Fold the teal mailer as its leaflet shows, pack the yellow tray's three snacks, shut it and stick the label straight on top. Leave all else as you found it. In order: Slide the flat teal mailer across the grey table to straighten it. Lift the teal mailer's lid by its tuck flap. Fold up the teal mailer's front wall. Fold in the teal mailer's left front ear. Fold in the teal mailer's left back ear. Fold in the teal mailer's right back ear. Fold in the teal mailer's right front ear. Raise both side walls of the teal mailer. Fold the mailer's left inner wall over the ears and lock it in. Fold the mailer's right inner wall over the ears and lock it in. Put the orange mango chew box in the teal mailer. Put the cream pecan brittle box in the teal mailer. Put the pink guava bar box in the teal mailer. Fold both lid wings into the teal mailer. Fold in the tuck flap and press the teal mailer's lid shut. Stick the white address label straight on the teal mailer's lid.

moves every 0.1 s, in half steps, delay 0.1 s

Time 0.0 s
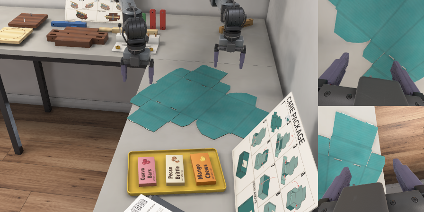C535 R482679549500600500401500515094e464618637 L575681578500600500401500515094e576635668

hold
B500499502
B502496507
B504491513
B505486520
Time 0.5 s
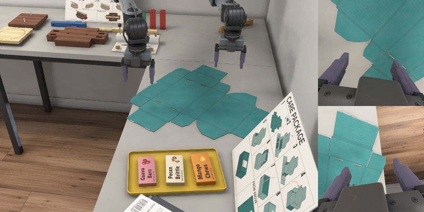C535 R483679547500600500401500513094e463618636 L576681579500600500401500513094e574635669

B507482527
B509478534
B511474540
B512470546
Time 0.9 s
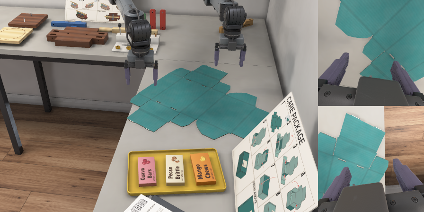C535 R488679542500600500400500503094e458618628 L576680583500600500400500503094e566635673

B514467551
B516464556
B517461561
B519458565
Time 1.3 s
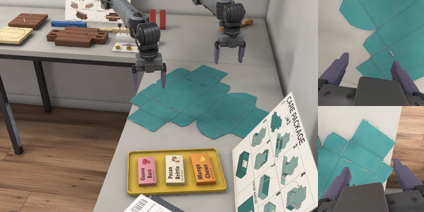C535 R496679535500600500401500486094e453618614 L577680590500600500401500486094e551635676

B520456569
B521454573
B522452576
B523450578
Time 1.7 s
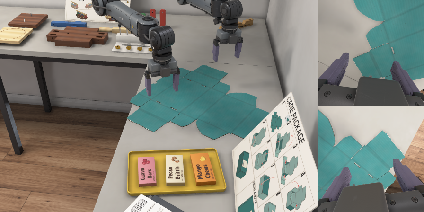C535 R509679527500600500407500464094e450618595 L576681599500600500407500464094e531635677

B523449580
B524448582
B525448582
B525448582
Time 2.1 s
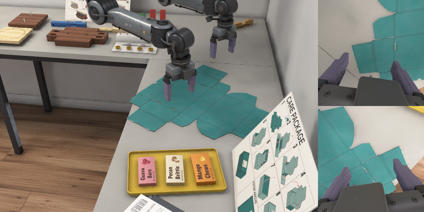C535 R526679522500600500419500442094e451618573 L572681609500600500419500442094e509635673

B524448582
B523449581
B523450580
B523451577
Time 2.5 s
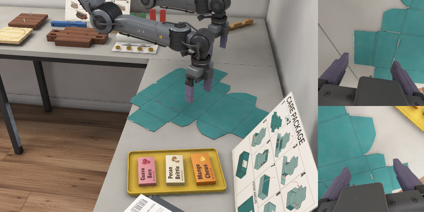C535 R543679522500600500436500423094e458618552 L566681617500600500436500423094e489635664

B522452575
B521454572
B519456568
B518459564
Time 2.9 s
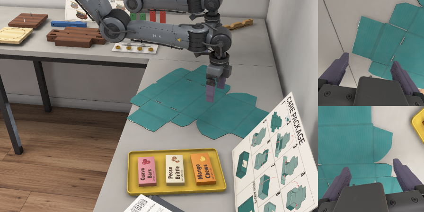C535 R558679525500600500455500411094e468618535 L559681623500600500454500411094e474635651

B517462560
B515465555
B513468550
B512471544
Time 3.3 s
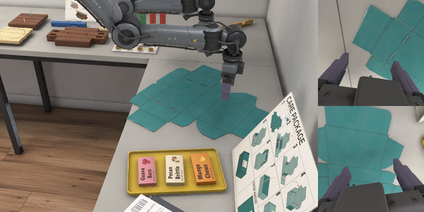C535 R569679529500600500471500404094e479618524 L553681626500600500471500404094e464635639

B510475538
B509480532
B507484525
B505488519
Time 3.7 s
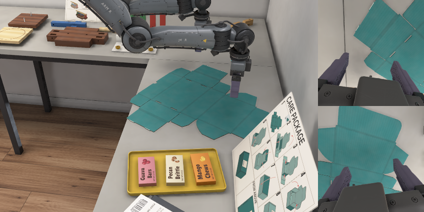C535 R575679533500600500481500402094e486618519 L549681628500600500480500402094e459635632

B503492512
hold
hold
hold
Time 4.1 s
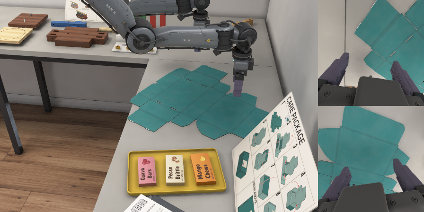C535 R576679534500600500483500401094e487618518 L548681628500600500483500402094e458635630

hold
hold
R463514492497510495460 L521514483497510495460
R423530484494518487460 L541526465494518487460
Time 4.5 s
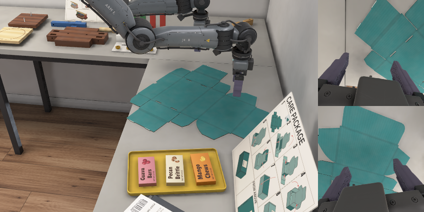C535 R574680533502600499480500402094e483621517 L551682627502600499480500402094e459635629

R401540479494522487460 L542532457493520486460
R406536481494522487500 L544532458493522486500
R412532483493520486500 L550530460495522485460
R409532482493520486460 L547530459495520485460
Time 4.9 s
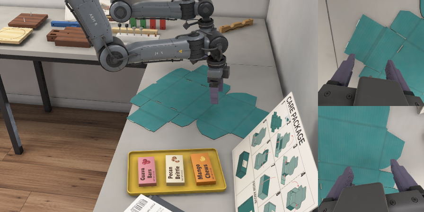C535 R553688529512599493464498407068e459632507 L561689618512599493464498407054e464634624

R409534482494522487460 L544530458493520486460
R411534481494522487460 L546528457493522486460
R411534481494520487460 L547528459493522486500
R408534480494520487460 L545530460493520486500
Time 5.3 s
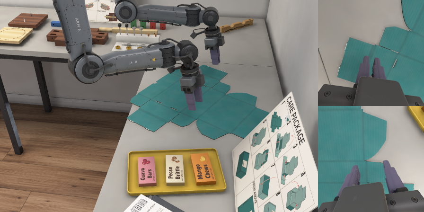C535 R532695525521597485449498414039e442633492 L571696608520597486449498414000e470633620

R409532482494522487461 L544530458493520486500
R418530482494520487500 L541526462493520486500
R452518488496512491500 L527516478496512491500
R485506496 L508504494
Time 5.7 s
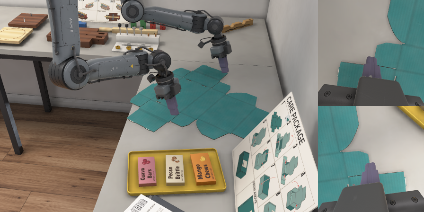C535 R516701521527594478438500422000e436629478 L579701601526594478438499422000e476632618

hold
hold
hold
R500500500
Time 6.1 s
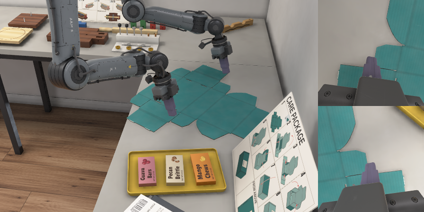C535 R516701521527594478437500422000e436629478 L579701601527594478438500422000e476632618

R498518501 L498518501
R496550502 L496552502
R495560503 L495560504
R496544502 L497542504
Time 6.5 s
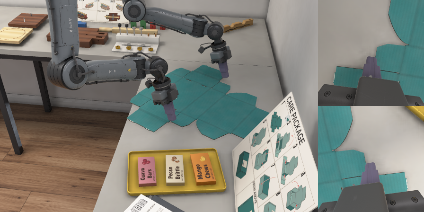C535 R515710522527594478437499422000e434630482 L578710601526594478438499422000e478632620

R496522502 L497522504
R494508505 L493510504
R489502505500498500500 L482502509502498499500
R485502501501494502500 L468500511500494500500
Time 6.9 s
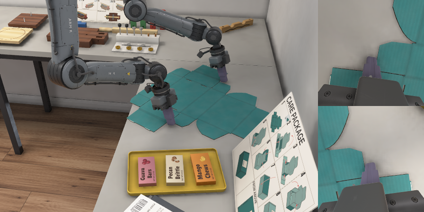C535 R514712522527594478438500422000e434631483 L577712602527594479438500421000e476632620

R479504493501488502500 L451502513500490500500
R474502484501484502500 L434502515500484500500
R471502476501482502500 L420502514500482500500
R472502476500482500500 L418504514500482500500
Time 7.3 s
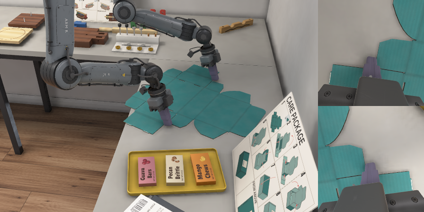C535 R510712520529594482447500415000e427629479 L563712606530594482447500415000e461634620

R476502478498482501500 L421502512500482500500
R474502479498480501500 L421502512500482500500e420492490
R475502481500480500500 L419502513500482500500
R476502483498482501500 L418502509499480503500
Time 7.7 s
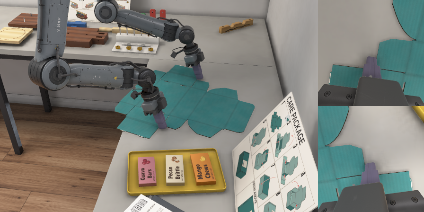C535 R505712516532594487460501408000e421625473 L546712608532594486459500409000e442632619

R477504485499482503500 L419502511501480502500e424482508
R477504485501482502500 L419502508500482500500e425480523
R474502484498482501500 L415504508500482500500e427476520
R475502485498482501500 L414504506500482500500e431472523
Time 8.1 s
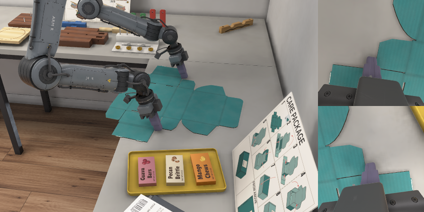C535 R501712513533594491473500404000e418622468 L528712611534594491474500404000e425628622

R479502488498482501500 L415502504500482500500e434470525
R480502490500480500500 L418502505501482502500e436466511
R480504492501482502500 L426502503499484503500e447468506
R483504493499488503500 L442502499498488501500e462476518
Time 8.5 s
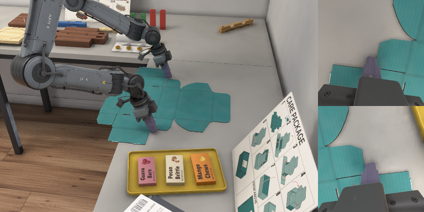C535 R497712511534594496487501401000e415618463 L510712611534594495487500401000e411620625

R488504497498492501500 L463502502500492500500e478486524
L483502502
hold
hold
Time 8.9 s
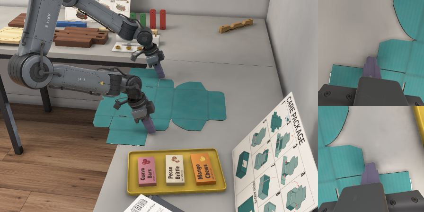C535 R496712511535594497490500400000e415617462 L506712612535594497490500400000e408618628

R499482498 L503482501
R499464498 L513462500497500499500
R484470517501500502500 L551462491485504487500
R460488537500500504500e495496498 L588474479472506476500
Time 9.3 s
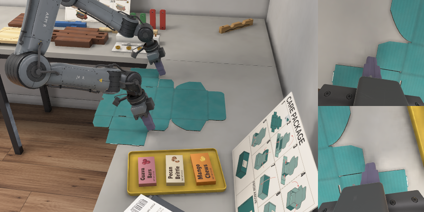C535 R494707511534594496490500400000e414616461 L511707611538592492489495401000e408618628

R449498550500500504500e497502504 L600478473466506472500
R449498545500502504500e497504508 L603478470464506471500
R447498546502502504500 L602480468463506474500
R447498546502500504500 L600484467461508479500
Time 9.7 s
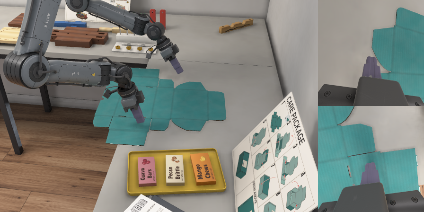C535 R482707522530595497490500401000e413616462 L533702604555577468482473405000e421626628

R447500546500500504500 L590496461458514501500
R449500545500500504500 L579508457453520523500
R451500546500500504500 L573512458456524533500
R452502543500500504500 L568512458459524534500e685508550
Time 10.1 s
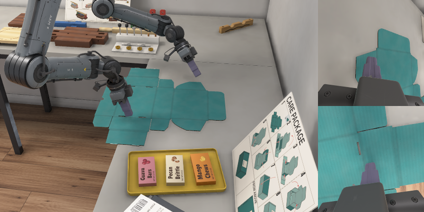C535 R471706532527596497490500401000e412619466 L551703595541566437476442422000e451634636

R454510538 L565516464467518527500e671490541
R458516536 L561522470477514520500e655474525
R466516530 L548522474486510511500e625468515
R483508515 L527512491494504505500
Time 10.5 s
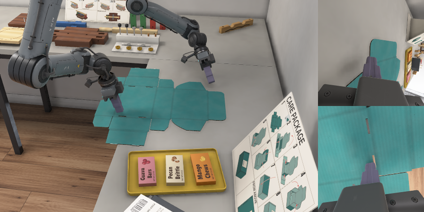C535 R462709540526596497490500401000e411622472 L564707588524557422478424438000e485630642

hold
hold
L499502498
hold
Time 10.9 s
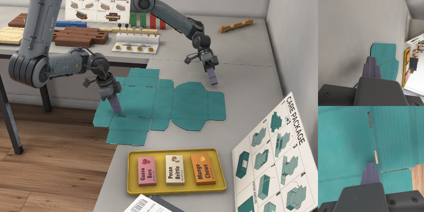C535 R461709540526596497490500401000e411622473 L565708588523557421479424439000e487629642

hold
R500512500 L499504498
R500522500 L501506497
R503524501 L503504496
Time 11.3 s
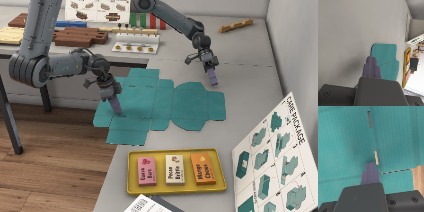C535 R461712540526596497490500401000e411622473 L565709588523557421479424439000e488628642

R503522501 L503504492
R503514501 L500504473
L500500453
L500496446
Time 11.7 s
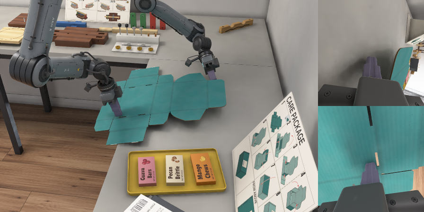C535 R461715541526596497490500401000e411623474 L565709582523557421479424439000e488629639

R504496500499500498500 L504492454
R522468514498500483500 L505494473
R547442528498500463500 L502498490
R570456530495500449500e525524541
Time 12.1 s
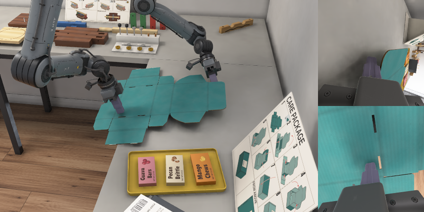C535 R467708543539592497490501401000e412625477 L566708575523557421479424439000e487629636

R587484524492500444500e529528550
R571510517494500461500
R538526510498500483500
R515528504
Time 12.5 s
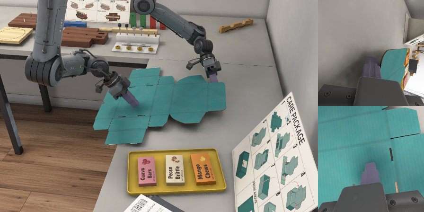C535 R481709548564577493490500401000e417629485 L566708576523557421479424439000e487629636

R504524500 L498492501
R500516500500500500500 L492456502
L484418503499502503500
L473402504500502504500
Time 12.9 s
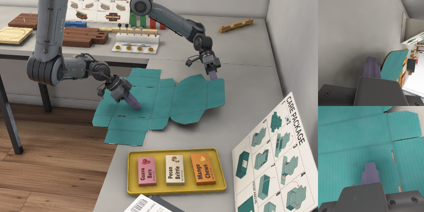C535 R481711547565576493489500401000e418629487 L564699576522557421479424439000e480631637

L465400506498502505500
L454406507498504505500e456504533
L448410508498504505500e463496560
L439414507496504506500e464490577
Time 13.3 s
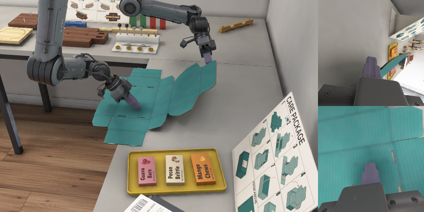C535 R482711547565576493489500401000e418629487 L554678577519558421481423439000e470632644

L432420507496504506500e466484586
L423428506498504505500e466476590
L417434507498504505500e463470589
L410442508496504506500e453472568
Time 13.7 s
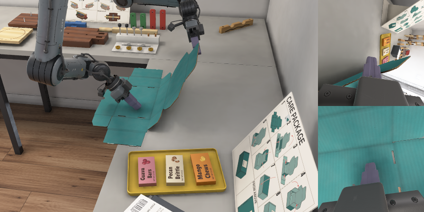C535 R482711547565576493489500401000e418629487 L538662578514558420483422440000e461627664

L409450509496504506500e448470559
L404460509498504505500e444466559
L401466511498504505500e434466548
L396476511498504505500e422468531
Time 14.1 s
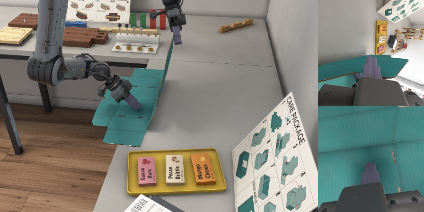C535 R482711547565576493489500401000e418629487 L517653580510557419485420442000e448620676

L396486511498502505500
L396494511498502505500
L398502510
L398512510
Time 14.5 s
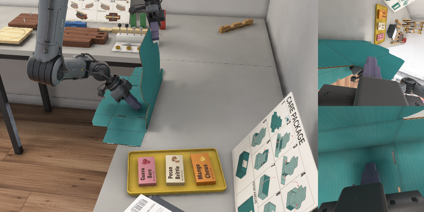C535 R482711547565576493489500401000e418629487 L494651583507557418487419443000e427611680

L399522512
L401530513e400434482
L416530510e421444479
L484506503e487490495
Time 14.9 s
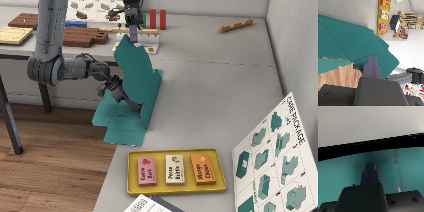C535 R482711547565576493489500401000e418629487 L473656585507557418487419443000e406597677

L556480497e556542510
L594472492e595566516
L597478493e605566511
L598486495e609560505
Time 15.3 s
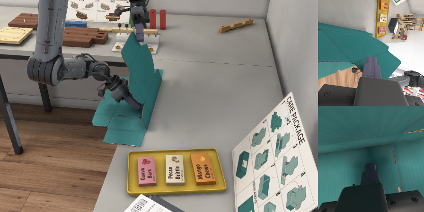C535 R482711547565576493489500401000e418629487 L489652583507557418487419443000e422608679

L598492499e607550501
L596498513e593532504
L591506531501500497500
L586512545501498497500
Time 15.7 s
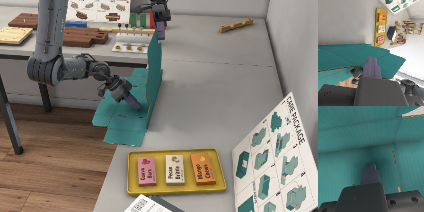C535 R482711547565576493489500401000e418629487 L511651586507557418486419443000e443616681

R497508504 L576512550501498497500
R497482508 L545508534
R500454513 L515502513
R501460506
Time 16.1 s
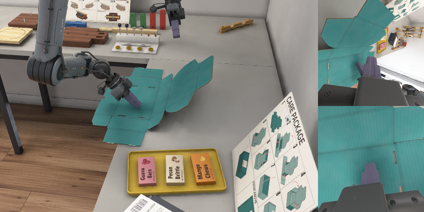C535 R482706549564576493490500401000e417629486 L521653593508557418486420442000e451616683

hold
hold
hold
hold
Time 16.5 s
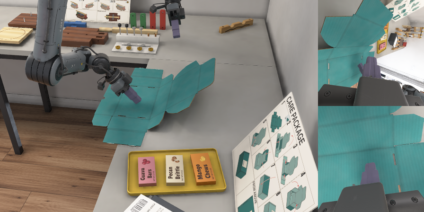C535 R482704549564577493490500401000e417629486 L521653593509557418486420442000e450616683

L500502500
B496500500
B484500502
B469499504
B455498505
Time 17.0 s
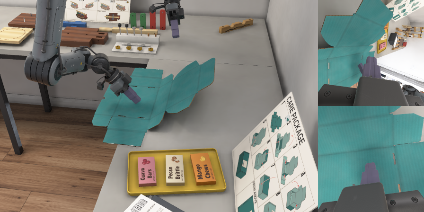C535 R479704550564576494490500400000e411629487 L518653594509557418486420442000e443616684

B448498505
B449498505
B456498505
B467498504
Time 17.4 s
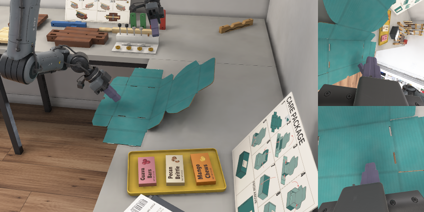C535 R455704554564577495492500400000e390629489 L494653598510557419487420442000e419616687

B483499502
hold
hold
hold
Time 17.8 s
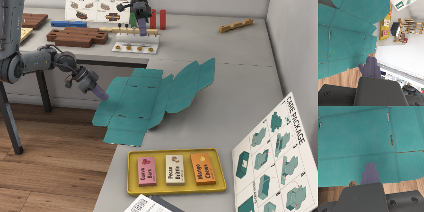C535 R449704554564577495492500400000e386629490 L488653599511557419487420442000e415616687

L496502500500500500500
hold
hold
R504500500501500502540 L496506500501498497500
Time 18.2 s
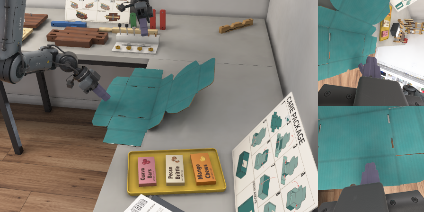C535 R450704554564577495492500400000e386629490 L488653599511557419487420442000e415616687

R529502499501502515540 L468532498503494483500
R553504499503504530540 L439558494506488466500
R564502498506506535540 L425570497508482461500
R563502496504506536540 L424572499509482460500
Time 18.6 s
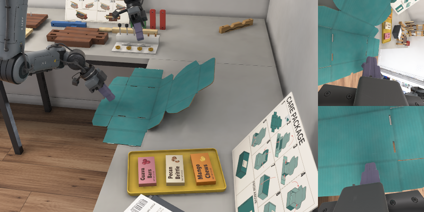C535 R458705554552585495490500400013e392630490 L479662598525556421477424438000e389612680

R564500498504504536540 L427572500511482459500
R567498501504504536540 L427570500511482459500
R564502498504504536540 L423570498511482459500
R562508499504504536530 L427572496509482460500
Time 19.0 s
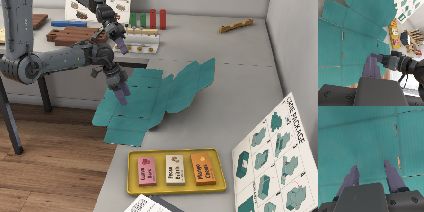C535 R472705554527596496486500401071e397633498 L462678598552550431465438429000e363602663

R558516501505504538500 L431576482507488472500
R557522503507502537500 L439580470504494485500
R543526506506500530500 L447584459
R526524503503500521500 L449586454
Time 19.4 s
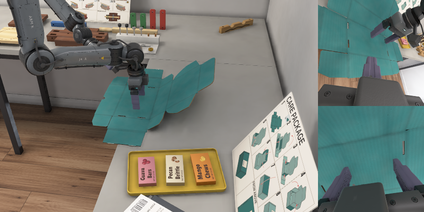C535 R485709554499600500484500401094e407634519 L447695593566542437461448424000e361604653

R513518500501500511500 L447586450
R506512499 L452586452
R502510499 L474588452
R500510500 L504584449
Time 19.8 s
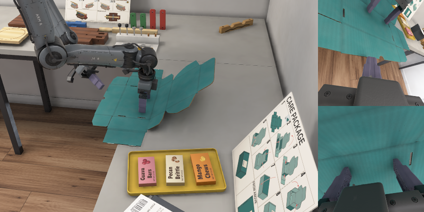C535 R487712554491600501485500401093e411634522 L437714582566542437460448424000e370615644

R500514500500500500500 L545556447
R500518500 L568520449
L543482470
L505456496
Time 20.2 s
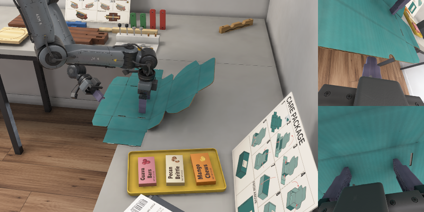C535 R487712554491600501485500401093e411634523 L447723571566541437460448424000e379621637

R500518500 L488446508
L500440504
L512440501
L520442499
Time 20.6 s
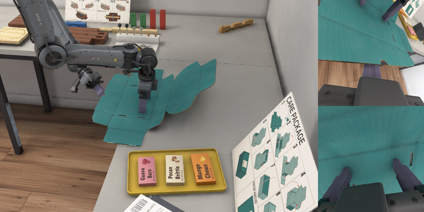C535 R487712555492600501484500401093e411634522 L446712571565543437461448424000e369614640

L530448497
L540454496
L550462493
L557472494
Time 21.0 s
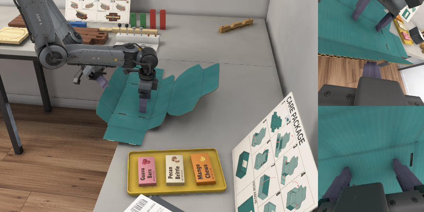C535 R487712555491600501484500401093e412634523 L452701570565543437461448424000e367612640

L564486493e522520485
L565500493e529526481
R500500500500500500500 L480500501500500500500e492492506
hold
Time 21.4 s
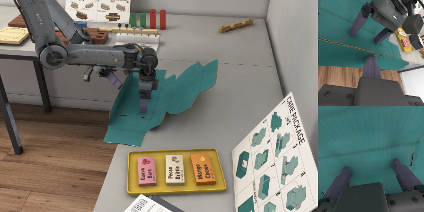C535 R488712555492600501484500401094e411634522 L463699569565542437461448424000e369614639

hold
hold
hold
hold
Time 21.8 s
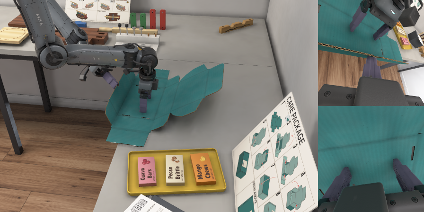C535 R488712555492600501484500401093e412634522 L458699569565543437461448424000e368613639

hold
R498508501501502502500
R498514501501504502500
R491514500
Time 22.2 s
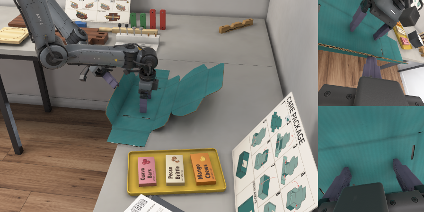C535 R488712555492600502483500401094e412634523 L457699569565543437461448424000e368613639

R485514501
R475514503501500502500
R464514504502498504500
R464514504502496504500
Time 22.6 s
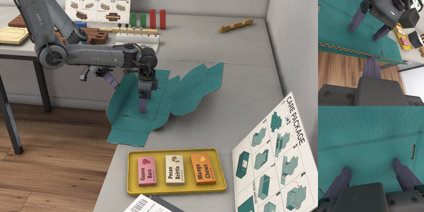C535 R487712555493600501483500401094e409634522 L458699569565543437461448424000e368613639

R470514503
R477514502
hold
hold
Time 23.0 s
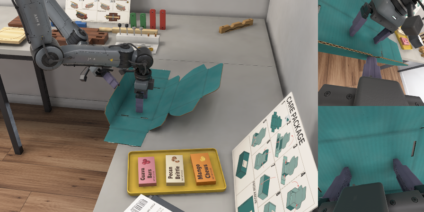C535 R484712556493600501485500401093e407634521 L458699569565543437461448424000e368613639

hold
R491514500501508506500 L510504506498508501500
R496514500501514506500 L525504510498514501500
L538500506
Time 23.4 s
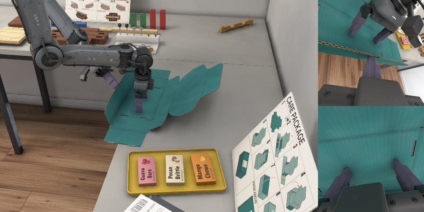C535 R484712556492600501482500402094e408634522 L459700570562543434458448426000e371615643

R496514497501506502500 L543496492
L545500487
R495514498 L548504488
L548512488
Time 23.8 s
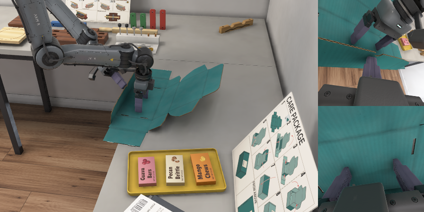C535 R484712556492600502479500402093e408634522 L468700569561543433457448427000e377620641

L543516488
L527510491499500498500
L505502497
L479488503
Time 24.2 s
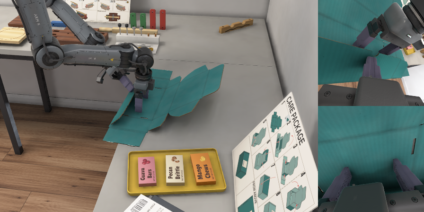C535 R484712556492600502478500402093e408634522 L474703568561543433456447427000e381623640

L453480509
L435488514
L432502515
L434518515
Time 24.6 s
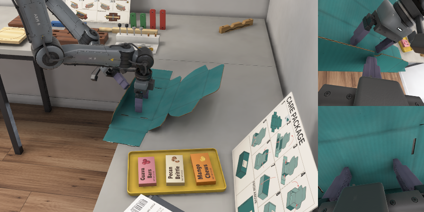C535 R484712556492600502478500402093e408634522 L464700570561542433456448427000e373617643

L444528512
L465520506
L487508502
L496502502
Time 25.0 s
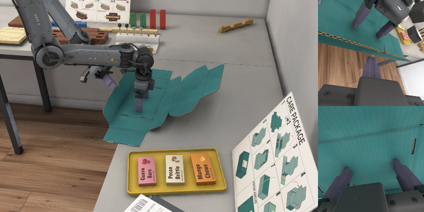C535 R484712556492600502478500402093e408634522 L455704572561542433456448427000e371615644

hold
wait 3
L496500500
hold
hold
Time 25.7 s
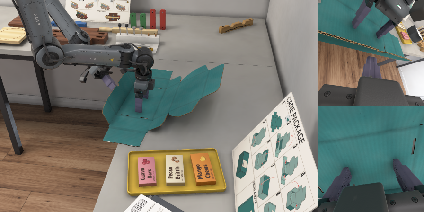C535 R484712556492600502478500402093e408634522 L455704572561542433456448427000e371615644

hold
R495506498501502502500 L496512542501506511500
R498498496501504502500 L495522580501512524500
R512490497501504502500 L508520590502522541500
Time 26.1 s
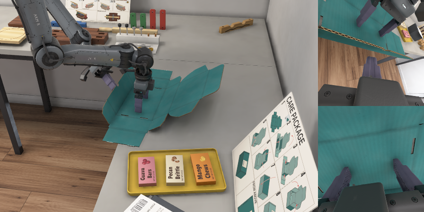C535 R484712555492600502477500403094e408634522 L454706581554547431458444429000e373615651

R528486493 L524514577502528555500
R539494490500502500500 L536512574502530559500
R536504491 L531512576503532561500
R522512494 L528510580503532561500
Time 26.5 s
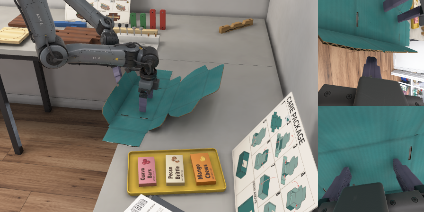C535 R490711554491600502476500403094e413634524 L459709598513563424470429436000e393621670

R510512497 L533504582504530558500
R504512498 L541496589502520541500
R499514498 L546492584502510521500e607482546
R497516499 L529492532501506511500e566482535
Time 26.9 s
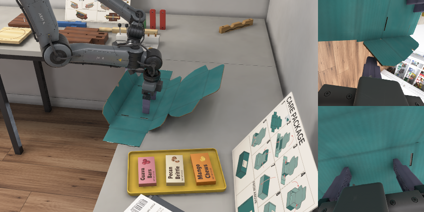C535 R492712553491600502476500403094e415633524 L468709616483564425484423438000e422621680

L515490477e527498505
L518488455e514508489
L538482464
L548480466
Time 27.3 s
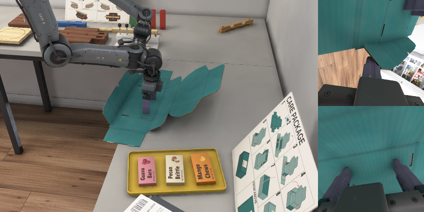C535 R492712554492600502476500403094e415633524 L474706610481564425484423438000e429622679

L541482462e533504486
L530484456e530500492
L521484452e519504489
L507486445
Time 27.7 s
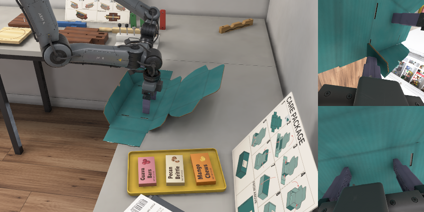C535 R492712554492600502475500403094e415633524 L481702601481564426484423438000e435623676

L492488444
L477494449
L470498457
L477500476
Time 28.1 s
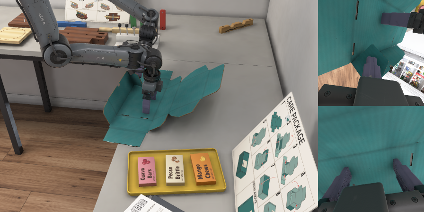C535 R492712554492600502475500403094e415633524 L477701589481564426484423438000e432625672

L492498497
L506482522
L510464544
L513456554
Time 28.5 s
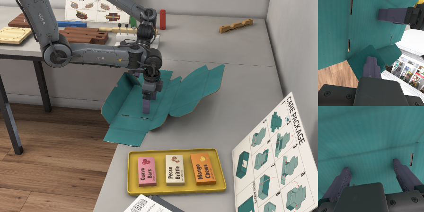C535 R492712554492600502475500403094e415633524 L477697593481564425484423438000e431623676

L511460550e503474543
L506476530500500500500e505480529
L503492510e503492510
hold
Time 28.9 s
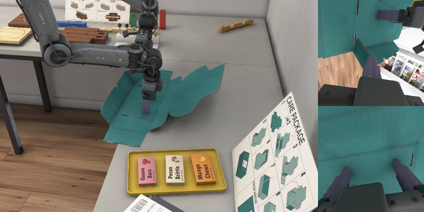C535 R492712554492600502475500403094e415633524 L479691600481564426484423438000e431620682

L500500500
L503496505
L520480532e524472535
L546466558e550450556
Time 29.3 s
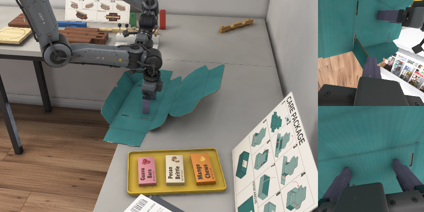C535 R492712554492600502475500403094e415633525 L481689602481564425484423438000e434617685

L573486553e569466527
L591516527e590486487
L601530511e600494462
L602534513e603490452
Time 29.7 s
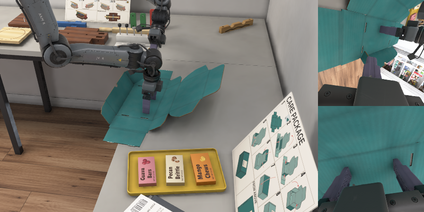C535 R492712554492600502475500403094e415633524 L500690610481564425484423438000e452612685

L596540509e604488440
L589542505e607482428
L567534501e589480432
L543526501e562484445
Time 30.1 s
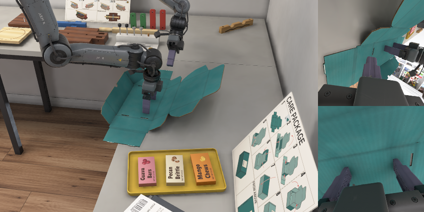C535 R492712554492600502475500403094e415633525 L518698611481563425484423439000e474608670

L526526498e549490449
L523526493501500502500e548488434
L525526492e549486418
L527524496502498499500e539490412
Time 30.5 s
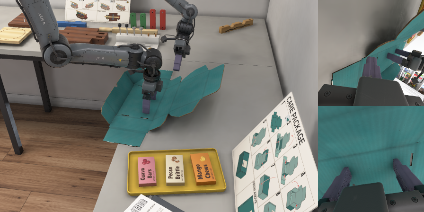C535 R492712554492600502475500403094e415634524 L524704610480563425485423439000e485605655

L531526490e520498423
L529534473
L525538459
L504522454e495508489
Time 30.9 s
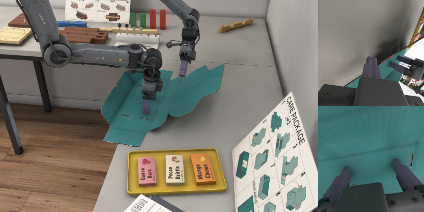C535 R492712554492600502475500403094e415633524 L531710604481564425484423438000e487607640

L481498452e504488545
L472476469e496482593
L462458485e480492614
L459452493500502500500
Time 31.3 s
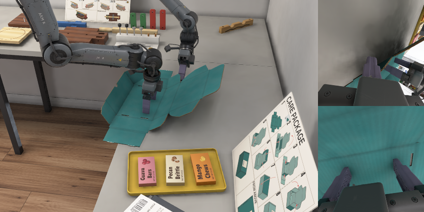C535 R492712554492600502475500403094e415633524 L525706597481564426485423438000e485604657

L457454490
L462460476
L467468460
L478478446
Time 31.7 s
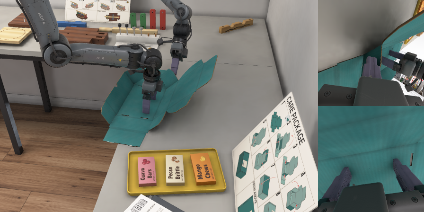C535 R492712554492600502475500403094e415633524 L517697592481565426484424437000e478604671

L488490439
L499504438
L503514443
L501514462
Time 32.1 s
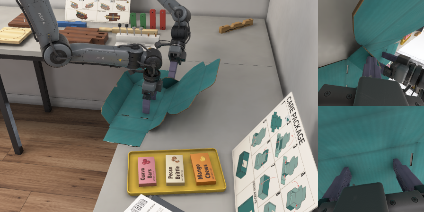C535 R492712554492600502475500403094e415633524 L516697579481564426484423438000e479607664

L500504487
L504486518
L509468542
L512458552
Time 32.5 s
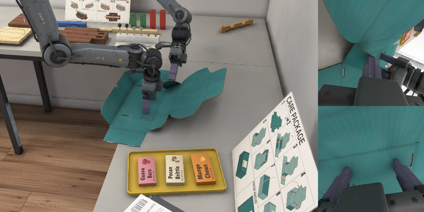C535 R492712554492600502475500403094e415633525 L517695581481564426484423438000e479606667

L512456552
L509470536
hold
hold
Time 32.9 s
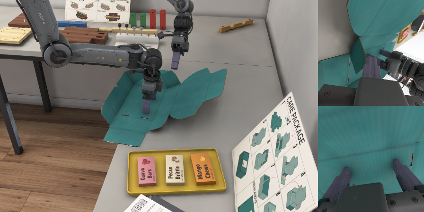C535 R492712554492600502475500403094e415633524 L519688589481564426484423438000e479602673

hold
L500500500
hold
L503500501
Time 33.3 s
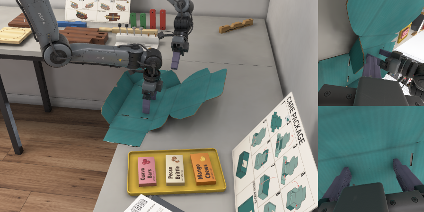C535 R492712554492600502475500403094e415633524 L519688588481564426484423438000e479602673

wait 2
L498500501
hold
R496508497498500496460 L490500503504498494540
R498492496497500484460 L469496509512492479540
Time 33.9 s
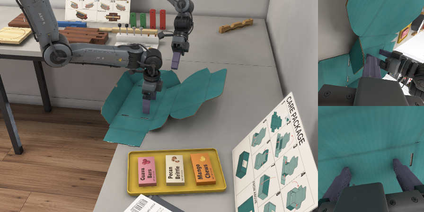C535 R492712554492600502476500403094e414633524 L519688588481564426484423438000e478602674

R498476496494500474460 L447494515519486466540
R498460501491500469500 L435490516522484458540
R502448499491500462500 L428484517525480450540
R502452477493500454460 L437484495533482457540
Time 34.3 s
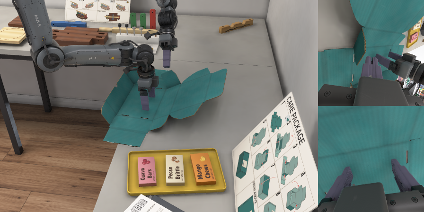C535 R492706553513599497475500403072e408635511 L507686592508577436472440425016e460600693

R494468438500498445460 L460496459545486474540
R497476408502498437460 L484508430552490483540
R498478401502498437460e413466400 L488516426555490489540
R501482415511494450460e445454387 L493520441548494499527
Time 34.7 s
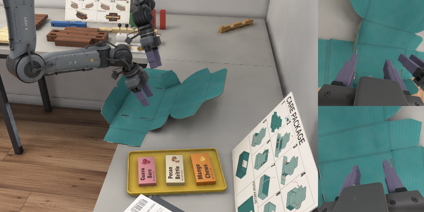C535 R492698539553585496478510403037e391630489 L499686583529590467472475407074e463612678

R506490430524484472470e484442372 L498524454532498515500
R509498440533478490500e511434372 L499526461521500530500
R510504437539474499500e521432387 L494536465521502539500
R508508425547468501500 L487548464523502547500e549500354
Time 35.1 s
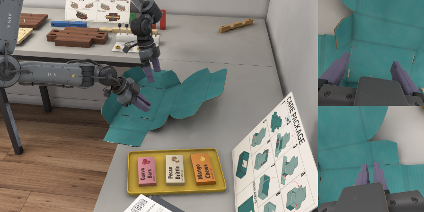C535 R493696524567572519493531405005e391616462 L498692573516598489475494403094e466622650

R513510418553464503500 L489560468521502543500e559476380
R519516421551466509500 L497570479514500524500e535480425
R524528439545474523500 L499570494506500508500
R530544456533484544500 L498556501
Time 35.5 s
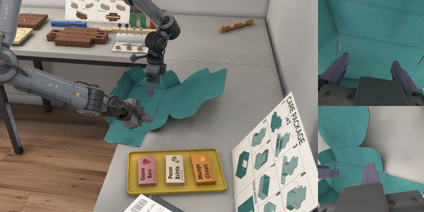C535 R496700507554560559512564424000e404610452 L496706568492600502476500403094e473619632

R536542469520492550500 L502536499
R533534482514494542500 L504520500
R522532489510494535500e617496534 L497512499
R519530493509494531500e622488545 L496512502
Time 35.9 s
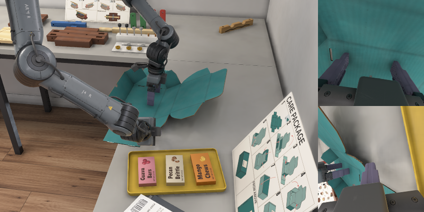C535 R502708501529563572493576436000e430611459 L497713568492600502475500403094e473619631

R521522498505496524500e605490551 L496514502
R519512520
R509504540 L496514502
R504494549
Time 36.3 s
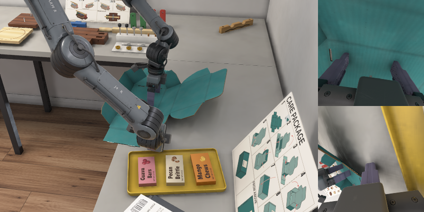C535 R506712504519564575484577438000e443610466 L497713568492600502475500403094e473619631

R498478550
R484462535
R472452525
R469452528
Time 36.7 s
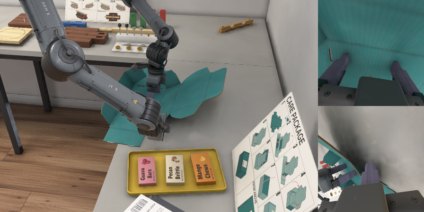C535 R504706513519564574484576438000e433611460 L497713568493600502475500403094e473619631

R477458536
R488464544
R503472552
R516486555
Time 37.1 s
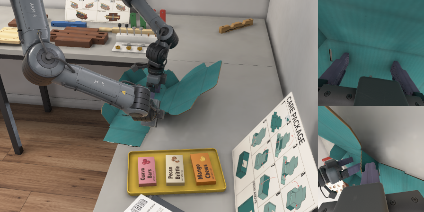C535 R500697522519565574484576438000e426611457 L497713568493600502475500403094e473619631

R525500557
R530512552
R526514539
R511508519
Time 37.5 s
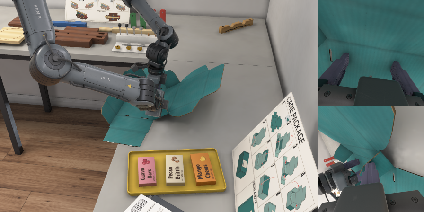C535 R506698534519564574484577438000e432615464 L497713568493600502475500403094e473619631

R499494494
R490476467
R487460451
R487456446
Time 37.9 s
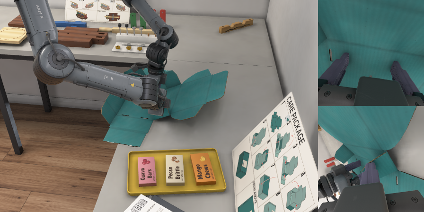C535 R506695530519564574484577438000e429612460 L497713568493600502475500403094e473619631

R488464457e486472462
R492482479
hold
hold
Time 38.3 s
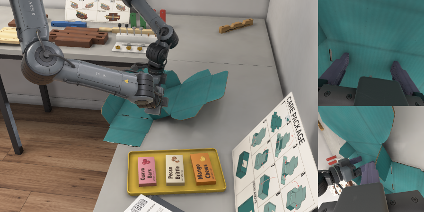C535 R504689523519564574484577438000e427608455 L497713568493600502475500403094e473619631

hold
hold
R482478467
R458462442
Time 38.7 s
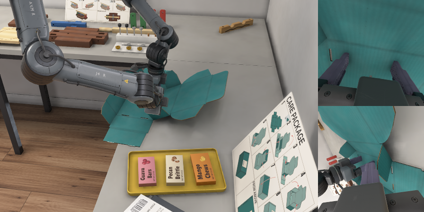C535 R503688523519564575484577438000e425607453 L497713568493600502475500403094e473619631

R431480449
R410510480
R400526491
R401528493
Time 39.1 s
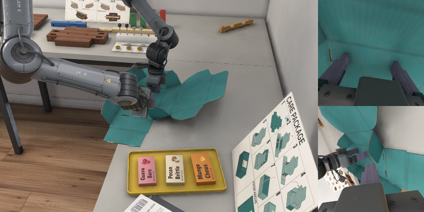C535 R487686514519564574484577438000e410601445 L497713568493600502475500403094e473619631

R402528495
R402530495
R402532495
R405536497
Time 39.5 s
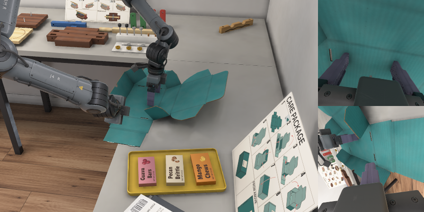C535 R465693513519564574484577438000e398596442 L497713568493600502475500403094e473619631

R412548503
R424560513
R445560533
R467552552e499540530
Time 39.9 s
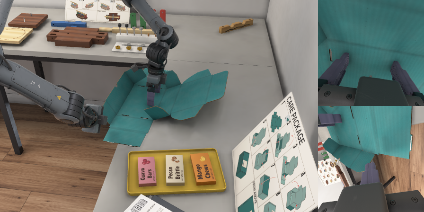C535 R447704515519564575484577438000e392600445 L497713568493600502475500403094e473619631

R495526554e507532523
R519500544
R538482528
R548474512
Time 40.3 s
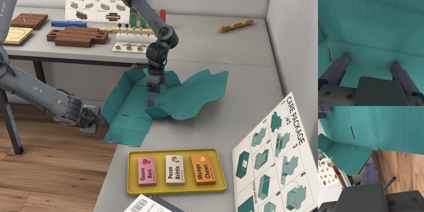C535 R448708526519564575484577438000e394605449 L497713568493600502475500403094e473619631

R555472507
R553476512
R549478523
R541478533
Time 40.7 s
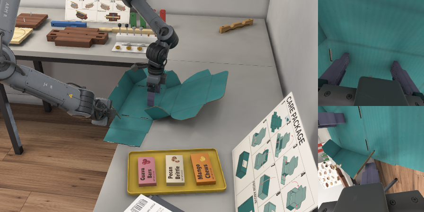C535 R459703529519564574484577438000e399606450 L497713568493600502475500403094e473619631

R529484546
R517490552
R501498557
R492502553
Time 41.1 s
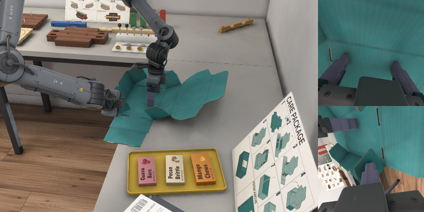C535 R465700539519564574484577438000e401611454 L497713568493600502475500403094e473619631

R492502533
R495498507
R491482478
R487466455
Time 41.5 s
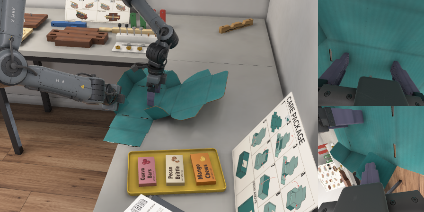C535 R463699544519564574484577438000e400611454 L497713568493600502475500403094e473619631

R485456447
R487458451
R492476470
hold
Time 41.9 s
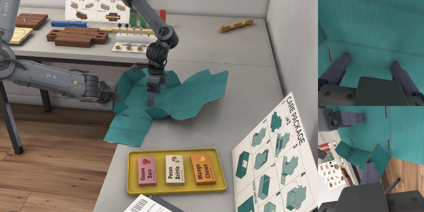C535 R461690534519564574484577438000e397602447 L497713568493600502475500403094e473619631

R498500501
hold
hold
hold
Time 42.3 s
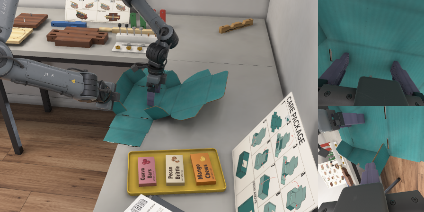C535 R461690534519564574484577438000e397602446 L497713568493600502475500403094e473619631

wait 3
R491480473 L496466500499500503460
R492464451496500502500 L495420503498500501460
R517482449482502500500 L497398512496500487460e513490549
R545512465469504495500 L493404537494500474500e534468583
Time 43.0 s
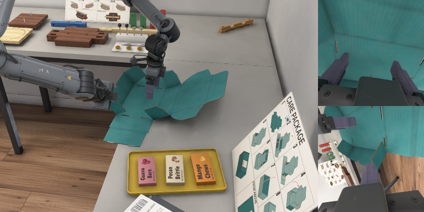C535 R461686525519569570484573433000e396596442 L496699568496600500475499403094e474619637

R557524475463506493500 L489426568495500471500e537456607
R558528469460508495500 L486452585495500476460e510464615
R557528466458508496500 L487474596494500478460e478476624
R554526469460506495500 L496490600495500480460e462474628
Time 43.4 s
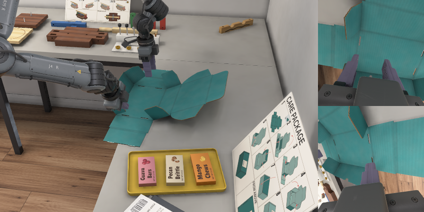C535 R474692518525585546482551416000e402600445 L493687585516599496475500403039e476611662

R556524468460506495500 L517506594494500483461e461462617
R557522466460506495500 L542518577495500485500e471458595
R557522466461506497500 L570532553497500488500e489468554
R557522466460508495500 L586540531498500492500e504480518
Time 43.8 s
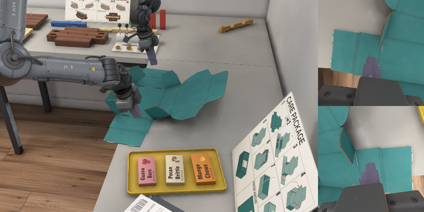C535 R486697511530594518480524405000e410608450 L502691602527596493475500403000e470604681

R553526467460508495500 L595544521498500492500e513488498
R542532473462506496500 L590550520496500493500e513496489
R529548481477504498500 L566568517497500495500e510510480
R515560490 L541580507498500496500
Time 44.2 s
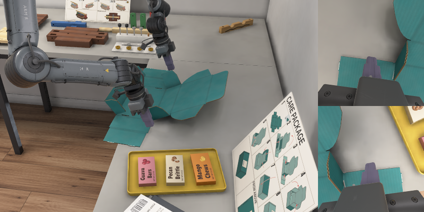C535 R496704506533594492476501403000e418613458 L521703607532594492476500403000e473603679

R502554495 L515568499
R497538499e510502506 L498544501
R493520504 L490520503
R491506504 L487506502
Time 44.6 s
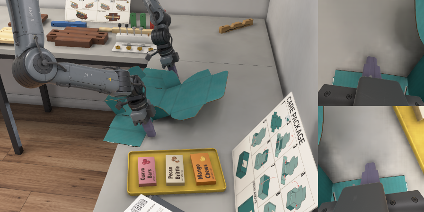C535 R496712505533594492475500403000e420615460 L522712608533594491475500403000e472606675

R487506506500498500500 L480506505500498500500
R484506508500496500500 L470506508500496500500
R483508511501492502500 L463506511501494502500
R483508511501490502500 L458506514502494504500
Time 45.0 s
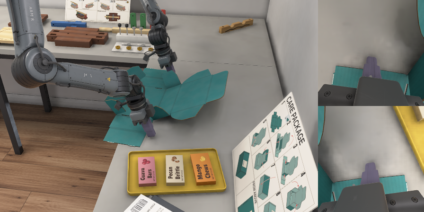C535 R495712505534594492478500402000e419614459 L519712609535593492478500402000e470607678

R484508512501492502500 L456506515500492504500
R485508514502492504500 L456506515500492504500
R485508514502492504500 L464506513502494504500
R482502509 L469502515501496502500
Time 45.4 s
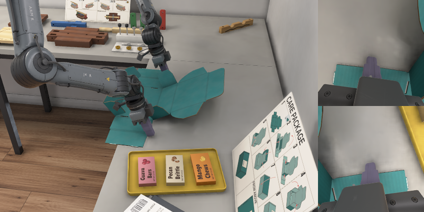C535 R494712507534594494483500401000e419614459 L512712611535594494483500401000e467607681

R464482495501496502500 L464482527e493482530
R445460478 L453460541501498502500e485464552
R425468465 L441466553e471460559
R410488462 L425490561e462462559
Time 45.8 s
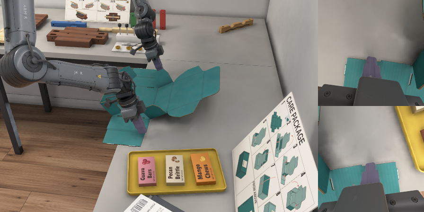C535 R483706503534594494485500401000e412607451 L502707620534594495485500401000e462600691

R397502463 L415502568e459464553
R399500462 L415502568e458462552
R401500462 L417500567
R406500463 L423500562
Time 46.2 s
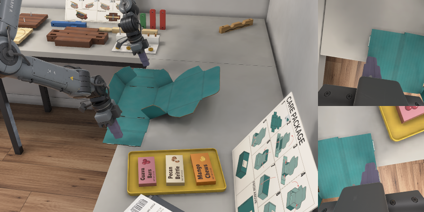C535 R461707494533594495485500401000e401596442 L483707635534594495485500401000e453592702

R442500477 L452500539
L486500511
R506500499
hold
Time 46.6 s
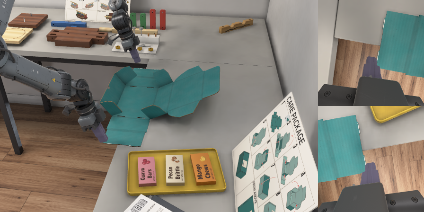C535 R454706491534594495485500401000e398593440 L477706640534594495485500401000e450590705

hold
hold
hold
R501500502
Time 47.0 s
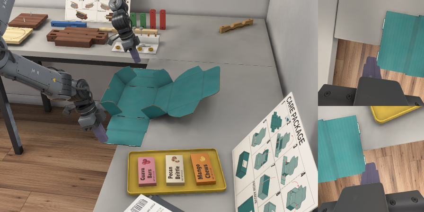C535 R454707491533594495485500401000e398593440 L477707640534594495485500401000e450590705

hold
hold
hold
R497516499 L497516499
R494530501 L492532497
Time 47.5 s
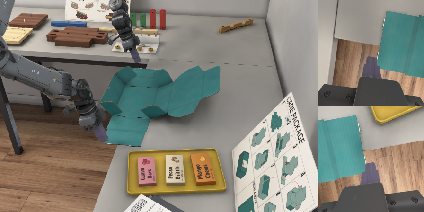C535 R454707491534594495485500401000e398594440 L477707640534594495485500401000e450591704

R492534502 L490536498
R493534504 L492534497
R495534503 L492534497
R495532503 L489530496
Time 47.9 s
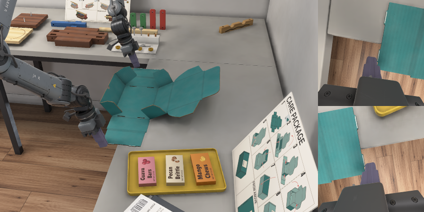C535 R452715492533594495485500401000e398598444 L475715639534594495485500401000e450596701

R495516504 L493514495
R501496511 L497496490
R503482510 L500484491
R503472505 L499474494e506486508
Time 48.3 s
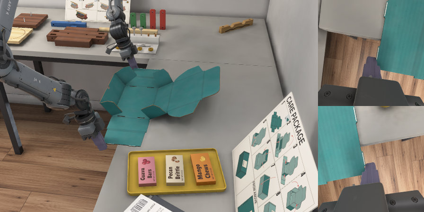C535 R452717493533594494485500401000e398599444 L474717637534594495485500401000e449597700

R503454512501500497500 L500454487498500496500e504478513
R509438518501500493500 L504436480497500495500e500474518
R517432525501498493500 L508432471497500495500e501476515
R527436527501498493500 L517436467497502495500
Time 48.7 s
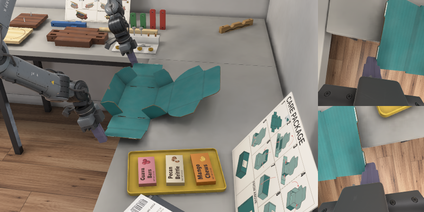C535 R453706495536593494485500401000e397594441 L474706635536593495485500401000e450592703

R540440527 L530440461497502495500
R547448528500500496500 L536448460499500494500
R552452528500500496500e523506502 L542452457499500494500
R553458532500500496500 L542456455
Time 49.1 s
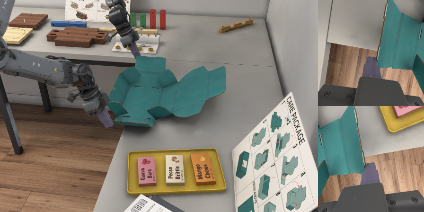C535 R461693501539592494485500401000e400594440 L480694627540592494485500401000e452591703

R556460533500500496500 L545460451498500496500
R555464535500500496500 L544464449498500496500
R554466538500500496500 L540466445498502496500
R552468543500500496500 L536468442499502494500
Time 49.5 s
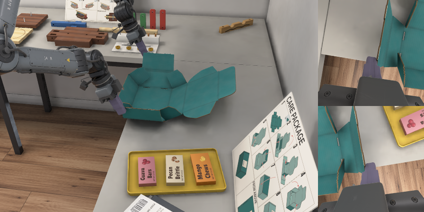C535 R473685508542590494485500401000e404599444 L490685617542590493485500401000e456594699

R545472551500500496500 L528472439e522534463
R534476557500500496500 L518476436500500496500
R526482563499500494500 L507480432499500494500
R518488565499500494500 L495488431
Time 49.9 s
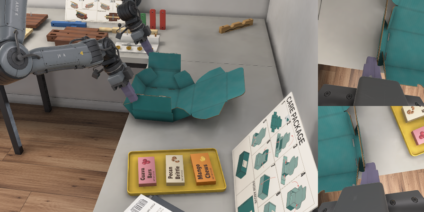C535 R482679520545589493485500401000e412607451 L495679603546589493484500401000e461602690

R515498562500500496500 L493496436498500496500
R512506556498500496500 L493506441497500495500
R511510555498500496500 L496510446500500496500
R510510553 L494510447
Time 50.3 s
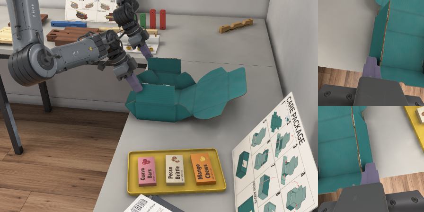C535 R485679533549587492485500401000e427610457 L494679589549587492484500401000e467607679

R506512553 L489512445
R505514551 L491514449
R505508533 L496508469
hold
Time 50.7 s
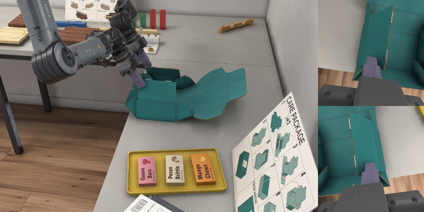C535 R486682544549587492485499401000e434614465 L492682578549587493484500401000e469613670

L497500499
R499498494 L499498507
R494490456 L507490541
R487484419501500502500 L513484581499500503500
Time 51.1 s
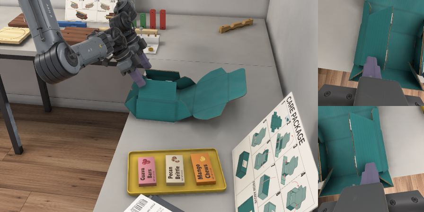C535 R486681543549587492485500401000e431613462 L492681580549587492484500401000e468611674

R482488404503500505500e399476438 L513488599500500504500e459462589
R478496406502500508500 L511496599501500506500e450466580
R482510400500500509500 L514508598502500508500e452464570
R481522398502500508500 L513522600503500510500e463456560
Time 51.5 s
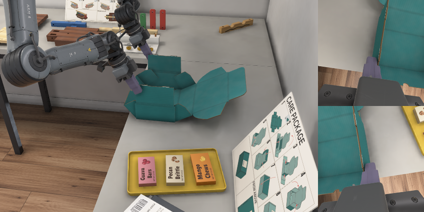C535 R483679523545589493485500401000e408609451 L495679601546589492484500401000e458603692

R483518397502500508500 L515518599502500508500e476446556
R487504401501500506500 L515506595501500506500e482440554
R491498436 L510500566
hold
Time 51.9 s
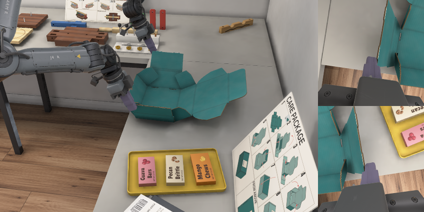C535 R479682501540591494485501401000e400599443 L498682622541591493484500401000e453591703

R499500498498500501500 L501500502
hold
R502500499
R502498499500500500540 L500500500501498502500
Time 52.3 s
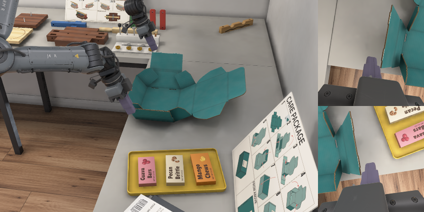C535 R479682500540591494485500401000e400599444 L498682623541591493484500401000e453591703

R523476502498498501540 L497506508496490500500
R554450505496496500540 L498512519488478499500
R576464514491492500540e560550540 L498514528486474498500
R589498523482486500540e577556553 L498514528488472497500
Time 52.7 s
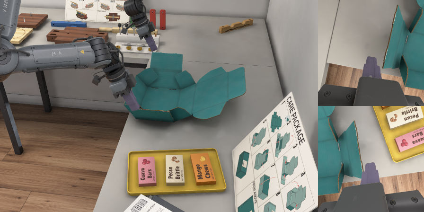C535 R487675501540591493487498401010e407605448 L498684626541591493495494400000e451590705

R594520532479482499536 L495514527488472497500
R593526535479482499500 L496514524486472498500
R592528533480482501500 L495516522486472498500
R591528536480482501500 L496516520486472498540
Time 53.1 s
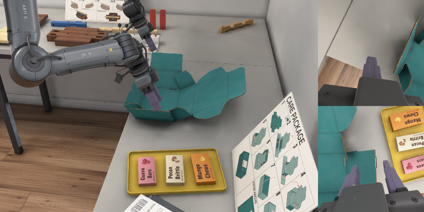C535 R507680508542590485501483401053e425613460 L497687631544589493517484403000e447588707

R584526535484486503500 L494516516486474498540
R572522534490492512500e575514568 L493516512484474499540
R549518527501504524500e562526590 L495514507485474501540
R526512521510518535500e549534614 L496510506487476500540
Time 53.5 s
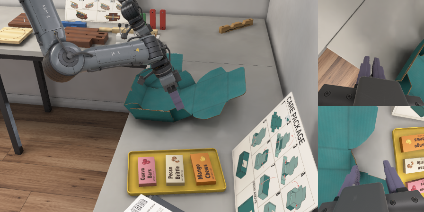C535 R524685515537590479510474404053e442617476 L495691635547588492536473411023e444589707

R511510517517524543500 L495510504488478499540
R507510519520526546500e569500631 L491514504487476500540
R508510521522528549500e579474617 L495514503485474501535
R506510526521528552500e587448587 L493514504487476500500
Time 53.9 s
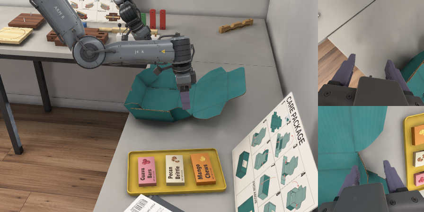C535 R528687519503599488498489401053e457617503 L494693636548587492552464422081e442590707

R503508530518524547500e580434550 L494512505488478499500
R502502517511514528500e545458518 L495508503492486502500
Re511488504
R497502499 L499500498500500500500
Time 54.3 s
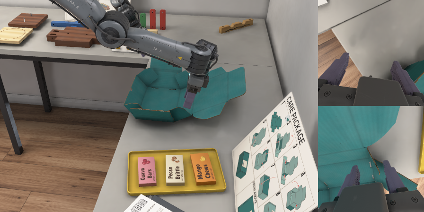C535 R529688524474597502486498401053e467608509 L493695636549587492562459433094e441591707

hold
L500500500
hold
hold
R491514500501502506500 L499500494
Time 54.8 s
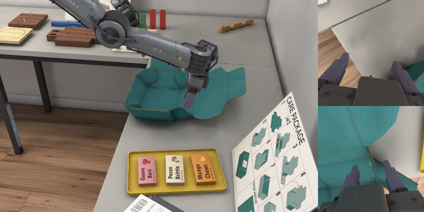C535 R529688524475597502486498401053e467608509 L493695636549587492561459433094e441591706

R474534502501502515500 L497500484
R470542502503500521500 L496500478
R475542503504500522500 L495500480500502500500
R484536503503500521460 L498498483
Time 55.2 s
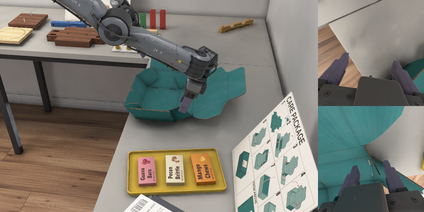C535 R523696524463593504486498401053e472602510 L492695633549587492561459432094e441594705

R489524505502500513460e513484518 L499498489
R495510507500500504460e495508512
hold
R502500504499500498500
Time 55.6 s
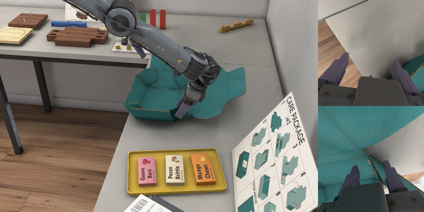C535 R521700525455589505486498401045e474601513 L492695631549587492561459432094e441595704

R499502503497500490462e471536492 L501498497
R492504502497500479500 L499494494
R482504500497500475500 L496492491
R480502501494500470500 L497492490
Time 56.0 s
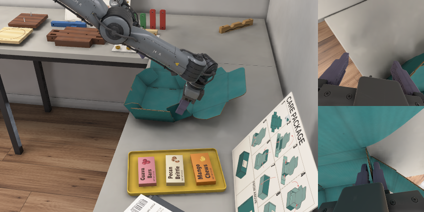C535 R521700526465594503486498401008e463613511 L492694630549587491561459432094e441595704

R480504501492500466500 L499492489
R479506502493498463500 L498490487
R479506502493498463500 L497490486
R477506502493498463500 L497490486
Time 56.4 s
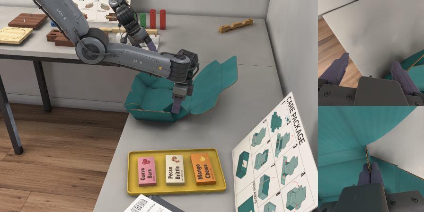C535 R517700526492600498485497401006e442627506 L492692627549587492561459432094e441596704

R478508504493498463500 L496490487
R480508505493498463500 L496492487
R480510505492498466500 L497492486e508504494
R480512505492498466500 L497492486
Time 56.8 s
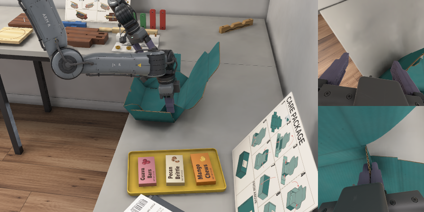C535 R513701527521598492485496401006e428627486 L491690624549587492561459432094e442597703

R480512505494498465500 L499492485
R482514504494498474500 L494490474498496501500
R489512501494498483500 L493486463496492500500
R491514500495498489500 L491486458496492500500
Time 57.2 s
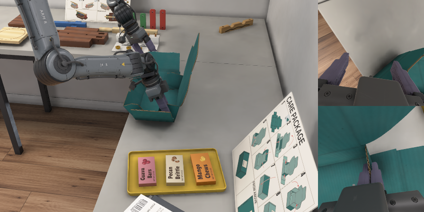C535 R510702528543590488484495401007e430620472 L490688619549587492562458434094e442600700

R491514500494498492500 L490486456496492502500
R491516500494498492500 L490488456496492502500
R491516500493498490500 L491488458496492500500
R491518500493498490500 L490488456496490500500e515532466
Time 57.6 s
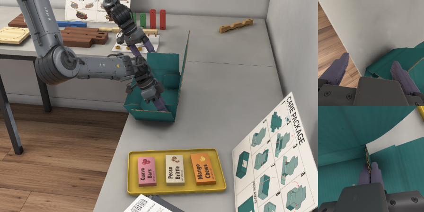C535 R509703528552584486483495402007e433617469 L488685609549587492567457439094e442607694

R493516499492496493500 L491488458494490501500e520528464
R497512499494496496500 L491494460495488503500
L491498462493486504500
R500510500 L490504461491484504500
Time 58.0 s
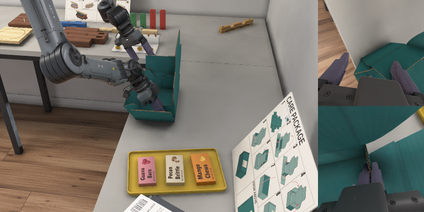C535 R508704528558580485484494402007e436616469 L486683600548587492572455448094e446614686

L491508464491482504500
L492514466489480505500
L491520469489478505500
L489526472487476506500
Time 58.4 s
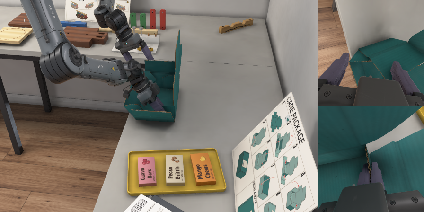C535 R508704528557581485484494402007e435616469 L484686592546588492581454463094e444620677

L492528475487476506500
L493520486
L497506495498498501500
hold
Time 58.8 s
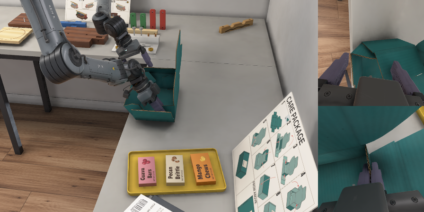C535 R508704528557581486484494402007e435616469 L483690588545589493586455477094e440624673

hold
L496514495497496486500
L495524494496492469500e541510460
L500524496497496462500e512518456
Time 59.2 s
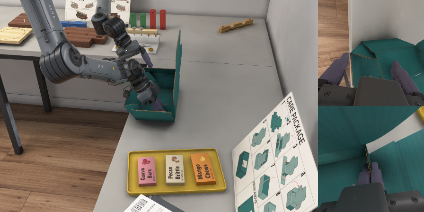C535 R508704528557581485484494402007e435616469 L483692587552585492583447480094e444625669

L505516497497498462488e468522467
L506500499496500469500e459518480
L511486499498500477481
L514482502498500479500e474506493
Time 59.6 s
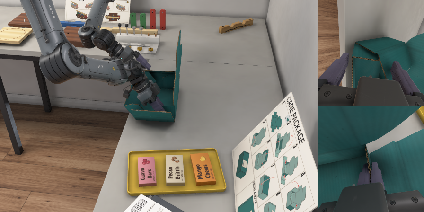C535 R508704528557581486484494402007e435616469 L484693587573568490566427484090e438628664

L512488501498500479486e463506493
L510494497498500477500e463510487
L512496492498500474500e464510482
L505498493498500483500e477506485
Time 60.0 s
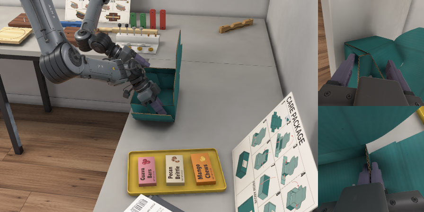C535 R508704528557581485484494402007e435616469 L487691586583554490553416485069e430630661

L501500497499502494500e493502495
hold
hold
R501508502496498487500 L506502499501502484496e480506487
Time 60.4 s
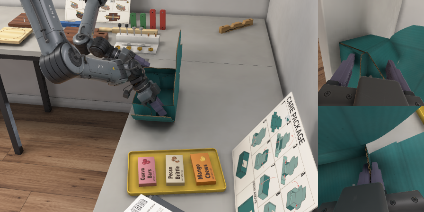C535 R508704528557581486484494402007e435616469 L487691585586550489548414486070e429630661

R503506501498498472500 L512504497501502470482e459508475
R502506499496496473500 L505508487505504493500e458504483
R500506500495498480500 L499510480512506521471e470500497
R498508501494498483500 L498510483515506535500e487498506
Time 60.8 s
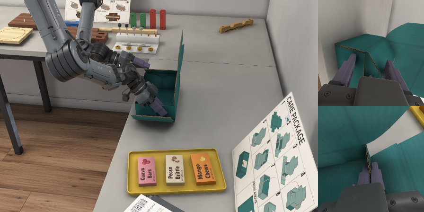C535 R508704528569571486484496401007e440615471 L489691583589544489542411482051e421631657

R497508499493498486500 L497506486513506540490e506498508
R496508500493498486500 L496504487512506543491e517498507
R496508500494498487500 L495504489511506541497e519500502
R496508500496498491500 L495510494512510539500e521500501
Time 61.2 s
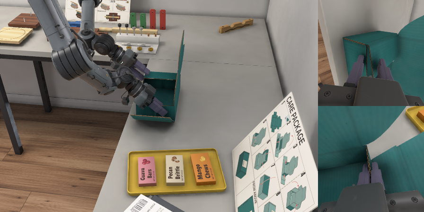C535 R509703528576563485483497401007e442616474 L488693580572569491565429472031e423631658

L494516496513514536500e521500503
R494510501 L495518498515516535500e521500501
L495520498514516533500
L496518500513516531500
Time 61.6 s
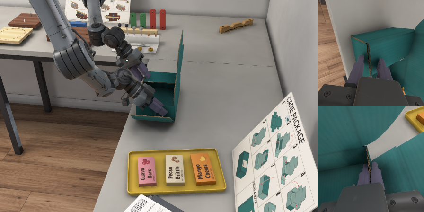C535 R509703528577562485483497401006e442616475 L488696579550587493578452459031e427631658

L495518503511516532500
L496520506511518532500
L495520509511520532503
L495522513510518533500
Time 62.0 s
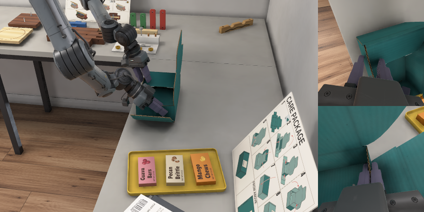C535 R509703528578561485484497401007e442616475 L488699580527596496580476445031e421633652

L497526517507516532540
L498520514503510521540
L496510506501502506540
L497502504502498499538
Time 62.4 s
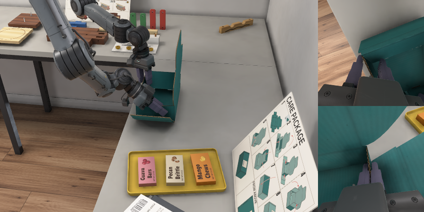C535 R509703528578561485484497401006e442616475 L488702582508600498577492437049e417634643

hold
L499500503500500500500
hold
hold
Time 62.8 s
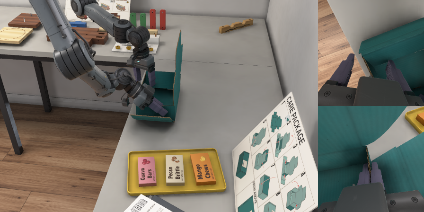C535 R509703528578561485484497401006e442616475 L488702582509600499577492437075e417634643

L500502504501504497500
L509508518503522488500
L518514531506542479500
L523512533506550477500
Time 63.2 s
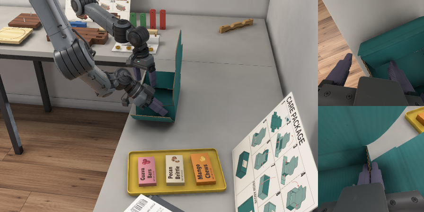C535 R509703528578561485484497401006e442616475 L489703584515599498568488428080e418633649

L528510531508550476500
L533506522513552476500
L534504515515552477476
L542500504517550480500
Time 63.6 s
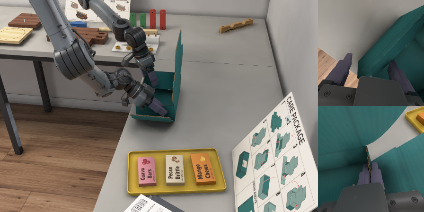C535 R509703528578561485484497401006e442616475 L496705589532595496532486406080e427630662

L548498494518548482500
L553494485518546482500
L547498486516542483500
L530518497510526488500
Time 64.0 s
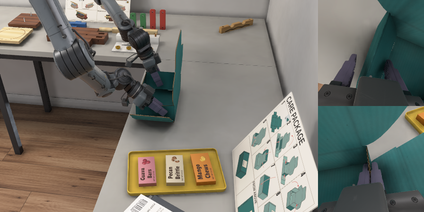C535 R509703528578561485484497401006e442616475 L507704587543590495495497400057e441627665

L511540508
L497542508
L495530504e508500494
L495526504e509500496
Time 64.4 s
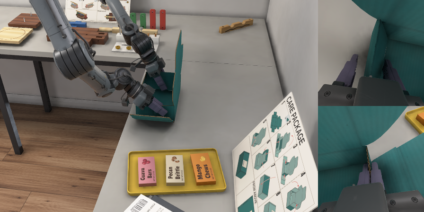C535 R509703528578561485484497401006e442616475 L510709587545589494487499401056e443627663

Le505502496
hold
hold
L505510502500504496470
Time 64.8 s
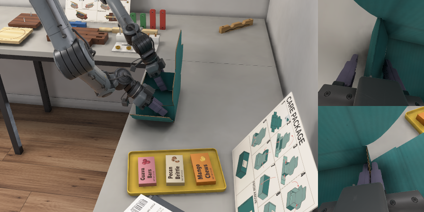C535 R509703528578561485484497401006e442616475 L509709587544590494487499401056e443627663

L510502502499506494460
L512502503499504494460
L511504504500500496460
hold
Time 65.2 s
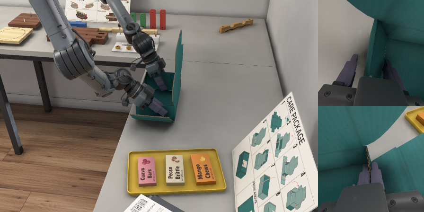C535 R509703528578561485483497401007e442617475 L510709586545589493484500401050e444627664

L505506506501500497463
L504506509
hold
hold
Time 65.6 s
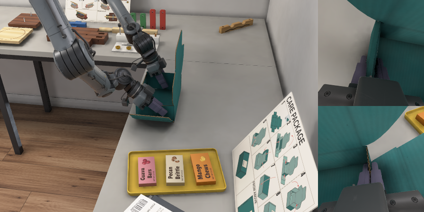C535 R509703528578561485483497401006e442617475 L511709587545589493484500401021e443627664

hold
hold
hold
L500506496499500498500
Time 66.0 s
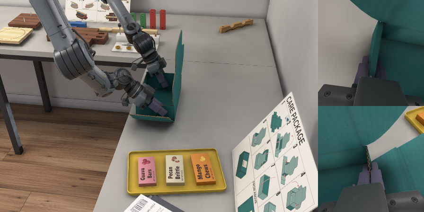C535 R509703528578561485483497401006e442616475 L511709588545589493484500401014e444627664

hold
hold
hold
L500512496499500498508
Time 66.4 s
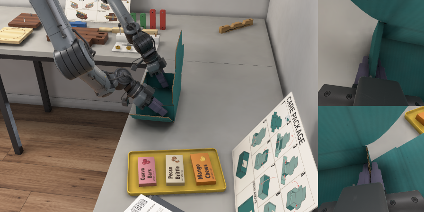C535 R509703528578561485483497401007e442616475 L511709588545589493484500401013e444627664

L500518496
L499526494
L499532494499500498508
hold
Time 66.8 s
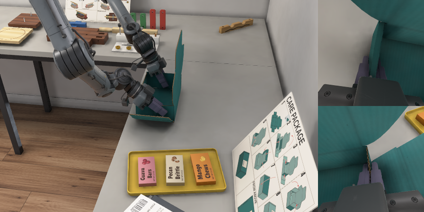C535 R509703528578561485483497401007e442616475 L511709588545589493484500401015e443627664

L500528496499500498508
L500526496499500498508
L500526496499500498533
hold
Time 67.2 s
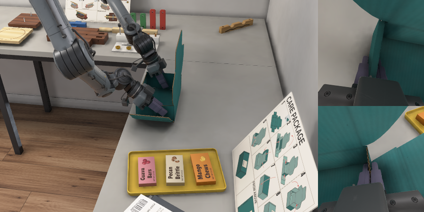C535 R509703528578561485483497401007e442616475 L511710588545589493484500401015e443627664

hold
hold
hold
hold
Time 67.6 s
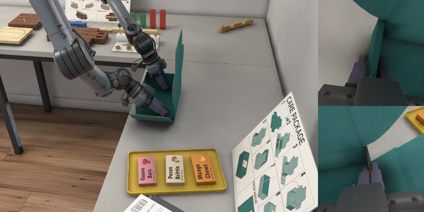C535 R509703528578561485483497401007e442616475 L511710587544590492484499401044e443627664

L502522499504498494500
L503522505512498492500
L503522512522498491500
L505522515529498490500
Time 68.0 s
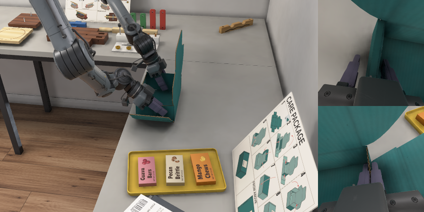C535 R509703528578561485483497401007e442616475 L511710588544590497483505401047e445627662

L505520515526498490500
L503522512518498491500
L504522507
hold
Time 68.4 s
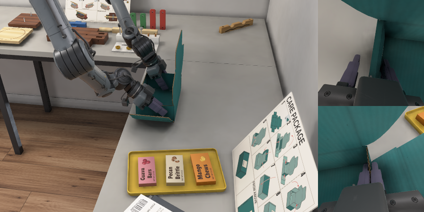C535 R509703528578561485483497401007e442616475 L511710590546588509483519403048e450626660

hold
L500512487481496498460
L499500476461496501460
L497500481470498499460
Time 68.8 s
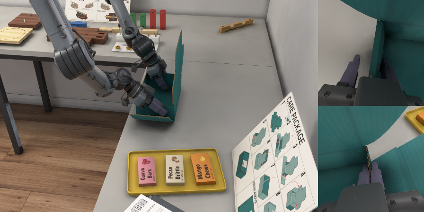C535 R509703528578561485483497401006e442617475 L511709589545589500484509402047e443628662

hold
L499502498498500496464
hold
L498502496499500498500
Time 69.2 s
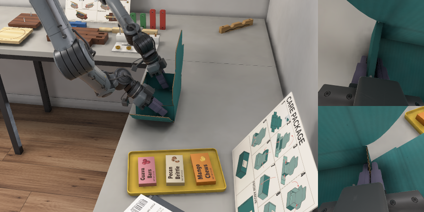C535 R509703528578561485483497401006e442616475 L511709588545589493484500401013e442627663

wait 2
L497510495499500498497
L497518495
L497528495
L497534495
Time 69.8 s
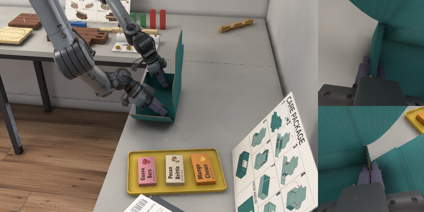C535 R509703528578561485483497401007e442616475 L511709588545589493484500401013e442627663

L497536495499500498508
L497532495497500499500
hold
L497528495498500496533
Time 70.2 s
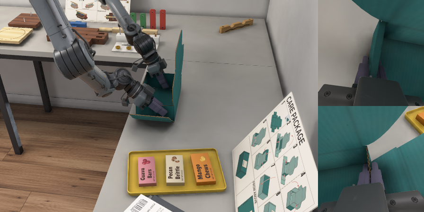C535 R509703528578561485483497401007e442616475 L511710588544589493484500401014e442628663

hold
hold
hold
L499526498504498494500
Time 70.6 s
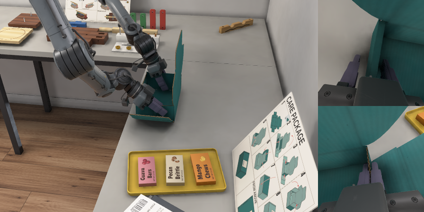C535 R509703528578561485483497401006e442616475 L511710587543590492484499401047e441628663

L500526504512498492500e528498489
L502524513522498489500
L503524516528498489500
L502526517529498490500
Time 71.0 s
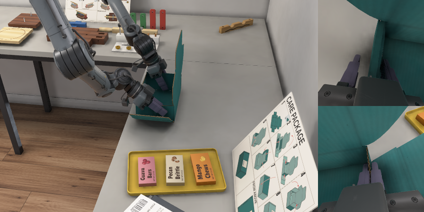C535 R509703528578561485483497401006e442617475 L511710590545589503483512402047e446627661

L502526513520498490500
hold
hold
L498514487480498496460
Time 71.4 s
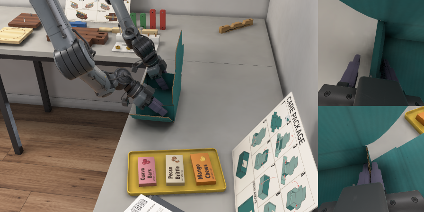C535 R509703528578561485483497401007e442616475 L511710591546588509483519403047e449627660

L497500475461496501500
L497498481470496499500
hold
hold
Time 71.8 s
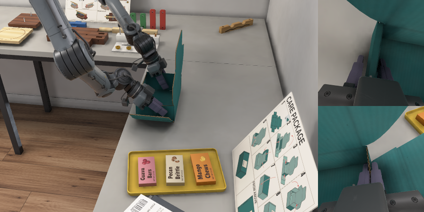C535 R509703528578561485483497401006e443617475 L511709587545589492484500401019e442628663

L497502499
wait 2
L497512495499500498497
L497522495
L496532495
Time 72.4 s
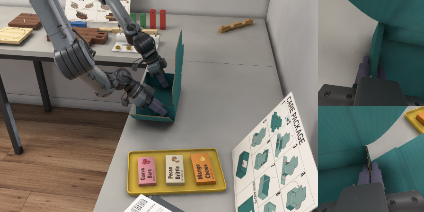C535 R509703528578561485483497401006e442616475 L511709588545589493484500401013e442628663

L496538495499500498508
L495538494
hold
hold
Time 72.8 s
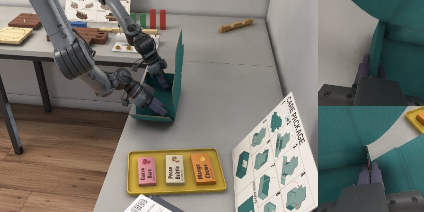C535 R509703528578561485483497401007e442616475 L511710588544590493484500401014e441628662

L497532495500500496533
hold
hold
hold
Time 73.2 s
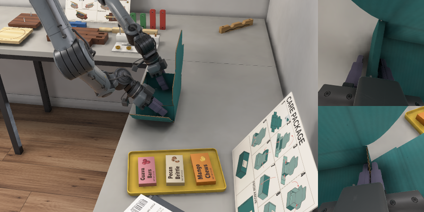C535 R509703528578561485483497401006e442616475 L511711588543590492484499401047e441628662

L499530498
L500530504511498490500
L502530513523498489500
L502530517528498489500
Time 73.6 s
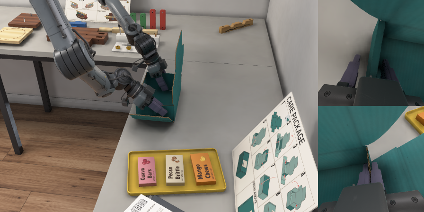C535 R509703528578561485483497401006e442616475 L511710588543590496483504402047e443628661

L503530519528498489500
L503530514519498489500
hold
hold
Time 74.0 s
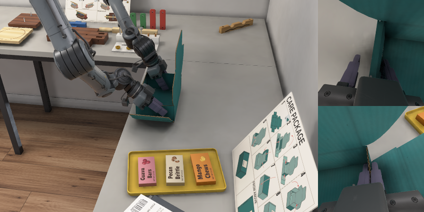C535 R509703528578561485483497401006e442617475 L511710590545589508483518403047e448627659

L500528500495498494460
L500522496487498495500
L502518495482498495500
L504514494482498495500e490498512
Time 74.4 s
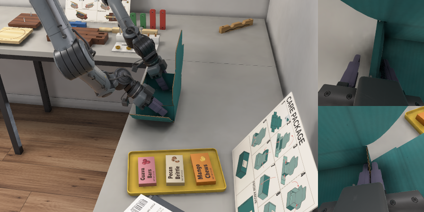C535 R509703528578561485483497401006e442617475 L511710589544590502483511402047e444628661

L503514496489498496500
hold
hold
L504514503500500496500
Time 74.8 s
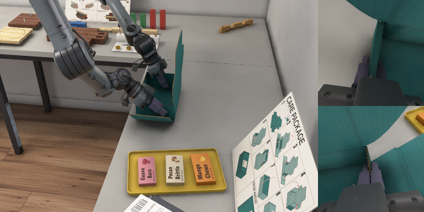C535 R509703528578561485483497401006e443617475 L511710588544590496484503401014e442628662

hold
hold
L504518507506500495507
L504520507
L504524509508502494500
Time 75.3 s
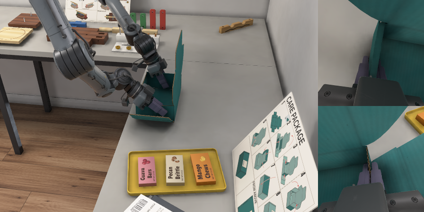C535 R509703528578561485483497401007e442617475 L511710588544590495484502401013e442628662

L503526512510500493500
hold
L503528510506500495507
hold
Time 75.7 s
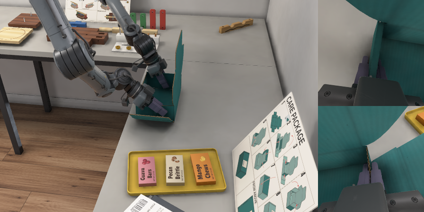C535 R509703528578561485483497401007e442617475 L511710588545589496483504402015e443628662

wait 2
L502520508505498496500
L502514508503498496500
L503506505
L502500504
L502498504
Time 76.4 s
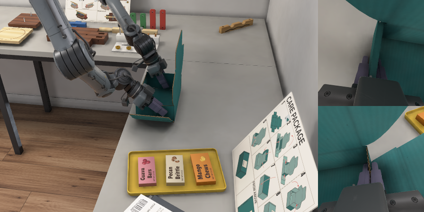C535 R509703528578561485483497401006e443617475 L511710588545589496483504402015e443628662

hold
hold
L502500504500500496490
L502500504498500496500
hold
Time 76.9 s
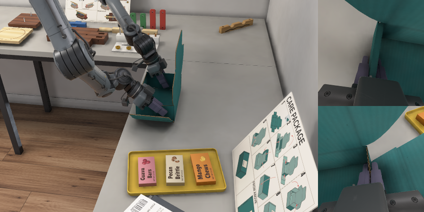C535 R509703528578561485483497401006e442617475 L511710588545589495483503401014e442628663

hold
hold
hold
hold
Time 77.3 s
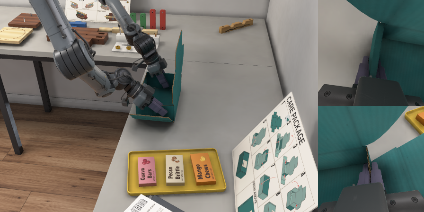C535 R509703528578561485483497401006e442617475 L511709588545589494483502401013e442628663

L502502504503500496508
hold
L501502502
L501502502501500497500
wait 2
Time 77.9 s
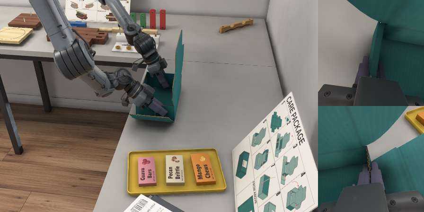C535 R509703528578561485483497401006e442617475 L511709588545589494483501401013e442628663

L499508503
L500514504503500496500
L500522504
L501530506505500497500
hold
L501528506504500498508
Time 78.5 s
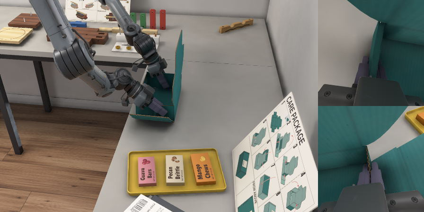C535 R509703528578561485483497401007e442616475 L511710588545589494483502401014e442628662

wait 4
L501526506
hold
hold
R497508499497498504500
R500506500497498508500
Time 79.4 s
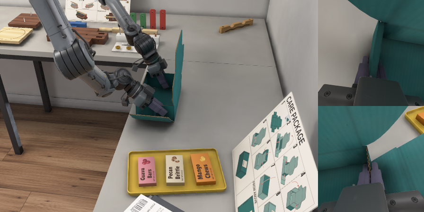C535 R509703528578561485483497401007e442616475 L511710588544590494483502401014e442628662

R502502499499498512500
R506500499501498511500
R506498499499500507500
hold
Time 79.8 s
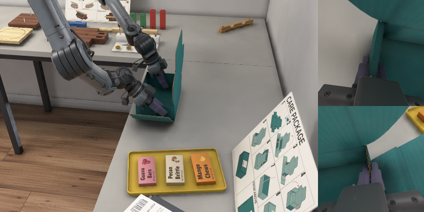C535 R509703528574566486484497401007e442615472 L511710588544590494483502401014e442628662

hold
hold
L502518504502500495510
L504510503
L503502501500500496500
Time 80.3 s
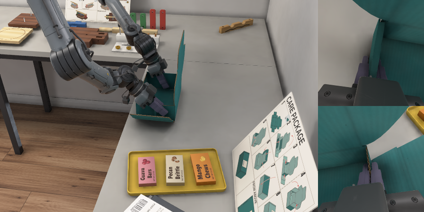C535 R509703528573567486484497401006e442615472 L511710588544590495484502401014e442628662

L504496500497500495500
hold
hold
L500502500501502497500
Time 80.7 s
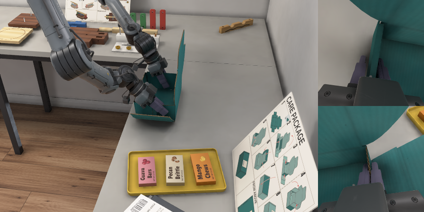C535 R510703528573566486484497401006e442615472 L512709588545589494484501401024e441628663

hold
hold
R502502499500500504500 L501504502
R504502498500500509500 L501504502502500499476
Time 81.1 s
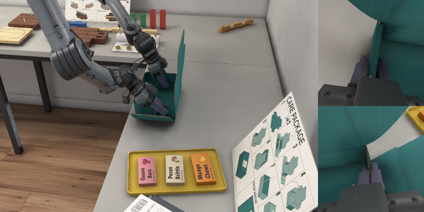C535 R510703528573567486484497401006e441615471 L512709588545589493483501401024e442628663

hold
L501504502
hold
hold
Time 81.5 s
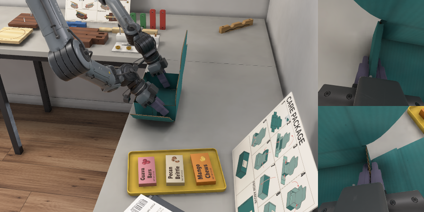C535 R510703528571569487484497401006e441615470 L512709588545589494483502401013e442628663

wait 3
L499504503
hold
hold
L499506503502500499508
hold
hold
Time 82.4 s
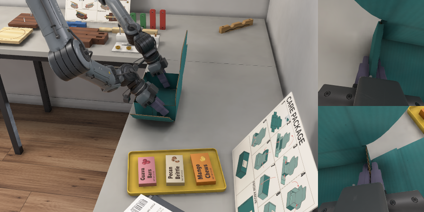C535 R510703528571569487484497401006e441615471 L512709588545589493483501401013e442628663

L499508503
L499514503
L499520503
L497526504
R502502499498500501500 L498530505504500498508
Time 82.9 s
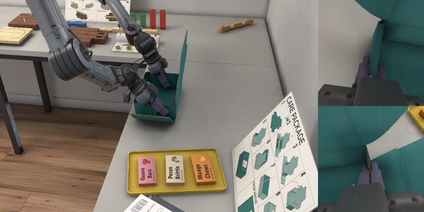C535 R510703528571569487484497401006e441615471 L512709588545589493483501401014e442628662

L498530505
hold
hold
hold
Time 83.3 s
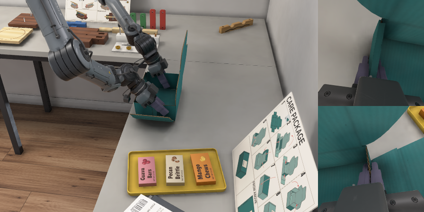C535 R510703528571569487484497401006e441615471 L512710588544589494484502401014e442628662

L500526504
hold
hold
hold
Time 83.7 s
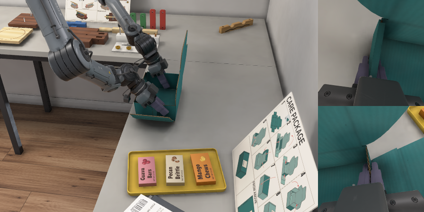C535 R510703528571569487484497401006e441615470 L512710588544589494484502401014e442628662

hold
hold
hold
hold
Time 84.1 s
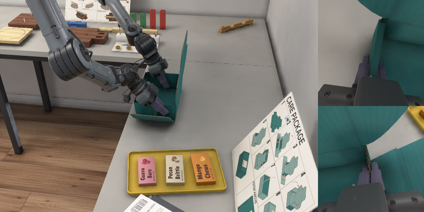C535 R510703528571570487484497401006e441615470 L512710588544590494484502401014e442628662

hold
hold
hold
hold
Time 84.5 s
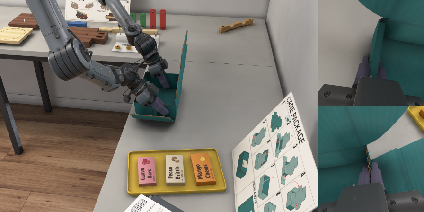C535 R510703528571570487484497401006e441615470 L512710588544590494484502401014e442628662

hold
hold
L500524504502500495512
hold
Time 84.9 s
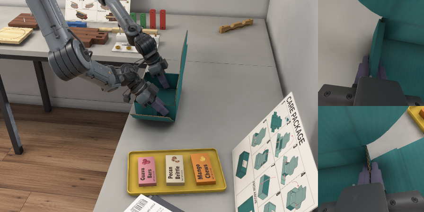C535 R510703528571570487484497401006e441615470 L512710588544590495484502401014e442628662

hold
hold
hold
hold
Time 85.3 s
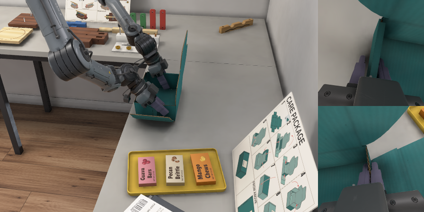C535 R510703528571570487484497401006e441615470 L512710588544590495484502401026e442628661

L502524504499500494521
hold
L500522504502500495500
hold
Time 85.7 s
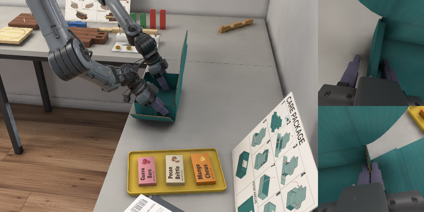C535 R510703528571569487484497401006e441615470 L512710588544590495484502401047e442628661

L501524506504500494500
L503522510512500492500
L503522514520500490500
L503522516522502489500
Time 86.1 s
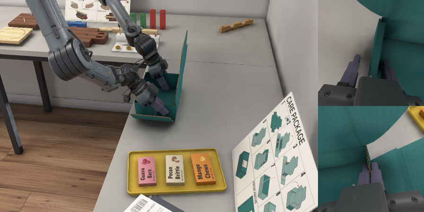C535 R510703528571569487484497401006e441615470 L512710590545589502484510402047e444628660

L503522514522502489500
L502522513514500493500
hold
hold
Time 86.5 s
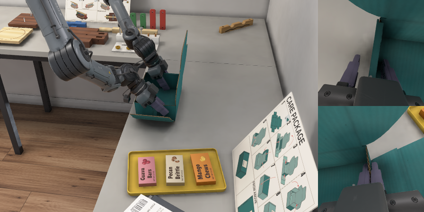C535 R510703528571569487484497401006e441615470 L513710591546588508482518403047e448627659

R501500497498500501517 L500520500494498496462
L498516492481498498500
R501498497 L497512486475498499500e476502514
R496492500499500503500e506492495 L498508487477500498500
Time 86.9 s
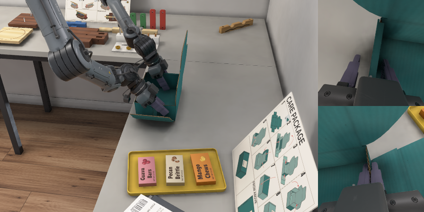C535 R510703528571570486484497401018e441614470 L512710589545589498483506402045e443628661

R466466508506502517500 L498508492486500498500
R438438506512502530536
R447434479510500531500
R471442454505500524500
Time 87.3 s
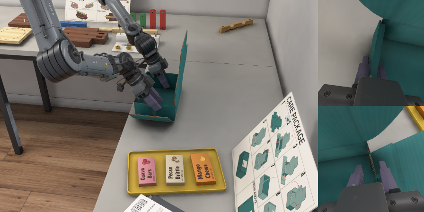C535 R501692527557581491484500401052e432610459 L512710588544589492483500401014e441628662

R484448430503500521500
R489454410503500516500e423484462 L499510498498500496496
R491464391502502513500e444468458 L499510498498500496504
R493474385
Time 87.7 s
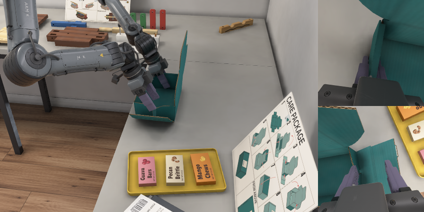C535 R498681509547588492483500401059e416606449 L512710588544589492483500401014e441628662

R493484385
R496486386
R496508411
R499554456
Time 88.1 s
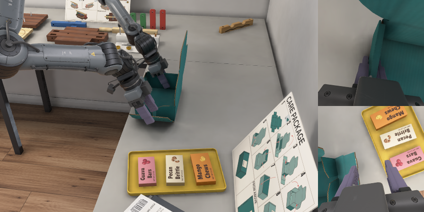C535 R497679485546588492483500401059e409593440 L512710588545589492483500401013e441628662

R499572494
R500542504
R500510500
hold
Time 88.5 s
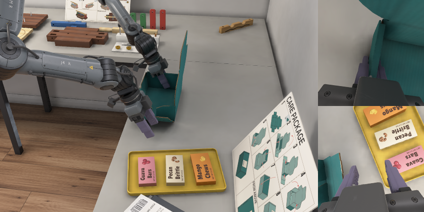C535 R497689484546588492483500401059e408597442 L512710588545589492483500401013e441628662

hold
R496510515
R496516533503500501500
R501502553521500497500
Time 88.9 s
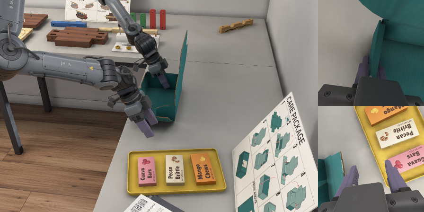C535 R497691488546589493483501401059e409599444 L512710588545589492483500401013e441628662

R508484563537502493500e496498497
R503482574546500493500
R497486581547500492500
R497490580549500492500
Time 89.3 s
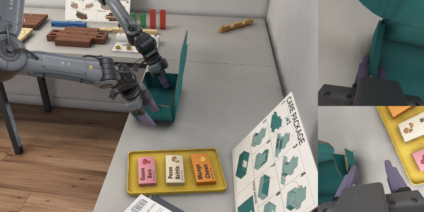C535 R498686502551583520483533407059e407599443 L512710588545589492483500402013e441628663

R500494582551498491500 L497510499
R503500583547498492500
R513496572543500492500
R511504559539500492500
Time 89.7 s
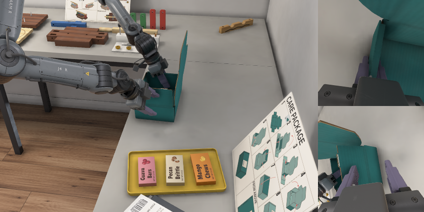C535 R500685520556568548486565425059e405604448 L512710588545589492483500401013e441628662

R507512550532500493500
R506516544527500496500
R505518538522498496500
R502512523514498497500
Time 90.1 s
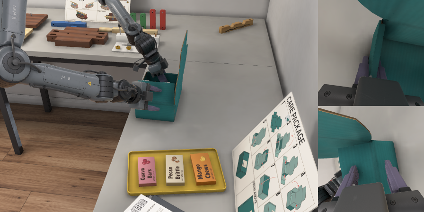C535 R502688529558553561489580441059e405611454 L512710588545589492483500401013e441628662

hold
R499502503
hold
R499504503496500500500
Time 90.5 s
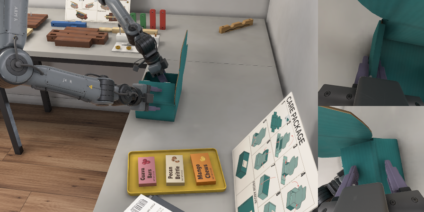C535 R502689531558551563490582443059e405612455 L512710588545589492483500401013e441628662

R500514509479500503500e512500501
R501526515461502508500
R501530515453500509500
R499528512452500510496
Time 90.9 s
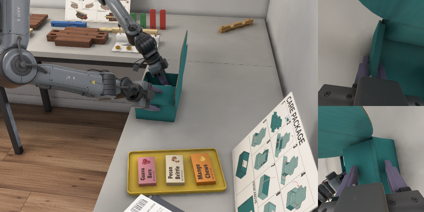C535 R502693533556566549486566426060e408614457 L512710588545589492483500401013e441628662

R499526507452500510500
R499526507453500509500
R500526504453500508500
R498528505453498509500e539522539
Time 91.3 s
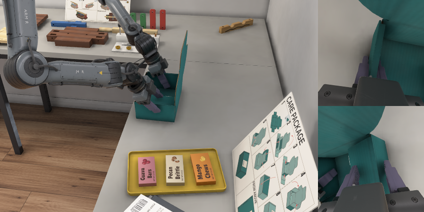C535 R502698535552583522483535408056e414619464 L513710588545589492483500401013e441628662

R500534504453500509500e548522543
R499538503457500508500e551520544
R498526501474500506500
hold
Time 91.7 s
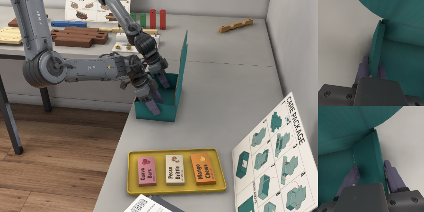C535 R503704535547588497482506402056e423622472 L513710588545589492483500401013e441628662

R498506501498500501500
hold
hold
R497512488496500502490
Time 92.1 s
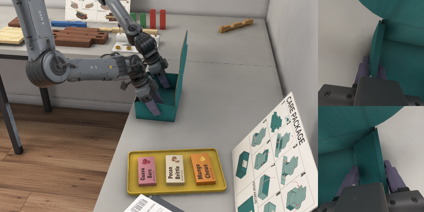C535 R503704535547588496482505402057e423622472 L513710588545589492483500401013e441628662

R495520476493500504490
R493522468490500503470
R493520468490500503500
R497514479
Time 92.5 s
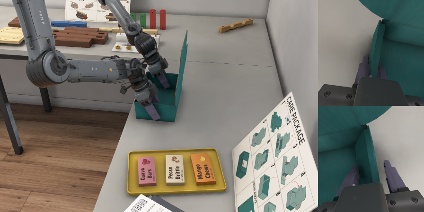C535 R502708531545589491482500402048e424622472 L513710588545589492483500401013e441628662

hold
R497504486496500502466
hold
hold
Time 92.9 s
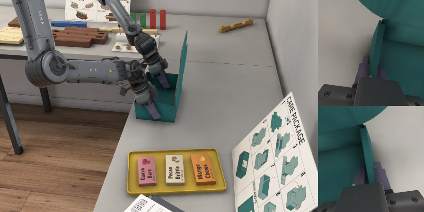C535 R502708529545589493483501401013e423622471 L512710588545589492483500401013e441628662

hold
hold
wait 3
R497514499498502501508 L497510499499500498508
R498522496
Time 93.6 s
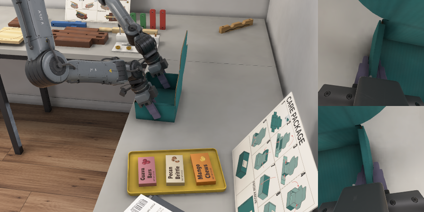C535 R502708529545589491483499401013e423622471 L512710588545589492483500401013e441628662

R498530496
R497534495496500500500
R497526495496502500508
hold
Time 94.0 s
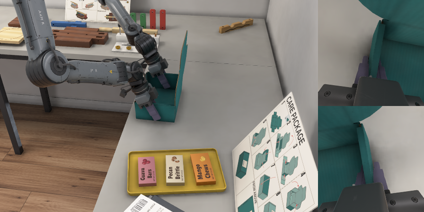C535 R501710529544589491483499401014e423622472 L512710588545589492483500401014e441628662

hold
R500522496496500495533 L496510502499500498510
L498510501501500497508
hold
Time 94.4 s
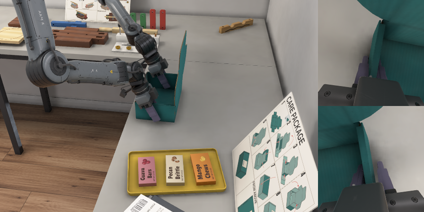C535 R501710529543590491483498401043e424623472 L512710588545589493483500401014e441628662

R500520496498502496500
hold
R500520496 L496510502499500498500
R500520496495500494500
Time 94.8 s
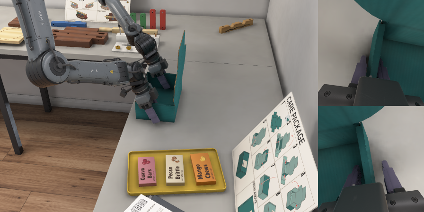C535 R501710529543590491483498402047e423623473 L512710588545589492483500401022e441628662

R499520489487500495500
R497520484479500499500
R497520481475500499500
R497518481475500499500
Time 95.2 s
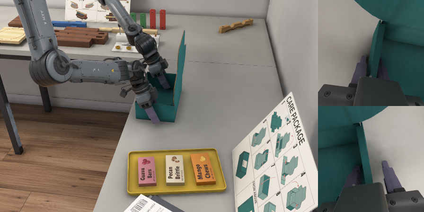C535 R501710527541589481483486402047e426623474 L512710588545589492483500401022e441628662

R499518485483500497500
R498520487
hold
hold
R499490494502502495497 L498482501499502498514
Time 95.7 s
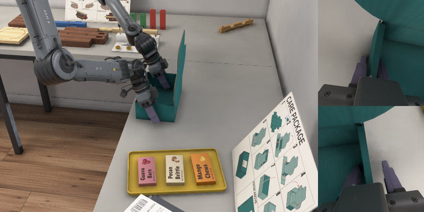C535 R501710527541588477484482403048e428623475 L512710588545589492483500401022e441628662

R499460498508502494496 L498452501
R504436509514502493500e483486470 L498434496
R507428514518500496500 L500432500501500497500
R505428511519500497497 L502434499
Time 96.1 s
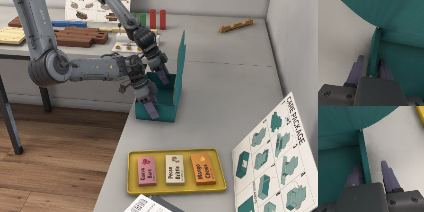C535 R501700528544588484483491402044e423621469 L512699588545589492483500402036e440627667

R498434505513498498500 L499440503499504498509
R492454484485488505497 L501458515502518495500
R487474464457478512500 L503476530505534488500
R484484454445474516500 L507482537506540484500
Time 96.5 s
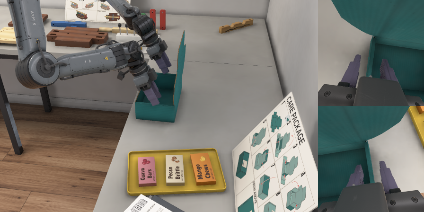C535 R500688526543589484489487401038e421619467 L512688590547587488473502404045e439624674

R482486449445472520540 L506484535504542485500
R481490447455468526540 L502486532504542485500e508454563
R479494448470466535540 L501484533504542485500
R477498449483464542540 L501484533505540487500
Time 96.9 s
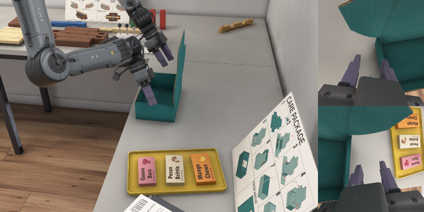C535 R496685515535585461517454413040e422619467 L513684598552582475445510417045e440614688

R478502446490464547534 L501486533505540487500
R484504443491464551500 L503486530504540485500
R493502441491462551500 L508484530504540485500
R518500433499458538500 L510484526505540487500
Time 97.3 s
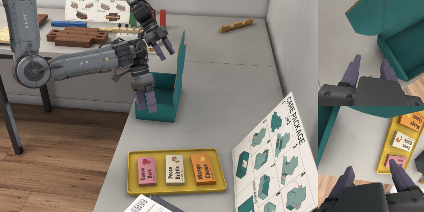C535 R492685503513591461556461427078e408629482 L513680605551577462424520439045e442603698

R545498424509454527500 L514486520505542487500
R570498421514452520500 L518488514505542496500
R587498427518452514500 L524488513504540507500
R598494428519454511500 L535488512501538515500
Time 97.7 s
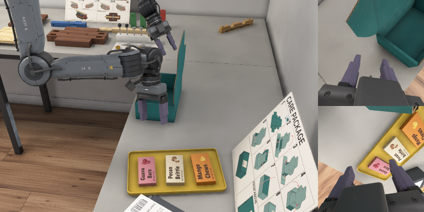C535 R503685487506596471585480451078e416632493 L517677609541576450409526467045e448596701

R595494427519454511500 L537490507501540520500
R594494428519452511500 L539492499503540521500
R592494428520454510500 L543492497504538522500
R587494433518456509500 L542492495503536521500
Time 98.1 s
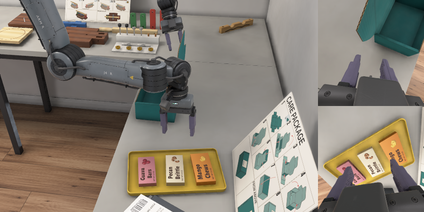C535 R524684471504599489598494482081e442623490 L525675610513581443401513496045e464596694

R579494439518460509500e602418450 L538490495503536519500
R553498454512470507500e572434469 L528492498503526514500
R522500481 L513496500501512506500
R498504496
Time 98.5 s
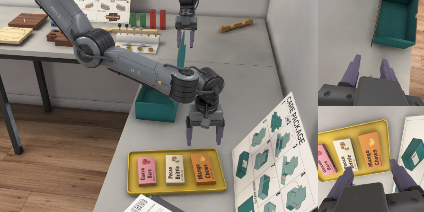C535 R539682459500600501600500508081e458609482 L533673609491582443402501517045e478595683

R495506503500500500500
R500502500
hold
hold
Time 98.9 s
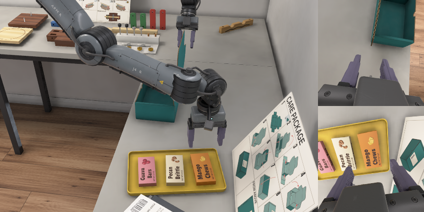C535 R539683460500600501600500508081e458609482 L532673609490582443402501518045e478595683

hold
R498500501
hold
R498502501
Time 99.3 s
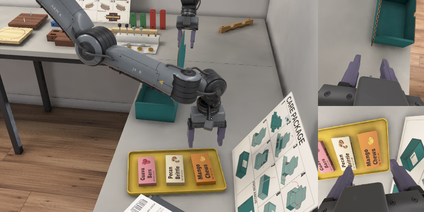C535 R538683460500600500600500508081e458610482 L532673609490582443402501518045e478595683

hold
hold
hold
R500510500e500510500 L500510500e503508501
R500526500e500526500 L500526500e503524501
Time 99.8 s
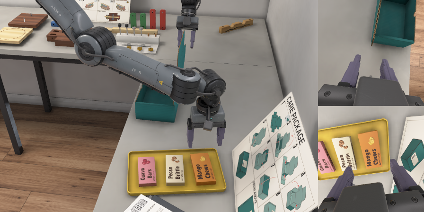C535 R538684460500600500600500508081e458611482 L532674609491582443402501518045e478595683

R500542500e500538500 L498542501e502538499
R500548500e502540499 L500548500e501542497
R500544500e501540497 L500546500e501542497
R501536497e500540500 L500536500e500540500
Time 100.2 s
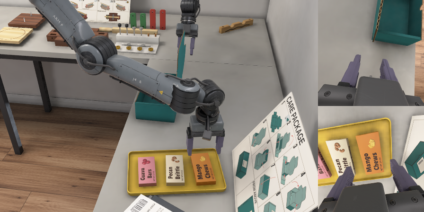C535 R538694460500600501600500508081e458619482 L532684610490582443402501518045e478604682

R502522499e499536503 L500522500e499532503
Le501514502
hold
R500500500
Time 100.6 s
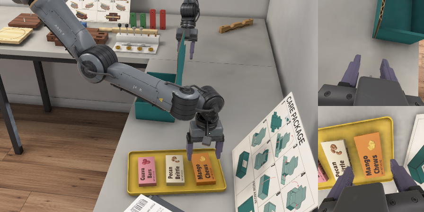C535 R538697460500600500600500508081e458624482 L532686610490582443402501518045e478608683

hold
hold
R501530502500500500497
R501556502
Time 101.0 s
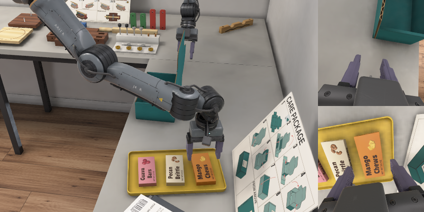C535 R538700460500600501600500508081e458623482 L532687609490582443402501518045e478608683

R498558501497500499500
R499546498
R500536500
R500524500500500500497
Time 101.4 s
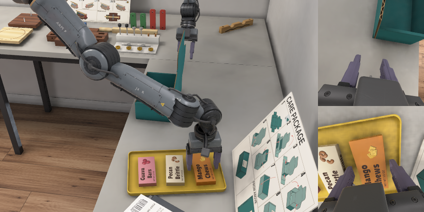C535 R538710460500600500600500508078e460621482 L532687610490582443402501518045e478608683

R500514500
hold
hold
R500498500500500500497
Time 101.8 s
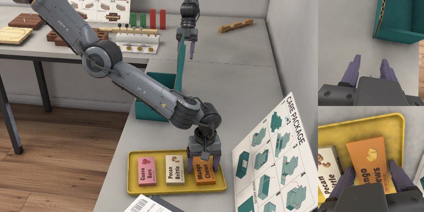C535 R538712460500600500600500508075e461620482 L532687609490582443402501518045e478608683

hold
R500500500500500500497
hold
R500500500500500500497
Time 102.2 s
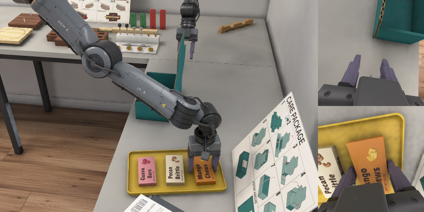C535 R538712460500600500600500508069e461620482 L532687609490582443402501518045e478608683

hold
R500500500500500500497
hold
R500500500500500500497
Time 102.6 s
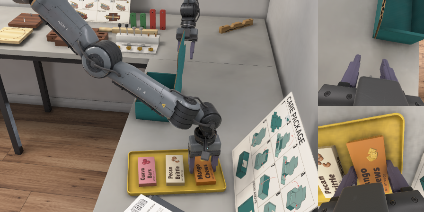C535 R538712460500600500600500508063e461620482 L532687609490582443402501518045e478608683

hold
R500500500500500500497
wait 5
R502498499
hold
hold
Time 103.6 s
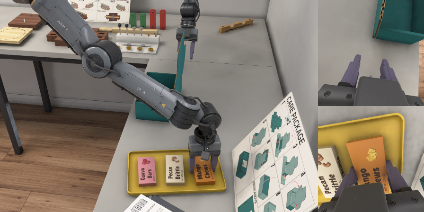C535 R538712460500600500600500508061e462619482 L532687610490582443402501518045e478608683

hold
hold
Re493512508
Re486522516
Re487522520
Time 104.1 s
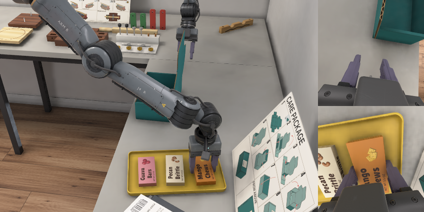C535 R538712460500600500600500508061e460622483 L532687609490582443402501518045e478608683

Re490520520 L500500500
R502496499e491518522
R499462503e477526522
R496418506e466534521
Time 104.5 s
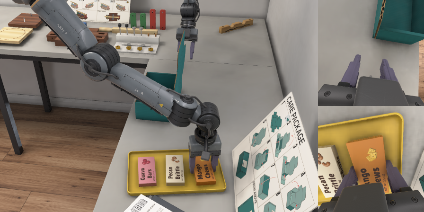C535 R538711460500600500600500508061e457627488 L532687609490582443402501518045e478608683

R477412525500502500500
R451432551500504500500
R430462574501506502500
R424482582501506502500
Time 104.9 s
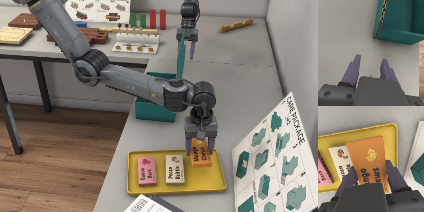C535 R531694468501600500600500506061e444638499 L532687609490582443402501518045e478608683

R425490583500506500500
R423492584500508500500
R422494587501508502500
R424494586501506502500
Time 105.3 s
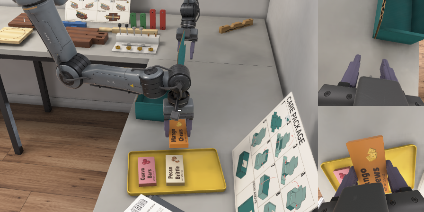C535 R514691486501600500600499501061e426646512 L532687609490582443402501518045e478608683

R426492585501506502500
R426492585501506502500
R438494592500506500500e427504515
R457494603500508500500
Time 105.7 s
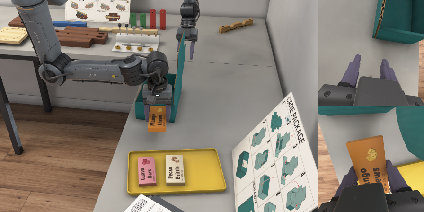C535 R497689505500600500600500496061e408648519 L532687609490582443402501518045e478608683

R486496607501508502500
R512500610501508502500
R526500612500508500500
R528500611500506500500
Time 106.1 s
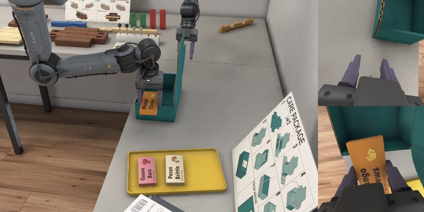C535 R496689528500600499599500490061e408648518 L532687609490582443402501518045e478608683

R528502611502506499500
R527506609502508499500
R522534590500506500500
R516568564500504500500
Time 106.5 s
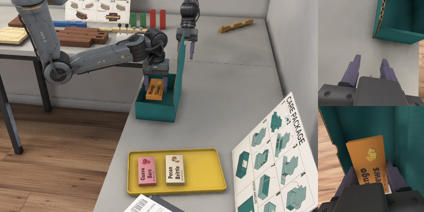C535 R501690552500600499599500484061e419647521 L532687610490582443402501518045e478608683

R508588534
R503590510
R502568499
R499540498
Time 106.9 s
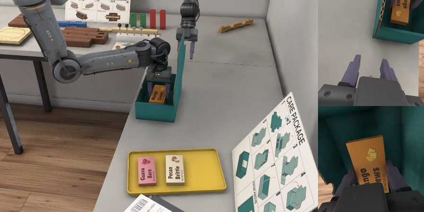C535 R503709559500600499598500483061e422647519 L532687609490582443402501518045e478608683

R500518500
R499506498
hold
hold
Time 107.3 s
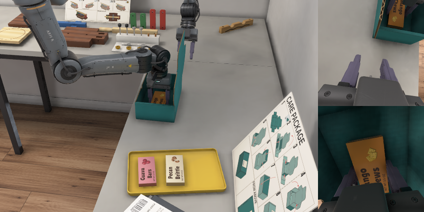C535 R503712559500600499599500483061e422647519 L532687609490582443402501518045e478608683

R500500500500500500517
hold
hold
hold
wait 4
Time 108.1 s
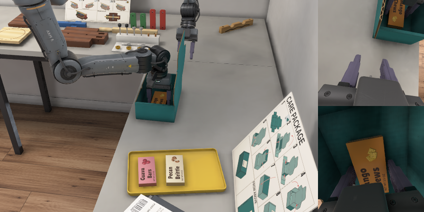C535 R503712559500600499599500483078e422647519 L532687609490582443402501518045e478608683

R500498500
R496458495
R492408488500500500503
R486394467
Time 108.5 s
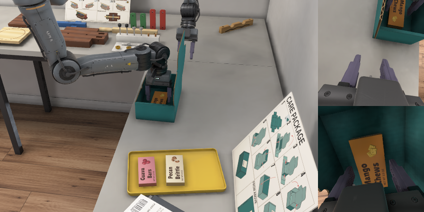C535 R502702558500600500599500483078e420647520 L532687609490582443402501518045e478608683

R481406443501498502500
R478440413501496502500
R475474390500496500500
R473494377498494501500
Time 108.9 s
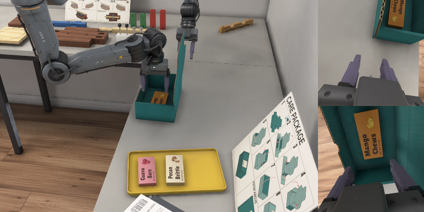C535 R497688540500600500599500485081e410648520 L532687610490582443402501518045e478608683

R474498379498494501500
R483500379498494501500
R494504378498494501500
R513508380500494500500
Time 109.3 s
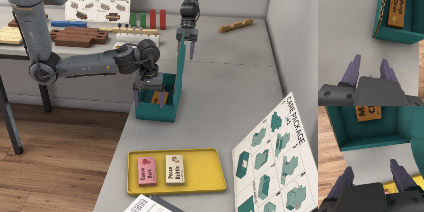C535 R493688513500600500599500490081e405648520 L532687610490582443402501518045e478608683

R532514384500494500500
R546516389498494501500
R552516388497496499500
R552516388499496498500
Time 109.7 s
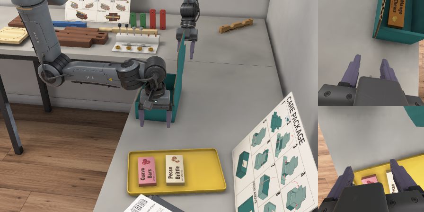C535 R502692487500600500600500494081e418648515 L532687609491582443402501518045e478608683

R553518390500494500500
R553518390498494501500
R552516392497496499500
R534510428499498498500
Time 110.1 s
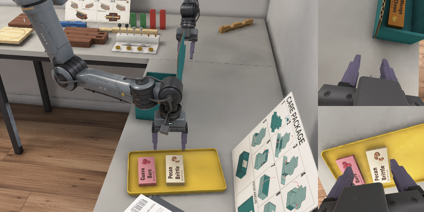C535 R514696463499600500600501498081e433643501 L532687609491582443402501518045e478608683

R514504473
R502502499
hold
R499502498500500500497
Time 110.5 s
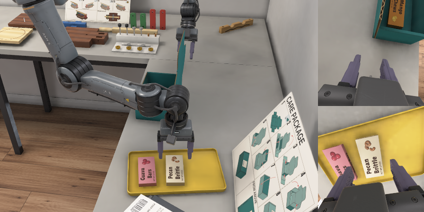C535 R515696460500600500600500499081e435642499 L532687610490582443402501518045e478608683

R499524498
R500552500
R500560500
R500552500499500498497
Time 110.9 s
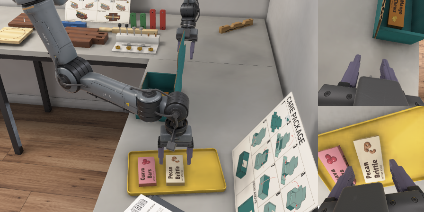C535 R515705460499600500600501499078e435642496 L532687609490582443402501518045e478608683

R500538500
R500528500
R500516500
hold
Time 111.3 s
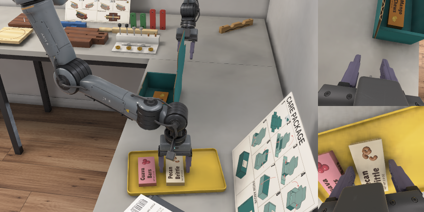C535 R515712459500600500600500499075e434641495 L532687609490582443402501518045e478608683

hold
R500500500500500500497
hold
hold
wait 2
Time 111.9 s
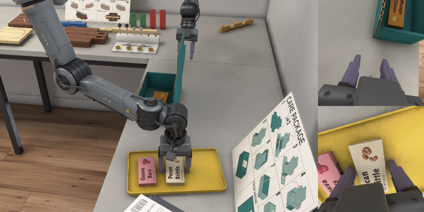C535 R515712459500600500600500499072e434641495 L532687609490582443402501518045e478608683

R500500500500500500497
hold
R500500500500500500497
hold
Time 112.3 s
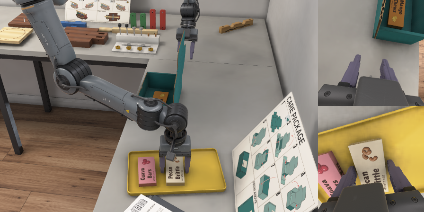C535 R515712459500600500600500499066e434641495 L532687609490582443402501518045e478608683

R500500500500500500497
hold
R500500500500500500497
hold
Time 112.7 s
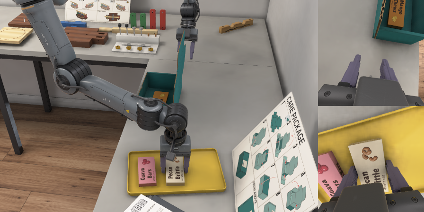C535 R515712459500600500600500499060e434641495 L532687609490582443402501518045e478608683

R500500500500500500497
hold
R500500500500500500497
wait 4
R500448504
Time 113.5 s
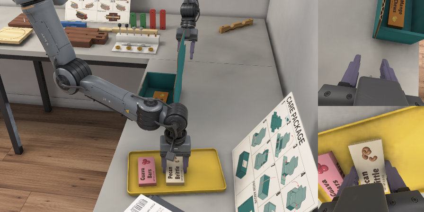C535 R515712459500600500600500499057e434641495 L532687609490582443402501518045e478608683

R494402516
R481408547500502500500
R462440581501504502500
R450468602501506502500e439522561
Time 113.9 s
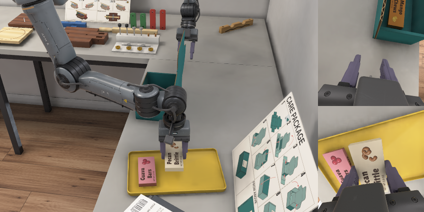C535 R512695466501600500600499498057e429645506 L532687609490582443402501518045e478608683

R449482610500506500500e428518553
R449486610500506500500e430512548
R450488611501506502500
R452488612501504502500
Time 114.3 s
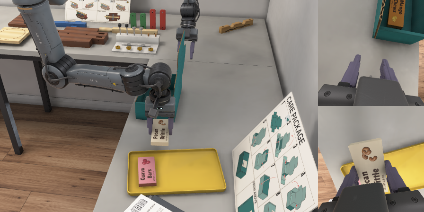C535 R501691490500600499600500493057e413648516 L532687610490582443402501518045e478608683

R457490612500504500500
R474492615500506500500
R494494619501506502500
R514496620503506501500
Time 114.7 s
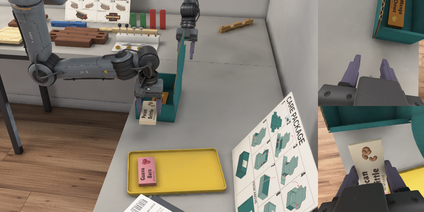C535 R493689516500600499599500489057e405648518 L532687609490582443402501518045e478608683

R528498620502506499500
R529500619500506500500
R530504617500504500500
R528518611502504499500
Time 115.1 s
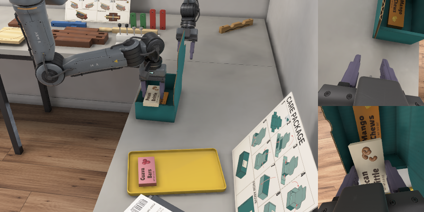C535 R498689542500600499599500485057e414648519 L532687609490582443402501518045e478608683

R524536600502504499500
R516566561
R508586521
R500572500
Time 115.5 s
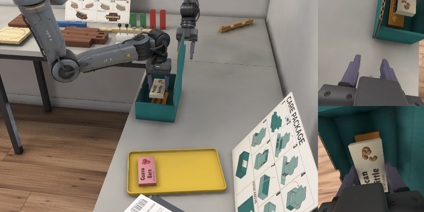C535 R503700559500600499599500483057e421646520 L532687610491582443402501518045e478608683

R499540498
R502516499
hold
hold
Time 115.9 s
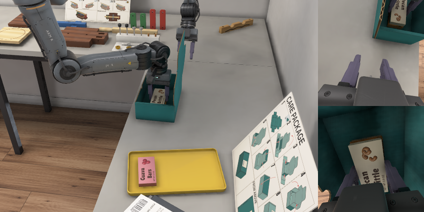C535 R503708559500600500599500483057e422646520 L532687610490582443402501518045e478608683

hold
R499502498500500500519
hold
hold
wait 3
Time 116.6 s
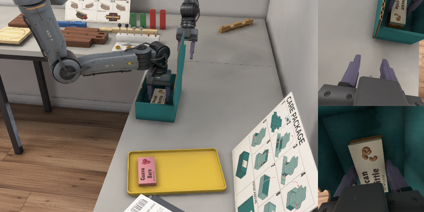C535 R502708559500600500599500483076e422647520 L532687609490582443402501518045e478608683

hold
hold
R498472496
R492426488
R487408469500500500503
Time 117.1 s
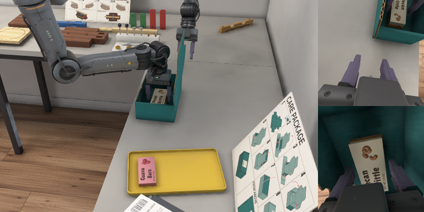C535 R502703558500600500599500483076e420647520 L532687609490582443402501518045e478608683

R481420438498498501500
R477446411499494503500
R475476394501492502500
R474496388500492500500
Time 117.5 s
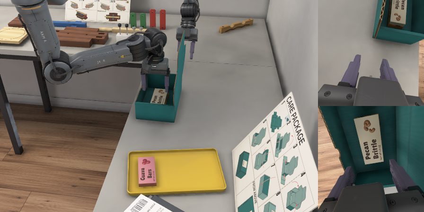C535 R498688543500600500599500486079e411648520 L532687609490582443402501518045e478608683

R474500383498492501500
R479500384498492501500
R484502385500494500500
R489506385500492500500
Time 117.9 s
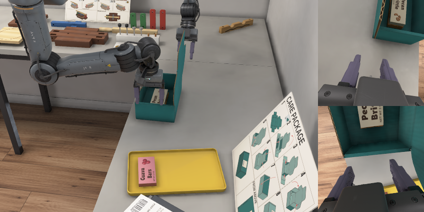C535 R493688518500600500600500492079e404648521 L532687609490582443402501518045e478608683

R492512384498492501500
R499516385497492499500
R502518386497492499500
R502518386498492501500
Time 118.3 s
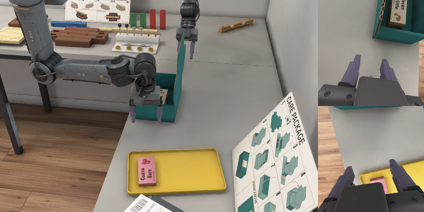C535 R492691492500600500600500498079e408648520 L532687609490582443402501518045e478608683

R504518385500492500500
R503516383500492500500
R502516386498492501500
R502512412497494499500
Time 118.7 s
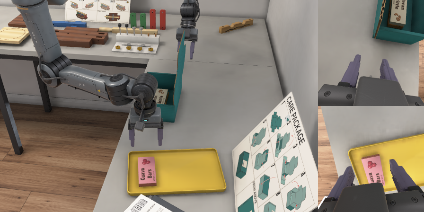C535 R492695466499600501600501505079e418647512 L532687609491582443402501518045e478608683

R502506459
hold
hold
R500500500
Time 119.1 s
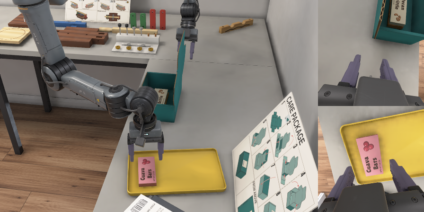C535 R492696458500600500600500506079e419647509 L532687610490582443402501518045e478608683

R499516498500500500497
R500544500
R500558500
R500554500
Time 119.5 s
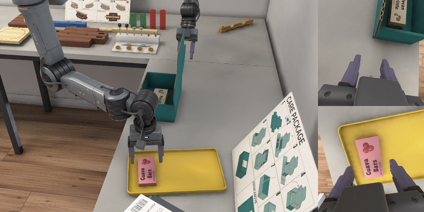C535 R492703458499600500600501507079e418647506 L532687610490582443402501518045e478608683

R500544500
R500532500500500500497
R500520500
R500508500
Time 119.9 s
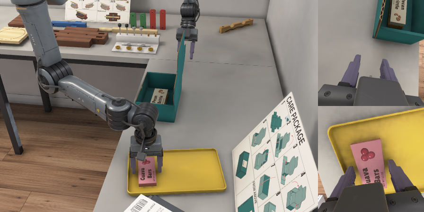C535 R492711458499600500600501507073e417647504 L532687609490582443402501518045e478608683

hold
R500500500500500500497
hold
R500498500499500498497
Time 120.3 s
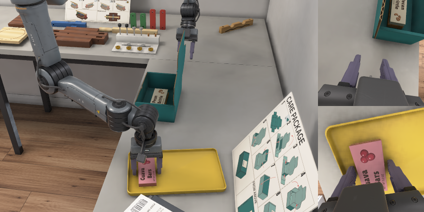C535 R492712458499600500600501507070e416647504 L532687609490582443402501518045e478608683

hold
R500500500500500500497
hold
R502500499500500500497
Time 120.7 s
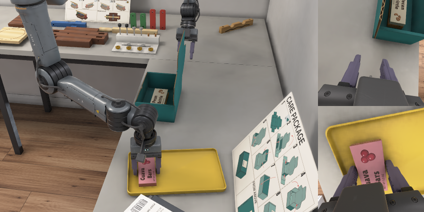C535 R492712458500600500600500507064e416647504 L532687609490582443402501518045e478608683

hold
R500500500500500500497
hold
R500500500500500500497
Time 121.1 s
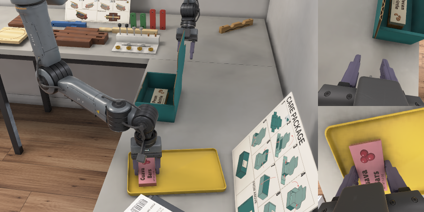C535 R492712458500600500600500507058e416647504 L532687609490582443402501518045e478608683

hold
R500500500500500500497
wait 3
R500450504
R500404513500502500500
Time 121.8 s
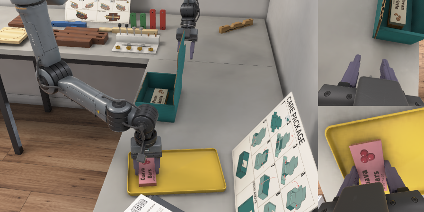C535 R492711458500600500600500507055e417647505 L532687609490582443402501518045e478608683

R500410547500504500500
R500438582501506502500e481504547
R496464606501506502500
R498480614500508500500
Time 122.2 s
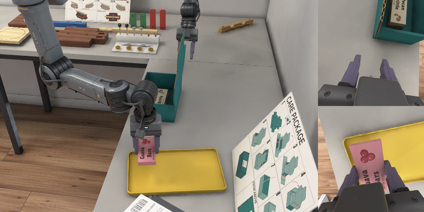C535 R492693471500600499600500503055e413648515 L532687610490582443402501518045e478608683

R499488616500508500500
R499488616501508502500
R499488616503508501500
R503490615502508499500
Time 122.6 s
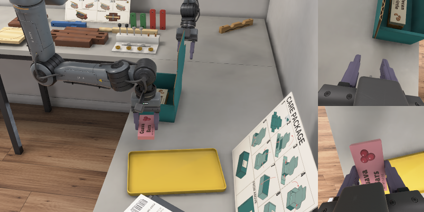C535 R492690496500600499600500497055e405648520 L532687609490582443402501518045e478608683

R510492615500508500500
R516494615500508500500
R522498614502506499500
R527500614502506499500
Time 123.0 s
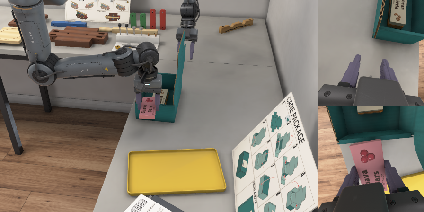C535 R494689522500600499600500491055e406648519 L532687609490582443402501518045e478608683

R528500613500508500500
R529502610500508500500
R529508610502506499500
R526518603502506499500
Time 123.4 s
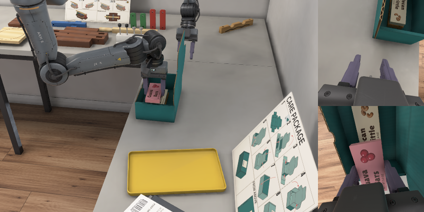C535 R500689547500600499599500485055e417647520 L532687609490582443402501518045e478608683

R516548565
R506574526
R499564503
R502538499
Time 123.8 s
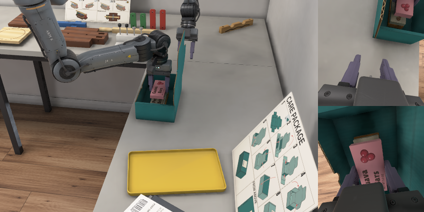C535 R502701559500600499599500483055e421647520 L532687609490582443402501518045e478608683

R503516501
hold
hold
R499502498500500500519
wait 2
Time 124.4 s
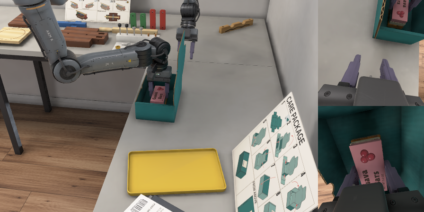C535 R503704559500600500599500483055e421647520 L532687610490582443402501518045e478608683

hold
hold
hold
hold
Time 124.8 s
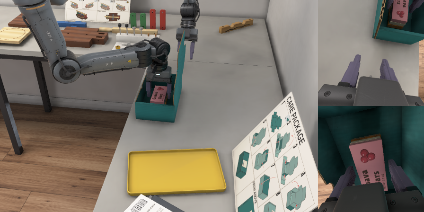C535 R503704559500600499599500483074e421647520 L532687609490582443402501518045e478608683

hold
R500494500 L500496500
R500482500e501482502 L500482500e500482500
R500466500e501464502 L500466500e500464500
R503456501e501456502 L503456501e500456500
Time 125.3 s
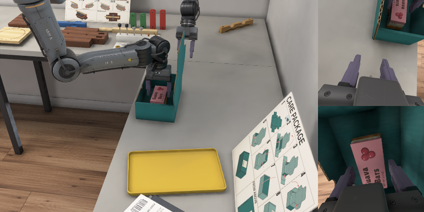C535 R503700559500600500599500483074e421643520 L532682609491582443402501518045e478604683

R500454500e498458501 L500454500e501456502
R500456500e498460501 L500456500e501458502
R500468500e500460500 L500468500e501464497
R500486500e502476499 L500486500e500480496
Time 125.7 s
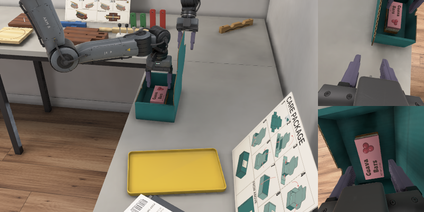C535 R503691559500600500599500483074e421634520 L532673609490582443402501518045e478595683

Re500492500
hold
hold
hold
R489478463495496489471
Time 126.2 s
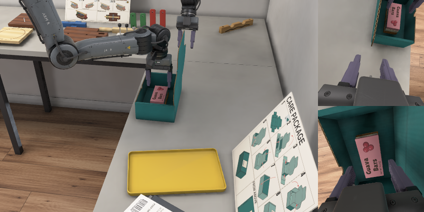C535 R503690559500600500599500483074e422633520 L532673609490582443402501518045e478594683

R477460426489492477500
R475466412483490466500 L496500497
R483478415481488460500
R488484426482488462500
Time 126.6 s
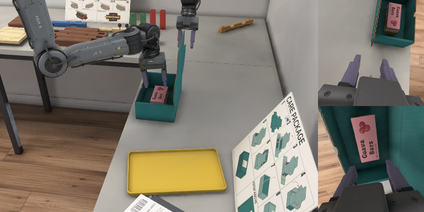C535 R499684544521597491597479490050e413632494 L532673609490582443402501518045e478594683

R492486437485490469500
R495488449489490477500
R498490454491492478500 L499500503
R494490447499498480500
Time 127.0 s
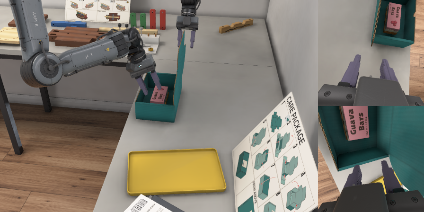C535 R497681531543589483590457501045e424617464 L532673610490582443402501518045e478594683

R493490436519508489500 L500498500500498500500
R493488435536514496500e394488461
R494486429543520497500e394482465
R507480419551522495500e421458456 L500500500
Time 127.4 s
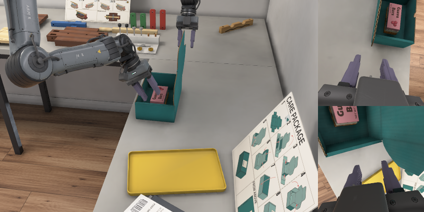C535 R496678517549587494586450486045e409610453 L532673610491582443401501517045e477594684

R520482428552516501500e460452455
R529486446548502512500
R541490471543488524500 L501498502
R548492485540474532500
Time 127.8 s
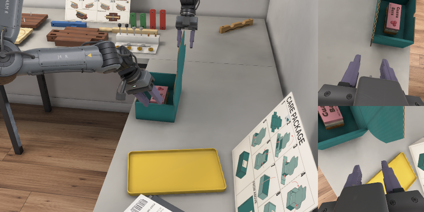C535 R501675503545586523586465464045e408602446 L532673610491582443401501517045e477594684

R551492495536468533500
R551492500534468533500 L498498501
R543492506528472526500e618490531
R522494505515484513500
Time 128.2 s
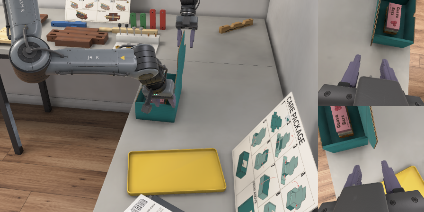C535 R512673502516583553598495479045e433602452 L531673610491582443401501517045e477594684

hold
hold
hold
R506498526498502501500 L498500472
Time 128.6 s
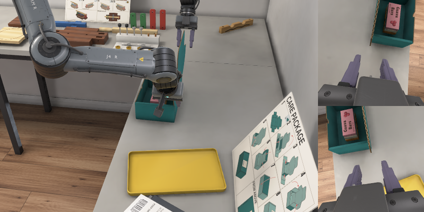C535 R513673502510582557599499483045e435602452 L531673610491582443401501517045e477594684

R508500552499504503477 L491500444501500502477
R509500560501504502500 L486500435
R509500560 L490500438501502502500
R509500560 L490500438
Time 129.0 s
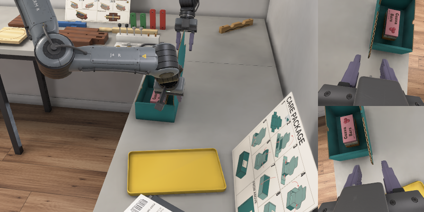C535 R515673512511582557598500481037e438605457 L529673599490582444402500517044e479597678

R509500556500500500470 L490498443500500500462
R506500535 L492500466
L497500488
hold
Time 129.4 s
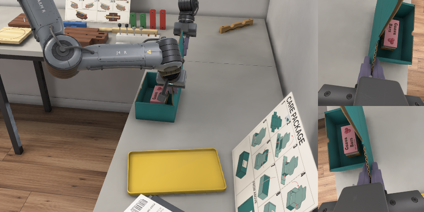C535 R516673521511582556598500481006e440607459 L528672590490582444402500517007e481599675

R500500509500504500500 L496500491500498500500
R496500511500522500500 L491500491500478500500
R493500512500540500500 L487502491499458498500
R487500515501550497500 L482502491499450498500
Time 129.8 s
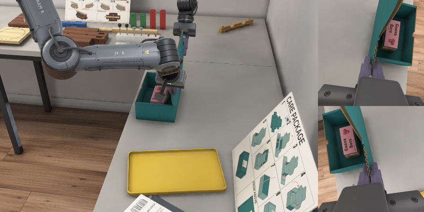C535 R516673521517582554595500469006e433609458 L528672590497582443400500506006e475601679

R487500515501552497500 L484502490499448498500
R490500516501550497500 L485502487497448499500
R490500516501550497500 L485502487496448497500
R490502516503550496500 L485502487497450495500
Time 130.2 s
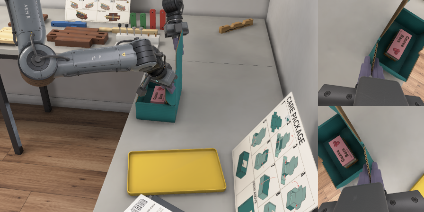C535 R513673523539582543576499435006e419613457 L525673589521582446406502466006e463605686

R491502518502550495500 L484502486496450495500
R491502518502548495500 L487502486496450495500
R491502518502548495500 L487502486495450494500e461528492
R493502517503548492500 L486502485495450494500e463528484
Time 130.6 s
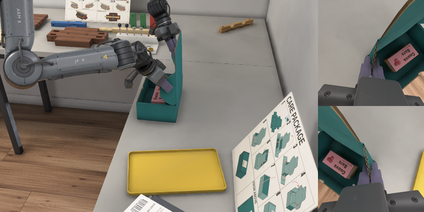C535 R511673525556579525545497411006e407618463 L522673588543580458427504432006e453611686

R493502517503548492500 L487502486494450492500e467530478
R493502517503546492500 L489502486492454493500
R494502514505542491500 L489502487492458493500e503522470
R495502513505540491500 L492502488492458493500e525516461
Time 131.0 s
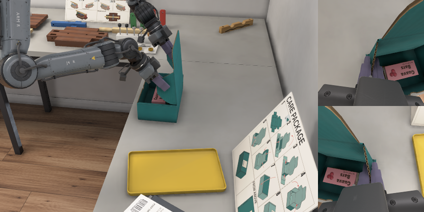C535 R509674528566575504509498400006e404623470 L519673586560576474458503409006e450617680

R495502512505540491500 L493502490492458493500
R490504512503534488500e515528557 L488506493492466488500
R484510508500518478500e482520545 L481512498492482479500
R476514505496504469500 L475516503494496470500
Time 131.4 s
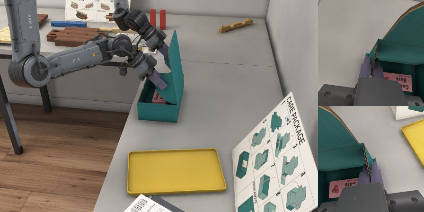C535 R508674530571569487481501402006e407628480 L517674584572569489485500401007e456620669

R474516502492500466500 L475518503494500465500
R479516502494500465500 L478518504493500463500
R481516503494500465500 L481518507493500463500e449528478
R481518503494500465500 L481520507494500465500e438530477
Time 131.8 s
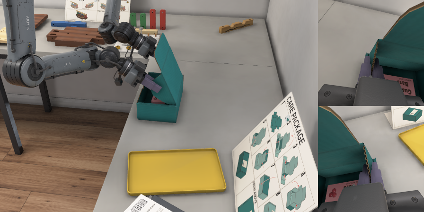C535 R503678531587547484481501402006e401629483 L512678585587547486485499401007e449625665

R481520503494500465500 L481522507494498465500e439528470
R484520503494502465500 L485522505494498465500e444524463
R486520503494502465500 L485524505494500465500e447522455
R488518503495500471500 L487522506497500470500e457518457
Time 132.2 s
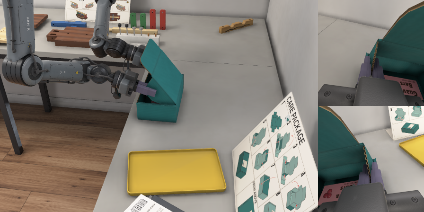C535 R499683531596521482481502402006e400632491 L508682585596522485485499401006e436631657

R494510501e493506526 L491512504497500486500
hold
R500498500500500500500
L499502503499500498500
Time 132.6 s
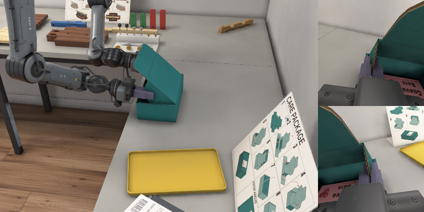C535 R498684532598512482482501402006e399632495 L507684586598512484484499401006e434632654

hold
hold
R500500500503500501518
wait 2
L498500501
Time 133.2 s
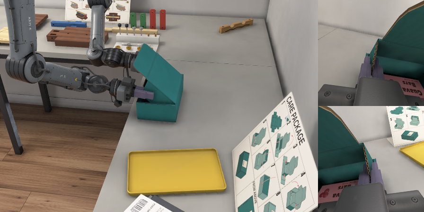C535 R498684532598512482482501402006e399632495 L507684586598512484484499401006e434632654

hold
hold
R500500500500500500500
hold
R489498501
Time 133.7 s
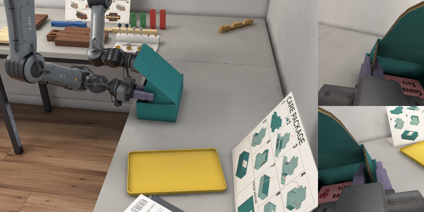C535 R498684532598512482482501402024e399632495 L507684586598512484484499401006e434632654

R461494508e459496502
R439492512499500503500e430492507
R431490514e424486508
R442486491498498501500e433480490
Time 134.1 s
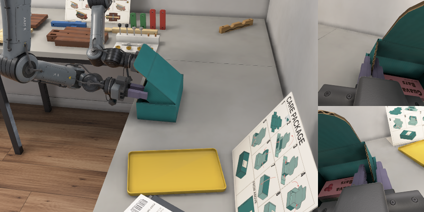C535 R488683534598513482482501402024e386631496 L507684586598512484484499401006e434632654

R460486441e453474449
R482488409494496505476e477468418
R506494421482490518500e500466409
R523500451469484528500e517468416
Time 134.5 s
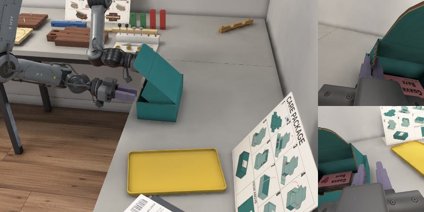C535 R481680521597516484485496401024e380624481 L507684586598512484484499401006e434632654

R532504471459480535500e527472427
R535506481458478541500e534476437
R539506483458478541500
R541506484458476541500
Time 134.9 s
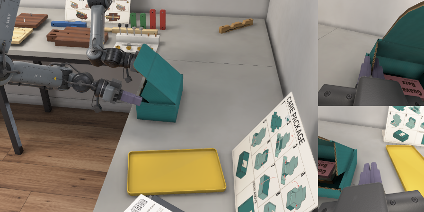C535 R488681514591539491506465407000e387619467 L507684586598512484484499401006e434632654

R542504482458476541500
R541504480456478542500
R540506482456478542500
R540504481458478541500
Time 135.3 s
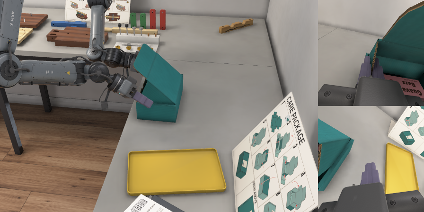C535 R498682510577563488535443426000e398617462 L507684586598512484484499401006e434632654

R539504479458478541500
R538504482458478541500
R539504483458478541500
R543506488462478541500
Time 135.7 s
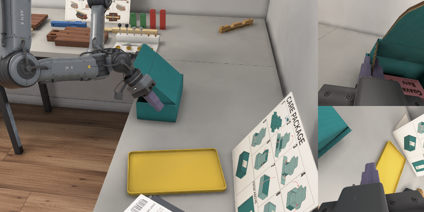C535 R507683506558578477565438456000e412618463 L507684586598512484484499401006e433632654

R551510500477476540500
R556514510494476538500
R554522525509478538500
R555526535520480537500
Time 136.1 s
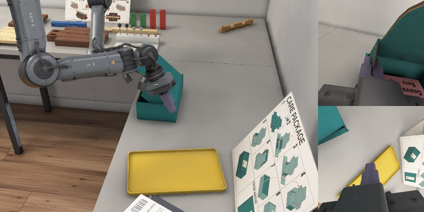C535 R518686506538589474587456477000e418628484 L507684586598512484484499401006e433632654

R552528552524484531500
R547528577521488521500
R538526600514492511500
R525524610508496503500
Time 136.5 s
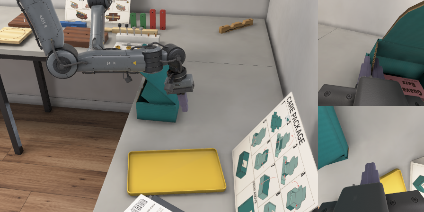C535 R529692521520598493596479483000e432630506 L507684586598512484484499401006e433632654

R508522612505500496500
R488518613501500488500
R477514589498500487500
R482506545
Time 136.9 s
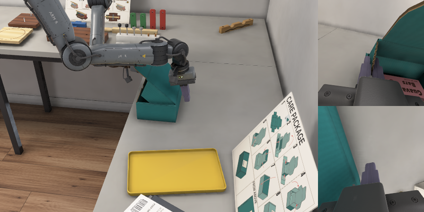C535 R529697546525597495595475484000e434630510 L507684586598512484484499401006e434632654

R489502510501500497500
R491500500501500497500
R489500501501500497500 L500500500499500498518
R496500500
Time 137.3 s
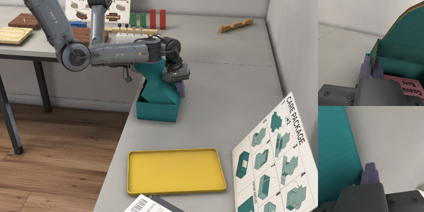C535 R526697549527596495595472483000e432630509 L507684586598512484484499401006e434632654

hold
L500498500
hold
hold
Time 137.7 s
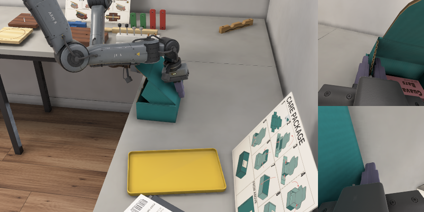C535 R526697549528596495595472483000e432630509 L507684586598512484484499401025e434632654

L487498502500500500500
L461490508502500504500e461498521
L440484514503502505500e436494533
L434484515503502505500e433492535
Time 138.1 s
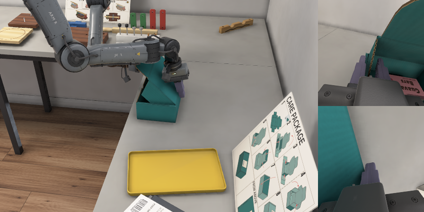C535 R526697549528596495595472483000e432630509 L501683587598514484484499401024e426631658

R498502501 L439472507501508511476e450482553
L440448491496524524500
L438428483492538533500
L434418479491544536500
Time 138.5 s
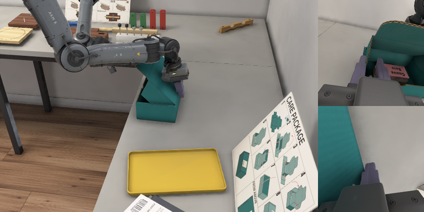C535 R526697549527596495595472483000e432630509 L487674587592527472472495404011e421623676

L436414469490544538500
L458418450493534535500
L485428429497522530500e541498502
L512446410500512527500
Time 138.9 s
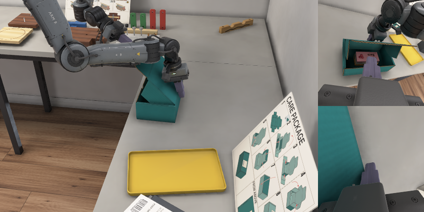C535 R526697549527596496595472483000e432630509 L476656578571547447451479416000e429615688

L524466413501504520500
L516484446501502511500
hold
L499500503
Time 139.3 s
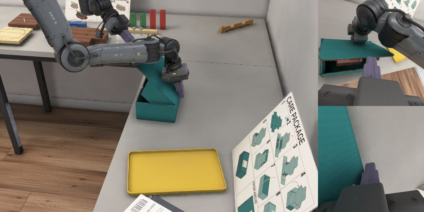C535 R526697548527596495595472483000e432630509 L480649563562555445450473417000e433622678

hold
L502504499
L512514501502500504500
L521522501502500508500
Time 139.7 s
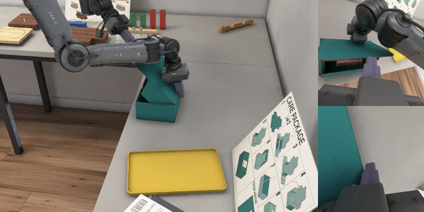C535 R526697549527596496595472483000e432630509 L480650564562556445451473417000e434622678

L521520498
L515518499
R498502501501500502500 L504518500500500500500
R498502501500500504500 L500522500
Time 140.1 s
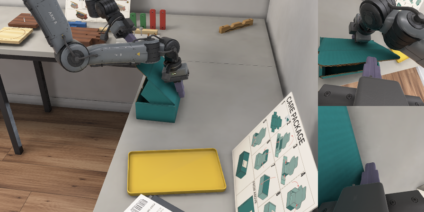C535 R526697549527596496595473483000e432630510 L484654564560558445451472417000e437621679

R498500501501500506500 L500526500
R496500502501500506500 L502528499
R493502504501500506500 L503530501
R493502504501498506500 L504530500
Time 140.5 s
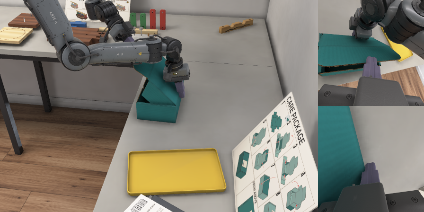C535 R526697549523597496596477482000e433630512 L482658564560558445451471417000e436621679

R494502505502498508500 L506530499
R492500506502500508500 L506528499e506502495
R492500506502500508500 L500526500e505502496
R492500506501498506500 L498520501
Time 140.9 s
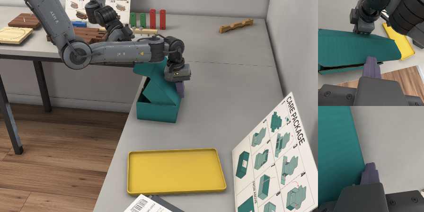C535 R526697549518598497597481482000e434630514 L482664564560558445451472417000e436621679

L498514501
R493502504501500502500
R495502503
hold
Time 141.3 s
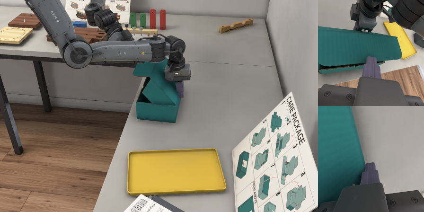C535 R525697549517599497597483483000e434630515 L481666564560558445452472417000e435621679

L502506499
R496500502499500498500 L499522498
R498500501499500494500 L499538498
R498500501499500494500 L505544496501500502500
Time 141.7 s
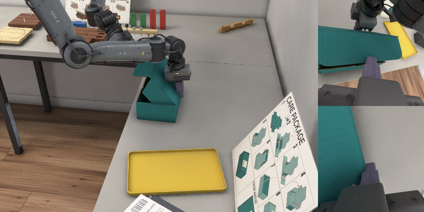C535 R526697549518598497597482483000e434630513 L481669564560558445452472417000e435622678

R500502500499500494500 L515544495
R500502500498500492500 L524540495500500504500
R502500499497500490500 L524536495502500508500
R504500498497500484500 L518526496503500512500
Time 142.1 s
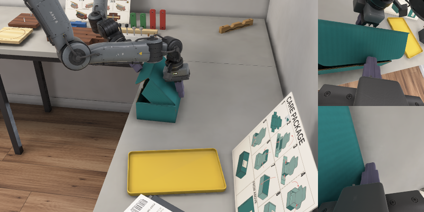C535 R526697549524597496596476483000e433630511 L484678563558560445452471417000e437622676

R504500498497500475500 L510520497503500516500
R499502498496500473500 L505524497503500519500e522496500
R497502499496500473500 L504526498503500521500
R499502498496500473500 L504526498505500524500
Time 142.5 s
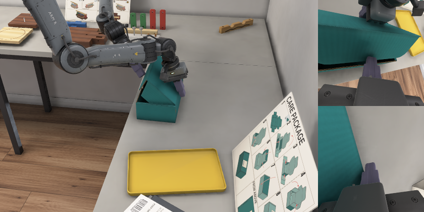C535 R527696549538592493591461483000e432630502 L486684563550568447456467416000e441622676

R497504499494500474500 L502524499503500525500
R499504498496500473500 L502522499503500519500
R498504501497498475500 L498522501503500514500
R498504501496498478500 L496518500501500511500
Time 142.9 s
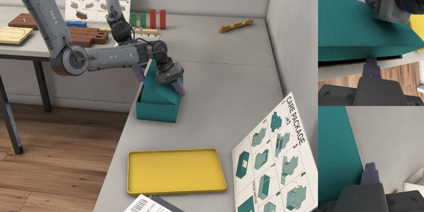C535 R527695549554584490582446484000e433628495 L486690563538577449462463415000e444622675

R499504498497500479500e516488479 L491512504502498508500
R499504498497500481500 L477498520
R499504498497500484500 L466484539500500500500
R500502500497498486500 L471480554
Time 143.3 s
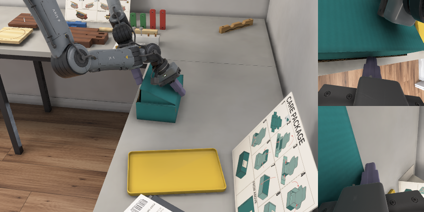C535 R527695549563577489575436486000e436626492 L482691566534580450465462415000e441620679

R500500500497498486500 L490476561e497460557
R500500500497500486500 L499474563e502454559
R499502498497500486500 L500476564e500452555
R500502500497500486500 L499476565e498450555
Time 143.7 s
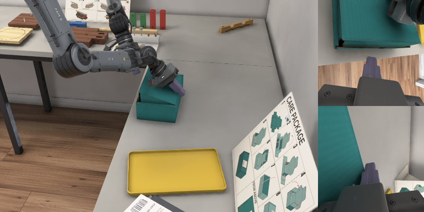C535 R527695549570570488569429487000e437626492 L479686580534580450464462415000e441610692

R500500500497500486500 L499478558e499452547
R500498500496500482500 L499488534
R502498499496500478500
R502498499495500476500
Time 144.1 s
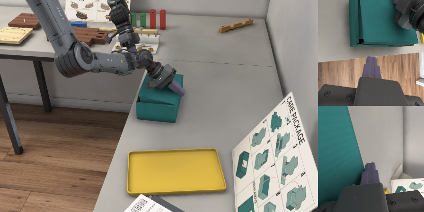C535 R528695549577562486561421489000e439626493 L479682590534580450464462415000e440603698

R499498498495500476500
R500498500497500475500
R499498498496500478500
R499500498497500486500
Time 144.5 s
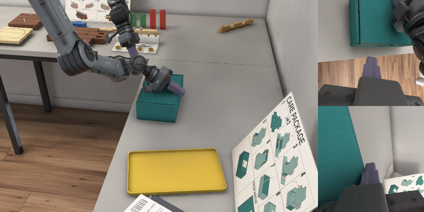C535 R528693549587547485546412491000e439627498 L479682590534580450464462415000e440604698

hold
hold
R482472469498500492528
R462442436497500488500
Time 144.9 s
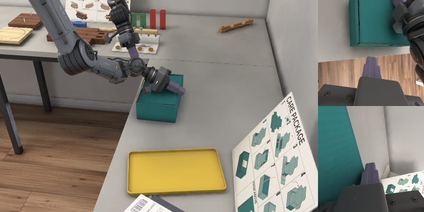C535 R527692548588545485544411492000e438627495 L479682590534580450464462415000e440604698

R444450412497500484500
R434472405497500481500e443492428
R427484405497500481500e411500437
R425486401497500479500e391498442
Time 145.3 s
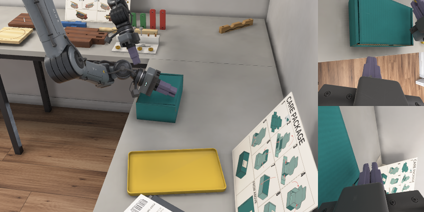C535 R515683529592535484534406493020e425625478 L479682590534580450464462415000e440603698

R428488397495500480500e387492446
R435488394496502482500e390484453
R445494387498508487500e408478462
R455500382500516496500e436474465
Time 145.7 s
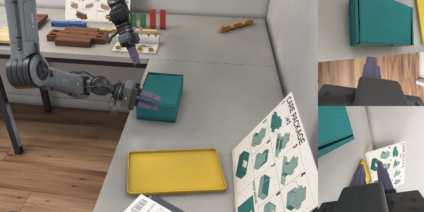C535 R499681507596522482522403496028e402621467 L479682590534580450464462415000e440603698

R464506377499518498500e449474469
R469508377499518498500
R468510375500518500500
R471508376500518500500
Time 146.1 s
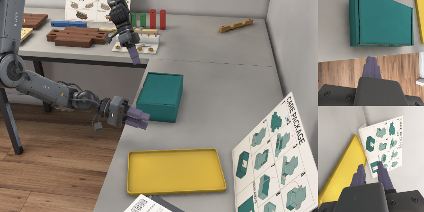C535 R491682479593521470520402493028e394615460 L479682590534580450464462415000e440603698

R471508376500518500500
R469508377500520500500
R469508377500520500500
R470510379500518500500e498478477
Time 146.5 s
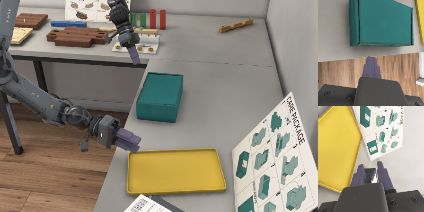C535 R485684452588521457518402490028e391610454 L479682590534580450464462415000e440603698

R470510379500518500500
R472512380498518501500
R482534395499516503500
R494554419501512502500
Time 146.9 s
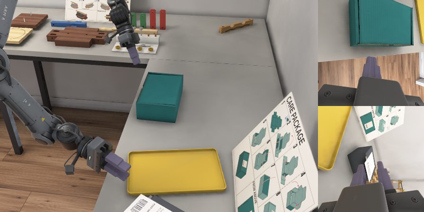C535 R478687425581521446517402489028e391608453 L479682589534580450464462415000e440604698

R499540458
R499516489
hold
R501500502500502500500
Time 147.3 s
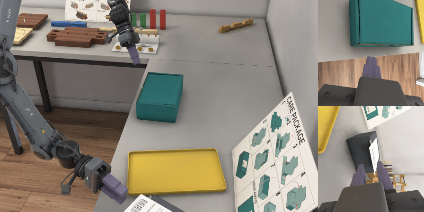C535 R478694416579521443517402488028e393612456 L479682590534580450464462415000e440604698

R501500502
R504500498500500500494
R523502484
R541504471
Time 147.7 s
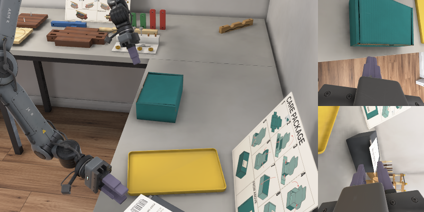C535 R479694416579521443517402487028e395613456 L479682590534580450464462415000e440604698

R542504473
R531504481
R514502489
hold
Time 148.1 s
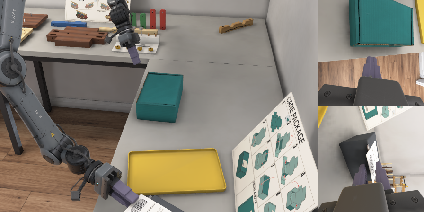C535 R487695410579521442517402488022e400614458 L479682590534580450464462415000e440604698

R500500500
R500500500500500500478
hold
hold
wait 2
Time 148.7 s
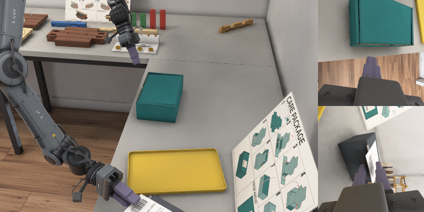C535 R487695410579521442517402488012e400614457 L479682590534580450464462415000e440604698

hold
hold
hold
hold
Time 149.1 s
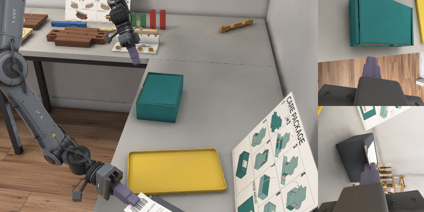C535 R487694410579519442516402489000e400614458 L479682589534580450464462415000e440604698

R498490501499500498500 L511496495501500506500
R498468501495500494500 L524492490504500513500
R495440504492500488500 L531490490505500515500
R494426510490500485500e483472475 L528490489505500515500
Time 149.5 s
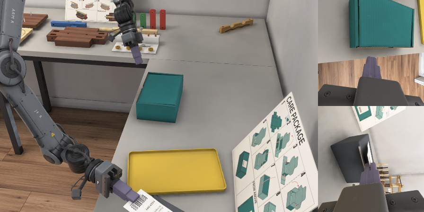C535 R487686411580513442510401492000e397612456 L484681588528583452467461414000e446605696

R492434539491496487500 L527492487506498517500
R497450575493492490500 L530492488506498517500
R499476603496490495500 L529490490506500517500
R501496620499486498500e471520527 L527492491506500517500
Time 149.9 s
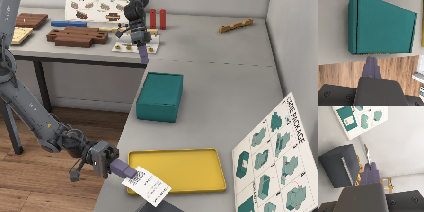C535 R486676425584504445504400498000e394609453 L490679585517588455473461412000e455607689

R502504626499486498500e461530543 L528492489505500515500
R500504623499486498500e463530547 L523492489505500515500
R504502623500486500500e461530552 L526490490505500515500
R503502621500486500500e463530556 L530490488506500517500
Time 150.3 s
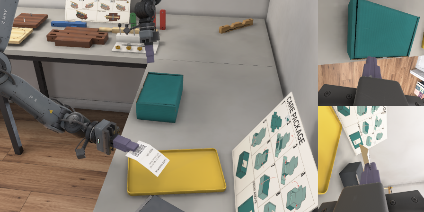C535 R486676453589504454504400498000e385616463 L496677583507591459478461411000e464608681

R502502622500486500500 L526492485506500517500
R502502622499486498500 L524494481505500515500
R503502621499486498500e486526554 L523496480504500513500
R502502623500486500500e485524556 L525498479503500512500e541488462
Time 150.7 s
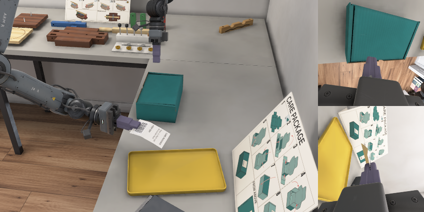C535 R487676480593504464503400499000e381621475 L502676579496592462483462409000e473609671

R501504624500486500500e496522551 L524500477504500507500e542480468
R503502621500486500500e505522547 L525500474e531488472
R503502621500488500500e508522547 L520504472e518498473
R502502622500486500500 L517506472
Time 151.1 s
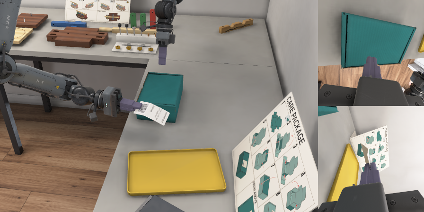C535 R487677507596504473504400499000e381626486 L507676573493593463484463409000e480606664

R502504622500486500500 L519506471
R505504620500488500500 L519508471
R512508621502490504500 L517508472
R520512619503494505500 L517508472
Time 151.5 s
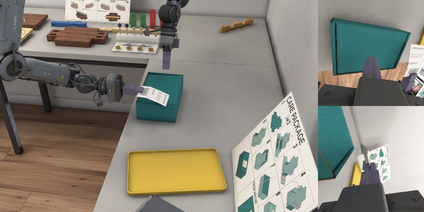C535 R488678534598505481505400499000e384631500 L511678567493593464484463408000e483607657

R528514616502498508500 L518508469
R528516607501498511500 L515506472
R518510565 L510504484
R507504519501500502500
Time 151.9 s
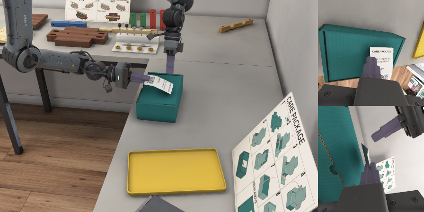C535 R494681556598510483510401498000e390633517 L514679562493593464484463408000e485607651

hold
hold
R499500498
hold
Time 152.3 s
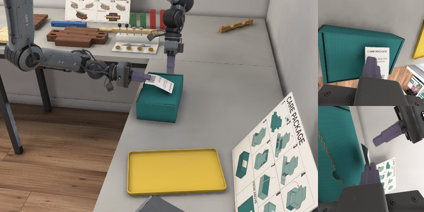C535 R494681556598510483510401498000e390633517 L514679561493593464484463408000e485607651

hold
R497500499
hold
hold
hold
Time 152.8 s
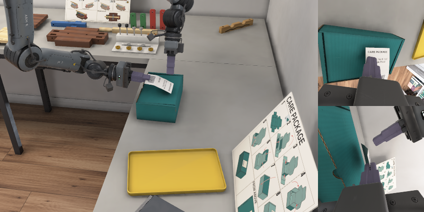C535 R493681555598511483510401498000e389633517 L514679561493593464484463408000e485607651

R500524500502500513500 L496514478
R500546500504500522500 L492532457
R500542496503500514500 L490538447
R500530500 L492536453
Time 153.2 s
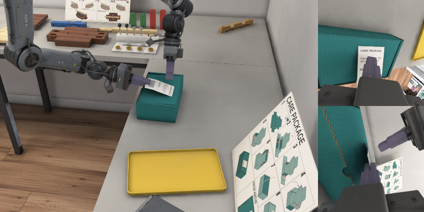C535 R493688555596520483520402496000e390633517 L513685554493593464484463409000e485609644

R501516502501500502500 L495534471
R500506500 L497534490
L498528501
L500520500
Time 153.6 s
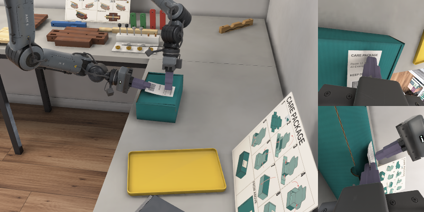C535 R493690555596521483521402496000e390633518 L512692550493593464484463408000e483611639

L501518502
R500500500500500500514e507500496 L500516500
R500496500 L500516500
R500494500
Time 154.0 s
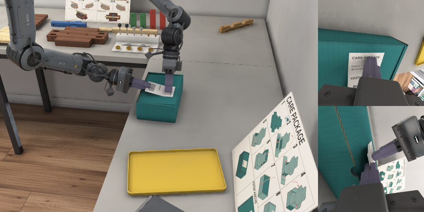C535 R494690555596521483521402496000e391633518 L512693550493593463484463409000e483611639

R500492500
R496492500
R483494502
R467498505
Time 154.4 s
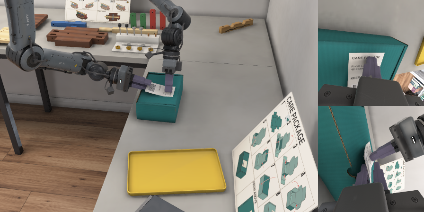C535 R492689555596521483521402496014e390633517 L512693550493593463484463409000e483611639

R462500505
R462498503500500500526 L498512501
R457494490 L492496502
R448490476 L482482504
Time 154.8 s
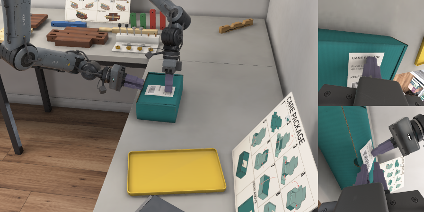C535 R484688555596522483521402496014e384632516 L512693550494593464484463408000e483611639

R443486470 L463482507
R443486470 L457494508
R445488469 L467510505
R445488469 L483516502
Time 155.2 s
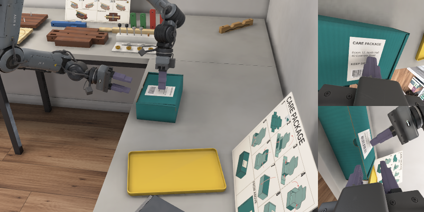C535 R471685549596522483521402496040e375628507 L504691551494593464484463408000e480613644

R447486468e454478474 L494520501
R449488474e453476481 L496520502
R468494485 L498514501
L495512503
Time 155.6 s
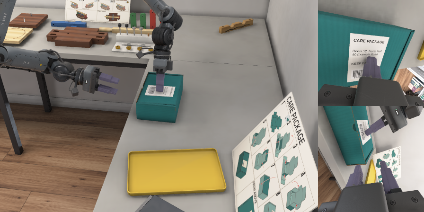C535 R461683543596522483521402496040e366624502 L503693551494593463484463409000e479614644

L482496504e499500512
L466482508e496500520
L457488508e488506521
L461504506e484510517
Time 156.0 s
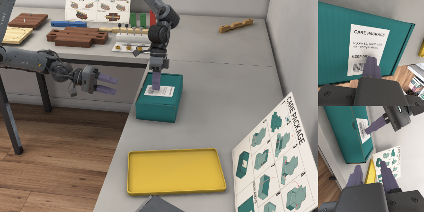C535 R461683543596521483521402496040e366624502 L497691553494593464484463408000e478614647

L475520503
L492524502
L500516500
R499500498
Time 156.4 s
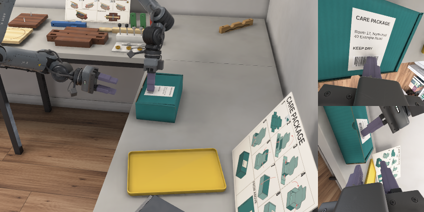C535 R461683543596521483521402496040e366624502 L494694553494593463484463409000e476616648

hold
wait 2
L494480510500500500540
L488448521
L480442541
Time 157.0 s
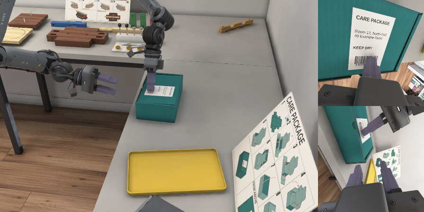C535 R461683543596521483521402496040e366624502 L493690554494593463484463409000e476615652

L473456558
L464466569
L463470569
L464470569e481476571
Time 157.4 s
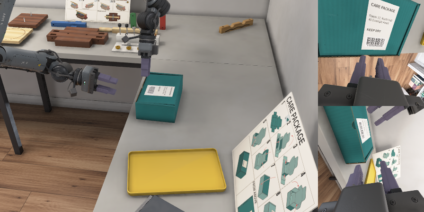C535 R461683543596521483521402496040e366624502 L487680567494593463484463409039e472612667

L466472563
L479484539
L493496512
R501500497
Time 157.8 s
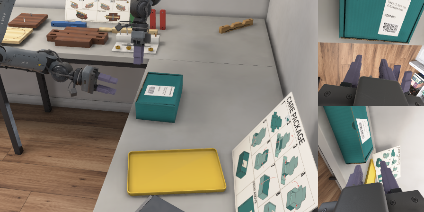C535 R461683543596521483521402496040e366624502 L481676578494593463484463409040e469609676

hold
hold
hold
hold
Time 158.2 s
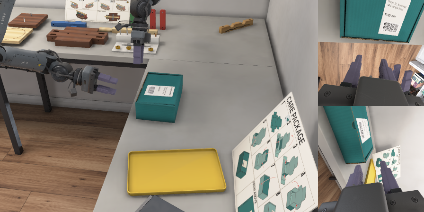C535 R461683543596521483521402496040e366624502 L481676578494593463484463409040e469609676

hold
hold
hold
hold
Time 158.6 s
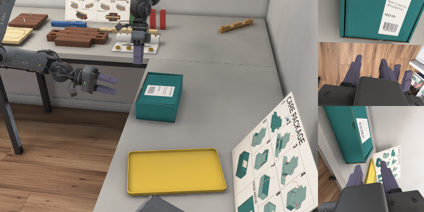C535 R461683543596521483521402496040e366624502 L481676578494593463484463409040e469609676

hold
hold
hold
hold
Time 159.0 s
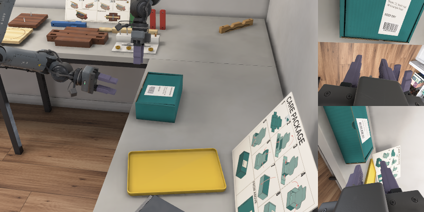C535 R461683543596521483521402496040e366624502 L481676578494593463484463409040e469609676

done
